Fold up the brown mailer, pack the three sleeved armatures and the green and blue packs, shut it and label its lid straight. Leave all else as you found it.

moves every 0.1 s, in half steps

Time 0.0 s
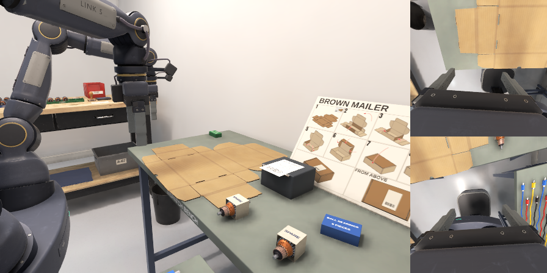C517 R461544386500600500542500409110e426473317 L444554494500600500542500409110e376480459

R498498498 L498498498
R498496498 L498494498
R498486498e500486500 L498484498e502486500
R498472498e502472502 L500472498e502472500
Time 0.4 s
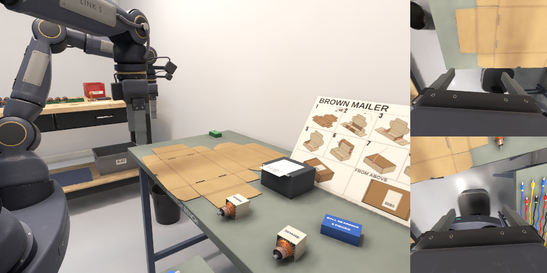C517 R461543385500600500542500409110e426472317 L444553494500600500542500409110e376479459

R498458500e500458500 L500458498e502460500
R498450498e500458500 L498450498e500458500
R498444498e500456500 L498444500e500456500
R498450498e500456500 L498450500e500456500
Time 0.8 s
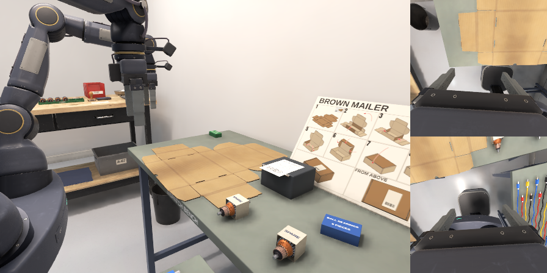C517 R461532385500600500542500409110e426463316 L444542494500600500542500409110e376470459

R500456500e502456502 L498454498e502456500
R500456500e502456502 L498456498e502456500
R498456498e500456502 L498456498e502458500
R498456498e500458500 L498456498e502458502
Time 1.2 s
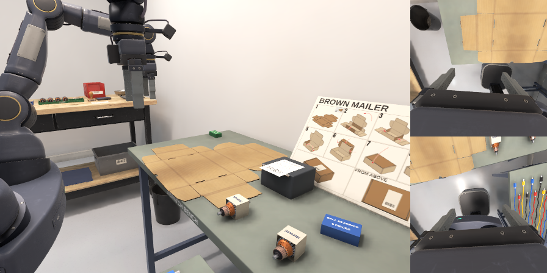C517 R461523385500600500542500409110e426454317 L444533494500600500542500409110e376461459

R498458498e502458500 L498456498e502458502
R498456498e502458500 L498456500e502458500
R498456498e500456502 L498456500e502458500
R498456498e500456502 L500456498e502458500
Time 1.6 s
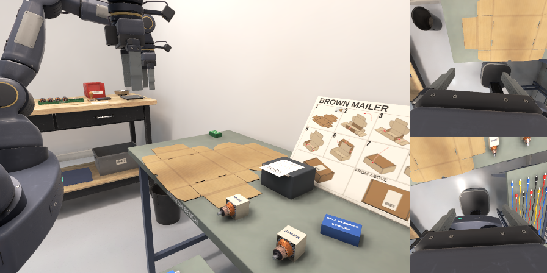C517 R461514385500600500542500409110e426445316 L444524494500600500542500409110e376452459

R498458500e502456502 L498456498e502458502
R498464498e502458502 L498462498e502458502
R498474498e502462502 L498474498e502464502
hold
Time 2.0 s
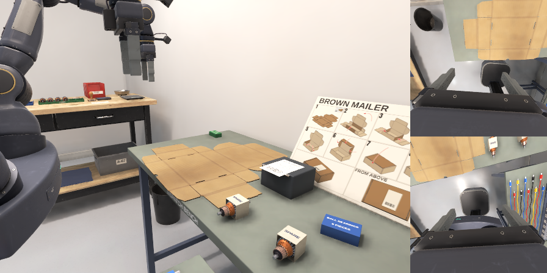C517 R461507386500600500542500409110e426437317 L444517494500600500542500409110e376444459

hold
hold
hold
hold
B500501500
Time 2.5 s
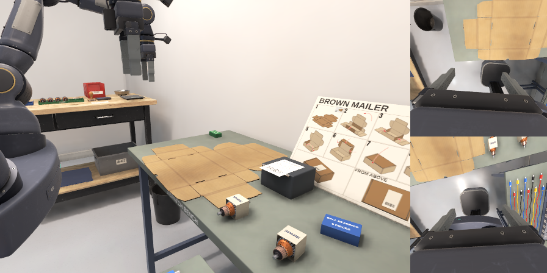C517 R461508385500600500542500409110e426436317 L444517494500600500542500409110e376443459

B501508504
B501522511
B502538519
B502550524
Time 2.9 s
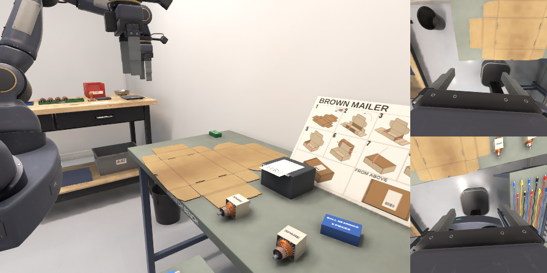C517 R459508391500600500544501410110e424436326 L440517500499600500544500410110e370443467

B502557528
B502561529
B502557528
B502549524
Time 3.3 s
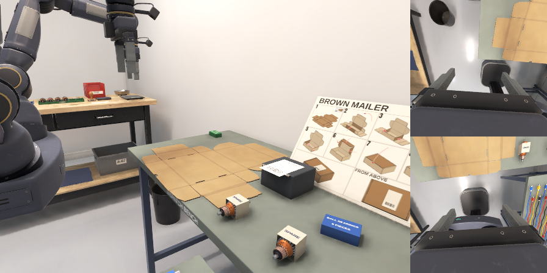C517 R447508422500600500551500414110e418436352 L419517528500600500551500414110e353443489

B502537518
B502522511
hold
hold
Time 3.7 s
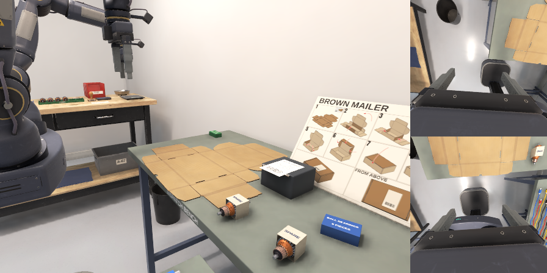C517 R439508438500600500555500416110e414436364 L407517543500600499555500416110e344443498

hold
hold
hold
L498498500
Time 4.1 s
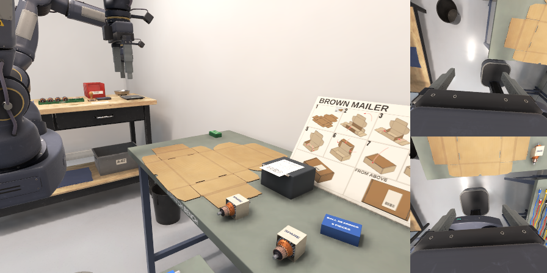C517 R440508437500600500555500416110e415436364 L407517542500600500555500416110e345443498

hold
hold
hold
hold
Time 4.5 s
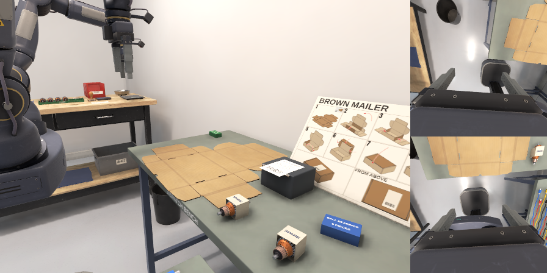C517 R440508437500600500555500416110e415436364 L407517542500600500555500416110e345443498

R524534506502500496500 L508514497490488501460
R549568514505502492500 L519528493480476500460
R563586517505502490500 L524538496474470502460
R563584517507502490500 L522536496474470502460
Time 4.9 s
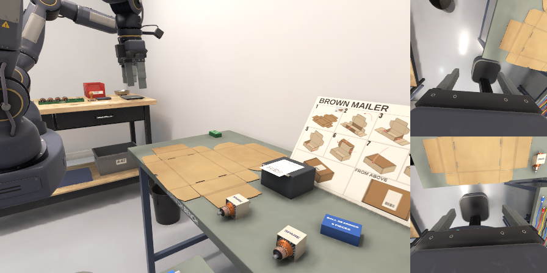C517 R450521440505600502554499416110e418437369 L411523542500599485568489427083e350446502

R561584515507502490500 L521534494474470502460
R559582515507500490500 L523532492474470500460
R561584517507500488500 L525532494474470500460
R565586517507502488500 L525534494474468500460
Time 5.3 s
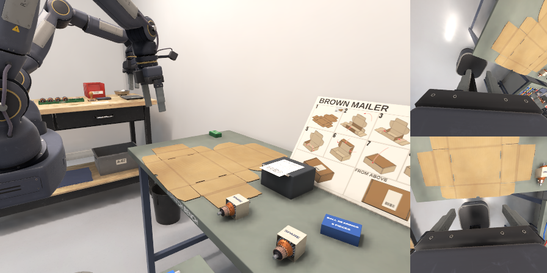C517 R462539444511599506553500415110e426440378 L416530541504594468581478446027e356453509

R563586517507502490500 L525534494474468502466
R563584517507502490500 L525532494474470502500
R563584517507502488500 L527532494474470500500
R563584517507502488500 L526532496474470500500
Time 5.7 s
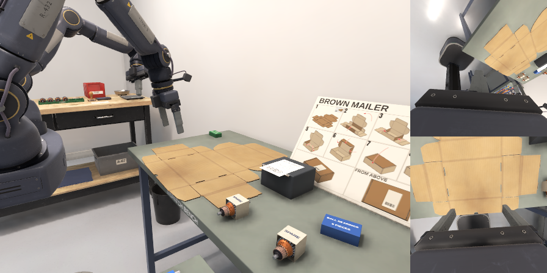C517 R475557448518598510552499415110e435446389 L422538540513587452591471471000e361460515

R563582517507502488500 L526532496474470502500
R563582517507502490500 L526532496474470502500
R563582517507502490500 L526532496476470500500
R563584517507502488500 L526532496474468500500
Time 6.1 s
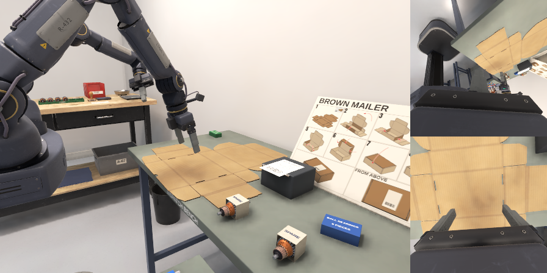C517 R488575452524596514551500414110e444457400 L428545540523577441595469497000e364469521

R563584519507502488500 L526530496474468500500
R557576516507500490500 L524528496476472502500
R538548507504500494500 L516518497486482501500
R514516501
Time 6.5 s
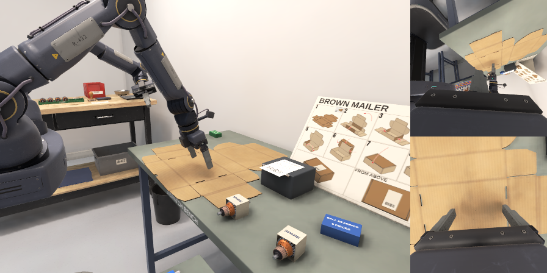C517 R498588455529594517551500414110e451469408 L432550540533568435594471517000e365475525

hold
hold
hold
hold
L498496496
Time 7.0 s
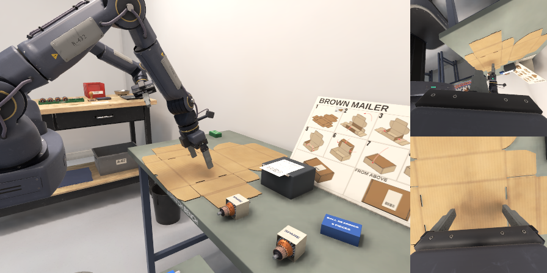C517 R498588455529594517551500414110e451469408 L432550540533569435594470517000e365475525

R500496498
hold
hold
hold
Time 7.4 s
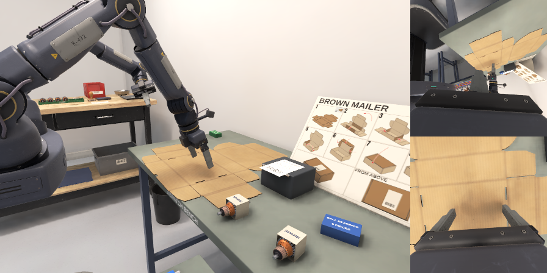C517 R498587455529594517551500414110e451469408 L432549539533569435594470517000e365475525

R500522498 L510512497488488501500
R502542498 L522524496478476500500
R502540498 L528534498474470502500
R502522498 L528530500474468502500
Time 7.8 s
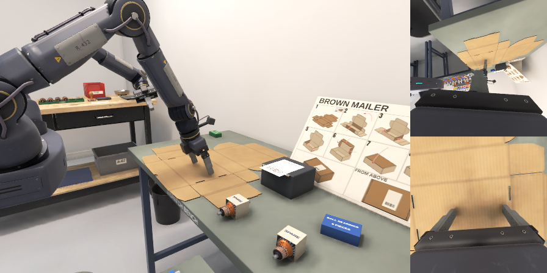C517 R499594455529594517551500414110e452473411 L437555539543559432590475536000e365480527

R500512496 L528530500474468500500
R498508498 L526528500476472500500
R498508498 L516518499486482501500
hold
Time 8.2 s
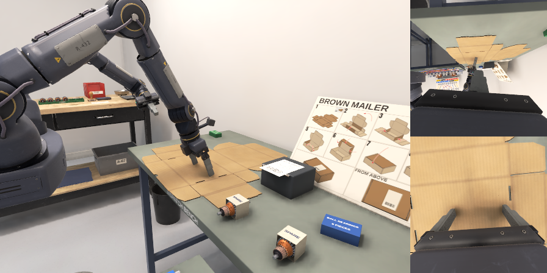C517 R499595455529594517550500414110e452474412 L441559540554550433583482553000e365487531

L500498498500498500500
R498508498500500500500
hold
hold
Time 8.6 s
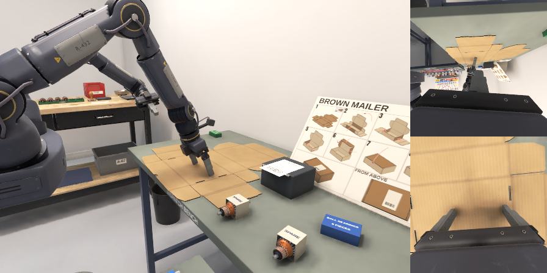C517 R499595455530594517550500414110e452474412 L441559540555550433582482554000e365487531

R498512498 L504510498496496500500
R492514499 L508524499494492500500
R464514503 L510532501492490501500
R431514511500498502500 L510530501492490501500
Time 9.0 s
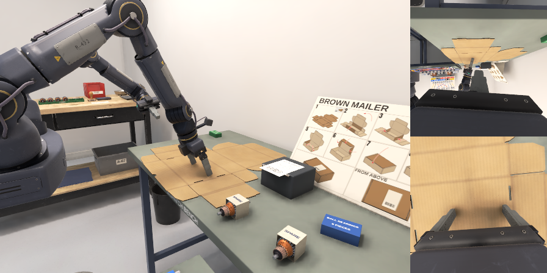C517 R495595456531594518550500414110e451473414 L443565540558547433580485559000e365491532

R409516515 L508528501490490499500
R405516513500498502500 L508530499490490499500
R405516513498496502500 L510530501492488499500
R405516511 L510530499492488501500
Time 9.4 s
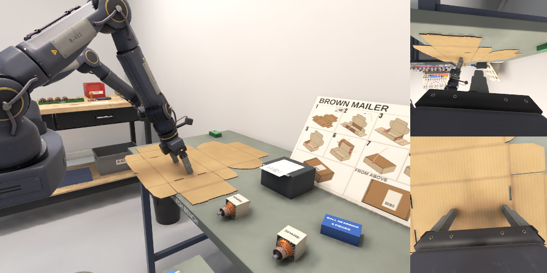C517 R478595459531593519552500415110e437469425 L445571541563542435575489566000e366497534

R405516511498496504500 L510530499492490501500
R407516511 L508530501492490501500
R407516511 L508530501492490499500
R405516509498496504500 L510530501492490499500
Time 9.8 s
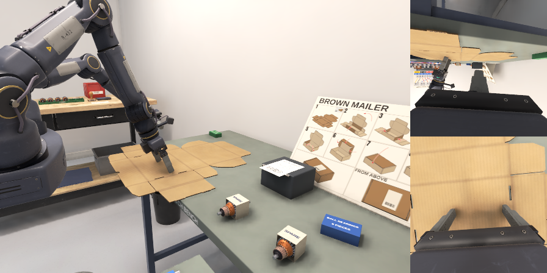C517 R460595462530593519553500415110e421467434 L447578541567539437570494571000e366503535

R416516497 L510530501492490501500
R429516482 L510530501492488501500
R442516471 L510530499492488501500
R448516466 L510526499492490499500
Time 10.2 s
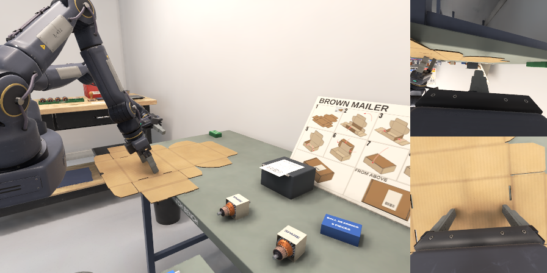C517 R447595460530593519555500416110e407466438 L449584542572535440564499576000e366509535

R466516473 L506516498494494500500
hold
R498502496 L500498498
hold
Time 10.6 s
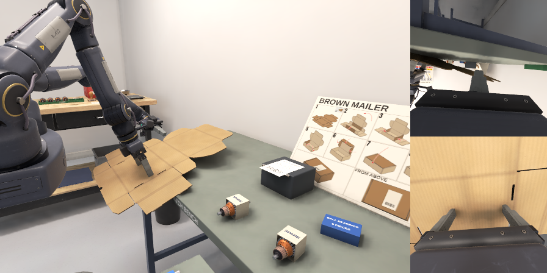C517 R444596458529594518555500416110e404467439 L450586542573534441563500578000e366512536

hold
hold
hold
L516502475
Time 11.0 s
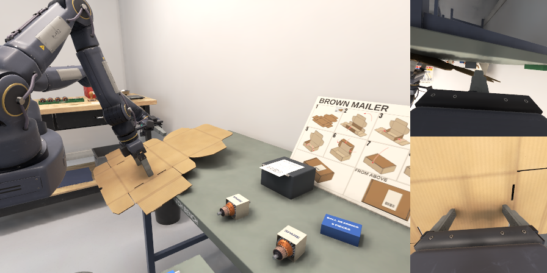C517 R444596458529594518555500416110e405467439 L450586542573534441563500578000e366512536

L534506452
L543508437
L541508439
L543508439
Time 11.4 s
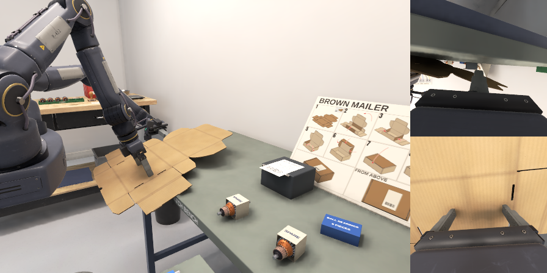C517 R444596458528594518555500416110e405467439 L458588530573534441563500578000e371511534

R502500500502500498500 L542508447
R515498509509500487500 L542504473500498500500
R533496521518500473500e400554548 L540498503500496500500
R542496527523500466500 L540494523
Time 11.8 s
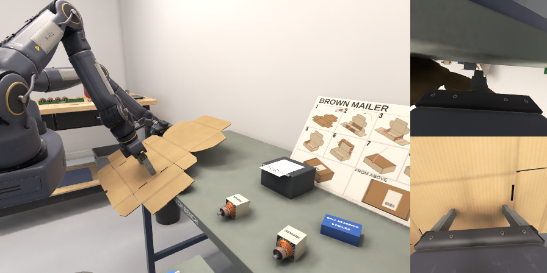C517 R447596459537590523554500416110e395471444 L466589526574534441562500578000e376513531

R548502532523500464500 L542496527500496500500
R557508537525500464500 L546496526
R557516537523500466500 L540492523
R533516519514500477500 L513454507502502500500
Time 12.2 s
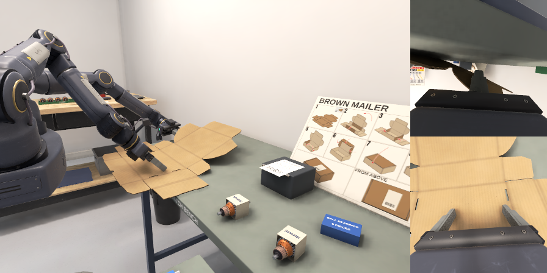C517 R457594466559572537554500416110e374490451 L475588532574534442561501579000e381520528

L483414487502506500500
R504516500 L456398471500506500500
L443408459500506500500
L429424452500508500500
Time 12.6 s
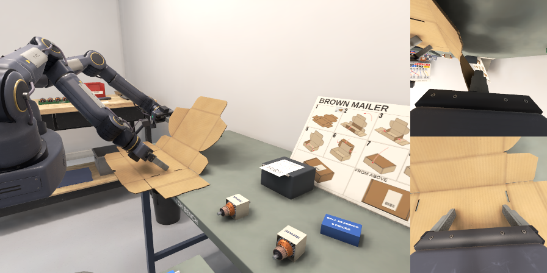C517 R458594467561570539554500416110e370495452 L466569526572535440564500577000e375500530

L422436446500508500500
L412454439498508500500
L408472439498508500500
L407492437500508500500
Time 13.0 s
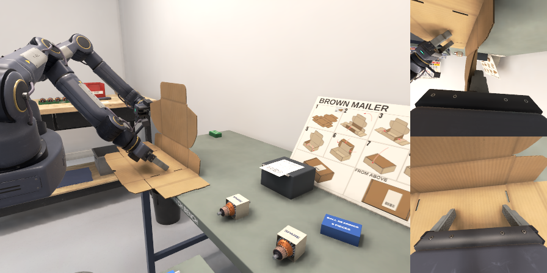C517 R458594467561569539554500416110e370495452 L450562516570534437567500574000e362483530

L409510437500508500500
L410530439498508500500
L418540445498508500500
L448530466
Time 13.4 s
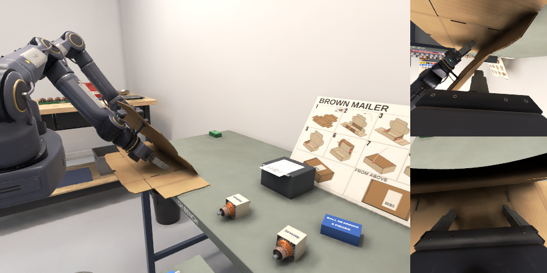C517 R458594467561569539554500416110e370495452 L431567503567534433571500571000e353480532

L485508487
L533484517502500502500
R498516496498500506500 L567468539504496502500
R498518496491500515500 L588468553504494502500
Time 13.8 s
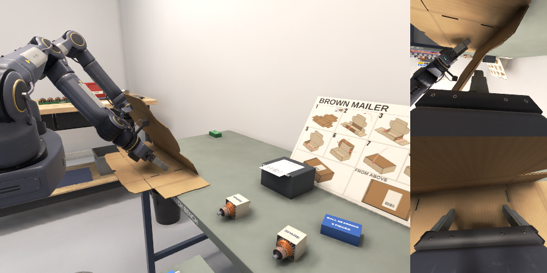C517 R458594467560570538554500416110e371495452 L438564508567535435570500571000e355480531

R498520498484500527500 L592482557502494504500
R498522498479500533500 L592502557504492504500
R496524496479500533500 L590520557504492504500
R496524496481500533500 L578544556506492504500
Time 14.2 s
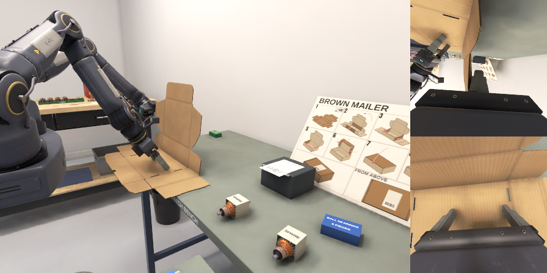C517 R458594467545585528554500416110e391478448 L457565520568539438567500574000e366486530

R496524496479500533500 L568562555506492504500
R496524496479500533500 L556578554506492504500
R496522496481500533500 L546578548506492504500
R496522496482500531500 L526554530504494504500
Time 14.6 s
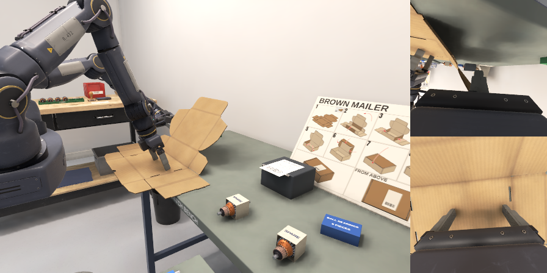C517 R458595467525596516554500416110e421467434 L468580531570543443564500577000e377503530

R496520496484498529500e619524441 L509520511
R496518496490498519500e575526466
Re533520489
hold
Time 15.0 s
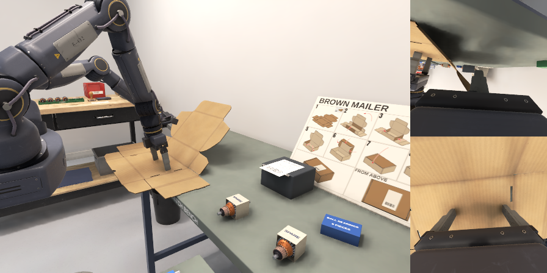C517 R458595467515598509554500416110e436469425 L468582531570544443563500578000e378506529

hold
L478516500512506503500
L458536501522512506500
L446544502526514506500
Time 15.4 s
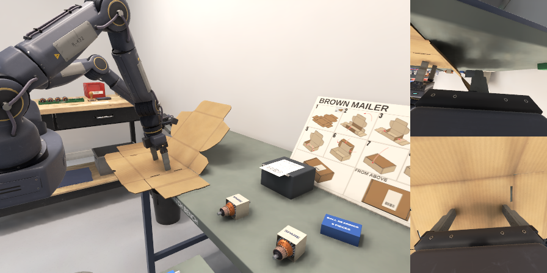C517 R458595467515598510554500416110e436469425 L463586532566551444567495574000e377504530

L444544500524514506500
L440532491518510505500
L439516479512506503500
L440490471510504499500
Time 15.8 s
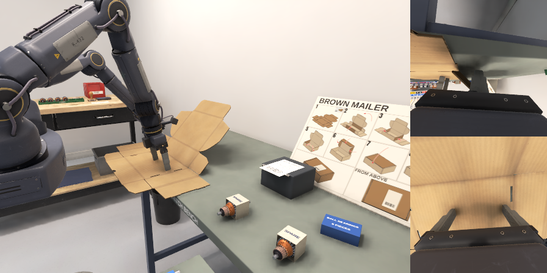C517 R458595467515598510554500416110e436469425 L451592529561559447571488569000e373499531

L452462470510504495500
L463448463513506493500e469428492
L476450452513506491500
L490458443515506491500
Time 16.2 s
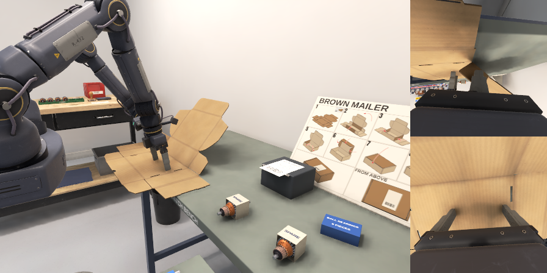C517 R458595467515598510554500416110e436469425 L444582521563560450573478565000e366486530

L503466436515506491500
L523476434515506491500
L539490441513506493500
L550504448513506493500
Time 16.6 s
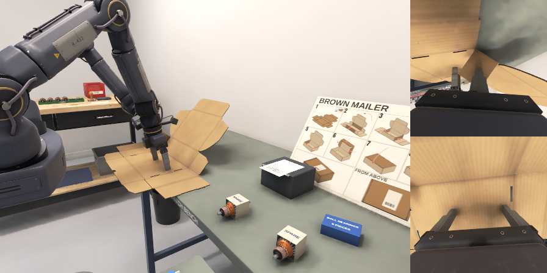C517 R458595467515598510554500416110e436469425 L449579509564561454574467559000e365480527

L556518456513504493500
L557532468508500495500
L554538478506498496500
L533528489
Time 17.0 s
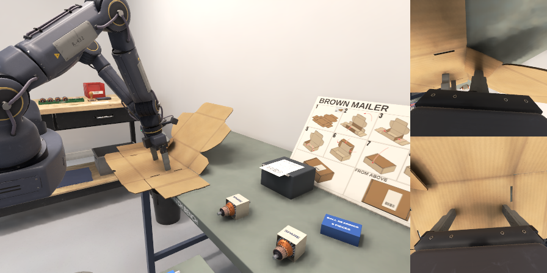C517 R458595467515598510554500416110e436469425 L460585504566562457573461557000e372487527

L504510494502500498500
L456494495498504494500
L414488493495506492500
L392484494493508489500
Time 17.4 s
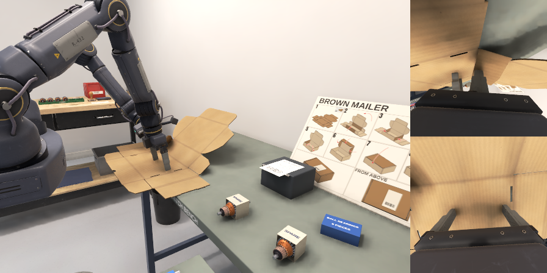C517 R458595467515598510554500416110e436469425 L450584503567558455572459556000e365488531

L389486487491510489500
L394492474491510487500
L401500462491508487500
L402506450489508485500
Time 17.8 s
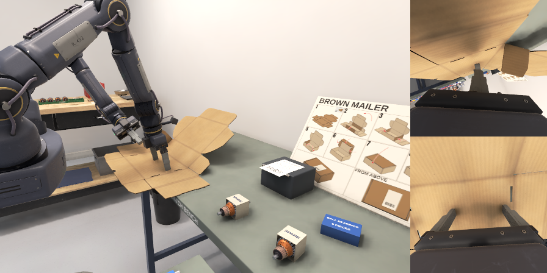C517 R458595467515598510554500416110e436469425 L428583497570549447572456554000e346489536

L404510444489508485500
L402514440489508485500
L404512440489508483500
L406512441489510483500
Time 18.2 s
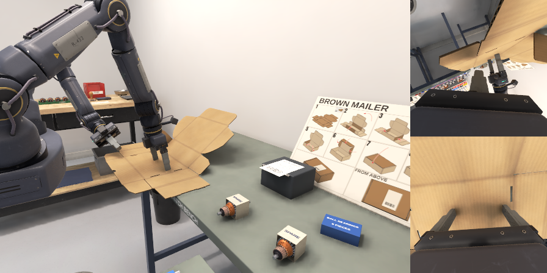C517 R458595467515598510554500416110e436469425 L408586485572536440569451554000e330498539

L406516441489510485500
L420534450491508487500
L437556459491506485500
L468580473493504487500
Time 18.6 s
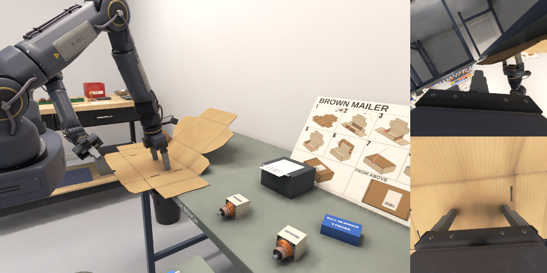C517 R458595467515598510554500416110e437469425 L393594476572524435566447554000e318511540

L497594488497502490500
L544568507500492494500
L575528520500484498500
L561478517504486500500
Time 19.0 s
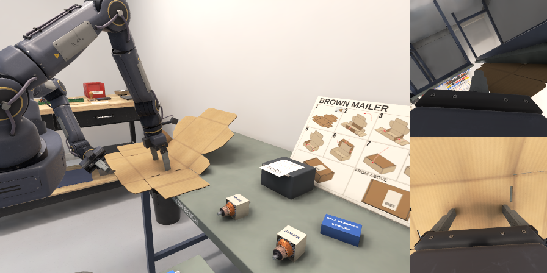C517 R459595467515598510554500416110e437469425 L402606478577520440560445558000e320530539

L526444506508492501500
R492516497500498502500 L510426499514498503500
L510424501520502504500
L519426508524500504500
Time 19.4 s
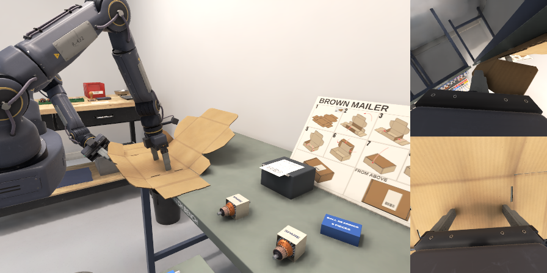C517 R459595467515598510554500416110e437469425 L405594479578527444560441555000e316519539

L529432514526496504500
L540444523526494504500
L552458530526492504500
L561478535528492504500
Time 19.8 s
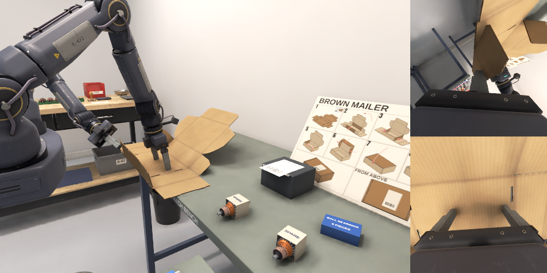C517 R459595467515598510553500415110e437469425 L414583485579542454561434544000e315508538

L561494537526494504500
L540502525516496501500
L513502509508498501500
L479500488508506507500
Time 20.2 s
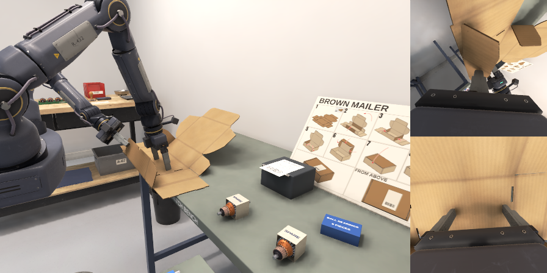C517 R459595467515598510553501415110e437469425 L420582488578548460562431538000e317509539

L452502476513514513500
L438510475519520512500
L439522485522522506500
L442530500522522500500
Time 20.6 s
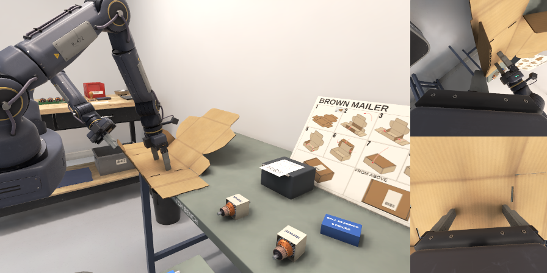C517 R459595467515598510553500415110e436469426 L408585485569558457570431519000e318498538

L443534512520522498500
L447532538516518497500
L457524557508510499500
L473514544504504500500
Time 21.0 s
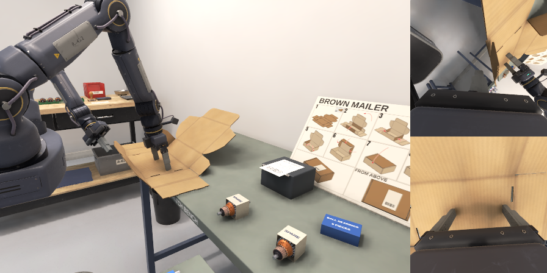C517 R459595467515598510553500415110e436469426 L398591493565561455570429505000e319491536

hold
L498500500
hold
L502498500
L515496509500504500500
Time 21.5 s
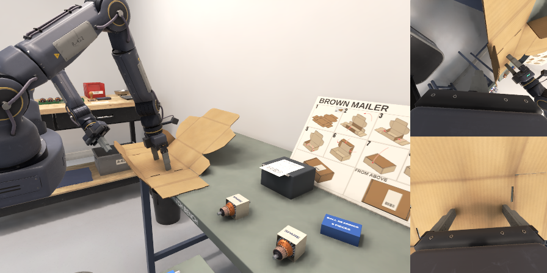C517 R459595467515598510553500415110e436469426 L398591494565561455570429505000e319489536

L529494518502510500500e554476500
L540480525508514501500e567458491
L546464526514516499500e564444481
L551456516520520498500
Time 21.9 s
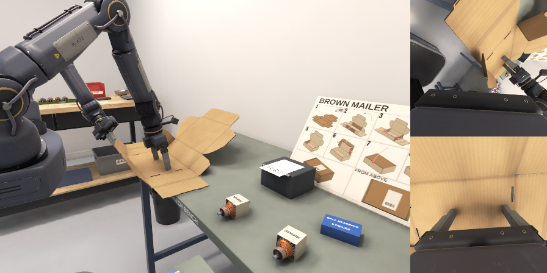C517 R459595467515598510553500415110e436469425 L405587499561564453570429495000e331482534

L556458502522522498500
L557464484522522498500
L557470468522524498500
L548480454522524498500
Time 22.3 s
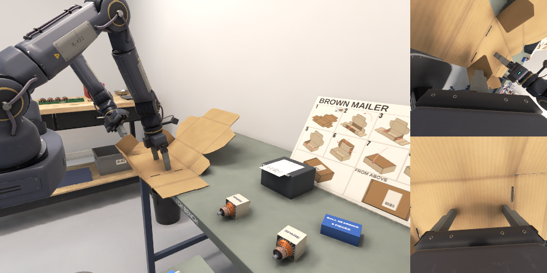C517 R459595467515598510553500415110e436469426 L417580497554570454567431472000e344472529

L537488441522524498500
L521502431518526497500
L510514427516526497500
L495528429510528497500
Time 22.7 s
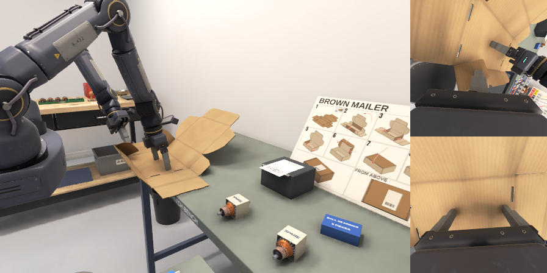C517 R459595467515598510553500415110e436469426 L422581482546576455557436449000e354470525

L489534439504528498500
L489524461500520500500
L497506488500506500500
L506482527506492498500
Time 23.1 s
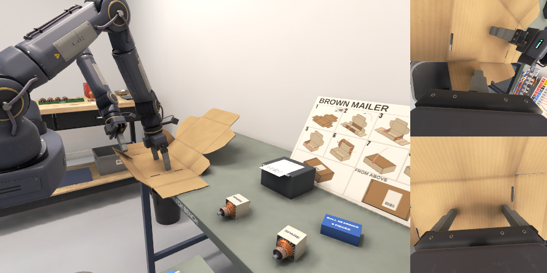C517 R459595467515598510553500415110e436469426 L421585477541577451551436443000e359474526

L512466557510482499500
L504464573512482501500
L490474575512486503500
L472488576513492507500
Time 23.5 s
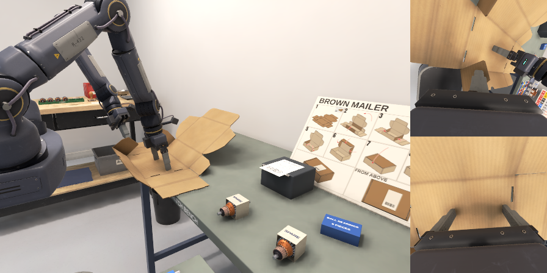C517 R459595467515598510553500415110e436469426 L421579490546580461558440444000e354465522

L461498569513498511500
L469500542507500511500
L487500515504500504500
hold
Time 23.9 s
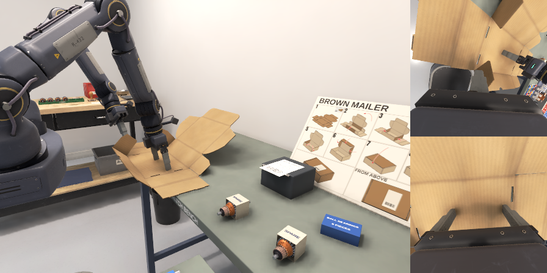C517 R459595467515598510553500415110e436469426 L415579500541585467561447442000e353460518

hold
hold
hold
L499484508514502499540
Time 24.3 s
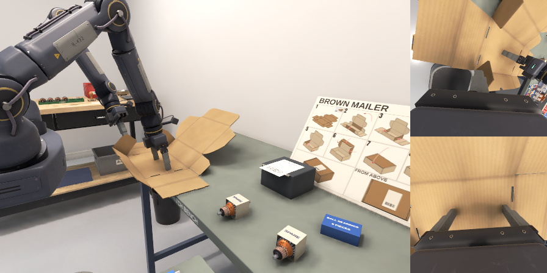C517 R459595467515598510553500415110e436469426 L415579500541585467562447441000e353461518

L497468518530504498540
L498460520538506497540
L501466518538506497540
L505472510536506497540
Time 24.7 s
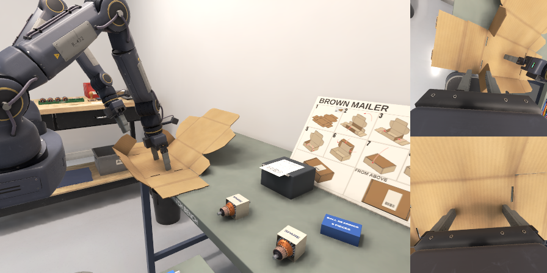C517 R459595467515598510553500415110e436469426 L415572504542590486558462429032e352451508

L510478503538504497538
L517484493538504497500
L521490486536506497500
L524498478536506497500
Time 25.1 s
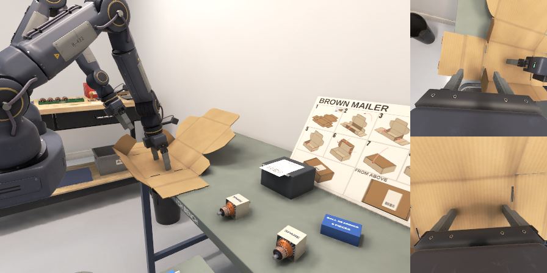C517 R459595467515598510553500415110e436469426 L419569503544589511554483418070e360445495

L526510474537504495500
L524536474532504496500
L520566477524504498500e607556488
L514590481514502499500e607582520
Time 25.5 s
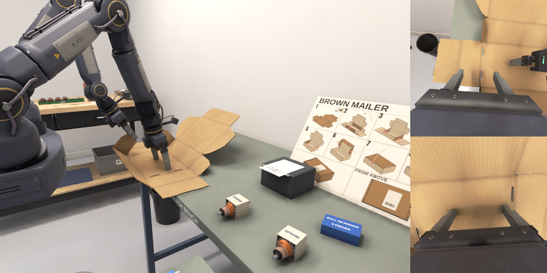C517 R459595467515598510553500415110e436469426 L424578498546584528552500414070e379450485

L507594487e590590535
L512568497e558568527
L523532508e527534512
L531506516e508508503
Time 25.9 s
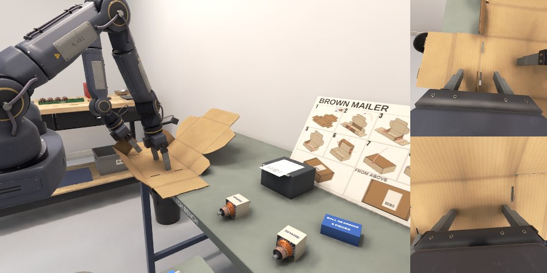C517 R459595467515598510553500415110e436469426 L427590498546584529552500415070e392463490

L535502519
L536504521
L536508521
L535512521
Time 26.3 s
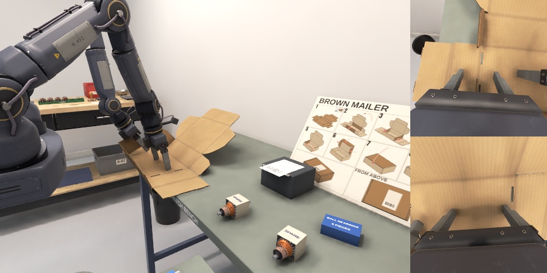C517 R459595467515598510553500415110e436469426 L435590503546584528552500415070e393464490

L533516519
L521516514
L508514505
L500514502
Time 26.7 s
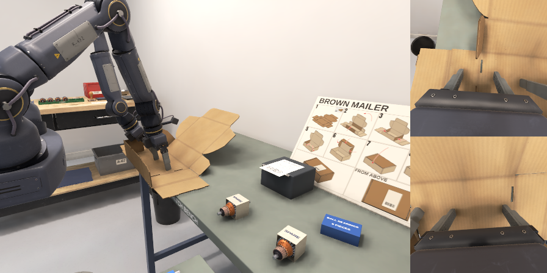C517 R459595467515598510553500415110e436469426 L439593506546584528552500415070e395467490

L498516500
hold
L494512498
hold
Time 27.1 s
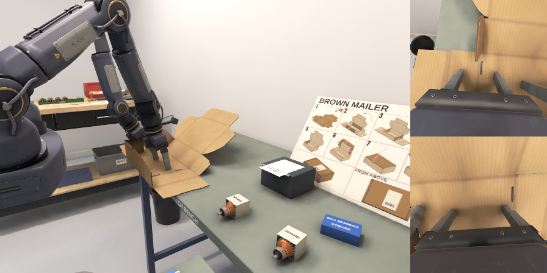C517 R459595467515598510554500416110e436469426 L440594506545585528552500415070e396468490

hold
R494494494500498502460 L494508496502502496480
R499474490502500502460
R519464481511508509460 L496506498502500496500
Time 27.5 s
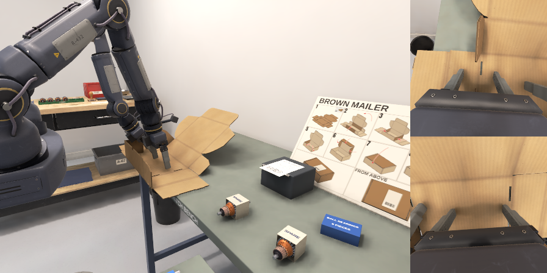C517 R459592466514598511554501416107e436467424 L439594506546585528552500414062e396468490

R539468465519516517500
R554474454524518524460
R554476454526518524460
R554474454526520524460
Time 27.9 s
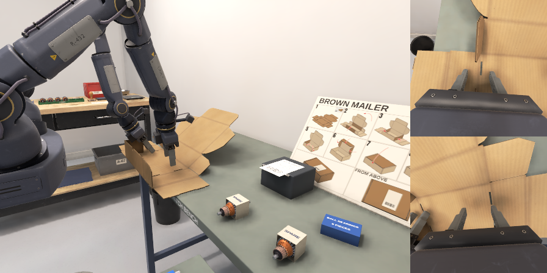C517 R469587457500597526540524412050e452467401 L439594506546584528552500415050e396468491

R554474454524520524460
R554474456524520522460
R555474458526520522472
R561476465526518522500
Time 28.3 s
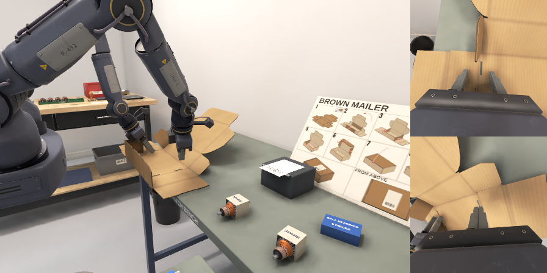C517 R480582450491591541524542412000e463473375 L439594506546584528552500414050e396468491

R568480475528516522500
R577484494531514518500
R586488509535512517500
R590492523537510515500e533612464
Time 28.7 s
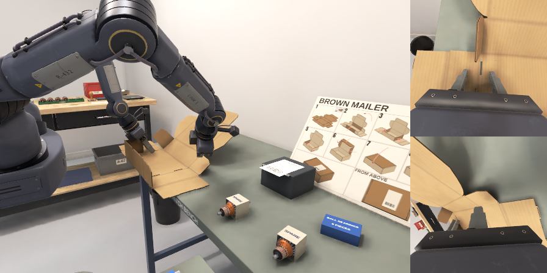C517 R498578448483576563507565424000e469487360 L439594506546584528552500414050e396468491

R594500531537508513500
R591518541535508513500
R572534554533506513500
R529534570531506512500
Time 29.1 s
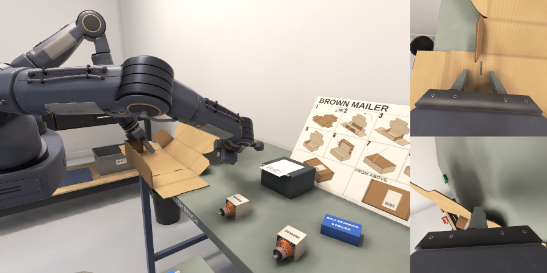C517 R514582456480559579498580440000e474512361 L439594506546584528552500414050e396468491

R488516579529506514500
R456470549519500510500
R443434506508492503500
R432418473502488500500
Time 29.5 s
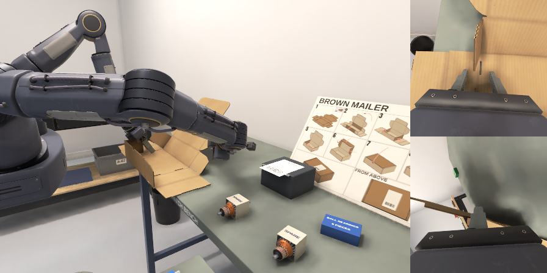C517 R507576464475545586493587452000e474518362 L439594506546585528552500414050e396468491

R425428462500486500500
R425446458e483448438
R435464463500494500500e482462446
R460484479e488482469
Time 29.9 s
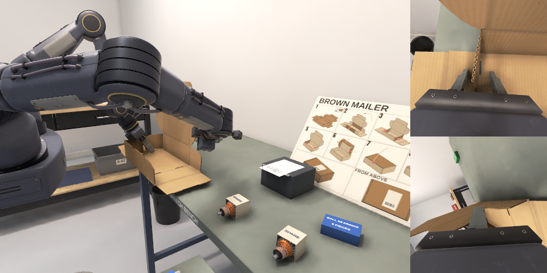C517 R493566456471545584495587451000e471506349 L439594506546584528551500414050e395468491

Re495496488
R494500500
hold
L496508500502498498460
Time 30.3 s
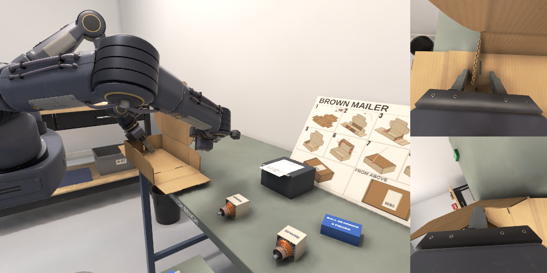C517 R492566456471545584495587451000e470506348 L439594505546584527551500414050e395468491

L496508500502494498460
R502502500 L496510502502492498460
R525518488496496498500 L496510502502492498500
R548542480492492495500 L496508502502496498461
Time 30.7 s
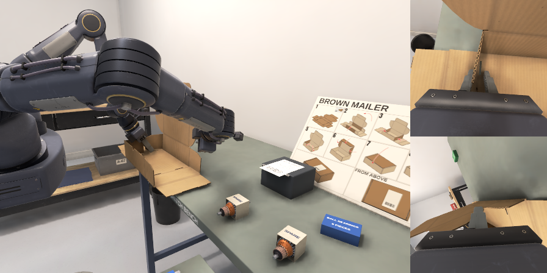C517 R496569454469547583497586450000e471507349 L439594505545585529555500416017e396468490

R539564487485492493500 L496508502
R514578501477494488500
R486568497475498486500
R469556480477500486500
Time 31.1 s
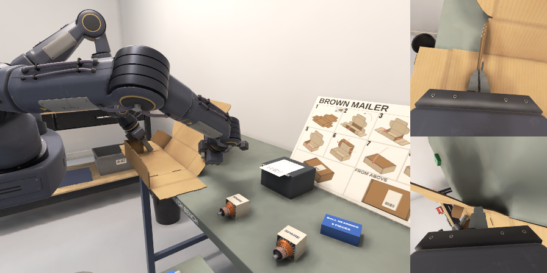C517 R499583453472561574505578438000e473509356 L439594506544585529555500416002e397468489

R449532464485504491500
R425514462490506493500
R422496476494510494500
R420494498494512494500
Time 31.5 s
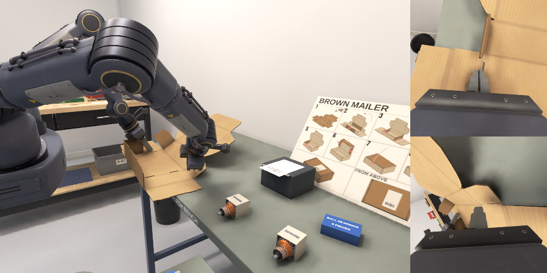C517 R485585447479567571506574433000e470500349 L439594505545585529554500416002e396468490

R424496524492512493500
R430496543492512493500
R447496562494512494500
R464498573494512494500
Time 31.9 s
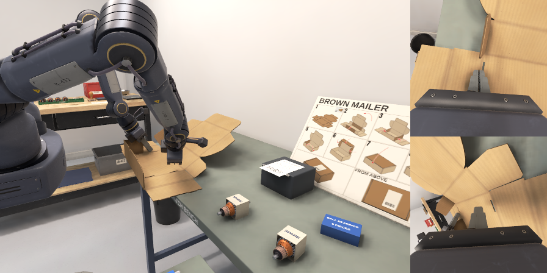C517 R472585457488571570503571429000e469492356 L439594505545585529555500416002e396468490

R494500580496508494500
R512502577498504494500
R512502549
R501498512
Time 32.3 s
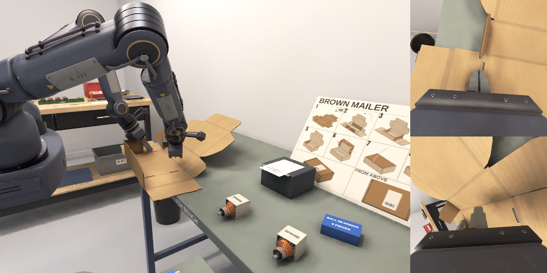C517 R473585469493572569503570428000e471490372 L439594505545585529555499416002e396468490

R483498461500496498500
R466498425500488498500
R461500407500486500500
R467500403502486500500
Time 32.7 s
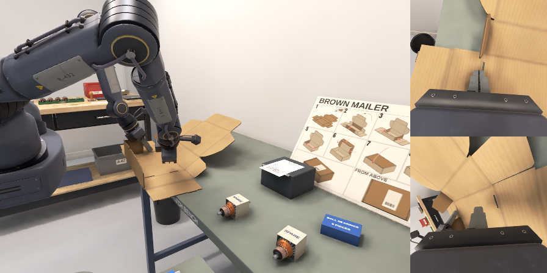C517 R467585454488572569509569429000e469489360 L439594505545585529555499416002e396468490

R486500401502488500500
R506502400502490500500
R520502401502492502500
R522502403504492502500e463520407
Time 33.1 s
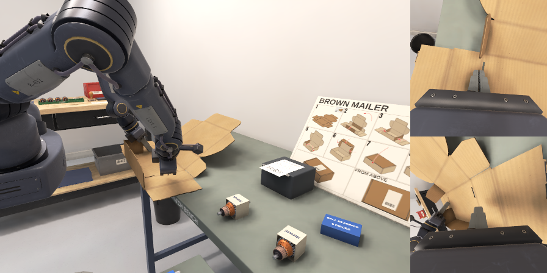C517 R468586436484571569513571430000e464491340 L439594505545585529555499416002e396468490

R507500404504494500500e458516417
R485502409502494500500e454508422
R452500426
R428500448
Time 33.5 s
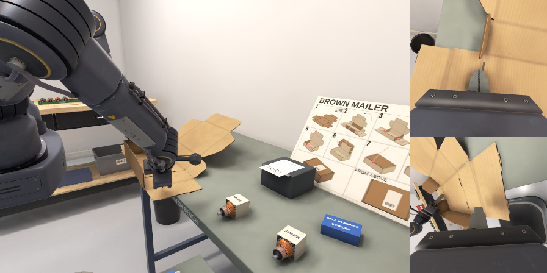C517 R464586416481569569515572432000e455493323 L439594505545585529554499416002e396468490

R418498496
R427496540
R458496551
R489496541
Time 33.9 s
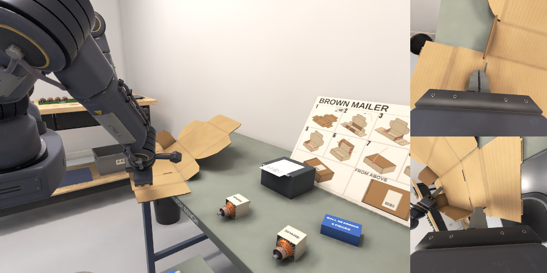C517 R453586421481570569515571432000e455490324 L439594506545585527553498415003e395468492

R527496542500494500500
R552496548498488498500
R553498560496482496500
R537500571494482494500
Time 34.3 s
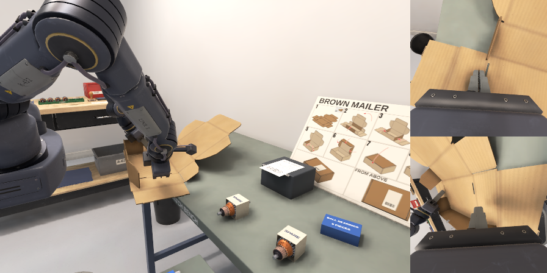C517 R463586432476572566523570432000e462491335 L439594506545585528554499416002e396468490

R512500579494482494500
R490498579494482494500
R464498571494482494500
R445498558494480494500
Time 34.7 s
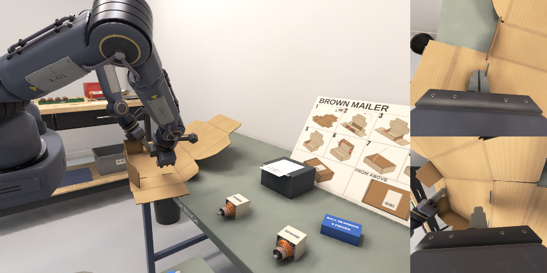C517 R461586446472575560534566433000e468489353 L439594506545585528554499416002e396468490

R425498538496472496500
R422498520498468498500
R445498508500478498500
R482498501500494500500
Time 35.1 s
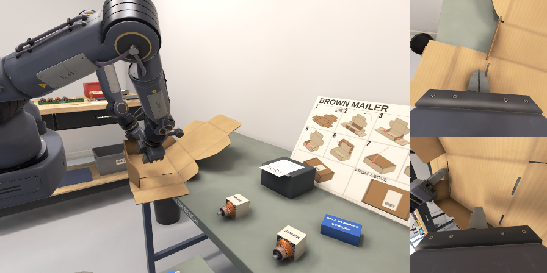C517 R446586451463576553547564440000e469487363 L439594506545585528554499416002e396468490

R514498495502514500500
R535496493504528500500
R543496491504536498500
R545496489504536498500
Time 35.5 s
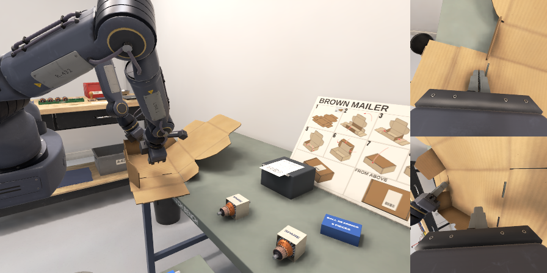C517 R453585450474575560535566433000e468487359 L439594506545585528554499416002e396468490

R546496481506534500500
R547496468508528501500
R547498443510516501500
R544498429512506503500
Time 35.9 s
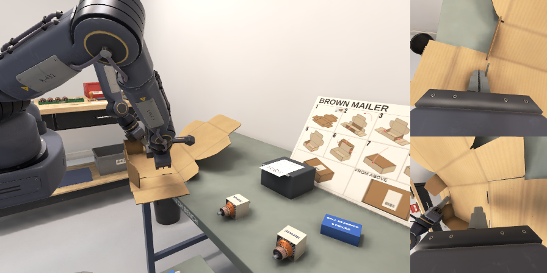C517 R462585444484572567524569432000e466489347 L439594506545585528554499416002e396468490

R528498446
R510498479504500500500
hold
R498500502
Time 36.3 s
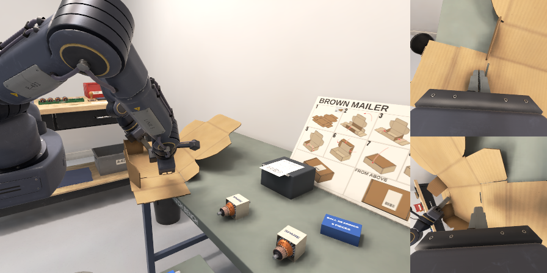C517 R466585437483569570523572434000e464493337 L439594505545585528554499416002e396468490

L498500500500500500500
hold
hold
hold
hold
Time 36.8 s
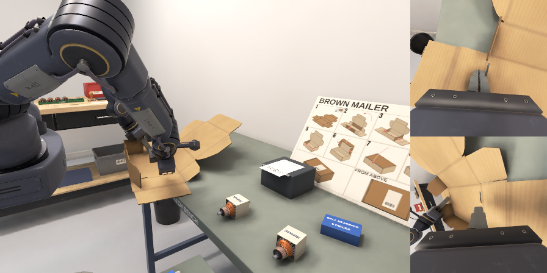C517 R466585437483569570523572434000e463493337 L439594505545585527554499416002e396468491

L498498500500500500500
hold
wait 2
R487500455496504504500 L498504502502498498540
R475504410489506507500 L498508502504498498540
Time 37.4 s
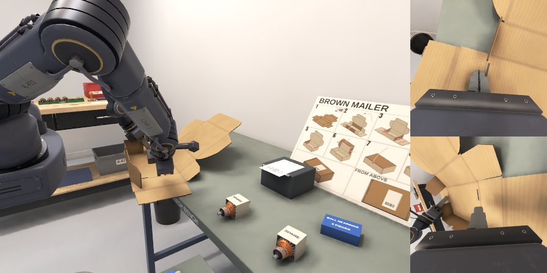C517 R465585431483570569520571432000e462492335 L439594506545585528554499416002e396468491

R465504387487508507500 L496508500504498498540
R454506394488504505500 L498510500504498498540
R434508415488498503500 L498510500504498498540
R413514431490490501500 L496510500502498498540
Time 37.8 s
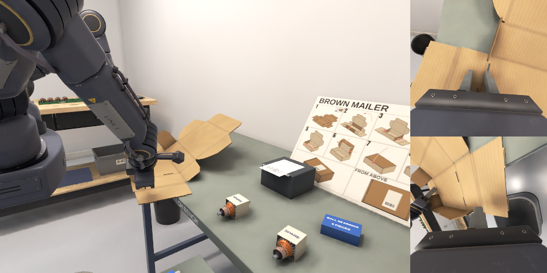C517 R454586411482576563518565426000e452484324 L439594506545585529555500416035e396468490

R406526445490488499500 L496508498502498498528
R421542458492488497500
R465560481
R512568501498496500500
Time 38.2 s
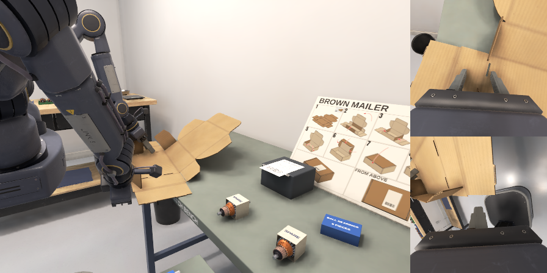C517 R442594403479578559523562425000e451486322 L439594506544585529555500416056e397468489

R537548513498494500500
R539516513498492500500
R537498511498490500500
R537498511500490500500
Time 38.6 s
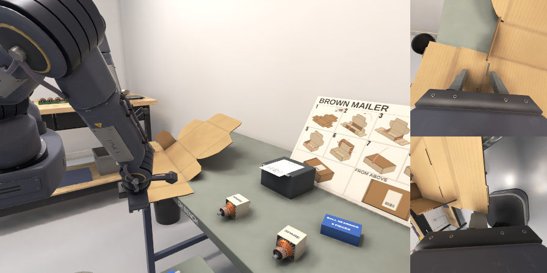C517 R451601406475579556528562426000e456492326 L439594506544585529555500417056e397468489

R539498513500490498500
R537498513500488500500 L498508500
R537498515500488500500
R537498515500488500500
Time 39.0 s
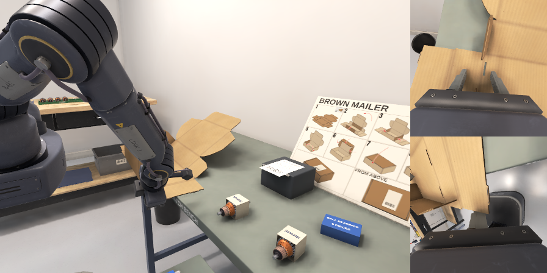C517 R459601409471579555534562429000e459494329 L439594506544585529555500417056e397468489

R535498517500488498500
R529494514500488498500e511512513
R506468498
R487438487500500500500
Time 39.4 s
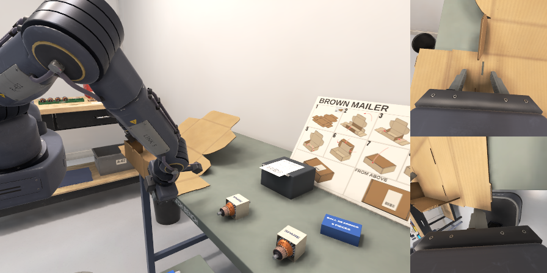C517 R463596410468579553538562431000e461494331 L439594505544585530555500417056e397468489

R502424500504508502500
R536430525508514505500
R567446543512520507500
R580458556513524507500
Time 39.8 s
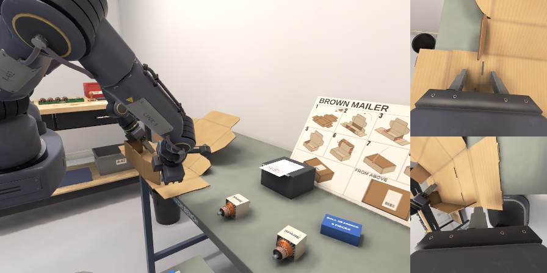C517 R470584414471575559531566431000e457487330 L439594505544585530555500417056e397468489

R581468564511524509500
R579472568509524509500
R579474572509524509500
R571476566507524509500
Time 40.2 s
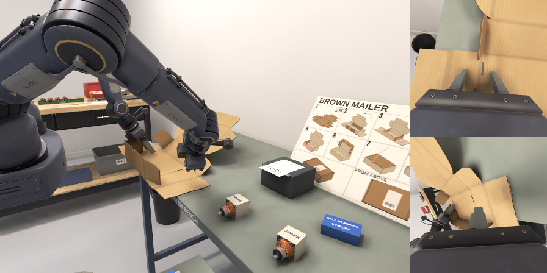C517 R489578429477568570512573433000e463492336 L439594505544585530555500417056e397468489

R545484542506516504500
Re506514502
R500498500
R498498500500500500500
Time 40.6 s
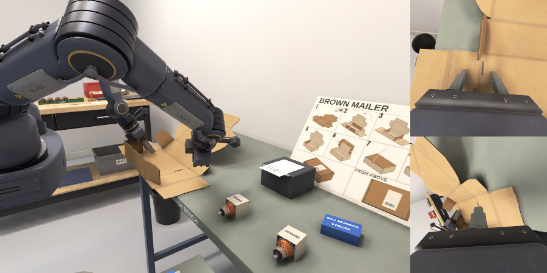C517 R493576433480567572508574433000e465494339 L439594505544585530555500417056e397468489

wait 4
R496498502
hold
R496498502
hold
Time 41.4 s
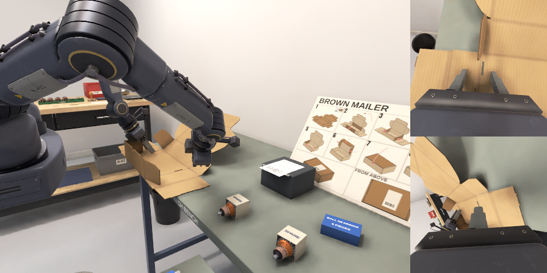C517 R492576433480567572508574433000e465494339 L439594505544585530555500417056e397468489

hold
hold
R528502530502502502500 L498510502
R556506558506504502500
R572508576508504505500 L498512502
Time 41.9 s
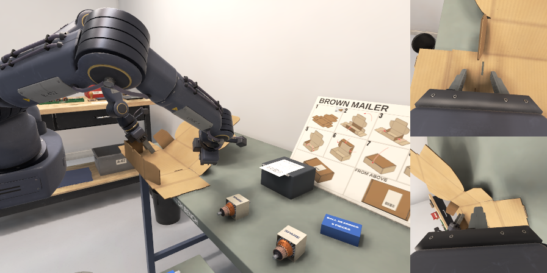C517 R500577441480564574506576435000e468498344 L439594505544585529555500417056e397468489

R571508574508504505500 L498512502
R567516569510504507500
R563528569512504507500 L500514502
R545536568517506509500
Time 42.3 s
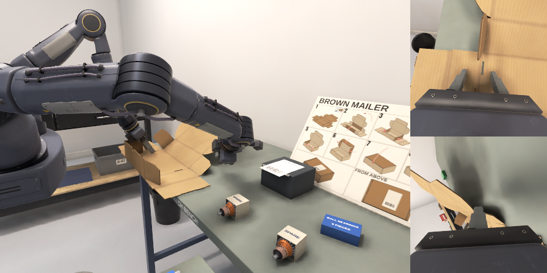C517 R514582455478558579500581441000e474511359 L439594505544585529555500417056e397468489

R524536572521506512500
R489510563519504512500
R462476551515502509500
R446440520508496505500
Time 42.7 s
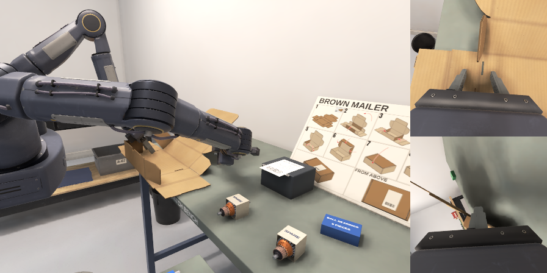C517 R510582467475546586492587451000e475523367 L439594506544585529555500417056e397468489

R443426486502490500500
R437426465500488500500e491442437
R431438457502488500500e485448433
R433454459e485456441
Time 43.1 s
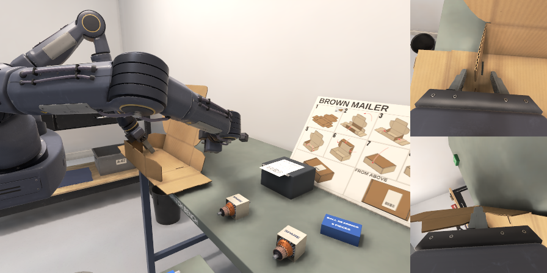C517 R499570461470545584496587451000e473511355 L439594506545585529555499417056e396468490

R442470465500496500500e484464451
R464484479
hold
hold
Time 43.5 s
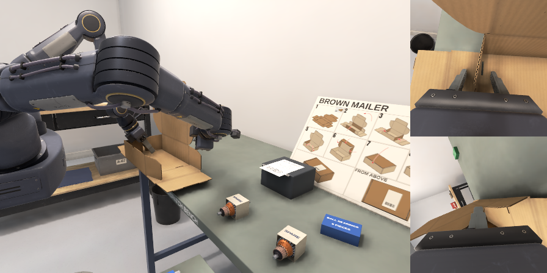C517 R492566456469546583496587451000e471506348 L439594506545584528555499416056e396468491

hold
L498514500504498498460
L498514500504498498460
L498514500504498500460
hold
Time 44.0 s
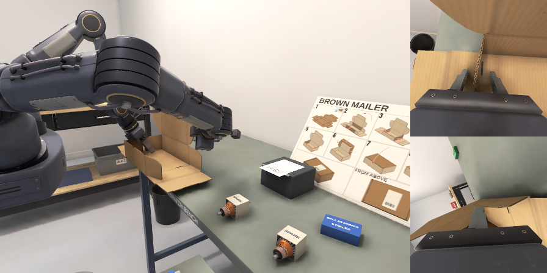C517 R492566456468545583496587451000e471506348 L439594505545585528554499416045e396468490

L498514502504498498460
L496514502504498496470
hold
hold
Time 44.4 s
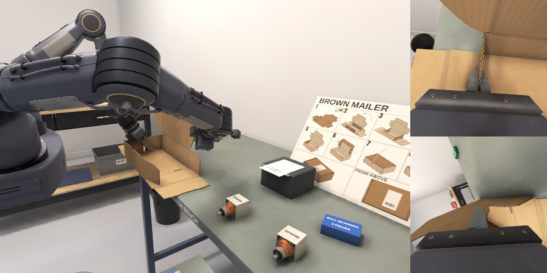C517 R492566456468545583496587451000e471506348 L439594505545585529555500416003e397468489

hold
hold
R519516483498500498500
R541536469494498498500
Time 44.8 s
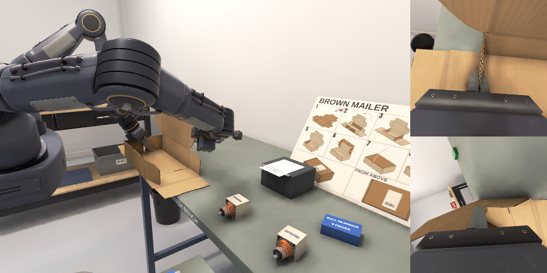C517 R495568454468546583497587450000e471507349 L439594505544585529555500417002e397468489

R538558475487498493500
R516568499481498488500 L496514506502500496500
R503574512475498486500
R499570512475498486500
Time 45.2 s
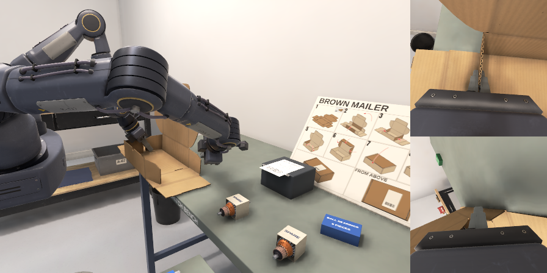C517 R499582453471560575504579439000e473509355 L439594505544585529555499417002e396468489

R499544508483498491500
hold
R498500502
hold
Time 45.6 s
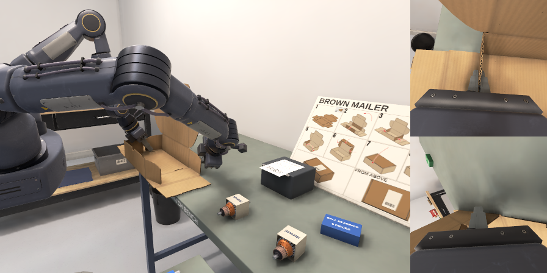C517 R499586454472564571507576435000e473509359 L439594505544585529555500417002e397468489

hold
hold
R487498489
R474496476
R455494464498502496500
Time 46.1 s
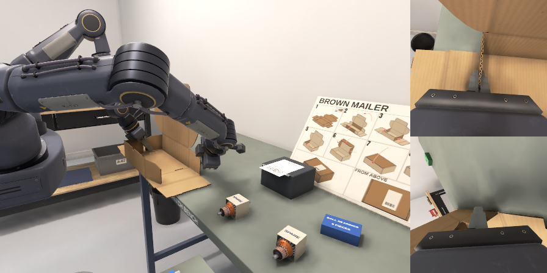C517 R496586452472564571507575435000e473507356 L439594505544585529555500417002e397468489

R439492463496506494500
R423492478494510494500
R416492497494512494500
R420492524494512494500
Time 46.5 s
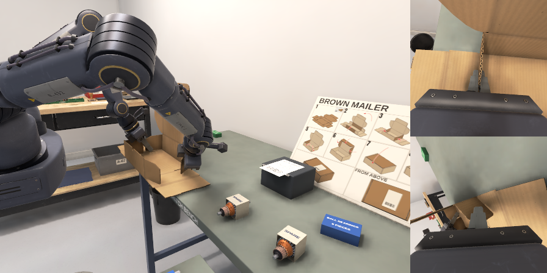C517 R483585447480567571506573432000e469498349 L439594505545585528554499416002e396468490

R428496543494512494500
R447498562494512494500
R466500574494510494500
R492500582496508494500
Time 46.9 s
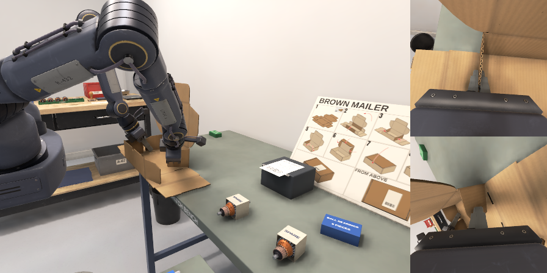C517 R472585456488570570504571429000e470490360 L439594505545585529555499416002e396468490

R510502581498504494500
R512502553
R501500514
R483500465500496498500
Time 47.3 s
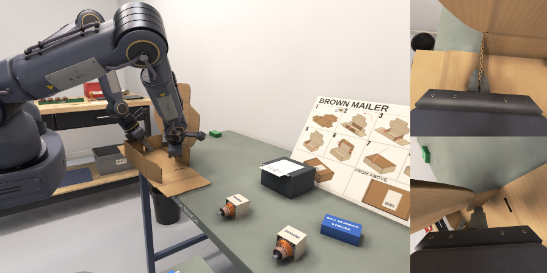C517 R473585469492572569504570428000e471490371 L439594505544585529556500417002e397468489

R466500425500490498500
R459500405500486500500
R467500405500486500500
R487502403502488500500
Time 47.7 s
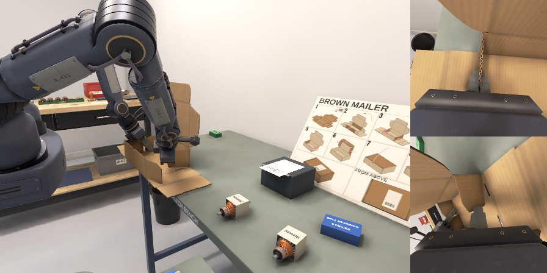C517 R466585451487572568510570429000e468489355 L439594505544585529556500417002e397468489

R510502402502490500500
R524502404502492502500e469526403
R526500404504492502500e463524405
R511502409504494502500
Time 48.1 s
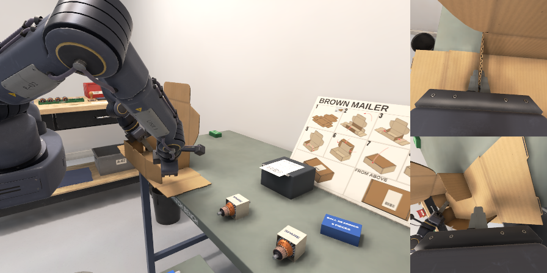C517 R470586431482570569514571431000e462493334 L439594505544585529555500417002e397468489

R489502411502494500500
R454500424
R428498446
R418496494
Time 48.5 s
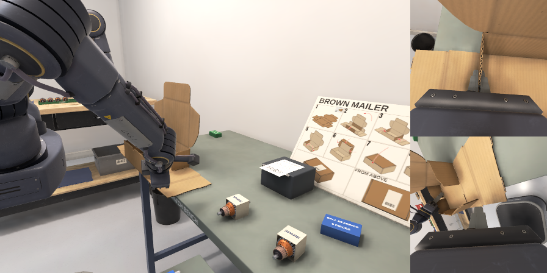C517 R463586415481569569516572432000e453492321 L439594505544585529555500417002e397468489

R427496536
R455496539
hold
R498498502
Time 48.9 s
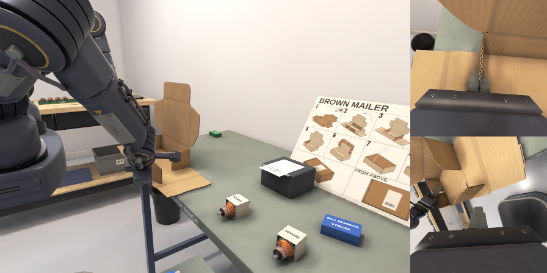C517 R453586420481570569516572432000e454490324 L439594505544585529555500417002e397468489

hold
R502500506
R518500523500496500500
R537500543498490498500
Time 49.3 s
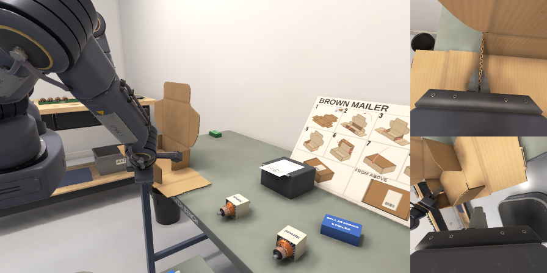C517 R455586422480569569516572432000e456491326 L439594505544585529555500417002e397468489

R544500556496486496500
R541500561494486496500
R527500564494486496500
R513500569494484494500
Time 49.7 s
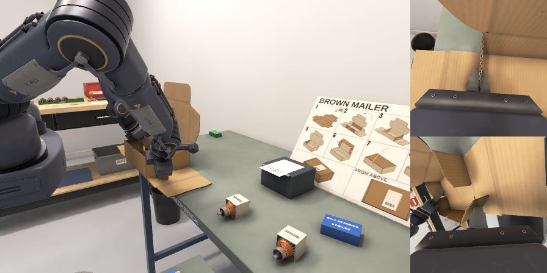C517 R463586434475572564525569432000e464491340 L439594505544585529556500417002e397468489

R493500570494484494500
R475500568494484494500
R455498561496482494500
R436496553498480496500
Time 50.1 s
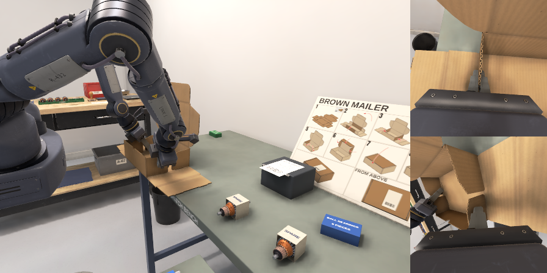C517 R461586445471576559535565433000e468488355 L439594507544585530556500417002e396468490

R423498536500476498500e508500547
R429498515500472498500e506504527
R454498502500480500500
R482498501500494500500
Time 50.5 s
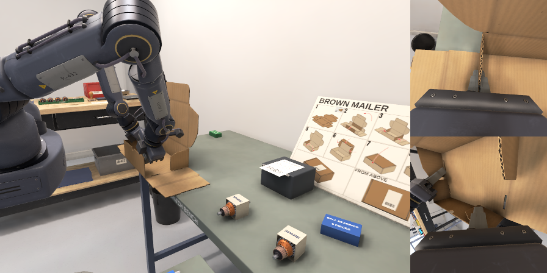C517 R446586451462577552548564440000e469488363 L439594506544585529555500416002e396468490

R512498497502514500500
R533496494504528500500
R545496491504536500500
R547496490504536498500
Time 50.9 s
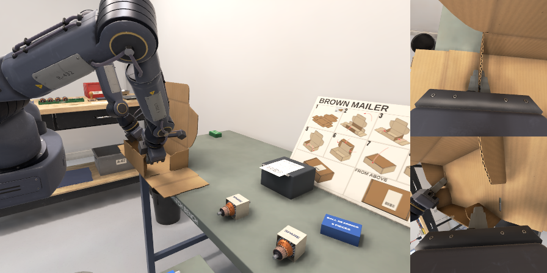C517 R452585450471575559538566435000e469487359 L439594506544585529554500416002e396468490

R548498482506532498500
R545498469508528501500
R547498443510516503500
R544498429512506503500
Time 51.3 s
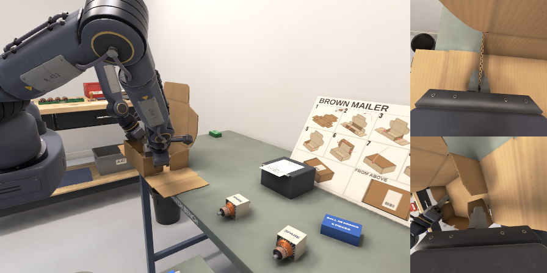C517 R461585444483572567525569432000e466490347 L439594506544585529555500416002e396468490

R530500444
R510500479504500500500
R500498500
hold
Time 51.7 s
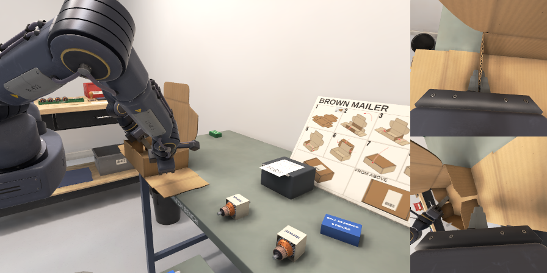C517 R465585437482569570524572435000e464494337 L439594506544585529555500416002e396468490

R496498494500500498540
R487498459506498496540
R476496420515496493540
R470494397519494491540
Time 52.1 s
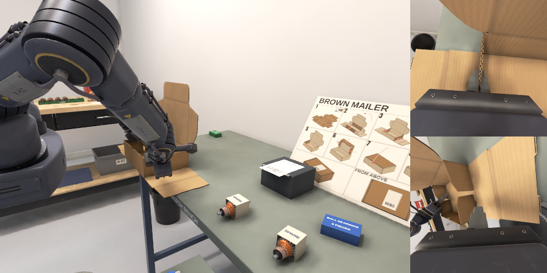C517 R463585429483567573526574438006e459497327 L439594506544585529555500416002e396468490

R470496397519494489540
R477518408517498491540
R484544423517502493527
R496574448516506495500
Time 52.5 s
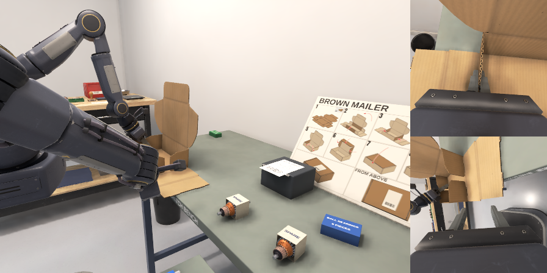C517 R459588410486558580532580449062e441508305 L439594506544585529555500416002e396468490

R506594468514508497500
R514602481512510499500
R521596490512510501500
R547562514508508501500e502584520
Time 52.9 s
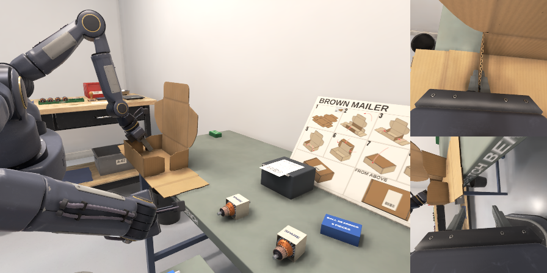C517 R461606405491550586530584454062e432533301 L439594506545585529555500416002e396468490

R567516535e539538535
R554462532
R521424514496500498500
R499404508492500495500
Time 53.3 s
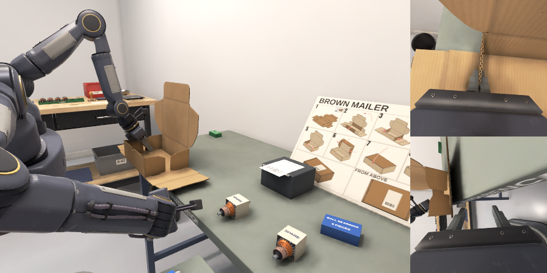C517 R472604409493548587529585455062e438532305 L439594506544585529555500417002e396468490

R491404513490500493500
R490410525487500491500
R491416537481500486500
R496424552477500484500
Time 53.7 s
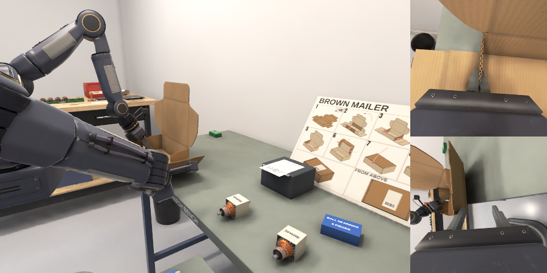C517 R470586414497557582535577447062e444509307 L439594506544585529555500417002e396468490

R499432562475500484500
R502442572475500484500
R504450577475500484500
R502460580477500486500
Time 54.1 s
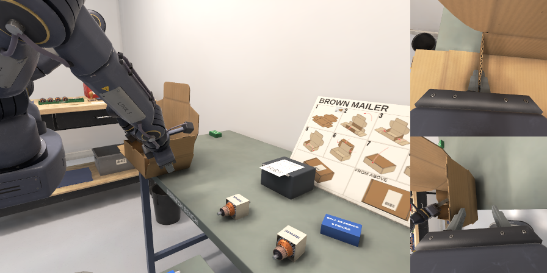C517 R471574428504571570543562435062e454480330 L439594506544585529556500417002e397468490

R498470582481500486500
R496482572481500486500
R495490560479500486500
R496498550479500486500
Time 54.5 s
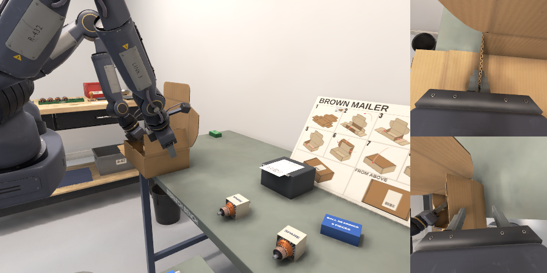C517 R471570441510579561548550428062e453461360 L439594506544585529556500417002e397468489

R498504546479500484500
R498512546477500484500
R496518546475500484500
R499526542473500482500 L500514496502504496500
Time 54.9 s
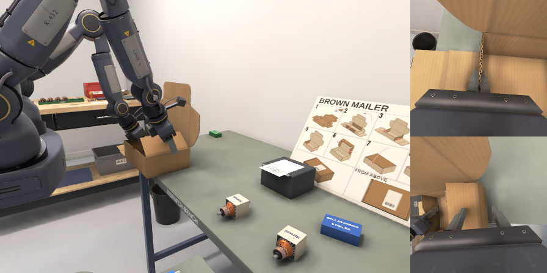C517 R471572451520586546552531420061e444453388 L439594506544585530556500417002e397468489

R499534534471500482500
R502540522467500479500
R503544512467500479500
R506548500477500484500
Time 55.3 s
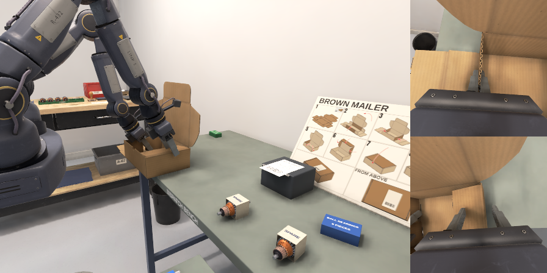C517 R471578456532590528555507417061e427454417 L439594506544585530556500417003e397468489

R508556495489500491500
R511560489497502492500
R511554491503500488500
R504540494505500490500
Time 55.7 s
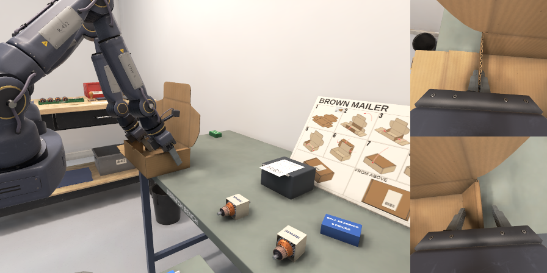C517 R473586455538589525555501416062e426463428 L439594506544585530556500417003e397468489

R500520494
hold
hold
L500498500500500500500
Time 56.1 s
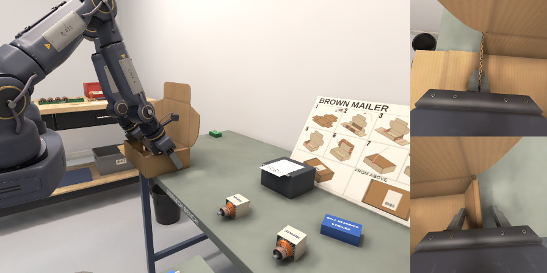C517 R474590455541587527555501416062e427465429 L439594506544585530556500417002e397468489

hold
hold
hold
hold
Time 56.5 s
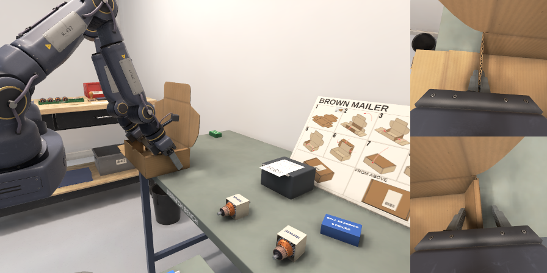C517 R474590455540587527555501416062e426465429 L439594506544585529555500417002e397468489

hold
R498500498500500500460 L498500498500500500540
R498500498500500500460 L498500498500500500540
R500500498500500500460 L498500500500500500540
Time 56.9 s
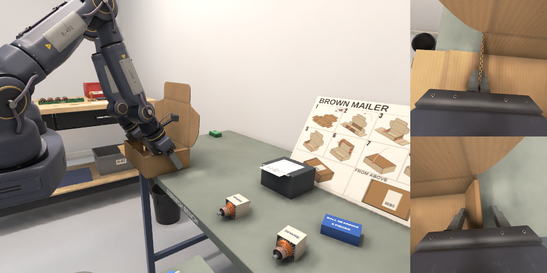C517 R474590455540587527555501416054e427465429 L439594506544585529555500417002e397467489

R500500498500500500460 L498500500500500500540
R500500500500500500461 L498500500500500500540
L498502498500500500540
R498498500 L498500498502500498527
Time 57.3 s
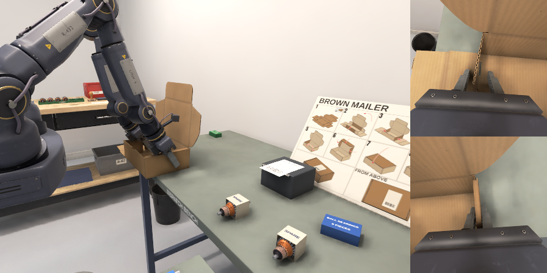C517 R474590455540588527555501416012e427465429 L439594506544585529556500417042e396467489

R498498500
hold
L498502498500500500500
R498498500500500500500
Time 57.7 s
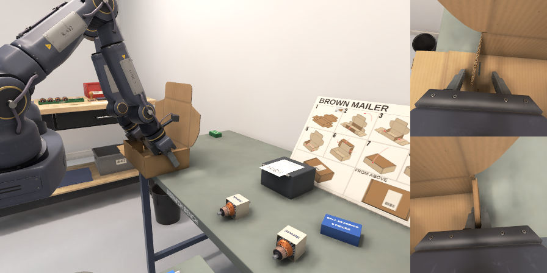C517 R474590455540588527555500416008e427465429 L439594506544585530556500417062e397467489

hold
hold
R498506500500500500508 L500484496502502496500
R498514500 L500466496
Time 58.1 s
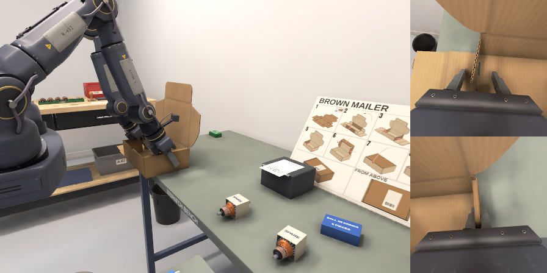C517 R474590455540588527555500417008e427465429 L439592506545584530555500416062e396467489

R498522498 L500450496
R498530498 L496442500498500498500
R498532498 L479434516489500491500
R498530498500502500508 L460434529479500486500
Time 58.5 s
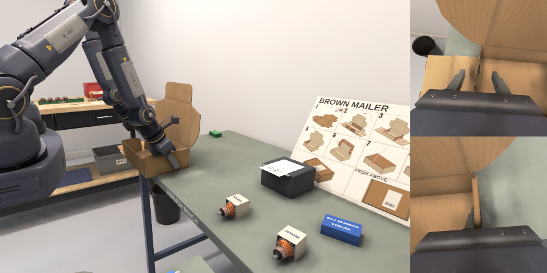C517 R474592455540588527555500417009e428467430 L436580507548584526555494416062e387457489

R498530498 L466456527483500489500
hold
hold
L502498498
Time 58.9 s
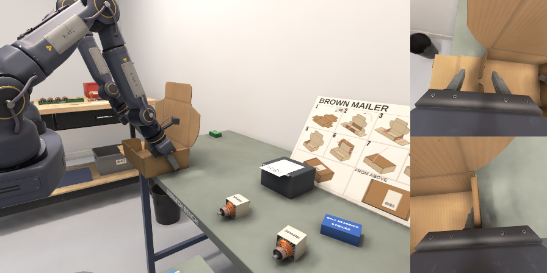C517 R474593455539588526555500416009e428467430 L433576510551583521554487417062e375454499

hold
hold
L493484513490500493500
L488466531479500486500
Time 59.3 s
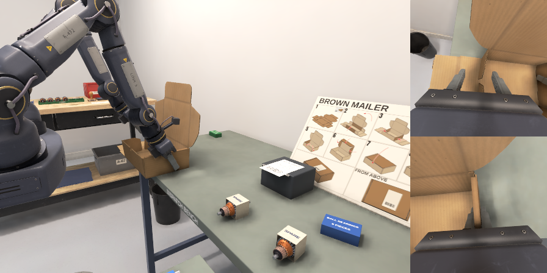C517 R474593455539588526555500416009e428467430 L432574511554582517554482418062e372454501

L486460547471500482500
L494466548471500482500
L499476538479500486500
L500486520
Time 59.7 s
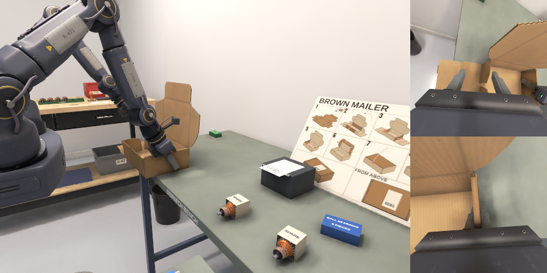C517 R474593455539588525555500416009e428467430 L431568520563578504551463422062e349459517

hold
hold
hold
hold
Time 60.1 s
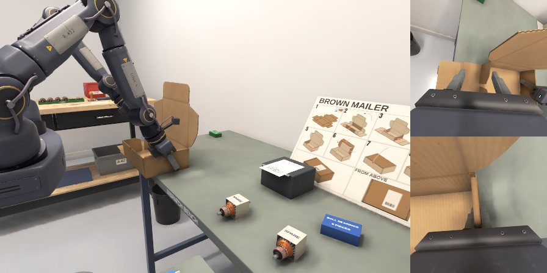C517 R474593455539589525555500416009e428467430 L431568520563578504551463422062e347460519

R502514498504500496490 L527494520496498498500
R500508498 L555490540494498496500
R500506498 L570490550492498495500
L561492541490500495500
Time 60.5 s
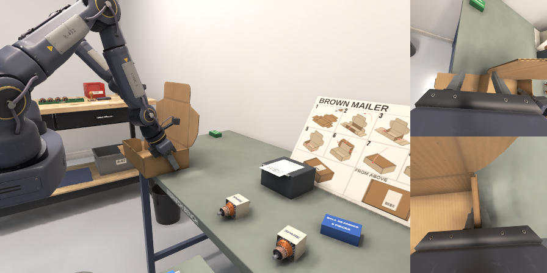C517 R474593455539589526555500416009e428467430 L440567527564577501551459424062e350464521

L506500521486502495500
R500506500 L442512496482504497500
L407518481478506496500
L406520477476508496500
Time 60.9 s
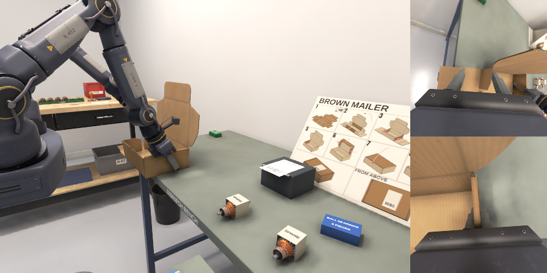C517 R474593455539588526555500416009e428467430 L431569528566574488547447429062e338471528

L408526471476508496500
L413530463478508496500
L415532459476508496500
L417530461476508496500
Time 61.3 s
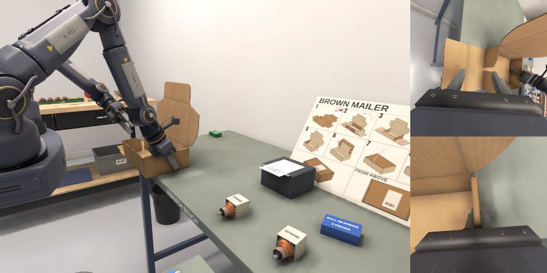C517 R474593455539588526555500416009e428467430 L413575521567569473541434437062e317481532

L415532461476508496500
L417532459478508496500
L417532459478508496500
L421536464478508494500
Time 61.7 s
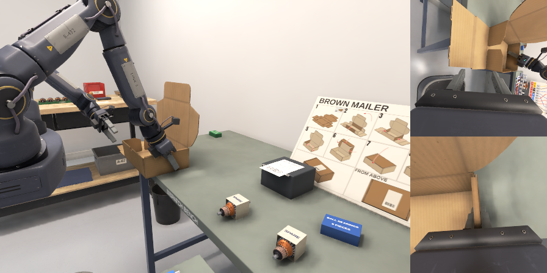C517 R474593455539588526555500416009e428467430 L395582513568561459536424446062e301492530

L445556484485502493500
L474578504491496491500
L487592513495492492500
L489594517497492490500
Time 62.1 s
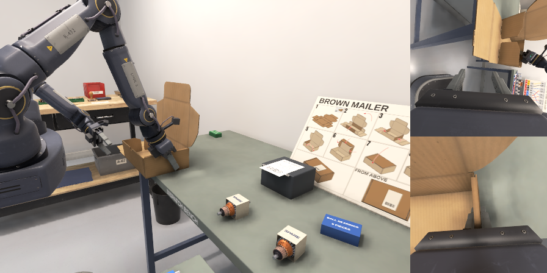C517 R474593455539588526555500416009e429467430 L390598514573553457532418453062e292510529

L492590519497490490500
L504578524497492492500
L533546537498494496500
L559506543
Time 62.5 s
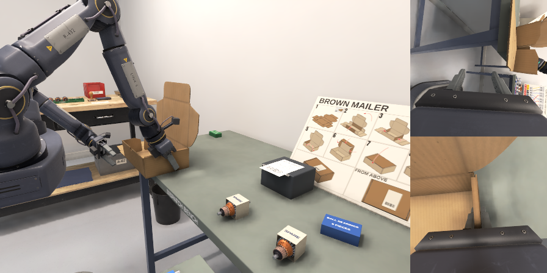C517 R473593455539588526555500416009e429467430 L393611520578548459529415456062e292529528

L548458530
L521420512504500502500e501440508
L504404496508500505500e486414501
L509406487510498507500e498404500
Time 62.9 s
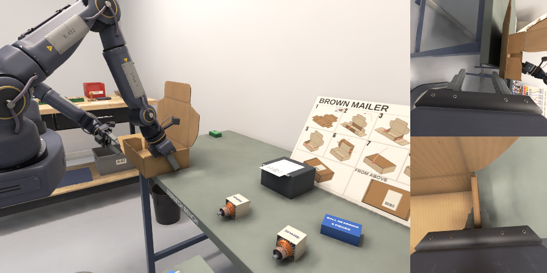C517 R474593455539588526554501416009e429467430 L398596523576551461531417453062e295519531

L520410479513500509500
L530416476519500512500
L544422475525500514500
L556430474525500516500
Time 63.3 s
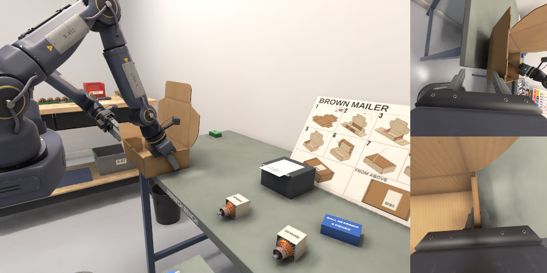C517 R474593455539589526554501416009e429467429 L405580518571563469539428442062e302495532

L566442473525500516500
L572450472525500516500
L577462468523500514500
L579470464521500514500
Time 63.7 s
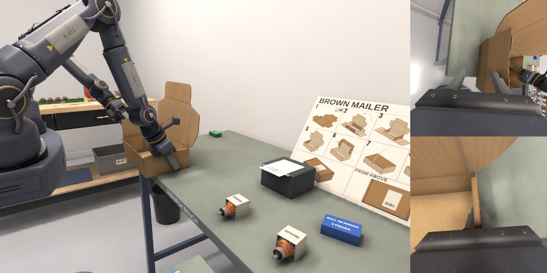C517 R474593455539589525554500416009e428467430 L420571513563575481546443431062e325473529

L567482465521500514500
L552490472521500514500
L542500477521500512500
L540506479521500514500
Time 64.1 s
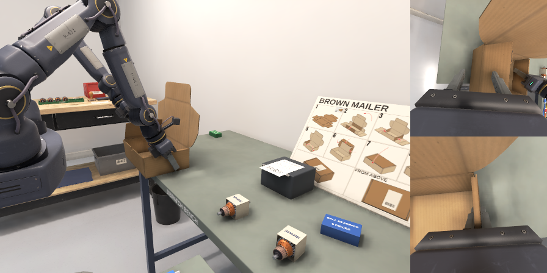C517 R474593455539589525553500415009e428467430 L430570508556583492551459424062e350459517

L542512477525500516500
L540518479527500516500
L535526483527500516500
L529536486529500518500
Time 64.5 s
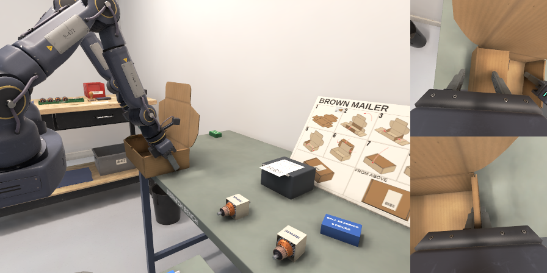C517 R474593455539589525553500415009e428467430 L437573505547588505554476419062e373452498

L521542494531500520500
L510544499531500520500
L502546506521500514500
L495546512512500505500
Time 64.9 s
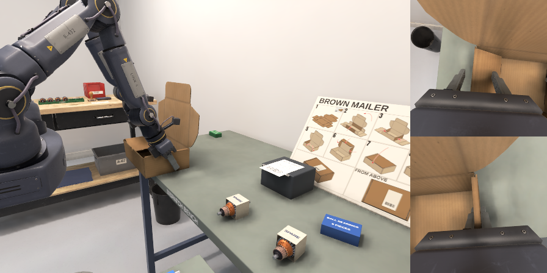C517 R474593455539589525554500416009e427467431 L440581505536591522555498417062e392456476

L495552514508500495500
L497550512509500491500
L498534506505500492500
hold
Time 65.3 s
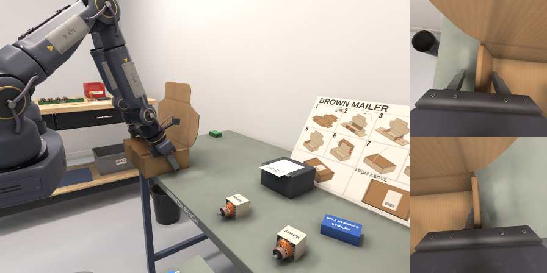C517 R474593455539589525554500416009e428467430 L440590507541587526555499417062e398463478

hold
hold
L496502500502500502460
L496502500502500500460
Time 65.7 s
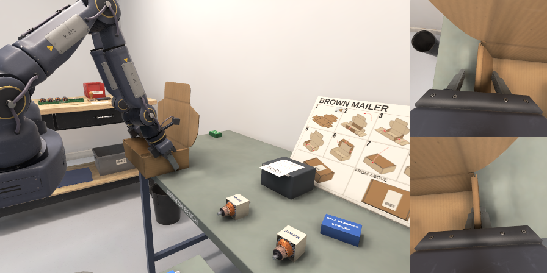C517 R474593455539589526555500416009e428467430 L440590507540587527555500417062e398464479

L498500498500500500460
hold
hold
L498500502502500500460
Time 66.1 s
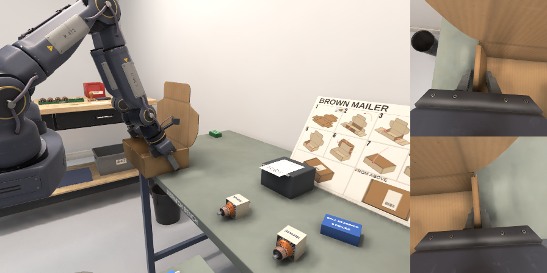C517 R473593455539588526555501417009e428467430 L440590506541588526555499417028e398464479

L498498504502500500465
hold
hold
hold
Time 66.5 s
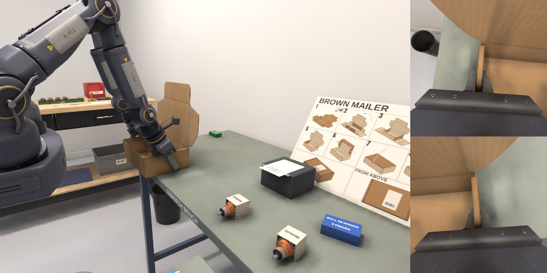C517 R473593455539589526555500416009e428467430 L440590508541587526555499417009e397463480

hold
hold
R502508498502500494508 L502510496500500500497
R502510498 L502516496
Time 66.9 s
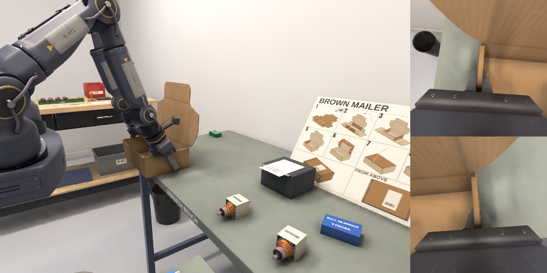C517 R473593455539589525555500416009e428467430 L440590508540587527555500417009e398464479

R502512498 L502526496
R502514498 L502534496
R502518498 L502540496500500500508
L500544494
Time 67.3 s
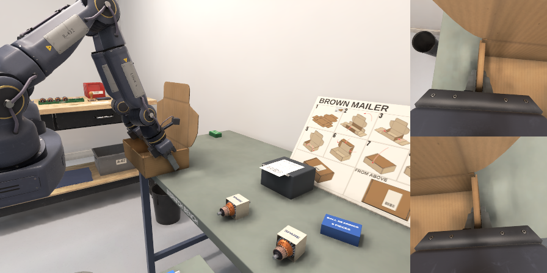C517 R473593455539589525555500416009e428467430 L440592508541587527555500416010e400466479

R502520498 L502528496498498500508
hold
hold
hold
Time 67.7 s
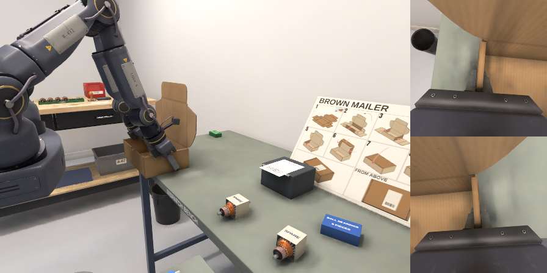C517 R473593455539589525555500416009e428467430 L439593507539588526555500417010e400466480

R500502498500500498490 L502504496502500498490
R492488499498500500500 L494488500500500500500
R467482511 L469480510
R434480523 L440478523
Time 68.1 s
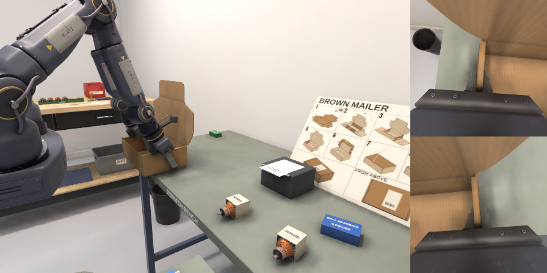C517 R470591456539589525555500416009e425466431 L436591509539588526555500417009e397464481

R417486532 L423486532
R423492530 L429492531500502500500
R450496518 L456496519
R479498506500500500500 L484496505
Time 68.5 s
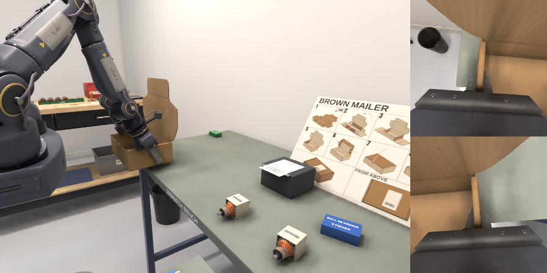C517 R457590461539589524554499416009e409464437 L423590514539588525554500416009e389461492

L500498498
hold
hold
R498500500 B505497500
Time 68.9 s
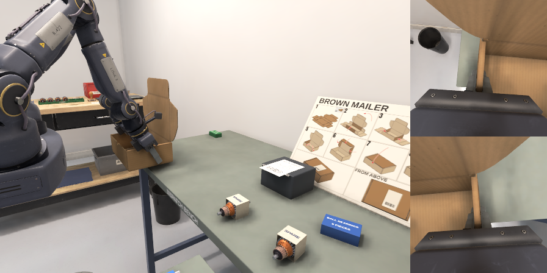C517 R457590461539589524554499416009e409464437 L424590514539588525554500416009e389461492

B514492500
B524486500
L506500496500498500500 B533480500
B542475500
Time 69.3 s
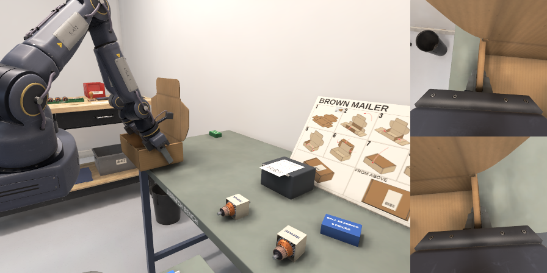C517 R470590462539589524554499416009e420464437 L436590515539588526554500416009e399461492

B548471500
B555467499
B558465499
B560464499
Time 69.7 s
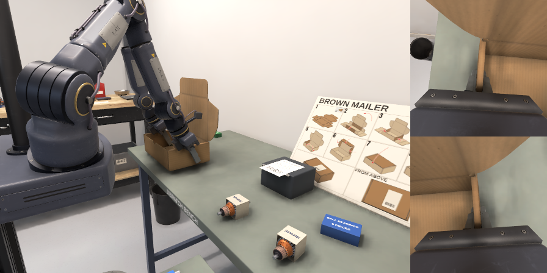C517 R497590463539589524554499416009e445464438 L463590516539588526554500416009e425461493

B559464500
B558465500
B555467500
B550471499
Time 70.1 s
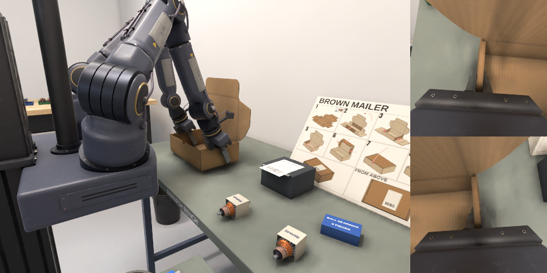C517 R524590464539589524554499416009e473464439 L491590516539588526554500416009e453461494

B542475499
B534480500
B525485500
B515491500
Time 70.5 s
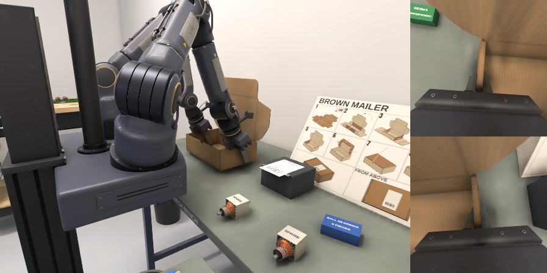C517 R539590464539589524554499416009e490464439 L506590517539588526554500416009e470461494

hold
hold
hold
hold
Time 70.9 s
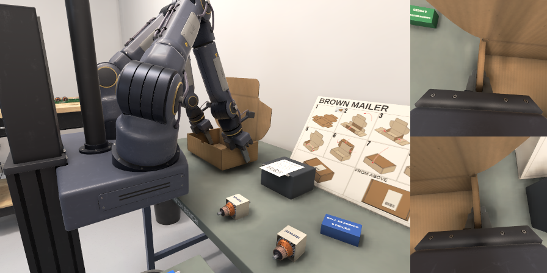C517 R539590464539589524554499416009e491464439 L506590517539588526554500416009e472461494

hold
hold
hold
R498512498 L498512498
R500522498502500500500 L498522498
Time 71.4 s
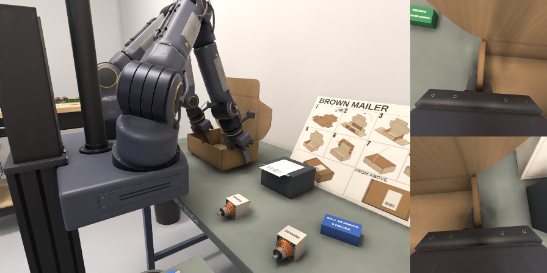C517 R540591464539589524554499416009e492465440 L506590517539588526554500416009e472461495

R500520498 L500520498
hold
hold
hold
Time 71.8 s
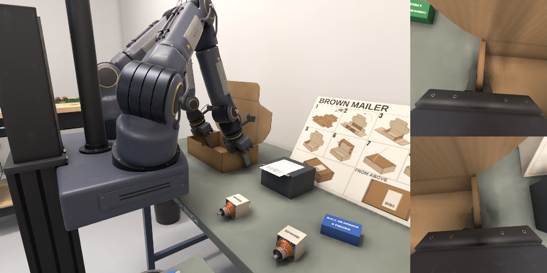C517 R540593464538589525554500416009e494467441 L506593517539589525554500416009e474464496

R500500500502500498540 L500500500502498498536
R500500500502500498540
R500500500500500498540
R500500500500500498540
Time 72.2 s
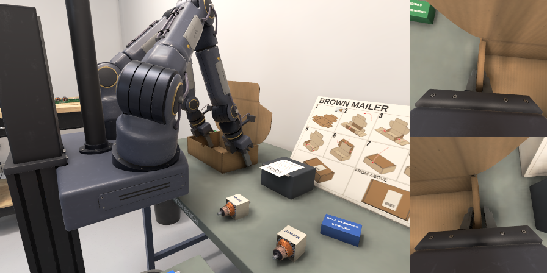C517 R540593464538589524554500416030e494467441 L506593517538589525554500416013e474464495

R500502498502500498540
R500502498502500498538
hold
hold
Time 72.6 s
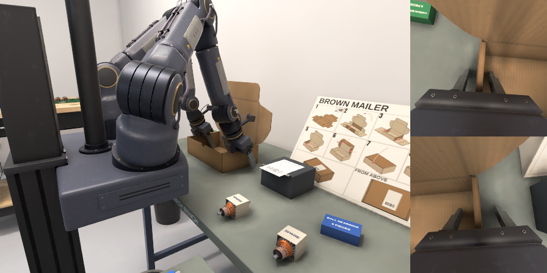C517 R540593464539589525554500416075e494467440 L506593517539588526555500416045e474464495

R500494498 L500492498
R500456498 L500454498
R500410496 L498410500
R499382492500502498500 L496384500
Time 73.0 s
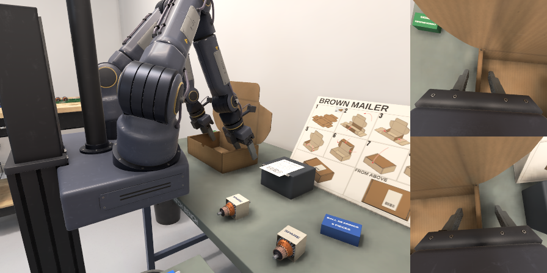C517 R540581464539589525554500416075e491460436 L506581517539588526555500416045e468456492

R501388484500506502500 L491390507498496500500
R518420455500516506500 L475420536494484502500
R532456420499528512500 L457454567490472503500
R538484399501534516500 L445482584488464503500
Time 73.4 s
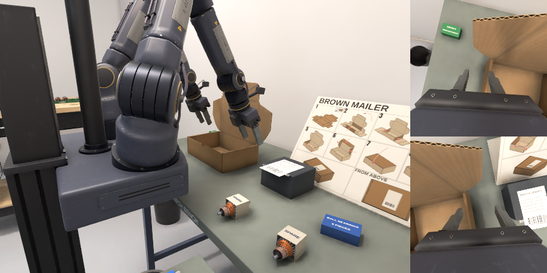C517 R544567453537591520542503409075e487447422 L500567526535590526566497425045e452444488

R538496395501536516500 L441494586488462503500
R539500391501538516500 L439500588488462503500
R537502391501538516500 L439500586488462505500
R539500391501538516500 L439500588486462505500
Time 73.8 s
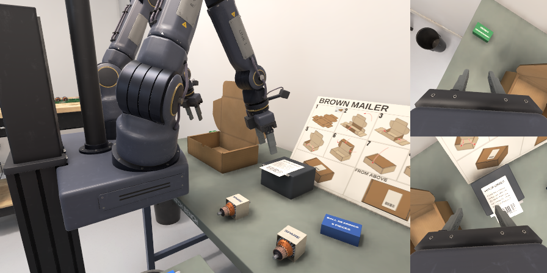C517 R552567431530595512516507402075e498443410 L488567544525593526584492446045e446445496

R539500391499536516500 L441500586486462503500
R536500394499536516500 L441500586488462503500
R536500396501536514500 L443500582488464503500
R538500393501538514500 L450498578488462503500
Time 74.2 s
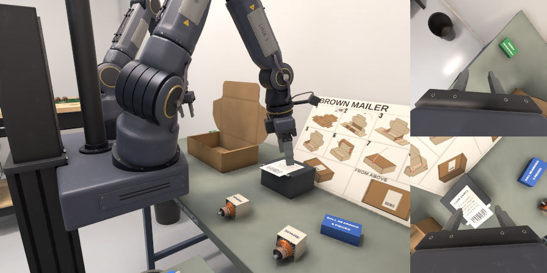C517 R561567409522598505489508401075e507443398 L476567562517596522595490471045e444449504

R538500393501538516500 L462498571488462503500
R536500394501536516500 L490500553488462505500
R536500394499536516500 L519500536488462505500
R536500392499536516500 L555498514488462503500
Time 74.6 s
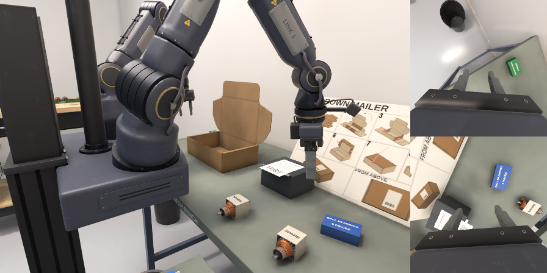C517 R567567391512599502466506406075e516445390 L474567572509598517599491495045e451455508

R536504396501536516500 L578498498488464503500
R534520404501534514500 L591498487488464503500
R529534416501530512500 L591500485488466503500
R516526449499518508500 L559500491494478502500
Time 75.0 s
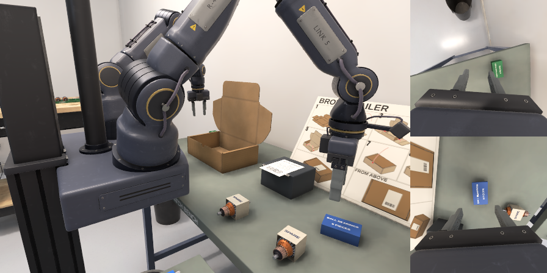C517 R575571371501600500444501417075e526452384 L492567571504599509597494522045e465463506

R504510480 L522500496
R498498500
hold
hold
hold
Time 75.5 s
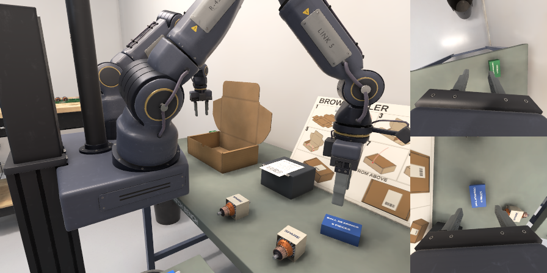C517 R576573369500600500441500419075e528453384 L495567570503600509597495525045e467464506

L498498502
R500500498
hold
hold
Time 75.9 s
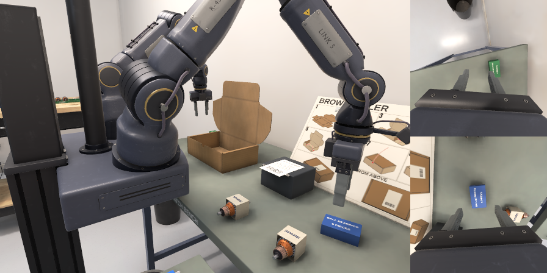C517 R576573368500600500442500419075e529453384 L495567571503600509597495525045e467465506

R498498500
hold
R498518500 L518500497496492500500
R498554498500498500500 L559500491492476501500
R498576498 L587510487488468503500
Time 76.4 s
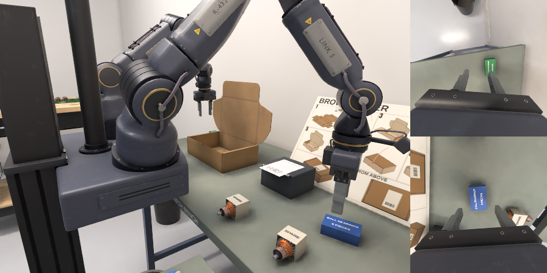C517 R576580368500600500442500418075e532456384 L503568570502600506593496535045e470468506

R498574498 L591528485488468503500
R496564498 L565532489490474501500
R496560498 L533520493
R498546498
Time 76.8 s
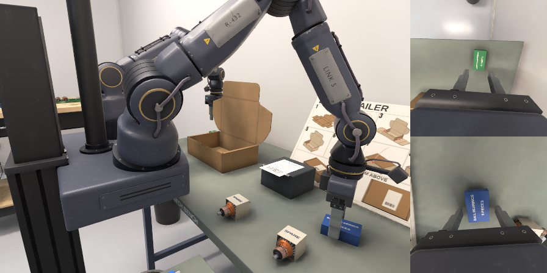C517 R576594368500600500442500418075e540465383 L514573568500600500587500549045e478479507

R498522500
hold
L498498500500500500500
hold
hold
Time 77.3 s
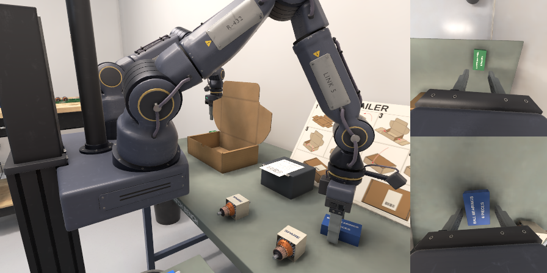C517 R576595368500600500442500418075e541467383 L514572568500600500587500549045e478479507

R498500500500500500460 L496498500500500500525
R498500500500500500460
R498498500500500500460
hold
R498498498500500500460
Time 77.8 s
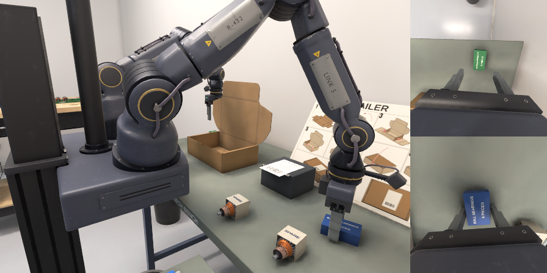C517 R576595368500600500442500418051e541467383 L514572568500600500587500549070e478479507

R498500498500500500460
R498500500500500500490
R498500500500500500490
R498474500500500500490
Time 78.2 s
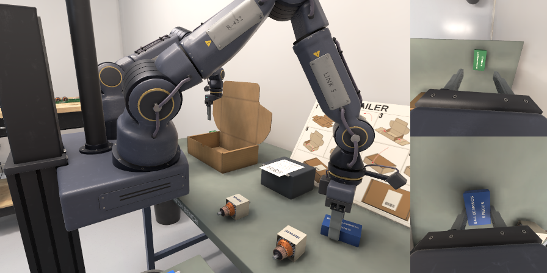C517 R576595368500600500442500418049e541467383 L514572568500600500587500549070e478479507

R498430500
R498394504
R495382508500498500500
R486400527500490500500e434442517 L498500500
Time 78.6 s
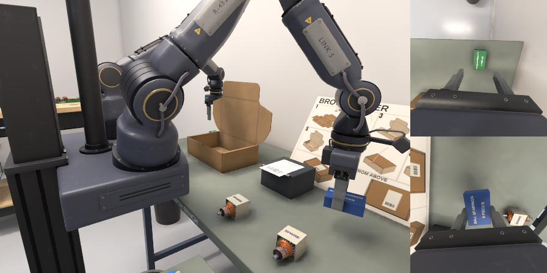C517 R575574369500600500443500418049e531456384 L514572568500600500587500549070e478479507

R475424558500480500500e438450525
R463454585500472500500e449464532
R458478599500468500500e459476537
R456494603500468500500
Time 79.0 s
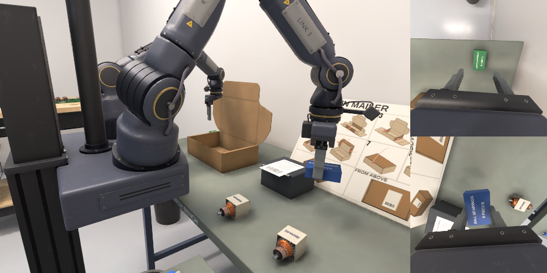C517 R568566387500600500461500408049e519447389 L514573568500600500587500549070e478479507

R456498605500466500500
R456498605500466500500
R454498603500466500500
R454498605502466500500
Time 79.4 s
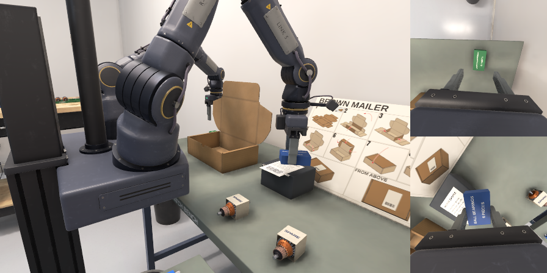C517 R559566409500600500485500401049e513445398 L514573568500600500587500549070e478479507

R456498605502468500500
R456498605500466500500
R456498605500466500500
R456498605500466500500
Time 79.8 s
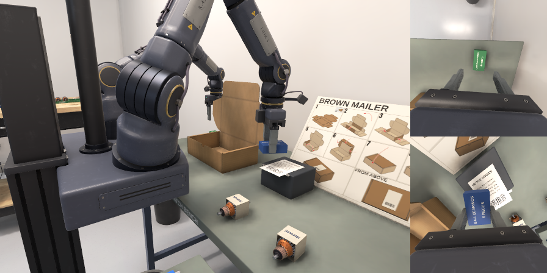C517 R549566431500600500509499400049e507446407 L514573568500600500587500549070e478479507

R456498603502466500500
R456498603502466500500
R456498605502466500500
R456498603500466500500
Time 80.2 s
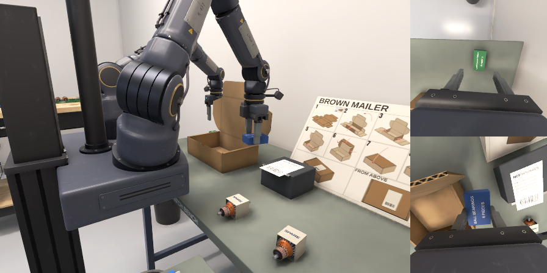C517 R540566453500600500533500405049e502448416 L514573568500600500587500549070e478479507

R456498603500466500500e478526552
R458508599500468500500e480532555
R461522589502472500500e490538555
R471526566502478500500
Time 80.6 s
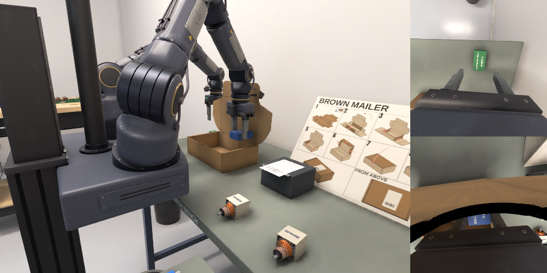C517 R532569473500600499553499415049e498454427 L514573568500600500587500549070e478479507

R486514531
hold
hold
hold
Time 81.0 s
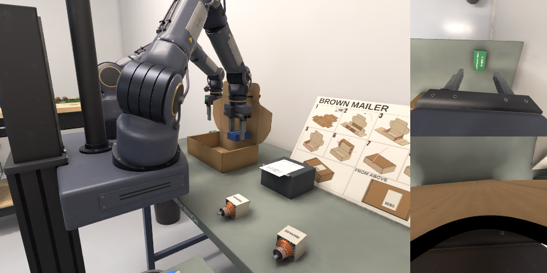C517 R531571475500600500555500416049e498456430 L514573568500600500587500549070e478479507

hold
hold
R500498494 L500496496
R500496494500498500500
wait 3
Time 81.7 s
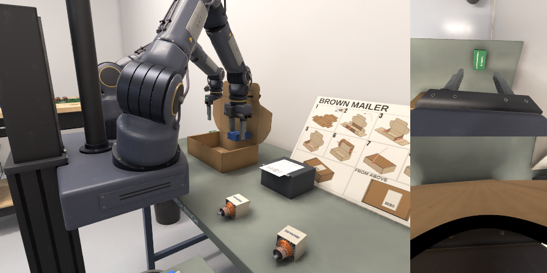C517 R531570474500600500555500417049e498456429 L514572568500600500587500549070e478479507

R500538500
R502578500
R500600498500502500500
R500588498
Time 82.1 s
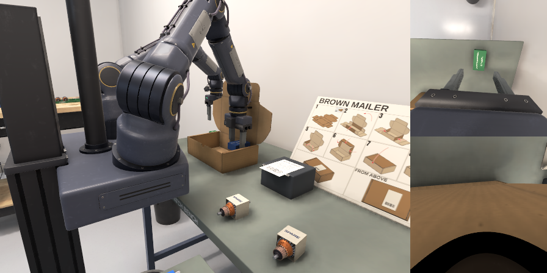C517 R532583475500600499555500416049e501464435 L514572568500600500587500549070e478479507

R498566496
R500544498
R500518498
hold
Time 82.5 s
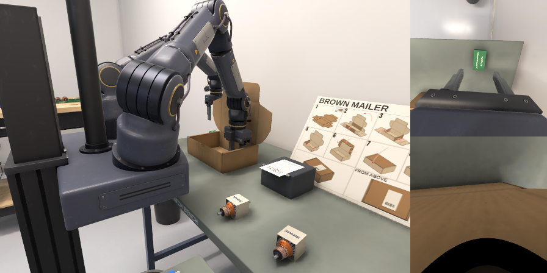C517 R532594475500600500555500416049e504471439 L514572568500600500587500549070e478479507

R498498498
hold
hold
hold
R500498496500500500510 L500534494
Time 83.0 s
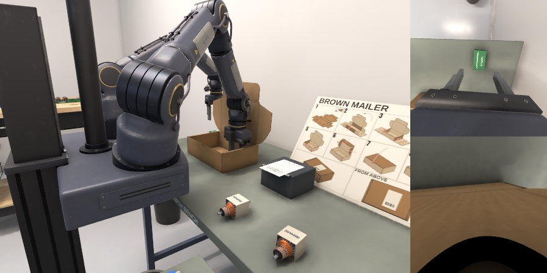C517 R531594475500600500555500416049e504471439 L514573568500600500587500549070e478479507

L501570492
L501580492
L500568496
R498498498 L500560498
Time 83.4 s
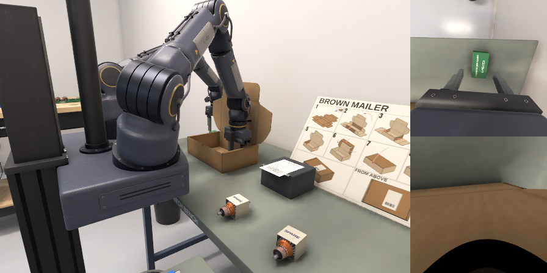C517 R532594475500600500555500416059e504471439 L515587567500600500587500549070e480487509

L498556498
L498536498
hold
L500496498
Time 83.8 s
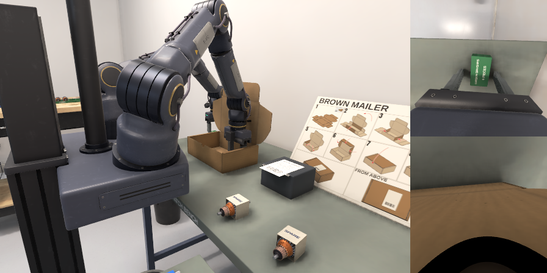C517 R532594475500600500555500416059e504471439 L514595567500600500587500549070e481492511

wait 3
L498498498500500500460
L498498498500500500460
L498498498502500500460
hold
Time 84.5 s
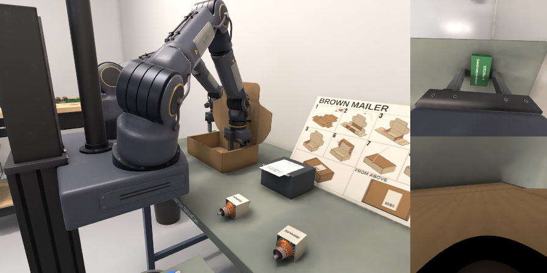C517 R531594475500600500555500416059e504471439 L515595567500600500587500549056e481492511

L500498496500500500460
L498498498500500500460
L498498498500500500490
L498498498500500500490
R498474498 L500474498500500500490
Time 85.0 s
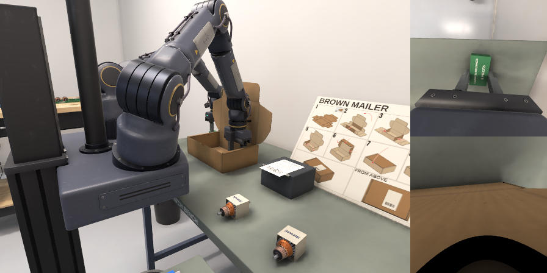C517 R532594475500600500555500416059e504471439 L515595567500600500587500549039e481492511

R498432498 L500432498e497466486
R500398498 L496396496
R500392494 L493388491500502500500
R512406477 L477400482500510500500
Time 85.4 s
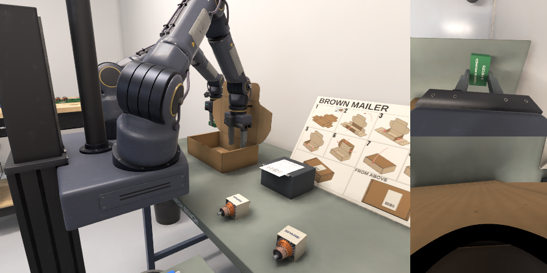C517 R531577474500600500554500416059e500460432 L514577567500600500588500548039e479481507

R528434448500502500500 L454422468500522500500
R542464421500504500500 L437450455500532500500
R549484406500504500500 L428474448500538502500
R554496402500504500500 L441492457500530502500
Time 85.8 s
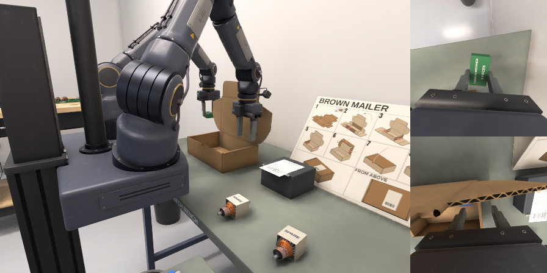C517 R539567461500600500553500415059e503451420 L503566559501600500596499529039e470464501

R552500404500504500500e533488456 L472498478500516502500
R554500402500504500500e532490454 L475498482500512500500
R554498402500504500500 L454498468500522500500
R554498404500504500500 L431496453500534500500
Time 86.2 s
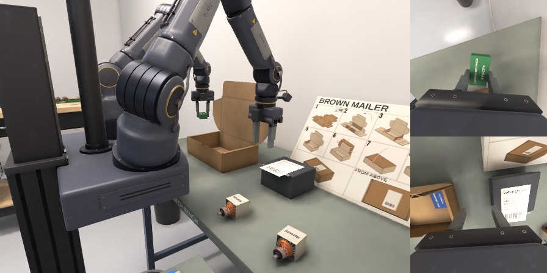C517 R549568444500600501551500414059e510449410 L497566555500600500598500519039e465458499

R554498402498506500500 L424496446500538500500
R557500406 L432498447500538500500
R559500406500504500500 L442500447500538502500
R561498408500504500500 L464498447500538502500e473476482
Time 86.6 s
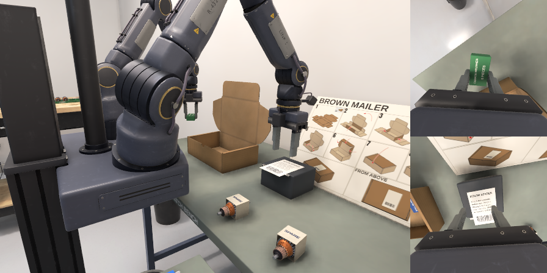C517 R563568422500600500548500412059e517449400 L481566543500600500599500488039e454449497

R561498408500506500500 L484498445500538502500
R563498409 L511498441500538500500
R561500410500504498500 L535498441500538500500
R561500408500504498500 L551498440500538500500
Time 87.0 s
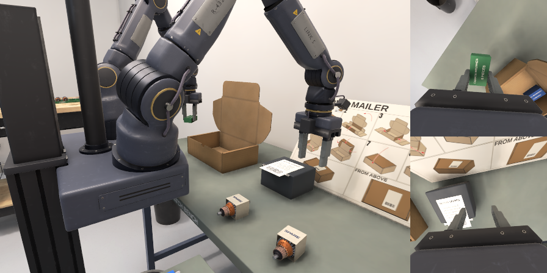C517 R574567405500600500545501411059e524451390 L482566533500600500594500465039e452446492

R559498410500506500500 L559498438498538500500
R561498408 L565498437498538500500
R561498408498504500500 L567498437500538500500
R559500410498504498500 L565500439500538500500
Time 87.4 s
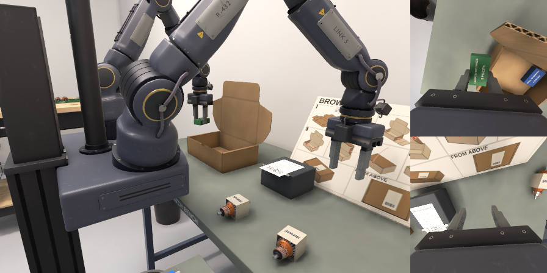C517 R589567384499600500542501409059e531456382 L496566519500600500578500438039e457447487

R559498410500506498500 L563500439500538500500
R561498408e538540471 L563508441500536498500
R561498408500504500500e538546471 L558522444500534498500
R545500431 L543526459500526498500
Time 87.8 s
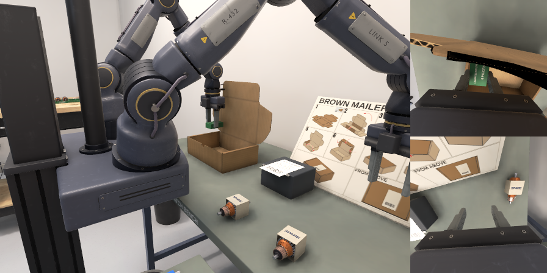C517 R602567366500600500539501408059e539463375 L509568507500600500560500420039e464449483

R523498464 L520516479500514500500
R502496494500502498500
hold
hold
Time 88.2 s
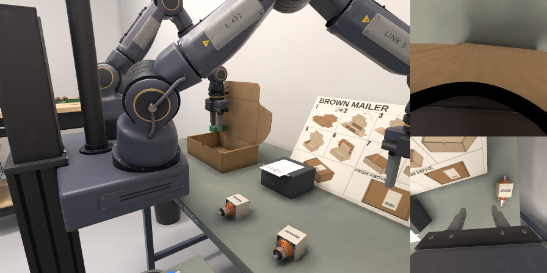C517 R605567362500600501538501408059e540466373 L512570504500600500555500416039e467451482

hold
hold
R496498504 L498500504
hold
hold
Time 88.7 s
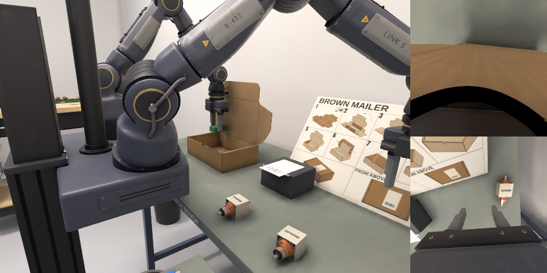C517 R605568362500600500538500407059e540466373 L512570504500600500555500416039e467451483

L496498500
hold
R502498494 L498506502
R523498464500502500500 L498540502
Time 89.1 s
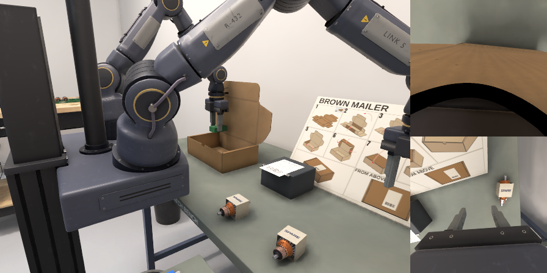C517 R605568361500600500538500407059e540466373 L512571504500600500555500416039e467451483

R545502433 L498576502
R554518420500504500500 L498592500
R548534427 L498590500
R525526458 L498566500
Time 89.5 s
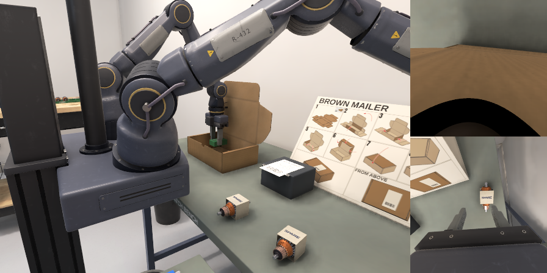C517 R616571347499600501536501407059e548478366 L512588505499600500555501416039e477462486

L498542500
L496518502
hold
hold
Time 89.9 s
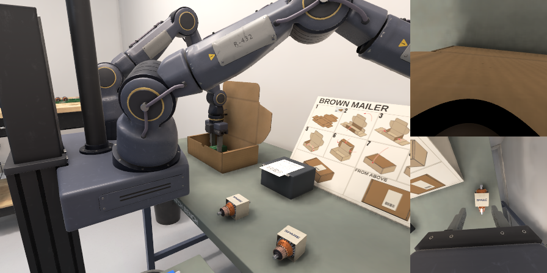C517 R617573345500600500536501407059e548480365 L512594505500600500555500416039e480466488

L498500500
R498504500500502500513 L498500500500500500510
R501532492500504500500
R503560484500506500500
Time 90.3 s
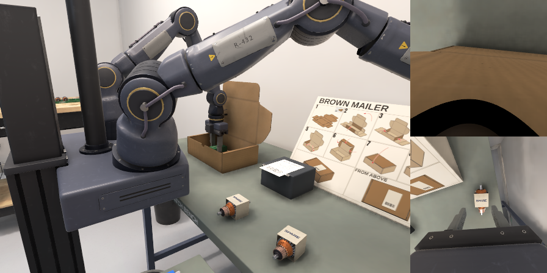C517 R617575345500600500535500406059e549482365 L512594505500600500555500416039e480466488

R501568484
R498560494
R498552500
R498548502
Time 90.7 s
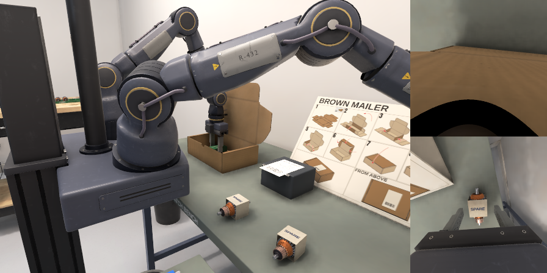C517 R618589343499600501533501406072e552491363 L512594505500600500555500416049e480466488

R498530500
hold
hold
hold
hold
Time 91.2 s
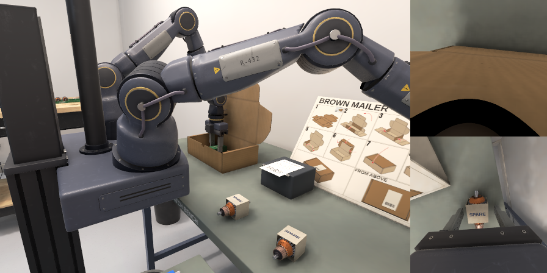C517 R618593343500600501533501406072e553494363 L512594505500600500555500416049e480466488

hold
R496496500
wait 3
R498498502500500500460
R498498502500500500460
R498498500498500500460
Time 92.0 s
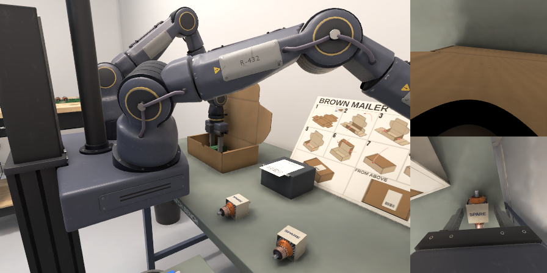C517 R618593343500600500533501406072e553494363 L512594505500600500555500416049e480466488

hold
R496498502500500498460
R496498502500500498460
R498496500500500500460
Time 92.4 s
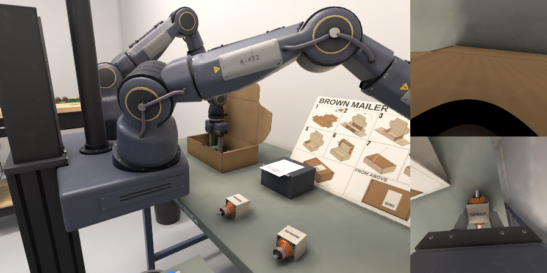C517 R618593343500600500533500406042e553493363 L512594505500600500555500416049e480466488

R498496500500500500490
R498472500500500500490 L498474500
R496430500500500500490 L498428500
R494394504 L498392502
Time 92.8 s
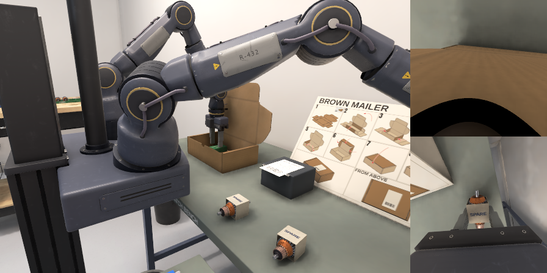C517 R618584343500600500533500406042e552490363 L512585504500600500555500416049e476461486

R487382511 L496384502
R472400530 L487394509492496499500e436444495
R450428552500498500500 L476410524480488496500e432458527
R430458573500496500500e455418543 L463434537472480494500
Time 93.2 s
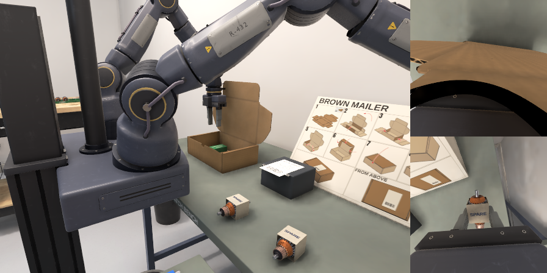C517 R610567350500600500534500406042e545473366 L509564508502600492559492420049e462449486

R422480580500496500500 L459458543468478494500
R422492580500496500500 L459468541466478493500
R422496578500496502500 L459470541466478493500
R422496580500496502500 L459472541468478494500
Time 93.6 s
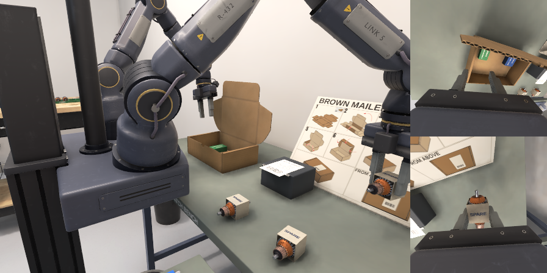C517 R594566366500600500536500407042e535459374 L501558516510595470570472435049e450448498

R419496582500496500500 L458472545466478493500
R422496580500496500500 L459472543466478493500
R420496580502496500500 L459470543466476493500
R420496580502496500500 L459468543468476494500
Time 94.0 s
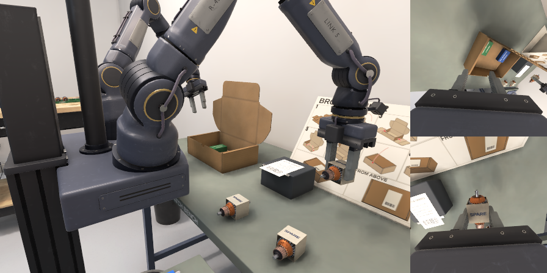C517 R580566381500600500539500408042e526451379 L494552524520586453577457453049e443450507

R420496580500496500500 L461468543468478494500
R419496582500496500500 L467470540466478493500
R422498580500496500500e465480539 L477472536466478493500
R422498580500496502500e465482541 L490472529466478493500
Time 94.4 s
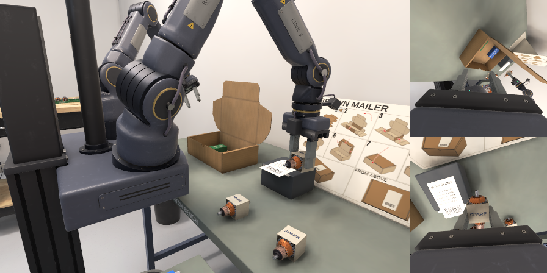C517 R562566400501600500542500409042e517445385 L487545533534570438580444481049e438455514

R422498580500496502500e465486539 L504472522466478493500
R422496576500496500500e463488537 L519476516468478496500
R422496578502496500500e461488539 L531476510468478494500
R420496580502494500500 L542476507466476493500
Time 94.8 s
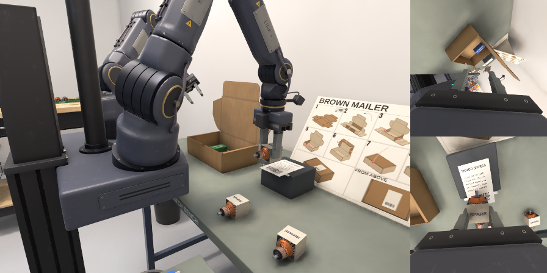C517 R547566414500600500544500410042e509442394 L491541537546555430579439504049e438461521

R422498578 L546478504466476493500
R422498578500496500500 L548478502468478494500
R422498578500496500500 L550476502468478494500
R422498578500496502500 L552476504468476494500
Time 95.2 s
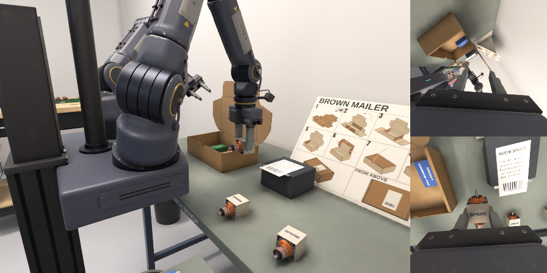C517 R529566433501600499547499412042e500441403 L502536538561534428573440534049e440466525

R422496578502496502500 L552478504467476491500
R424496578502496500500 L540482503474482494500
R424496578502496500500 L518490499488490497500
R431498583500496500500 L504494498
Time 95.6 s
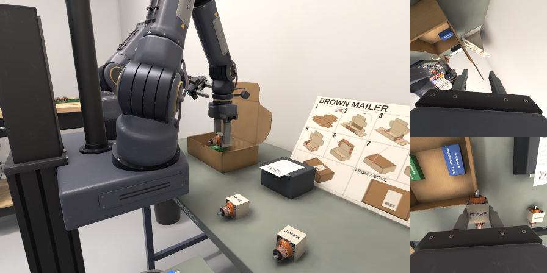C517 R515566448500600500549500413042e490442412 L509533539569521431566444550049e440469527

R445498590500496500500
R472498598502494500500 L500498498500500500500
R509496597502494500500
R539496595
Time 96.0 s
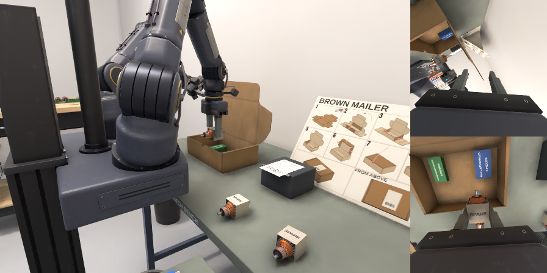C517 R510566470500600499553499415042e485447423 L509533539570521431566444550049e440469527

R555496595502496500500
R559506591502496500500
R554522580502496500500e530564558
R538526555
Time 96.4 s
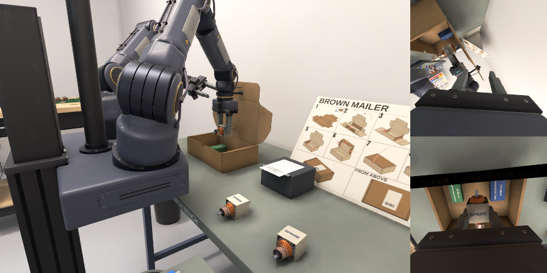C517 R521569488500600500555500416042e491458434 L509533539570521431566444550049e440469527

R518512525
hold
hold
hold
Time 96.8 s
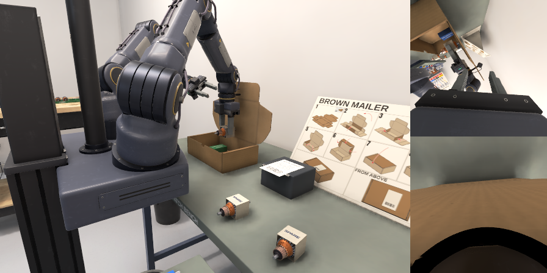C517 R522570490500600500555500416042e492462437 L509533539570521431566444550049e440469527

hold
hold
R502498494 L500498494
hold
L500498494
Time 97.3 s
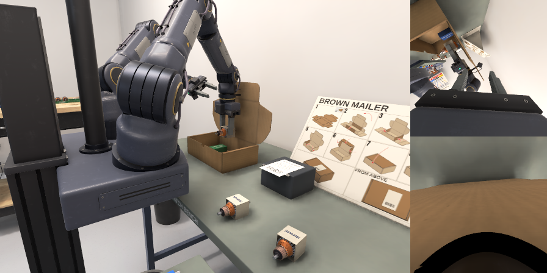C517 R522570490500600500555500416042e492462437 L509533539570521431566444550049e440469527

hold
hold
R498534498
R500570496
R500588496
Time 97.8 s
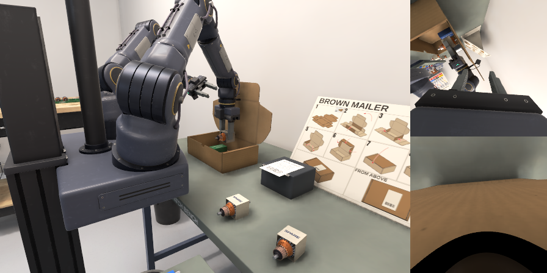C517 R522578490500600500555500416042e494465440 L509533539570521431566444550049e440469527

R500576498
R498558498
R498536498
R500516498
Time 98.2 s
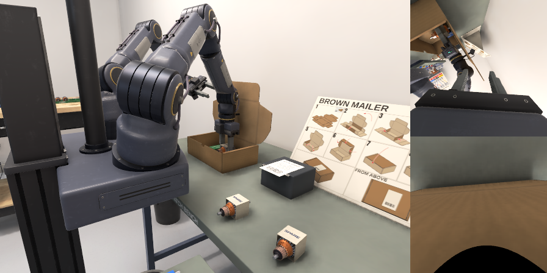C517 R522590490500600500555500416042e496473445 L509533539570521431566444550049e440469527

hold
hold
hold
hold
R498498498500500500519 L478498500
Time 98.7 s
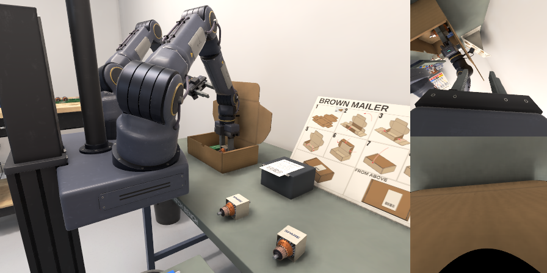C517 R522592490500600500555500416042e496474445 L509533539570521431566444550049e440469527

R498490498 L460498505
R498452498 L465498505
R500408496
R503388488
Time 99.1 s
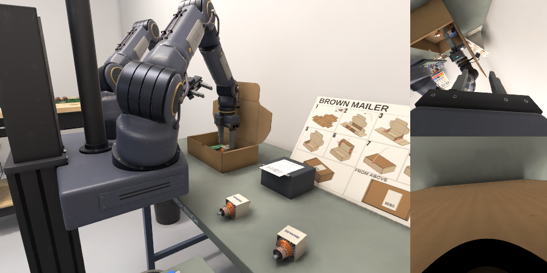C517 R522583490500600500555500416061e495468441 L503533540570521431566444550049e437468527

R506394474 L500498496
R517430441498498500500
R525466410498496500500
R531490390
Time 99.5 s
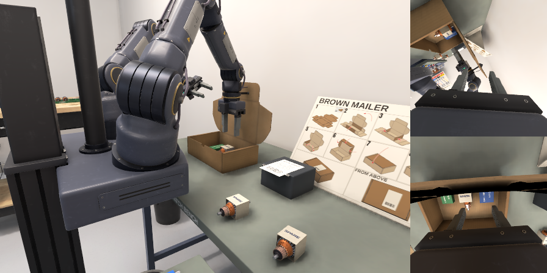C517 R526568476500600500556500417061e495456430 L503533540570521431566444550049e438468527

R531496390500496500500
R533498388500496500500
R533498386500496500500
R533500386500496500500
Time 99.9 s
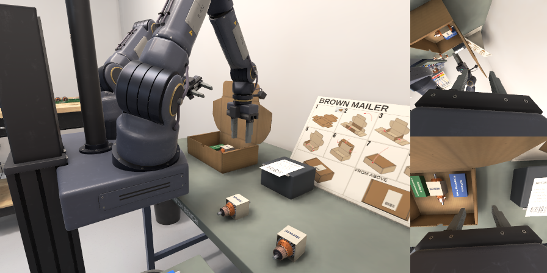C517 R533567456500600500558500419061e501448417 L503533540570521431566444550049e438468527

R531500390e522480446
R531498388498496500500
R531498390
R531500390500496500500
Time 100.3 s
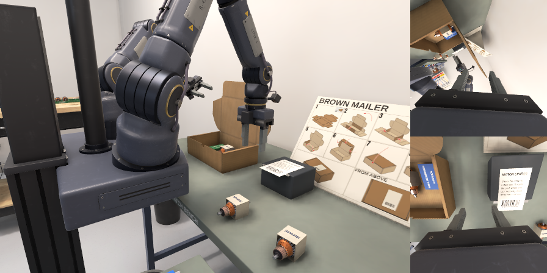C517 R540567431500600500560500420061e506444404 L503533540570521431566444550049e438468527

R531500390500496500500
R531498386
R531498388498496500500
R533500386
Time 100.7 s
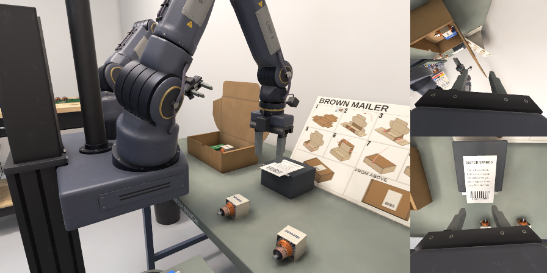C517 R547567408500600500563500422061e510442390 L503533540570521431566444550049e438468527

R533500388500496500500
R531498390500496500500
R531498388
R531500390500496500500
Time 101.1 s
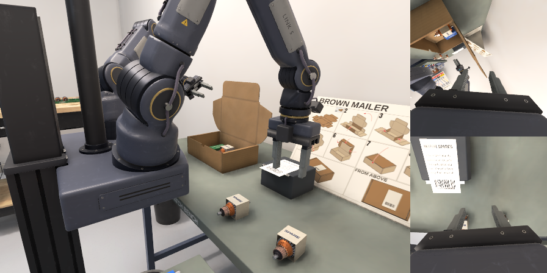C517 R554567386500600500564501423061e513442376 L503533540570521431566444550049e438468527

R533500390
R533500388498496500500
R530498396
R517498435 L498498498
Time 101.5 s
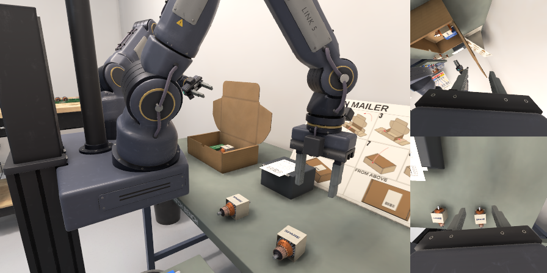C517 R561567364499600500566500425061e516444366 L503533540570521431566444550049e438468527

R506498474500498498500
hold
hold
R498500500
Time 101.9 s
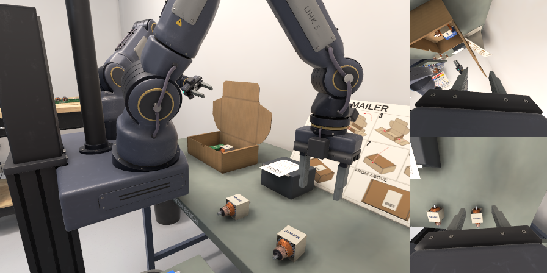C517 R561567363500600500567500426061e516444365 L503533539570521431566444550049e438468527

hold
R498500500
R496500502 L498498500
hold
hold
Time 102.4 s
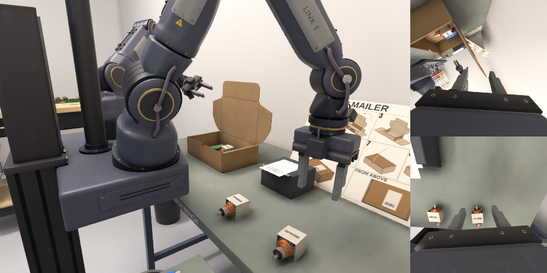C517 R561568364500600500567500426061e516444365 L503533540570521431566444550049e438468527

hold
B496500500
B483499501
B468499502
B458499502
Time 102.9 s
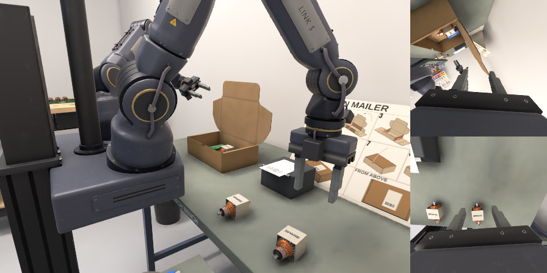C517 R556568361500600500567500426061e511444361 L498533536570521431566444550049e432468523

B460499502
B472499502
R506502502
hold
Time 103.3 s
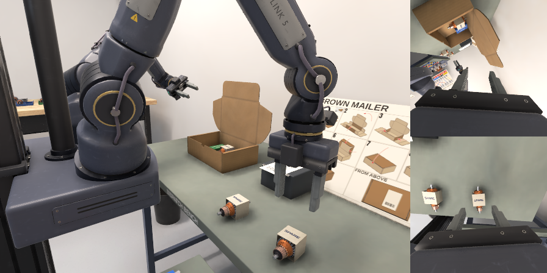C517 R545567354501600500567500426061e501444355 L487533529570521432566444550049e422469517

L504502502
hold
hold
hold
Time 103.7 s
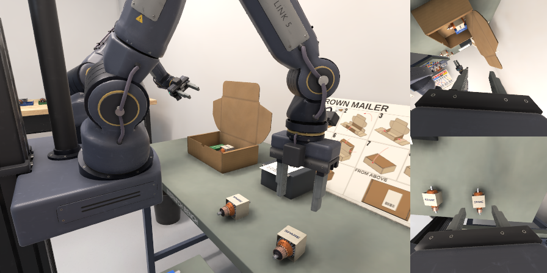C517 R546568354500600500567500426061e502444356 L488533530570521432566444550049e422468517

hold
hold
R494540496
R489580491
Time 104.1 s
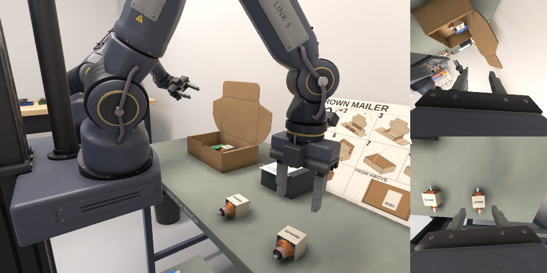C517 R546568354500600500567500426061e503445356 L488533530570521432566444550049e422468517

R489594491
R494580496
R496570498
R498560498
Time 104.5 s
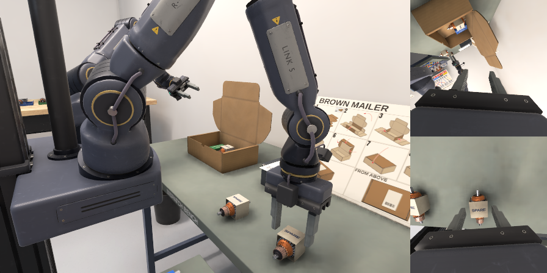C517 R545588353500600500567500426061e517456356 L488533530570521432566444550049e422468517

R498536498
R498514500
hold
hold
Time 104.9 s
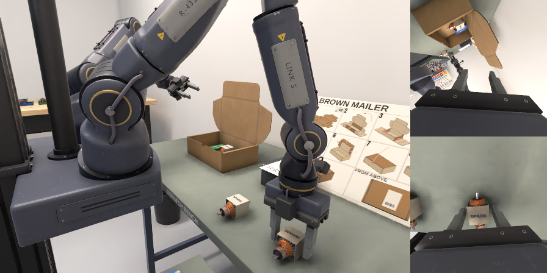C517 R545593353500600500567500426061e520460356 L488533530570521432566444550049e422468517

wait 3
R500498498
hold
hold
R498498500
hold
R498498500500500500460
R498498498500500500460
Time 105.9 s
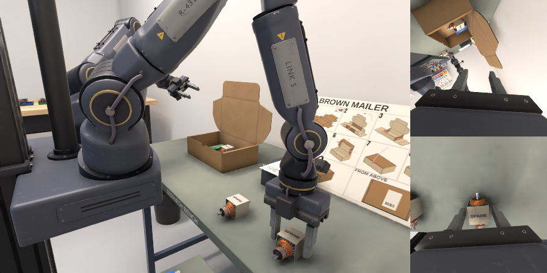C517 R545593353500600500567500426061e520460356 L488533530570521432566444550049e422468517

R498500498500500500460
hold
R500500500500500500460
R500498500500500500460
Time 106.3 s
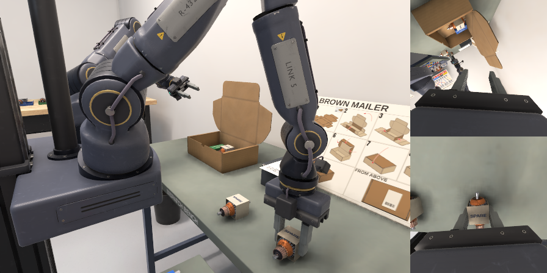C517 R545593353500600500567500426042e520460356 L488533530570521432566444550049e422468517

R500498500500500500490
R498498500500500500490
R498474500500500500490
R498432498
R498398504
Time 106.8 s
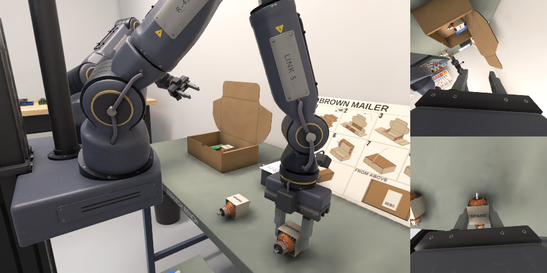C517 R545587353500600500567500426042e516455356 L488533530570521432566444550049e422468517

R495386514500496500500
R487404535500490500500
R479430565500480500500
R469462590500474500500
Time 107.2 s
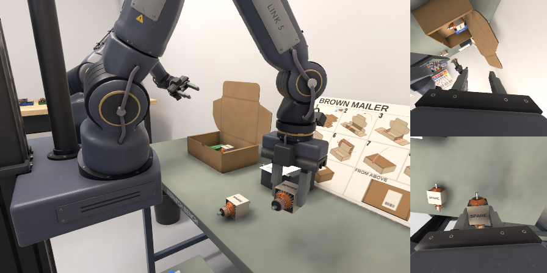C517 R543568361500600500573500431042e500443357 L488533530570521432566444550049e422468517

R466484600500472500500
R466496604500470500500
R466498604500470500500
R464498608502468500500
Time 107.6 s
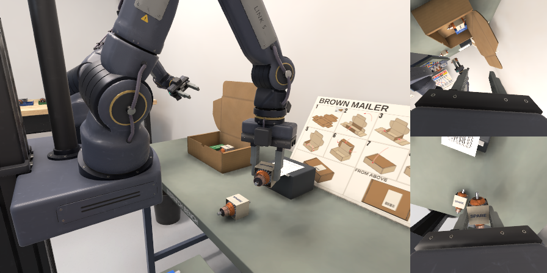C517 R536566382500600499585499448042e497441364 L488533530570521432566444550049e422468517

R466496606502470500500
R466498604500470500500e499502560
R466498604500470500500e497504562
R464498606502470500500e497508560
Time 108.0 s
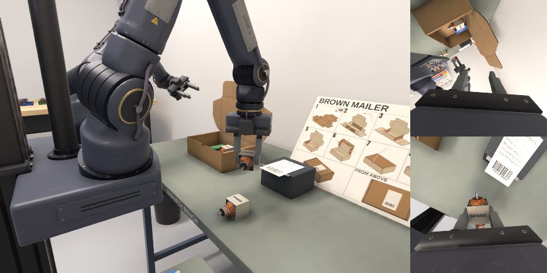C517 R529566401500600499594499465042e497441376 L488533530570521432566444550049e422468517

R466496604502470500500
R466496606500470500500
R466496604500470500500
R466498604502470500500
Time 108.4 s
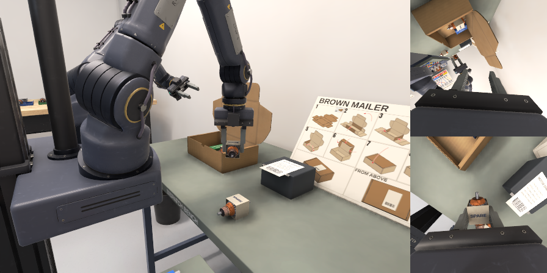C517 R521566426500600499599500489042e495444388 L488533530570521432566444550049e422468517

R466498602502470500500
R466498604502470500500
R466496602500470500500
R466496604500470500500
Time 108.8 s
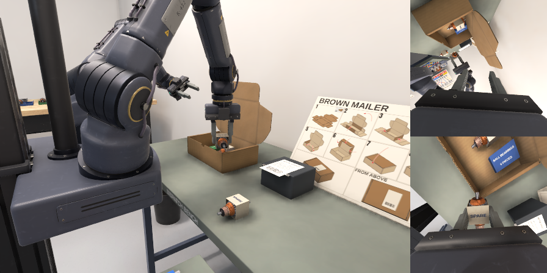C517 R514566448500600499599500511042e494448400 L488533530570521432566444550049e422468517

R466496604502470500500
R468496604502468500500
R468498604502468500500
R466498602500470500500
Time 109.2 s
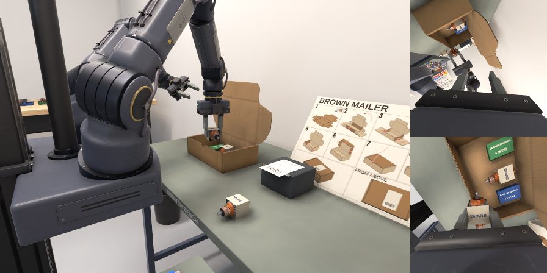C517 R507566470500600500594500533042e493455413 L488533530570521432566444550049e422468517

R466496604502470500500
R468504598502472500500
R471522590502474500500
R477526562500482500500
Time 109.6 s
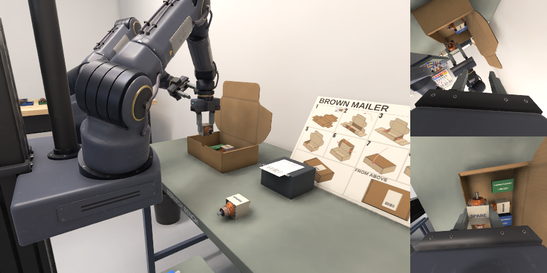C517 R500568491500600499586500551042e490466426 L488533530570521432566444550049e422468517

R490514529
R498500504502498500500
hold
hold
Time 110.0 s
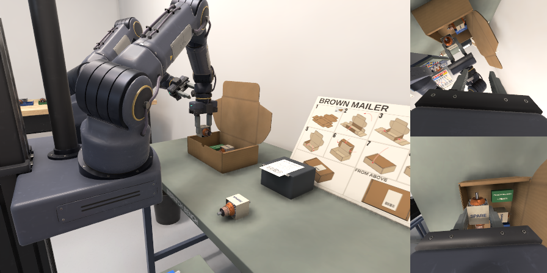C517 R499571495500600500584500555042e490470429 L488533530570521432566444550049e422468517

R500534498e497520516
R502572498
R500590496
R500578498
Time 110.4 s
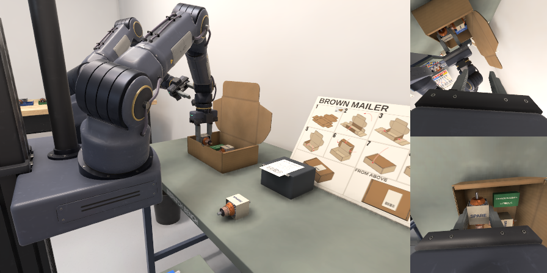C517 R499583495500600499584501555042e490476433 L488533530570521432566444550049e422468517

R500556498
R500538496
R500516496
R498504496
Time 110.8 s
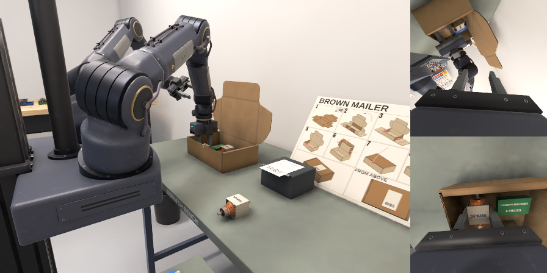C517 R499592495500600500584500555042e491482436 L488533530570521432566444550049e422468517

hold
hold
R498500498500500500510
R498500498500500500509
hold
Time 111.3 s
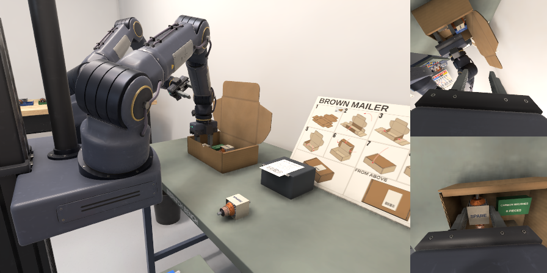C517 R499592495500600500584500555052e491482436 L488533530570521432566444550049e422468517

hold
R500474498
R500430496
R500396494500502500500 L514496503
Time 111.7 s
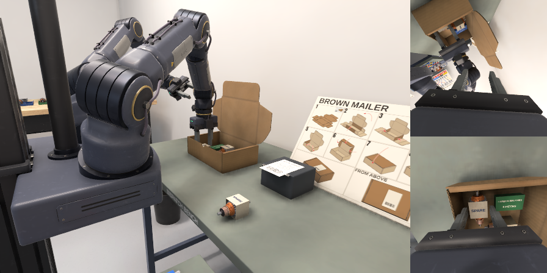C517 R499583495500600500584500554051e490478434 L488533530570521432566444550049e422468517

R501386486500504500500 L541498513
R507408464500514500500 L567500521500502500500
R513444435500526500500 L574498526
R517478411500536500500 L574496526
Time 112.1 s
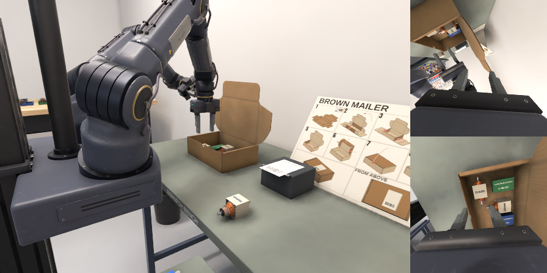C517 R501568485500600500590500543051e490464424 L501533536569521431567444550049e428475519

R518492403500540500500 L570496526
R518496403500540500500 L564498503502500498500
R518498401498540500500 L557498468504500496500
R518500403498538500500 L547496437504500494500
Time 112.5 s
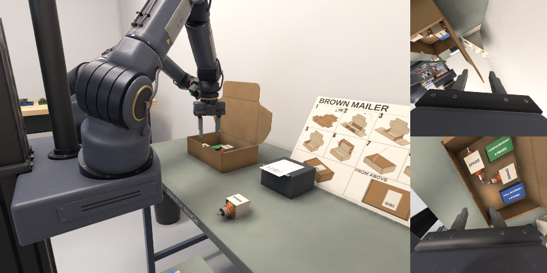C517 R505567466500600500599500516051e490454413 L513533534569521431566442548049e435481520

R518498403500540500500 L542496427507500492500
R520498403500540500500 L542498427506502494500
R519498405500538500500 L541496431506502494500e522478474
R517500405500538500500 L530498444511504491500
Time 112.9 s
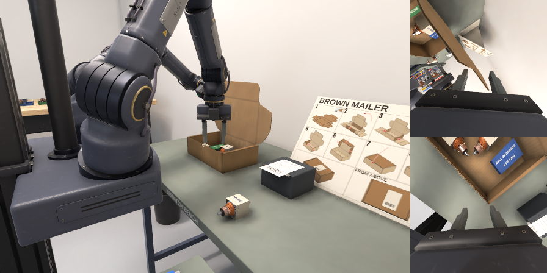C517 R508567449500600500600500491051e490447403 L521533522569521431564438545049e438475515

R518500403500540500500e495478458 L513496465517506481500
R517498405498540500500 L497494484524506476500
R517498405498540500500 L489496489526508472500
R518498403500538500500 L487496487528508472500
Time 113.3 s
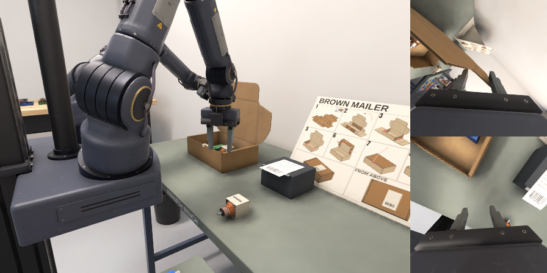C517 R512567429500600500593500463051e490443393 L522533517569521431555423532049e437472513

R517500405500538500500 L485498487526508474500
R517500405500538500500 L485496487526508474500
R518500403500540500500 L483500487526508472500
R517498405500540500500 L483500485526508472500
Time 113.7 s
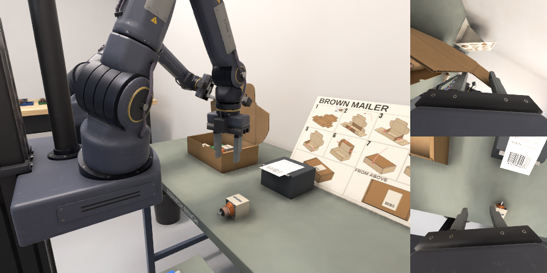C517 R517567410500600501579500439051e490440382 L520532514569520431540409513049e434470513

R518498403498540500500 L483500485528508474500
R517510409498538500500 L485500485528508474500
R517528413500536500500 L485502485528508472500
R513532435500526500500 L489500489522506478500
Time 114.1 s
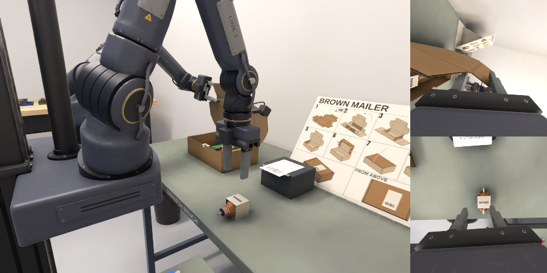C517 R521571389500600501557500418051e493440374 L516533511569520431520402491049e431469514

R505518466 L494498494
hold
L500498498502500498500
L500498498
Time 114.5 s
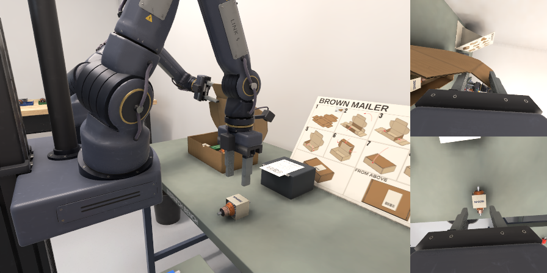C517 R521572387500600500555500416051e495441374 L515533511569521430518402489049e431468514

hold
R500518498500500500521 L498498496509500493500
R500550496 L494500494517504481500
R500570496 L493502491526506474500e496496500
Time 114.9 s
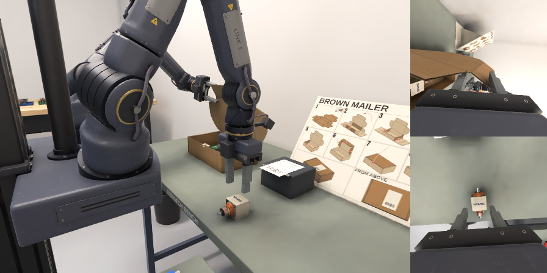C517 R521579387500600500555500416053e500444377 L515534510568521430511402481049e430468514

R500564498 L493502491528506470500e496496500
R498556498 L493502491528506470500
R498554498 L491504491528508470500
R498542498 L492502493524506476500
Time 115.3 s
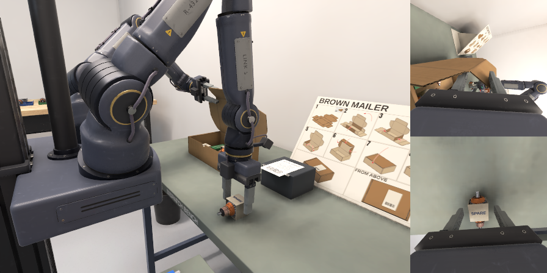C517 R521591387500600500555500417072e512454383 L513534509569521430491408463049e429468514

R500520500 L496502496
hold
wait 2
R498500498500500500460
R498500498500500500460
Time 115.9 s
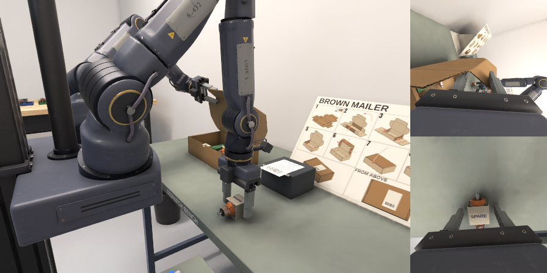C517 R521593387500600500555500417072e515456384 L513535509569521431488409461049e428468514

R498500498500500500460
hold
R500498498500500500460
R500498498500500500460
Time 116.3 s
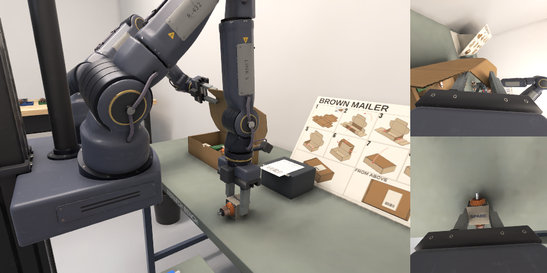C517 R521593387500600500555500417042e515456384 L513535509569521431488409461049e428468514

R500498500500500500460
R498498500500500500490
R498474500500500500490 L498500496509502493500
R498430498500500500490 L494504494517506481500
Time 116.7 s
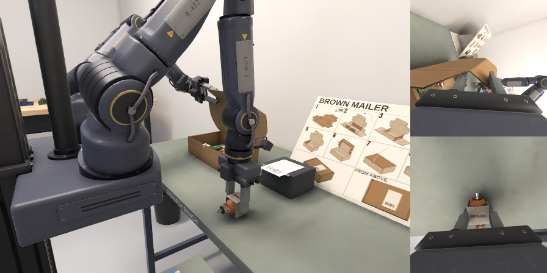C517 R521589387500600500555500417042e513455383 L513535509569521431485410458049e428468514

R500398504500504500500 L491506491526508474500
R497388514500508500500 L491506491528508472500
R498404532500518500500 L492506493530508470500
R496436550500528500500 L492506493528510470500
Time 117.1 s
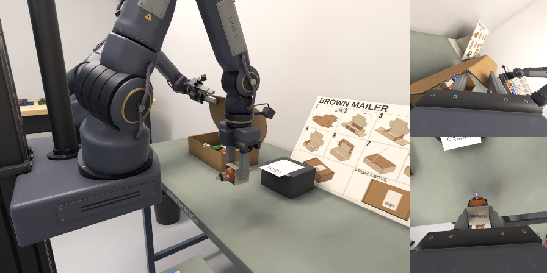C517 R521570390500600500549500413042e494440375 L511536507569521431469422445050e426468515

R497464564500536500500 L494508494528510472500
R497484566500538500500 L494508496528508472500
R498492552500530500500 L494508494528508470500
R498496526500516500500 L494510496528508472500
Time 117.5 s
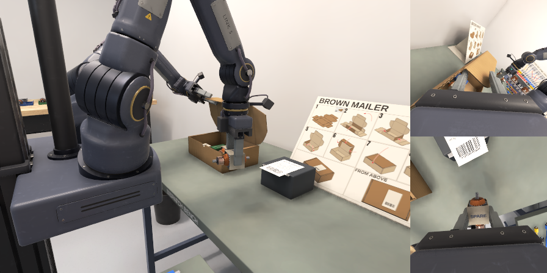C517 R520566403500600499527500404042e488439383 L510538507569520431452442434049e425469516

L494510496528508472500
L494512496528508472500e502506504
L494512496528508474500
L496512498528508474500
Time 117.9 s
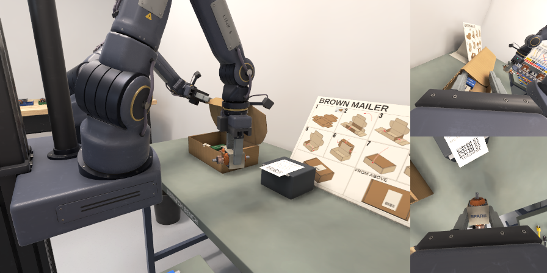C517 R520566404500600500524500403042e488439384 L509540506569520431437470428049e424470517

L496510498522506480500
L498506500511504489500
R497498514500508500500 L496500506498500504500
R497498540500522500500 L489494517487494517500
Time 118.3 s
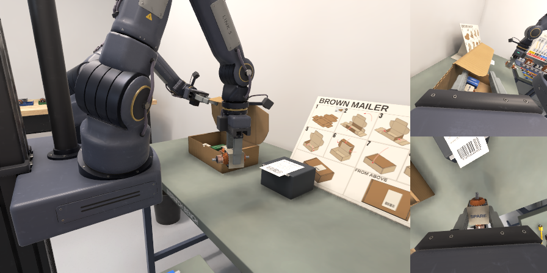C517 R520566406500600500521500402042e487439385 L509541507569521431435476428049e424471518

R495498560500534500500 L477490536478492524500
R495496568500538500500e477514562 L461488563474492528500
R495496566500538500500 L454488573472492528500
R497496568502538498500 L459488567472492528500
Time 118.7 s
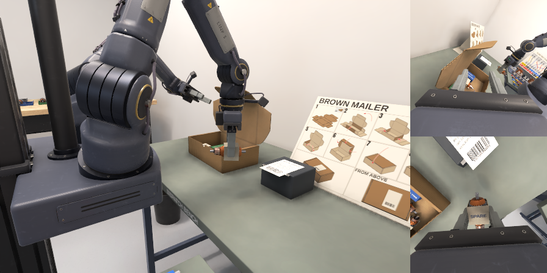C517 R520566418500600499497499400042e483442397 L502539518569521431445454431049e422472519

R497498566502538498500 L467488558474492526500
R495498566502538500500 L472488554474492526500
R495498566500538500500 L478490544474492526500
R495496566500540500500 L492492527474492528500
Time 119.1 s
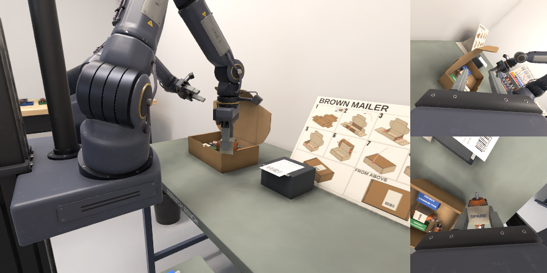C517 R518566434500600499466499406042e478445407 L496537531569521431462429441049e420474521

R497496566500540500500 L503492512474492528500
R499498564502538500500 L508490507474492526500
R497498566502538500500 L506492506474492526500
R495498566502538500500 L505492508474490528500
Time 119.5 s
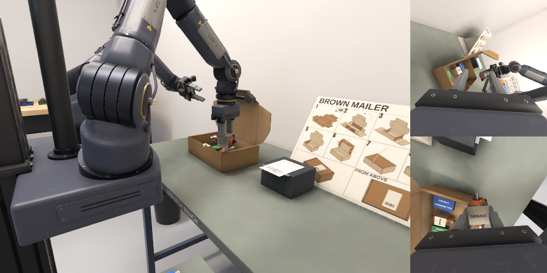C517 R518566449500600500441500419042e473451417 L497536533569521431480413454049e422475521

R495496566500538500500 L505492508474492528500
R497496566500538500500 L507490509472492526500
R497506564500538500500 L507492509472492526500
R497522560502536498500 L505492508474492528500
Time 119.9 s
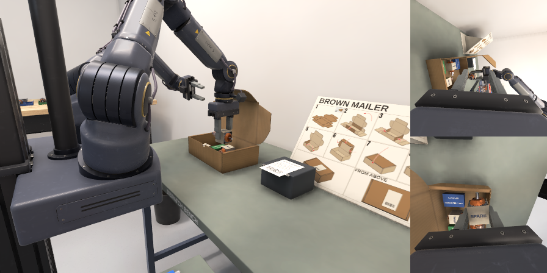C517 R517566461500600499424499435042e468458426 L498535535569520431498405470049e424477521

R497526544502528498500 L504492506480494523500e514504497
R498514520
R500500502 L500498496498498502500
hold
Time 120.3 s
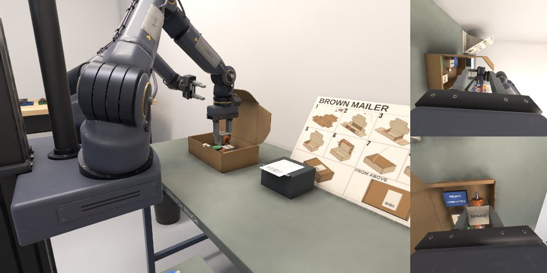C517 R517570467500600500416500445042e467463430 L499534536569521431508403479049e425477521

hold
hold
hold
R500496496
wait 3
R500536498500502500500 L502494502489496511500
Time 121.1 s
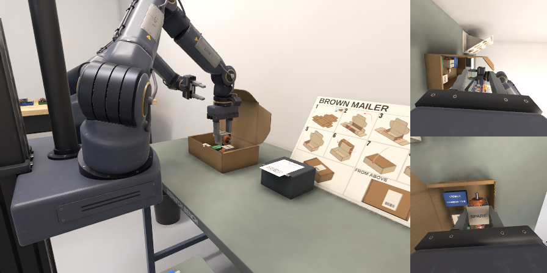C517 R517571467500600500416501445042e467462430 L499534536569521431509403479049e425477521

R498572500500504500500 L506492506478494522500
R498588498 L507494509474492526500
R498576498 L505494508474490524500
R498560496 L504498506472484522500
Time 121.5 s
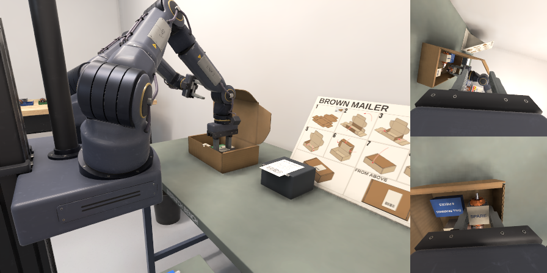C517 R517588467500600500415500447042e471471436 L500533539570520432527404499049e427478521

R498538498 L504504506475482518500
R500514498 L502504502485486511500
hold
R500498498
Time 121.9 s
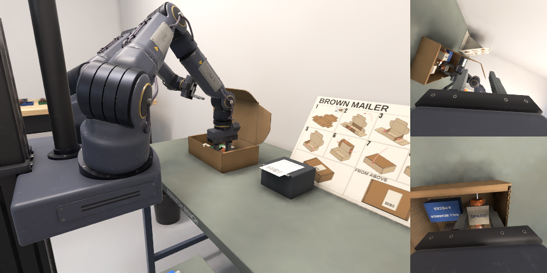C517 R517592467500600500415500447042e473474438 L501534540574519436533406511049e426477521

L500498498500500500500
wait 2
R498500498500500500510
R498500498500500500508
hold
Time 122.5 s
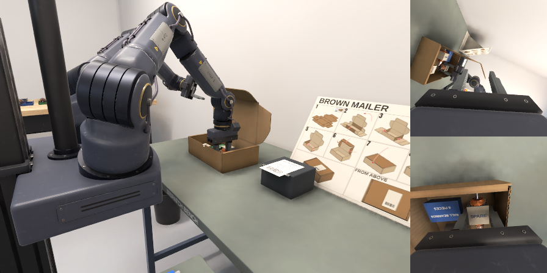C517 R517592467500600500415500447047e473475438 L501534540574519436533406511049e426477521

hold
R500490498 L500498496498500502500
R500454496e485478489 L502500500489492507500
R500412496e474454476 L506506506481482515500
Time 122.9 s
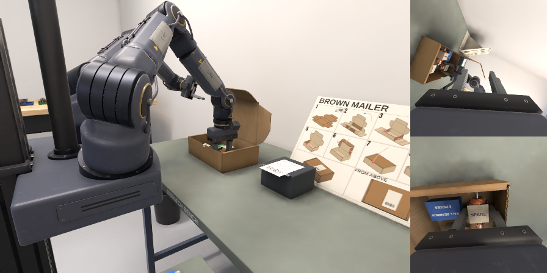C517 R517589467500600500415500447050e472473437 L501534540575518436535407514049e426477521

R500388496502502500500e471440466 L505508508477478518500
R507392492504504500500 L505508508475478518500
R529412482514510503500 L507508511473476518500
R550438470524516504500 L507508511475476518500
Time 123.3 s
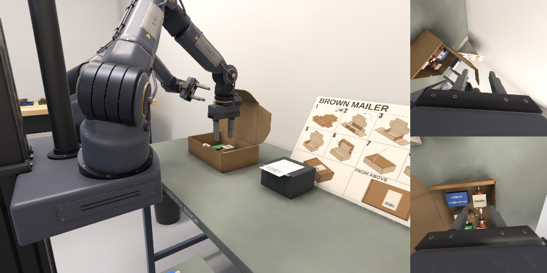C517 R518569467500600503414502448050e469460428 L502536542581518444542416534049e425476521

R565460461530520504500 L507508511475478518500
R567472461532520502500 L505510508475478518500
R567476463532522502500 L505510510475478518500
R567476463532522504500 L505510510475478518500
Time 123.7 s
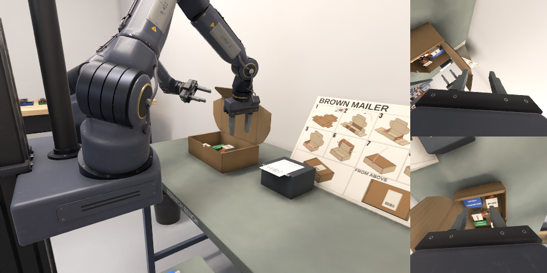C517 R531562460499597524408508462050e482452415 L504539545587519455544430556049e425474520

R567476461532520504500 L505510510475478518500
R567478461532520502500 L505510510477478518500
R567476461532522502500 L505510508477476518500
R565476463532522504500 L503510510475476518500e509488489
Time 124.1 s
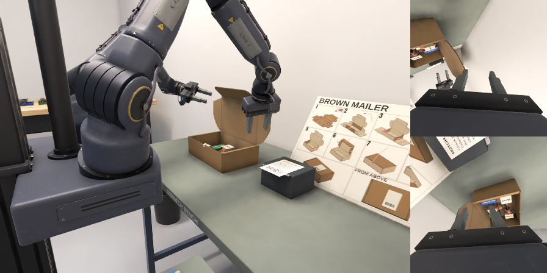C517 R547556451502588548403513481050e497448399 L505541548591524467541450576049e425472519

R558478470532520504500 L503512510475478518500
R554480480534520503500e544510449 L505512510475478518500
R549482486534522503500e542512455 L503512510475478518500
R543484493534522503500 L503510510475478518500
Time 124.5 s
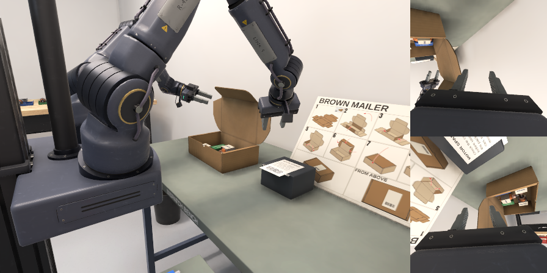C517 R559552447508575566401512499050e506450388 L506544551592530476533471590049e426470516

R540486497532522504500 L503512510475478518500
R538486499532522504500 L503512510474476520500
R534488503532522502500 L503512508475478518500
R534488503534522503500 L501510508477478516500
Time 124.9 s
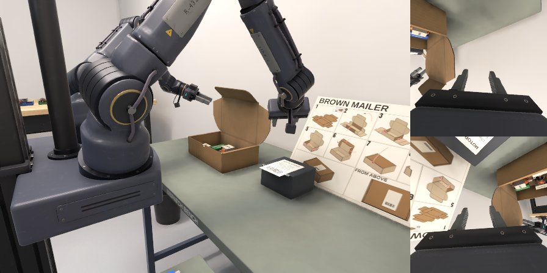C517 R567550447518559579402507517050e513453381 L507547553591539484520492598049e428467514

R534488505534522503500 L500508506485486511500
R532488504532520502500
R518492501520512502500
hold
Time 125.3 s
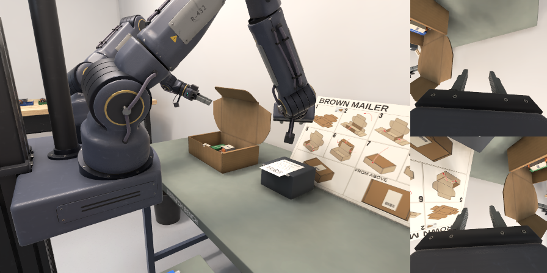C517 R573548448528543586405500530050e518458378 L507548554590542487514500599049e429467513

L498496498500500500500
hold
hold
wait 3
R496500500
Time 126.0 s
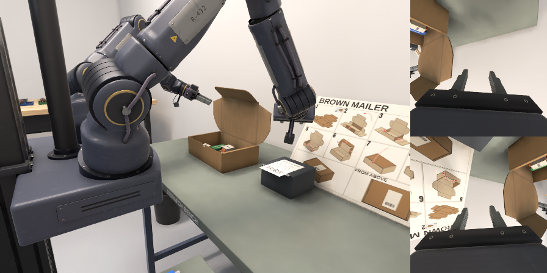C517 R573548448528542586405500530050e518458378 L507548554590542487514500599049e429467513

hold
hold
hold
R500498526500502500510 L525498484500500500511
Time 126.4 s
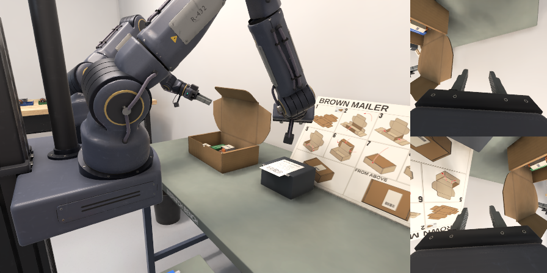C517 R573548449528542586405500530050e518458378 L507548554590542487514500599049e429467513

R498498554 L548498470
R486498557 L547500460
R473498536 L523498458
R461498509502504500500 L495496458502496500500
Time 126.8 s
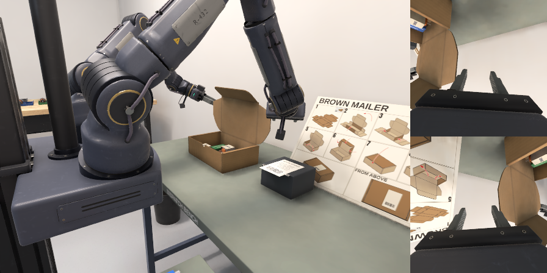C517 R569548459528542586405500531059e517458383 L516548546590542487514500599059e431466511

R459496491502508500500 L473496464500492500500
R453496486500512500500 L465500465500486500500
R450496496500514500500 L471498460500484498500
R447496508502510500500 L482498452e489478481
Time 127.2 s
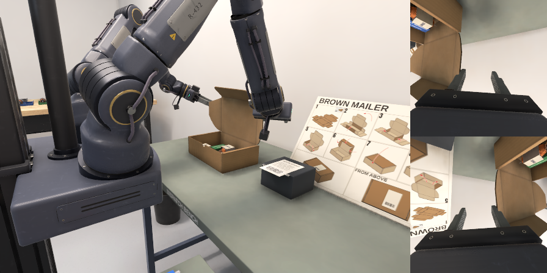C517 R561548456536542583408500540059e513454382 L509548539591542497504499600059e426459508

R452498518502502500500 L494500449498500500500
R462498529500484500500 L508500450500516500500
R469494538500470500500 L520496453500530500500
R477494536502462500500e518516499 L525494462500540500500
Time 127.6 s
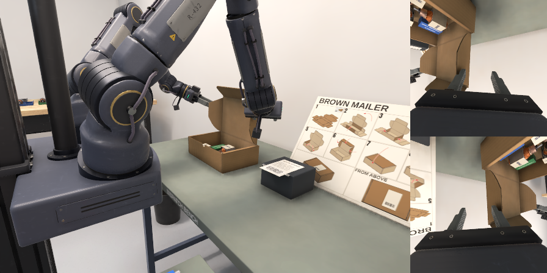C517 R553548462525542587404500528059e512454383 L511548530589542485517499599060e427458506

R483494533502458500500e522520504 L524494470500542500500
R488494527502458500500 L520494475500542500500
R488494523500458500500 L518494477500542500500
R488494519500460500500 L514496479500540500500
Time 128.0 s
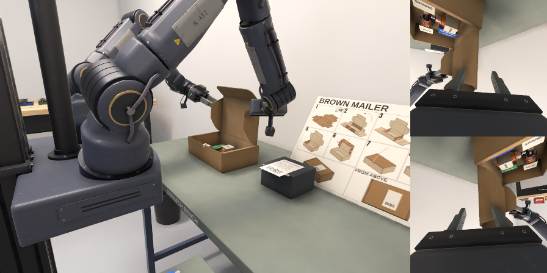C517 R551547468498542591400501498059e516458384 L515547526581542459546499589060e432463509

R489496515500460500500 L512496481500540500500
R489496513502460500500 L509496483500540500500
R491498511500460500500 L507498483500540500500
R489498511500460500500 L505498482500540500500
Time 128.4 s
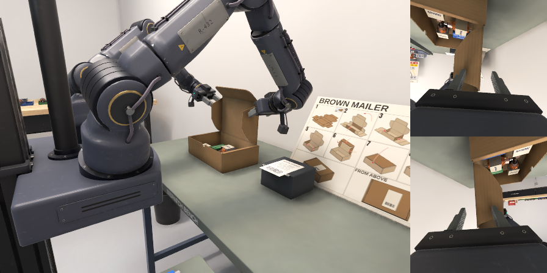C517 R549547470473542586405500469060e520464389 L517547523566543438569499572060e439471511

R487498511500462498500 L505498482500540498500
R487500509502460498500 L503498482500540498500
R489498509502462498500 L503500484500536498500
R494498506500478500500 L503498490500522500500
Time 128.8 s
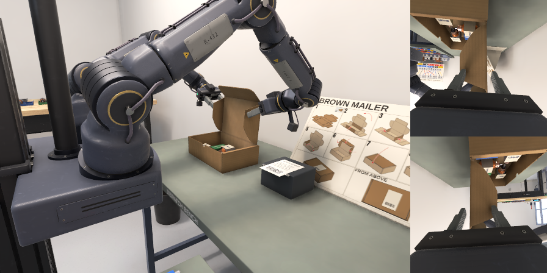C517 R547547473451542576417502445060e524472394 L518547520547542422586499551060e446481514

R496498502500492500500 L500498494
R496498498
hold
hold
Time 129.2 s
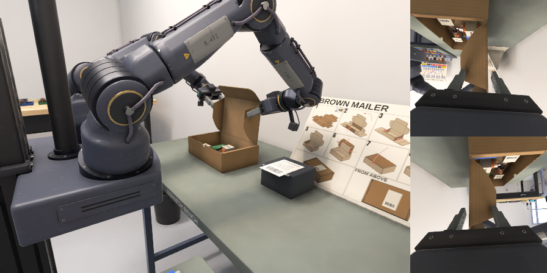C517 R547547472449542575417501444060e525473395 L518547520546542422587499550060e447482514

R500498500500502500485 L500500498500500498485
R498498500
hold
hold
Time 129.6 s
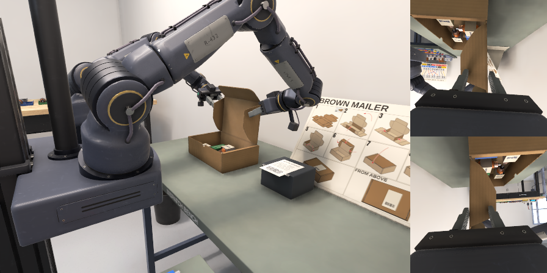C517 R547547472450543575417501444045e524473395 L518547520546542422587498550045e447483514

hold
hold
R492500497502496498500 L495498492502502500500
R481500492502490496500 L485498483502508498500
R467504487505488490500e494492504 L476504476507512492500
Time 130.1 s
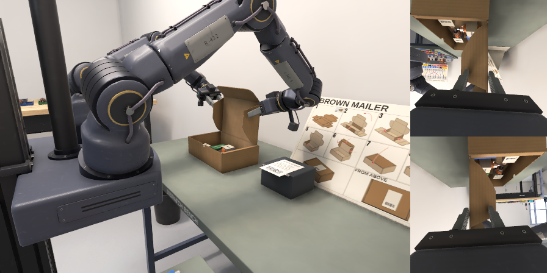C517 R546547472448542574419503442045e524473395 L517547519544542421588498548045e447482513

R457512481509492483500e488480495 L466512471511510483500
R456520477514494477500 L462518471514508477500
R456526477514494475500 L460524473516506475500
R460530477514494473500 L462528475518504473500e480476498
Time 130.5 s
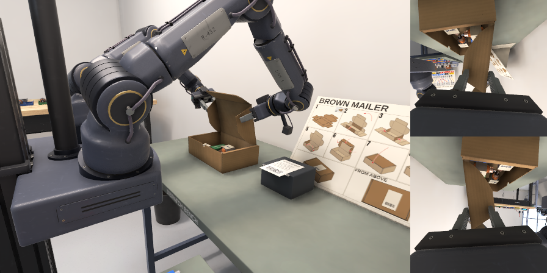C517 R539549468450543575423517439045e522468392 L511550514545543422589483542045e442476513

R462536479516496471500 L464534475518504473500
R465540481516498471500 L470538478518502471500
R473544484516498471500 L475542482518502471500
R479546486516498469500 L479544486518500471500
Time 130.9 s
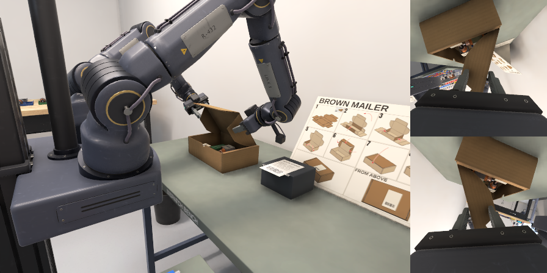C517 R531558464458543580431542441045e524467388 L503558509553543427583457535045e437473514

R483550489516500469500 L483548489520500471500
R492546495510500473500 L489540491516500475500
R508538505500496478500 L492524493509500485500
R521532512491494481500 L496510498505500492500
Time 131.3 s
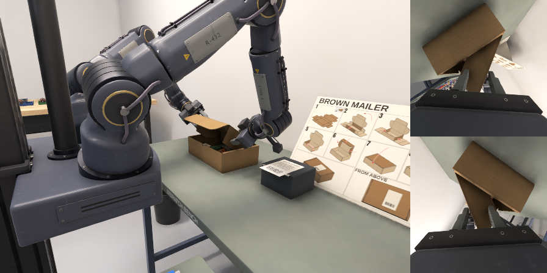C517 R530567463465545583442559444045e527472387 L501566508560541432574440530045e434476518

R525528512487494483500 L498504498502500496500
R521524510489496487500 L498504496502500498500
hold
hold
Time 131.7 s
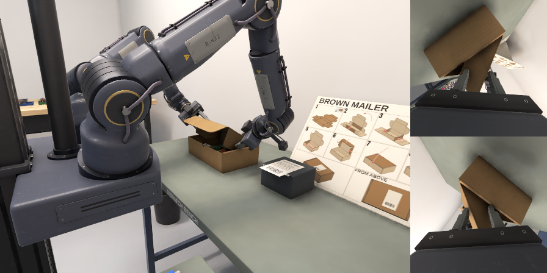C517 R534571465466552579450561438045e526472390 L500567507561541432573438528045e434477518

hold
R502506500 L482472523500498504523
L465444541503494508500
R502506500498502498500 L464424527507488517500
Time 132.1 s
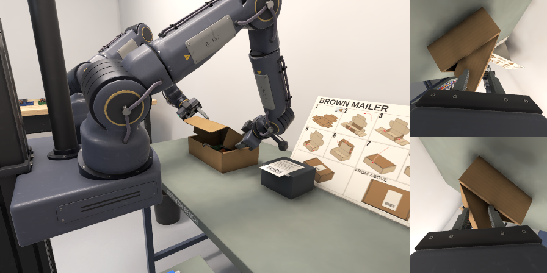C517 R534571465466552578450560438045e526472390 L497562512561543434574440529045e431472517

L477422490510484527500
L487422467512484531500
L491424459513482533500
L500442446511482533500
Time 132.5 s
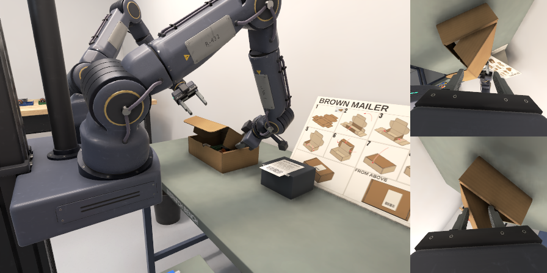C517 R534571465467552578450560438045e526472391 L494548509559558443581452534068e424452501

L511462431512482531500
L525482414512484529500
L534500404510486527500
L538510399510486527500
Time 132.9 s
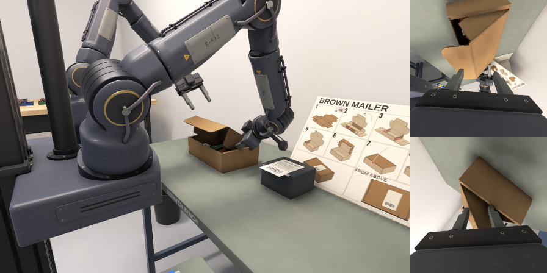C517 R534571465467552578450560438045e526473391 L498542491549576457585468541068e421443487

L540512399510484525500
L538510399510484525500e543486431
L536514398508486525500e552490424
L529532414508488521500
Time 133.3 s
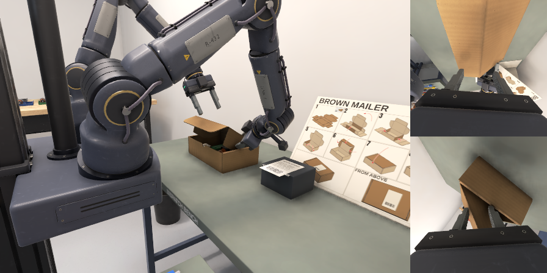C517 R534571465467552578450560438045e526472391 L505544473539585466585480548068e430440474

L521550435507492515500
L513554465504494506500
L507546488502498498500
L508536505507500485500
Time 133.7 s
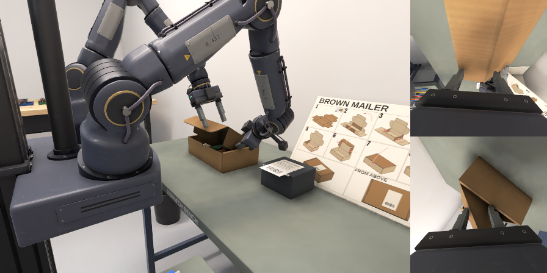C517 R534571465467552578450560438045e526472391 L510555462534590472584484552068e440443469

L513530509514500473500
L515526513516500473500
L519524516514500481500
L523524518504500494500
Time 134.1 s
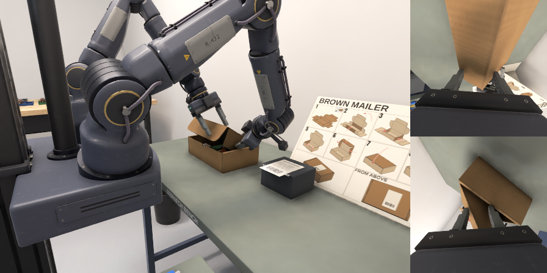C517 R534571465467553578450560438045e526472391 L513561464548585480580467549068e441446478

L525524518498500504500
L521526516
L513530509502500496500
L502536502509500489500
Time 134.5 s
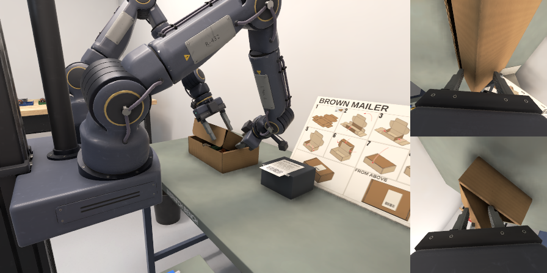C517 R534571465467553578449560438044e526472391 L517566466546586479581469550069e446451481

L494534498511500483500
L492522497507500487500
hold
hold
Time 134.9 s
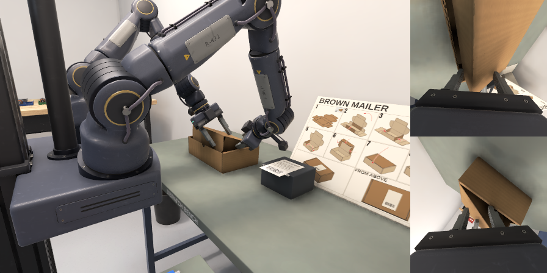C517 R534571465467553578449560438044e526472391 L516571466555582484577458548069e444458495

hold
L498498500500500500500
hold
hold
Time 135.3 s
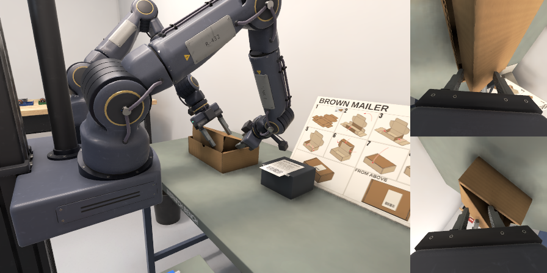C517 R534571465467553578449560438044e526472391 L516570466555582484577458548069e444458496

hold
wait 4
R504500496500500498506
R518486471 L498500500500500500503
R532466444 L498502500500500502500
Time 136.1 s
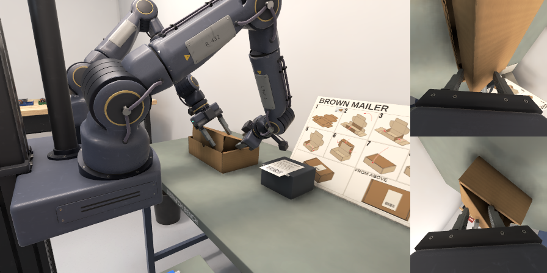C517 R535570464466552578450560438050e526472390 L516570466555582483577458548069e444458495

R536448421 L496506498495498514500
R524438424 L494508494488498523500
R516436427 L497506492484498527500
R511442437 L494508494482500529500
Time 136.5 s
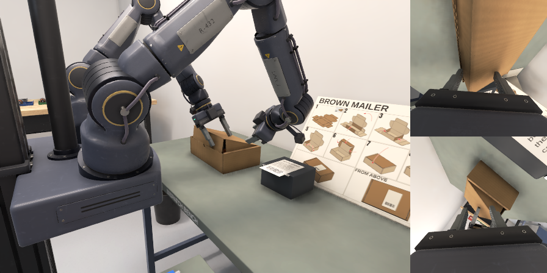C517 R541559449467553578450561438050e523463380 L516571465545587478581471551072e449453482

R505460458 L494510494482500529500
R501484484 L492516493484500527500
L492518495486502525500
L494516498488502523500
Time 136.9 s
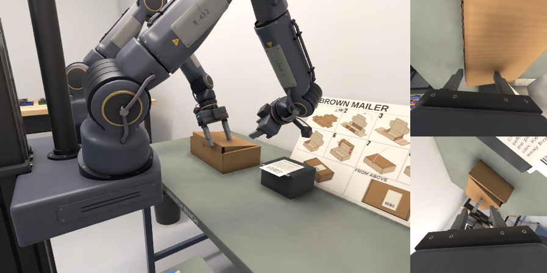C517 R542554443467553578450560438050e520460376 L515573465528590468585492553072e456455473

L496514498488500519500
L496512498491500515500
L496514498
L496516498
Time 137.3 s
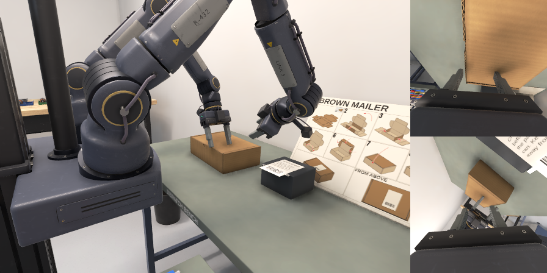C517 R542554443467553578450560438050e520460376 L515576465519591462585504553072e461459471

L496512498
hold
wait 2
L496510498498500504500
R498498502
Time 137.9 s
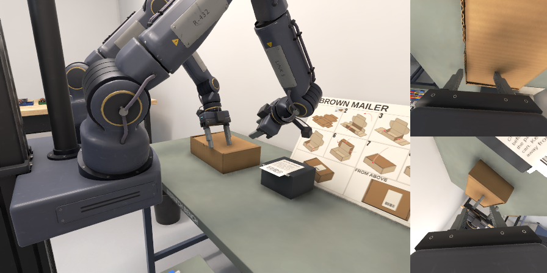C517 R542554443467553578450560438050e520460376 L515576465520591462585504553072e461459472

hold
hold
hold
R500498500500500500485 L496466500500502502463
L494428506502508502500
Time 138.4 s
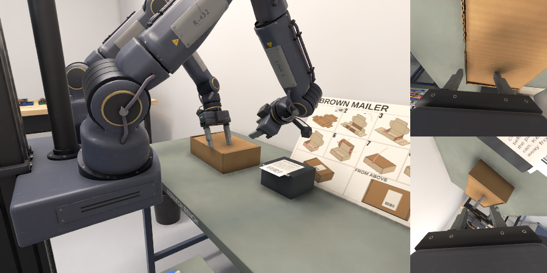C517 R542554444467553578450560438050e520460376 L515576465520591462585504553072e460458471

R496496500 L491422517504520500500
L485450533508530499500
L487474543508534497500
L487488543510536497500
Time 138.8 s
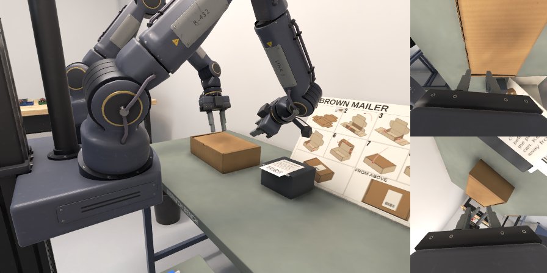C517 R542554444467553578450560438035e520460376 L513563471514592464593500536035e454452471

L487494541510536497500
L485496541510536497500
L487496541510536497500
L487496543510536497500
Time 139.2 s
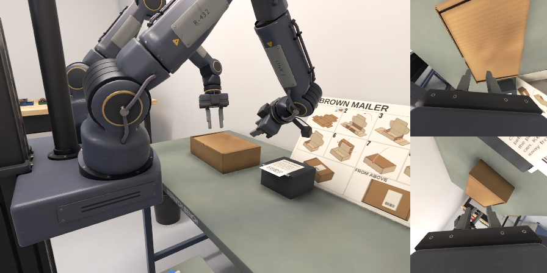C517 R542554444467553578450560438035e520460376 L510562480507595468599497511035e454453474

L487496543510536495500
L486496545510536495500
L487496543512536497500
L487496543512536497500
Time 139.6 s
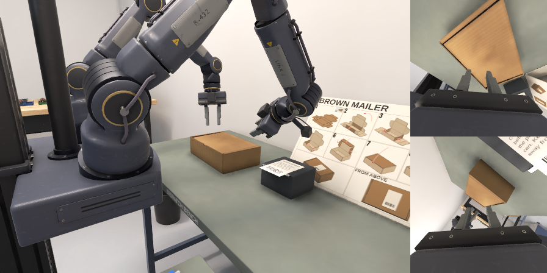C517 R542554444467553578450560438035e520460376 L508561489502597474599494485035e453454476

L489496541510536497500
L489494541510536495500
L489494543510536495500
L489494543510536497500e500502506
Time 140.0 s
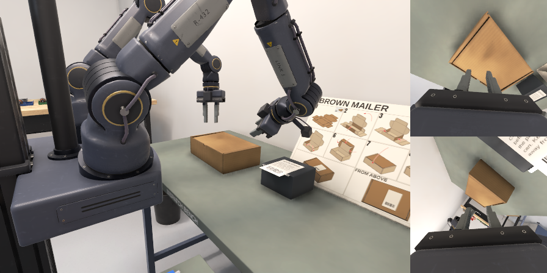C517 R542554444467553578450560438035e520460376 L506560498499598482591493459035e452454479

L489496543510536497500
L489496543510534497500
L489494543510534495500
L489494541510536495500
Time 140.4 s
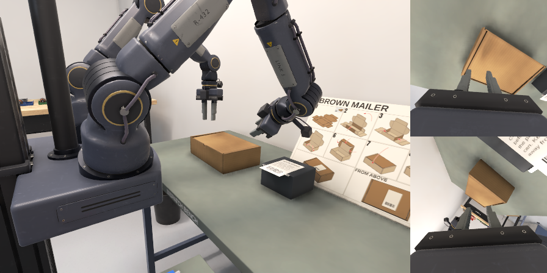C517 R542554444467553578450560438035e520460376 L504559507498599489578495437035e451454481

L489496543512536497500
L489496543512534497500
L489494543510536495500
L489494541510534495500
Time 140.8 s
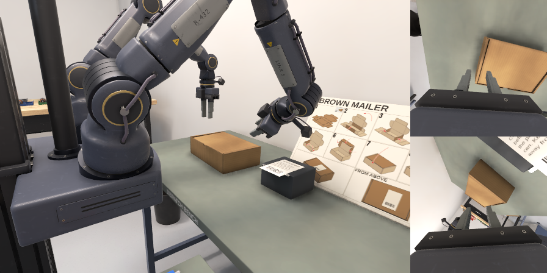C517 R542554444467553578450560438035e520460376 L502559515499600497561498421035e448453484

L494496526506520498500
L498498506502508500500
hold
hold
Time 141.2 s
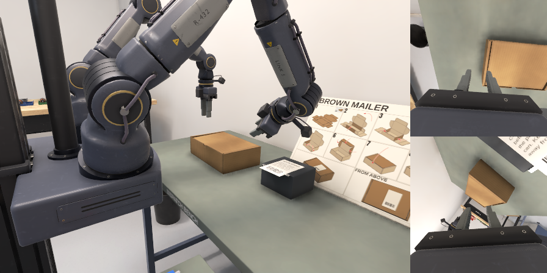C517 R542554444467553578450560438035e520460376 L501558519500600500550500413035e447453485

B499500500
B490500499
B476500499
B462500498
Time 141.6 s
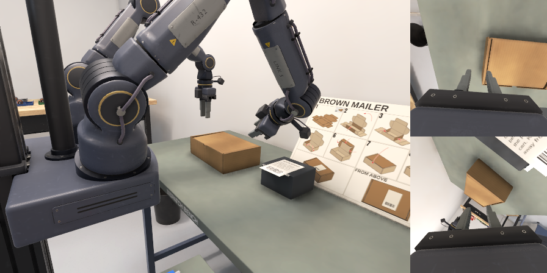C517 R539554442467553578449560438035e517459373 L499559517500600500550500413035e444453483

L492494497 B457501498
B463501498
B478500499
hold
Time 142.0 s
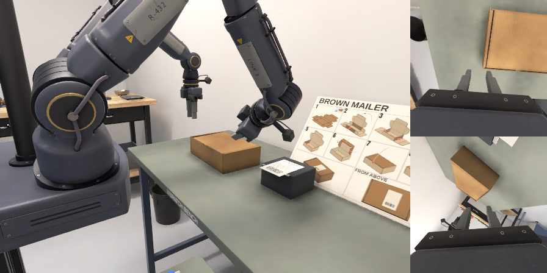C517 R526554433468553579449561439035e504460365 L485558508500600500550500413035e432454475

hold
hold
hold
R494496496498500498505 L500496500
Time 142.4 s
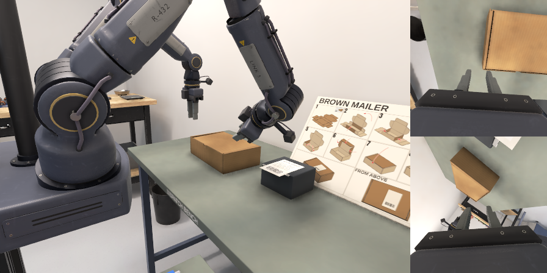C517 R527554433467553579449560438035e504460365 L487558509500600500550500413035e432453475

R503504490487506493500 L525498518
R509508483475512488500 L551498538
R512508477469516484500 L566498549500498500500
R510508475469516482500 L563498547
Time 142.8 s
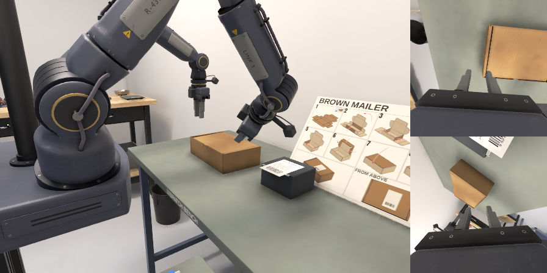C517 R528556430477565572449555434035e499455366 L495558515500600500550500413035e438460478

R510508473469518480500 L540498527
R512508473471518480500 L513498511500500498500
R512508471472518478500
R512510471474516476500
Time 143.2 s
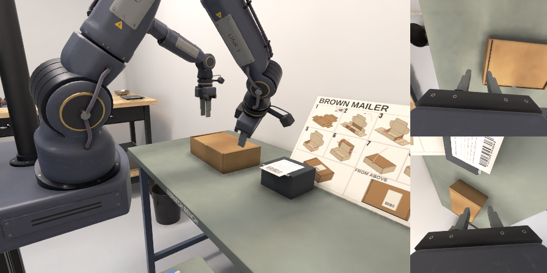C517 R531557425494579561448549430040e491448367 L500558519500600500551500414035e441465480

R512510473474516474500
R514510473474516472500
R514512473476512470500
R514512473476510470500
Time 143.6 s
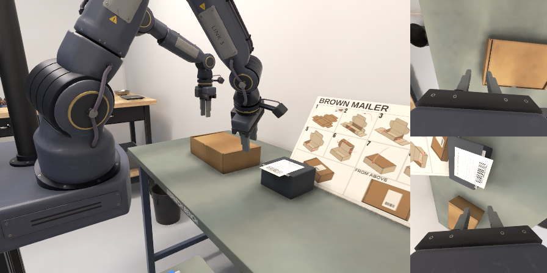C517 R534560419518588543450546427040e484444371 L500558519500600500551500414035e441465480

R512512475476506468500
R510512477478502468500
R510514477478498468500
R512514477479496466500
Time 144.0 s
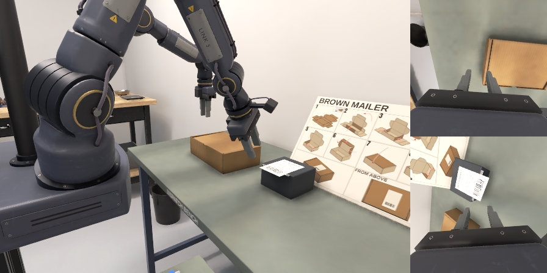C517 R537562415537588530457545422040e481444375 L500558519500600500551500414035e441465480

R512514479483498467500
R512516477487500465500
R514518479497502464500
R511518485507504464500
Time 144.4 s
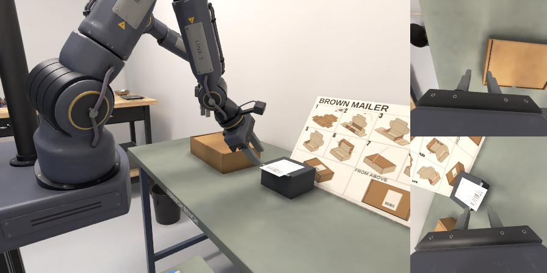C517 R540566410557579521469545416040e488448375 L500558519500600500550500414035e441465480

R509516491520506473500
R506512494531506482500
R504508496537508491500 L498498498
R502508496539510495500
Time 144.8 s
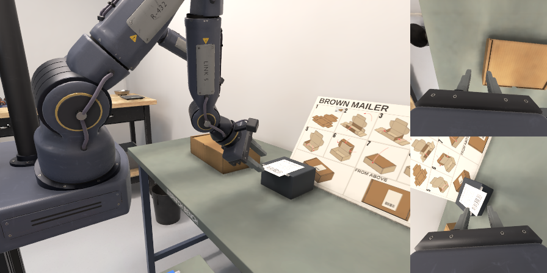C517 R542569409571563531474565428040e501457370 L500558519500600500551500414035e441465480

R500508498538510501500
R500506498538510505500
R500504498537510509500
R498504498535510509500
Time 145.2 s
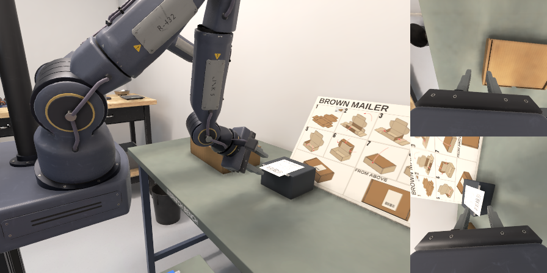C517 R542571408572556542467580450040e508464362 L500558519500600500551500414035e441465480

R500504500537512509500
R500504500533510509500
R500502498522506506500
hold
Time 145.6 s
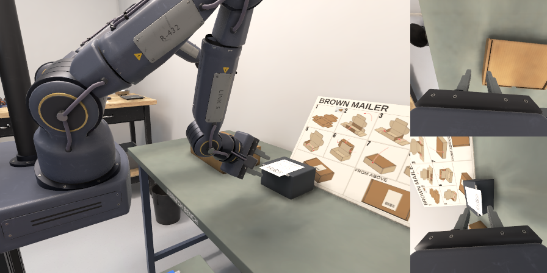C517 R543572408572550548459587471040e513469355 L501558519500600500551500414035e441465480

hold
hold
R498498500
R506504504
R517514511
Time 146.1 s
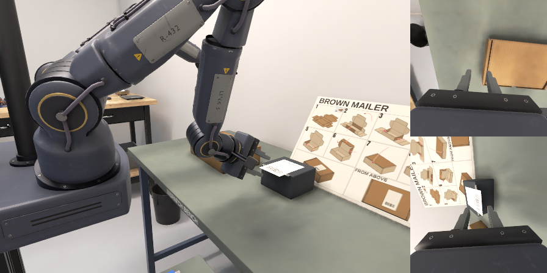C517 R543572409572550549459587472040e513470355 L500558519500600500551500414035e441465480

R529520518500498500500
R530522522
R525516518
hold
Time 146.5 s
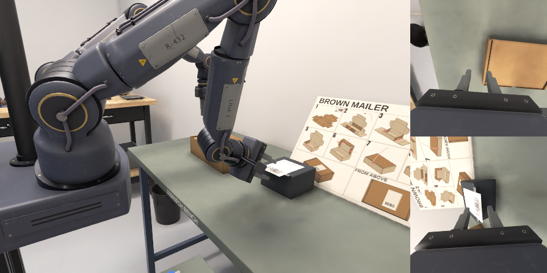C517 R548576412571550549459587471040e516474357 L501558519500600500551500414035e441465480

R502500500
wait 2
R498498500
R498498500500500500460
R498492500
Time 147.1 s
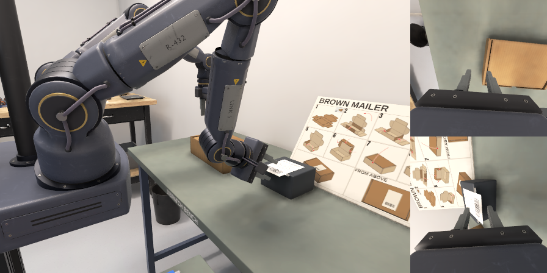C517 R549577413571550549459587471040e516474357 L500558519500600500551500414035e441465480

R498488500
R498486500
R498486500
R500488500
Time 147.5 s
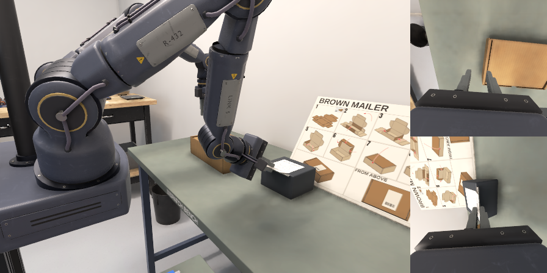C517 R549575412571550549459586471005e514472357 L500558519500600500550500414035e441465480

hold
hold
hold
R500482500
R500458500
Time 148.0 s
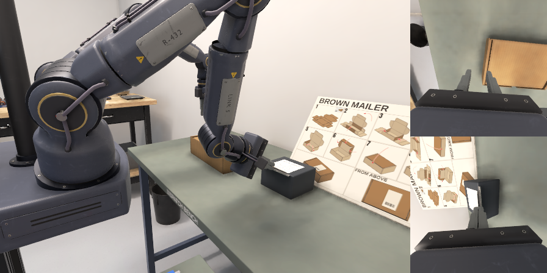C517 R549573413571550549459587472000e514471356 L501558519500600500551500414035e442465480

R496430498
R486420499500500500500
R474422526
R461436557500502500500
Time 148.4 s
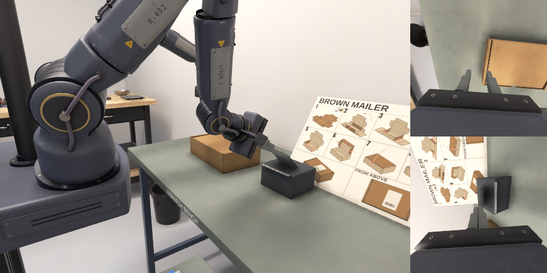C517 R547558414571550549459587472000e503457353 L500558519500600500551500414035e441464480

R454464581
R451486590500504500500
R450498596
R448498596500504498500
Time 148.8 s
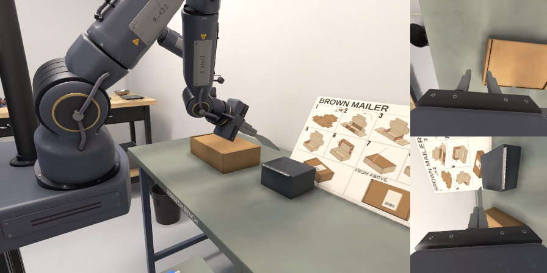C517 R537554433572550548458587473000e499455368 L500558519500600500551500414035e441465480

R451498592
R451498592500504500500
R451498594
R449498594500502500500
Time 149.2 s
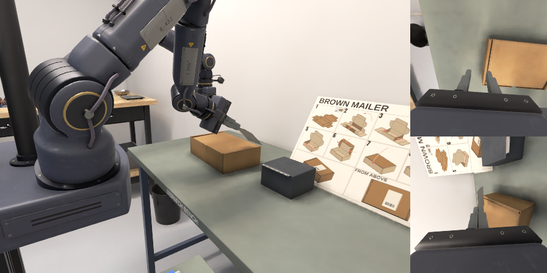C517 R527554452573550546458587473000e496458385 L500558519500600500550500414035e441465480

R449498592500502500500
R451502590500504500500
R457520591
R466536580500502500500
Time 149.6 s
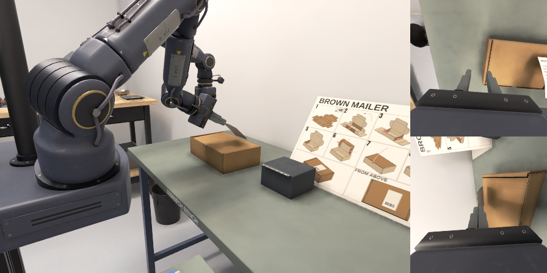C517 R517555471574550544457587474000e490463401 L500558519500600500551500414035e441464480

R482528549
R491510517
R498498498
hold
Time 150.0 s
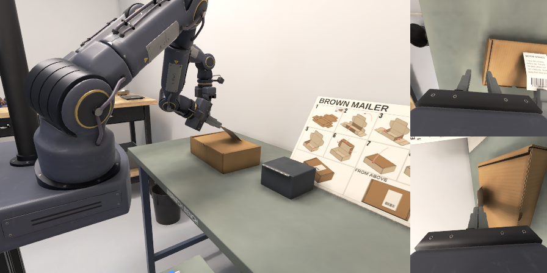C517 R515559478575550544457587474000e488468407 L500558519500600500551500414035e441464480

hold
hold
hold
R502498496
hold
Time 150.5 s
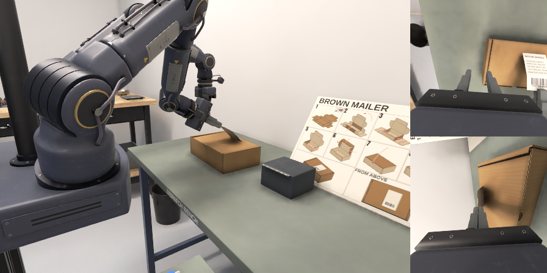C517 R515559478575550544457587474000e489468407 L500558519500600500551500414035e441465480

hold
hold
R496514496
R492528493
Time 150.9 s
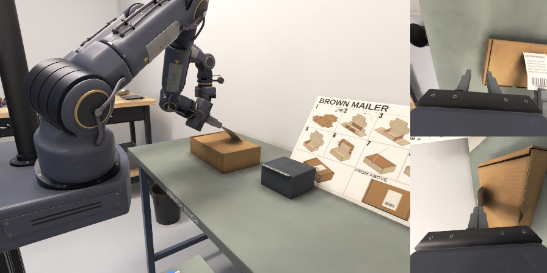C517 R515560477575550544457587474000e489468407 L500558519500600500551500414035e441464480

R489536491
R487534491
R485534491
R485534491
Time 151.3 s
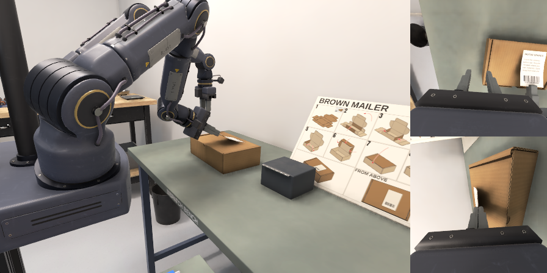C517 R513568476575550544457586474000e489473411 L500558519500600500551500414035e441465480

R488534493
R492534493
R496520496
hold
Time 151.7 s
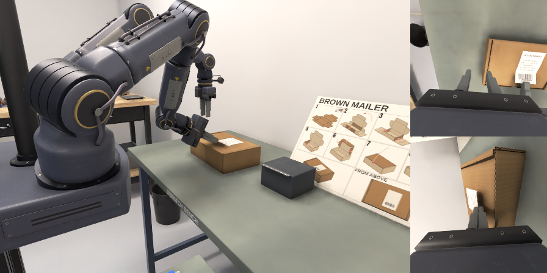C517 R511574475575550544457587475000e489478414 L500558519500600500551500414035e441464480

hold
hold
R498498498500500500514
R498496498
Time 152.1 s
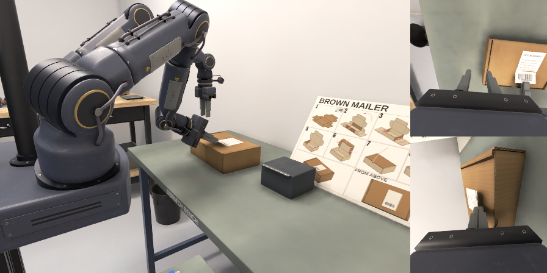C517 R511574475575549544458587475000e489478414 L500558519500600500551500414035e441465480

R498494498
R496492498
R485492491
R471492482 L504498494
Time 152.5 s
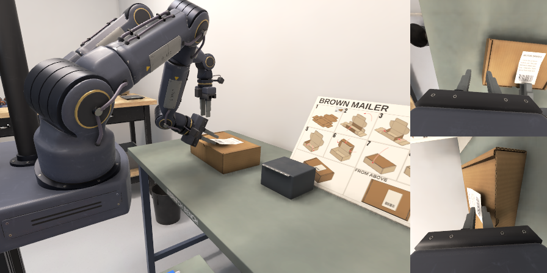C517 R510573475575549544458587475014e489477414 L500558519500600500551500414035e441464480

R462490475 L532498474
R462484469498500502500 L562500451
R476472448495500508500 L577504434
R494462425491500515500 L576508428
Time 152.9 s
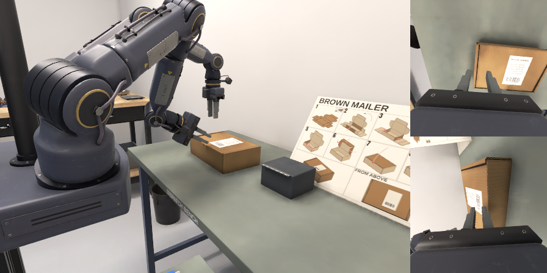C517 R503569468574552544456586473014e487472412 L511559511500600500550500414035e448469476

R515460415490502519500 L566516423
R533462414488502519500 L559524416
R548466419489500517500 L551532416
R554470424491500517500 L544538421
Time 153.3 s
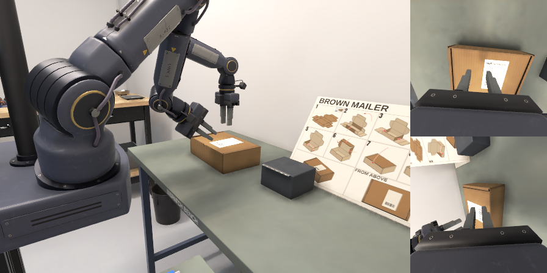C517 R509562451566564539445577467014e492459392 L524563495500600500551500414035e456475468

R558470426491500517500 L535560439
R558470426491500517500 L521574462
R558470428489500517500 L507562483
R558470428489500517500 L500536494
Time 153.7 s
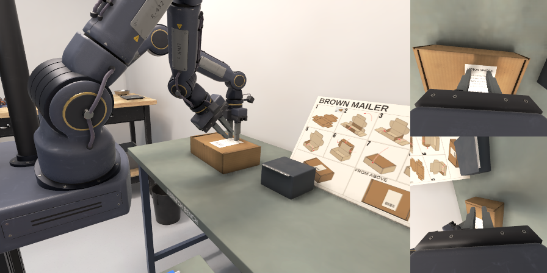C517 R520557438559573535437568463014e491449370 L529575486500600500551500414035e462484464

R556470430491500515500 L498512500
R551474434491500515500 L496508498
R535482457 L488500493
R511492485498500504500 L477494486
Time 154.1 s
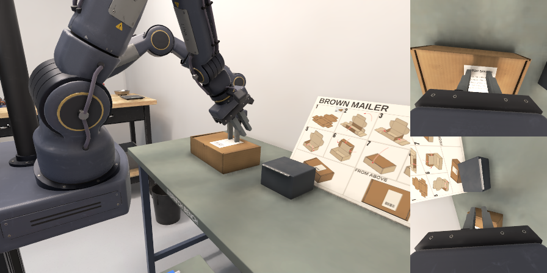C517 R532551424550582530430558459014e486444358 L529577486501600500551500414035e461483464

R498498498 L460494479
L450496474
L461506481
L481514490
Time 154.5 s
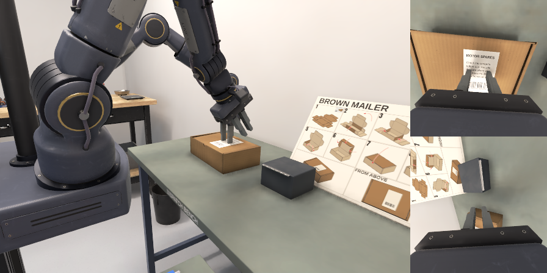C517 R532551423549582529429557458014e486444358 L522577481500600500550500414035e458475462

hold
L494510498
L487502493
L475494488
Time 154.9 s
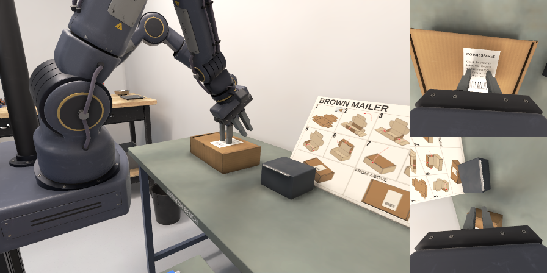C517 R532551424549582529430557458014e486444358 L521577481501600501550500414035e458474462

L458494477
L452496472
L465506481
L485514493
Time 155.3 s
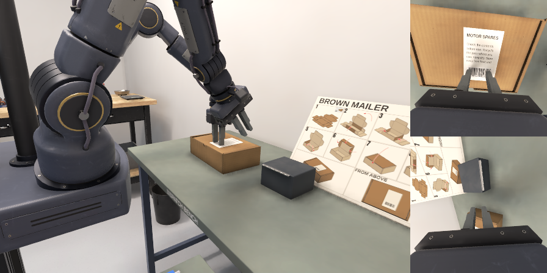C517 R532551423550582529430558458014e486444358 L513577476500600500551500414035e454468460

L494512500
hold
L496502500
L496494500
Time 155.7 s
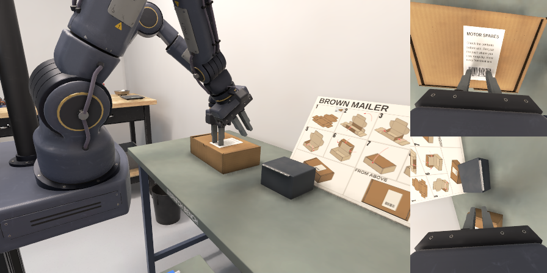C517 R532551424549582529430557458014e486444358 L513577476501600500551500414035e454468460

L496492500
hold
hold
hold
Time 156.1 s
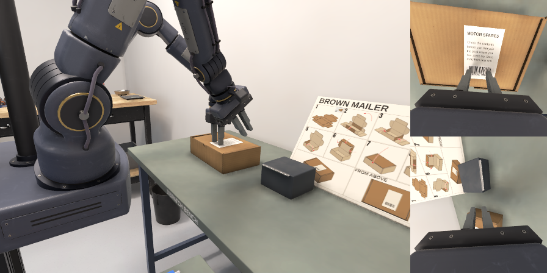C517 R532551424549582529430557458014e486444358 L512577476500600500551500414035e454468460

L498498500
hold
hold
R496498502
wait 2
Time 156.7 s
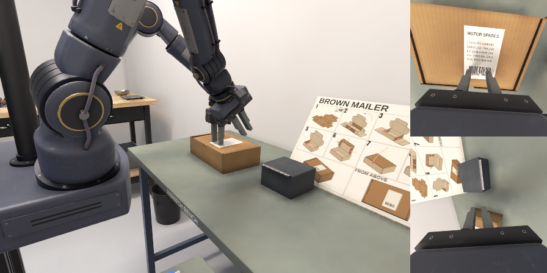C517 R532551424549582529430557458014e486444358 L512577476500600500551500414035e454468460

R498500500
hold
R498500500500500500540 L498476500500500500540
R498498500500500500540 L496436500500500500540
R498498500500500500540 L485410513500500500540
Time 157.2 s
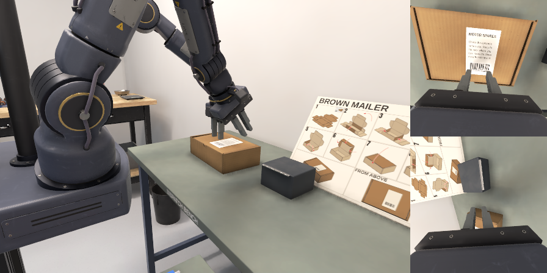C517 R532551424549582529429557458014e486444358 L512568476500600500551500414035e452465460

R496498500500500500540 L465416533500500500540e456452505
R496498500500500500540 L449436556500500500540e453456516
R498498500500500498540 L436460569500500500534e452466530
R498498500500500498538 L430474577
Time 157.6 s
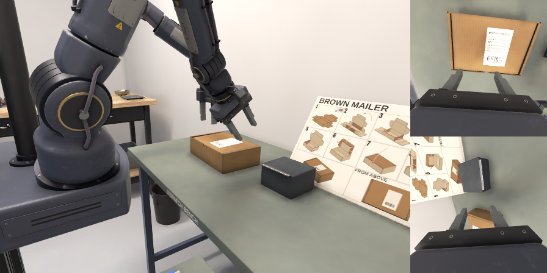C517 R532551424550582529430558458054e486444358 L502557488500600500550500414080e442455463

L426478578
L428478577
L430480575
L430480575
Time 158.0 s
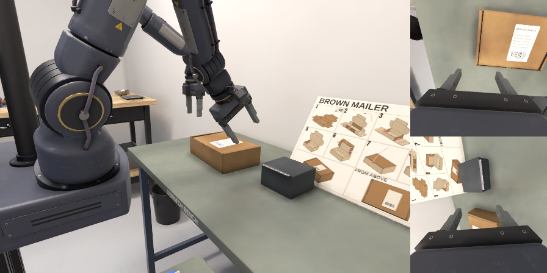C517 R532551424550582529430558458080e486444358 L487553504501600500550500414080e431451471

L428480577
L443482562
L472490530
hold
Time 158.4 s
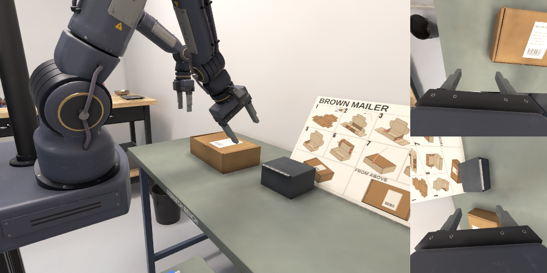C517 R532551424550582529430558458080e486444358 L478550514500600500550499414080e424449476

hold
hold
hold
hold
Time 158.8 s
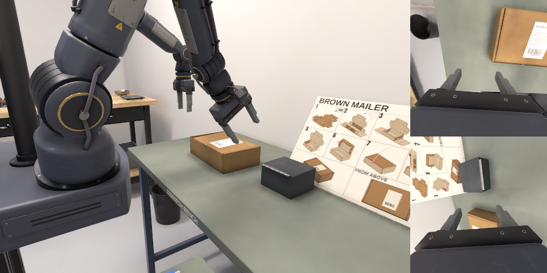C517 R532551424550582529430558458080e486444358 L478550514500600500550500414080e424449476

hold
hold
hold
hold
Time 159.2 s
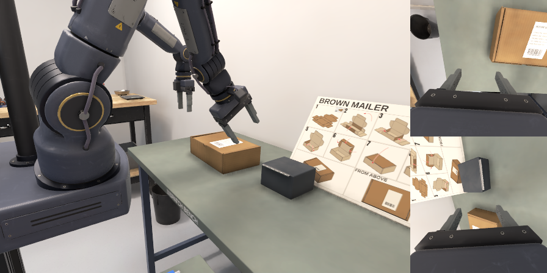C517 R532551424550582529430558458080e486444358 L478550514500600500550500414080e424449476

done
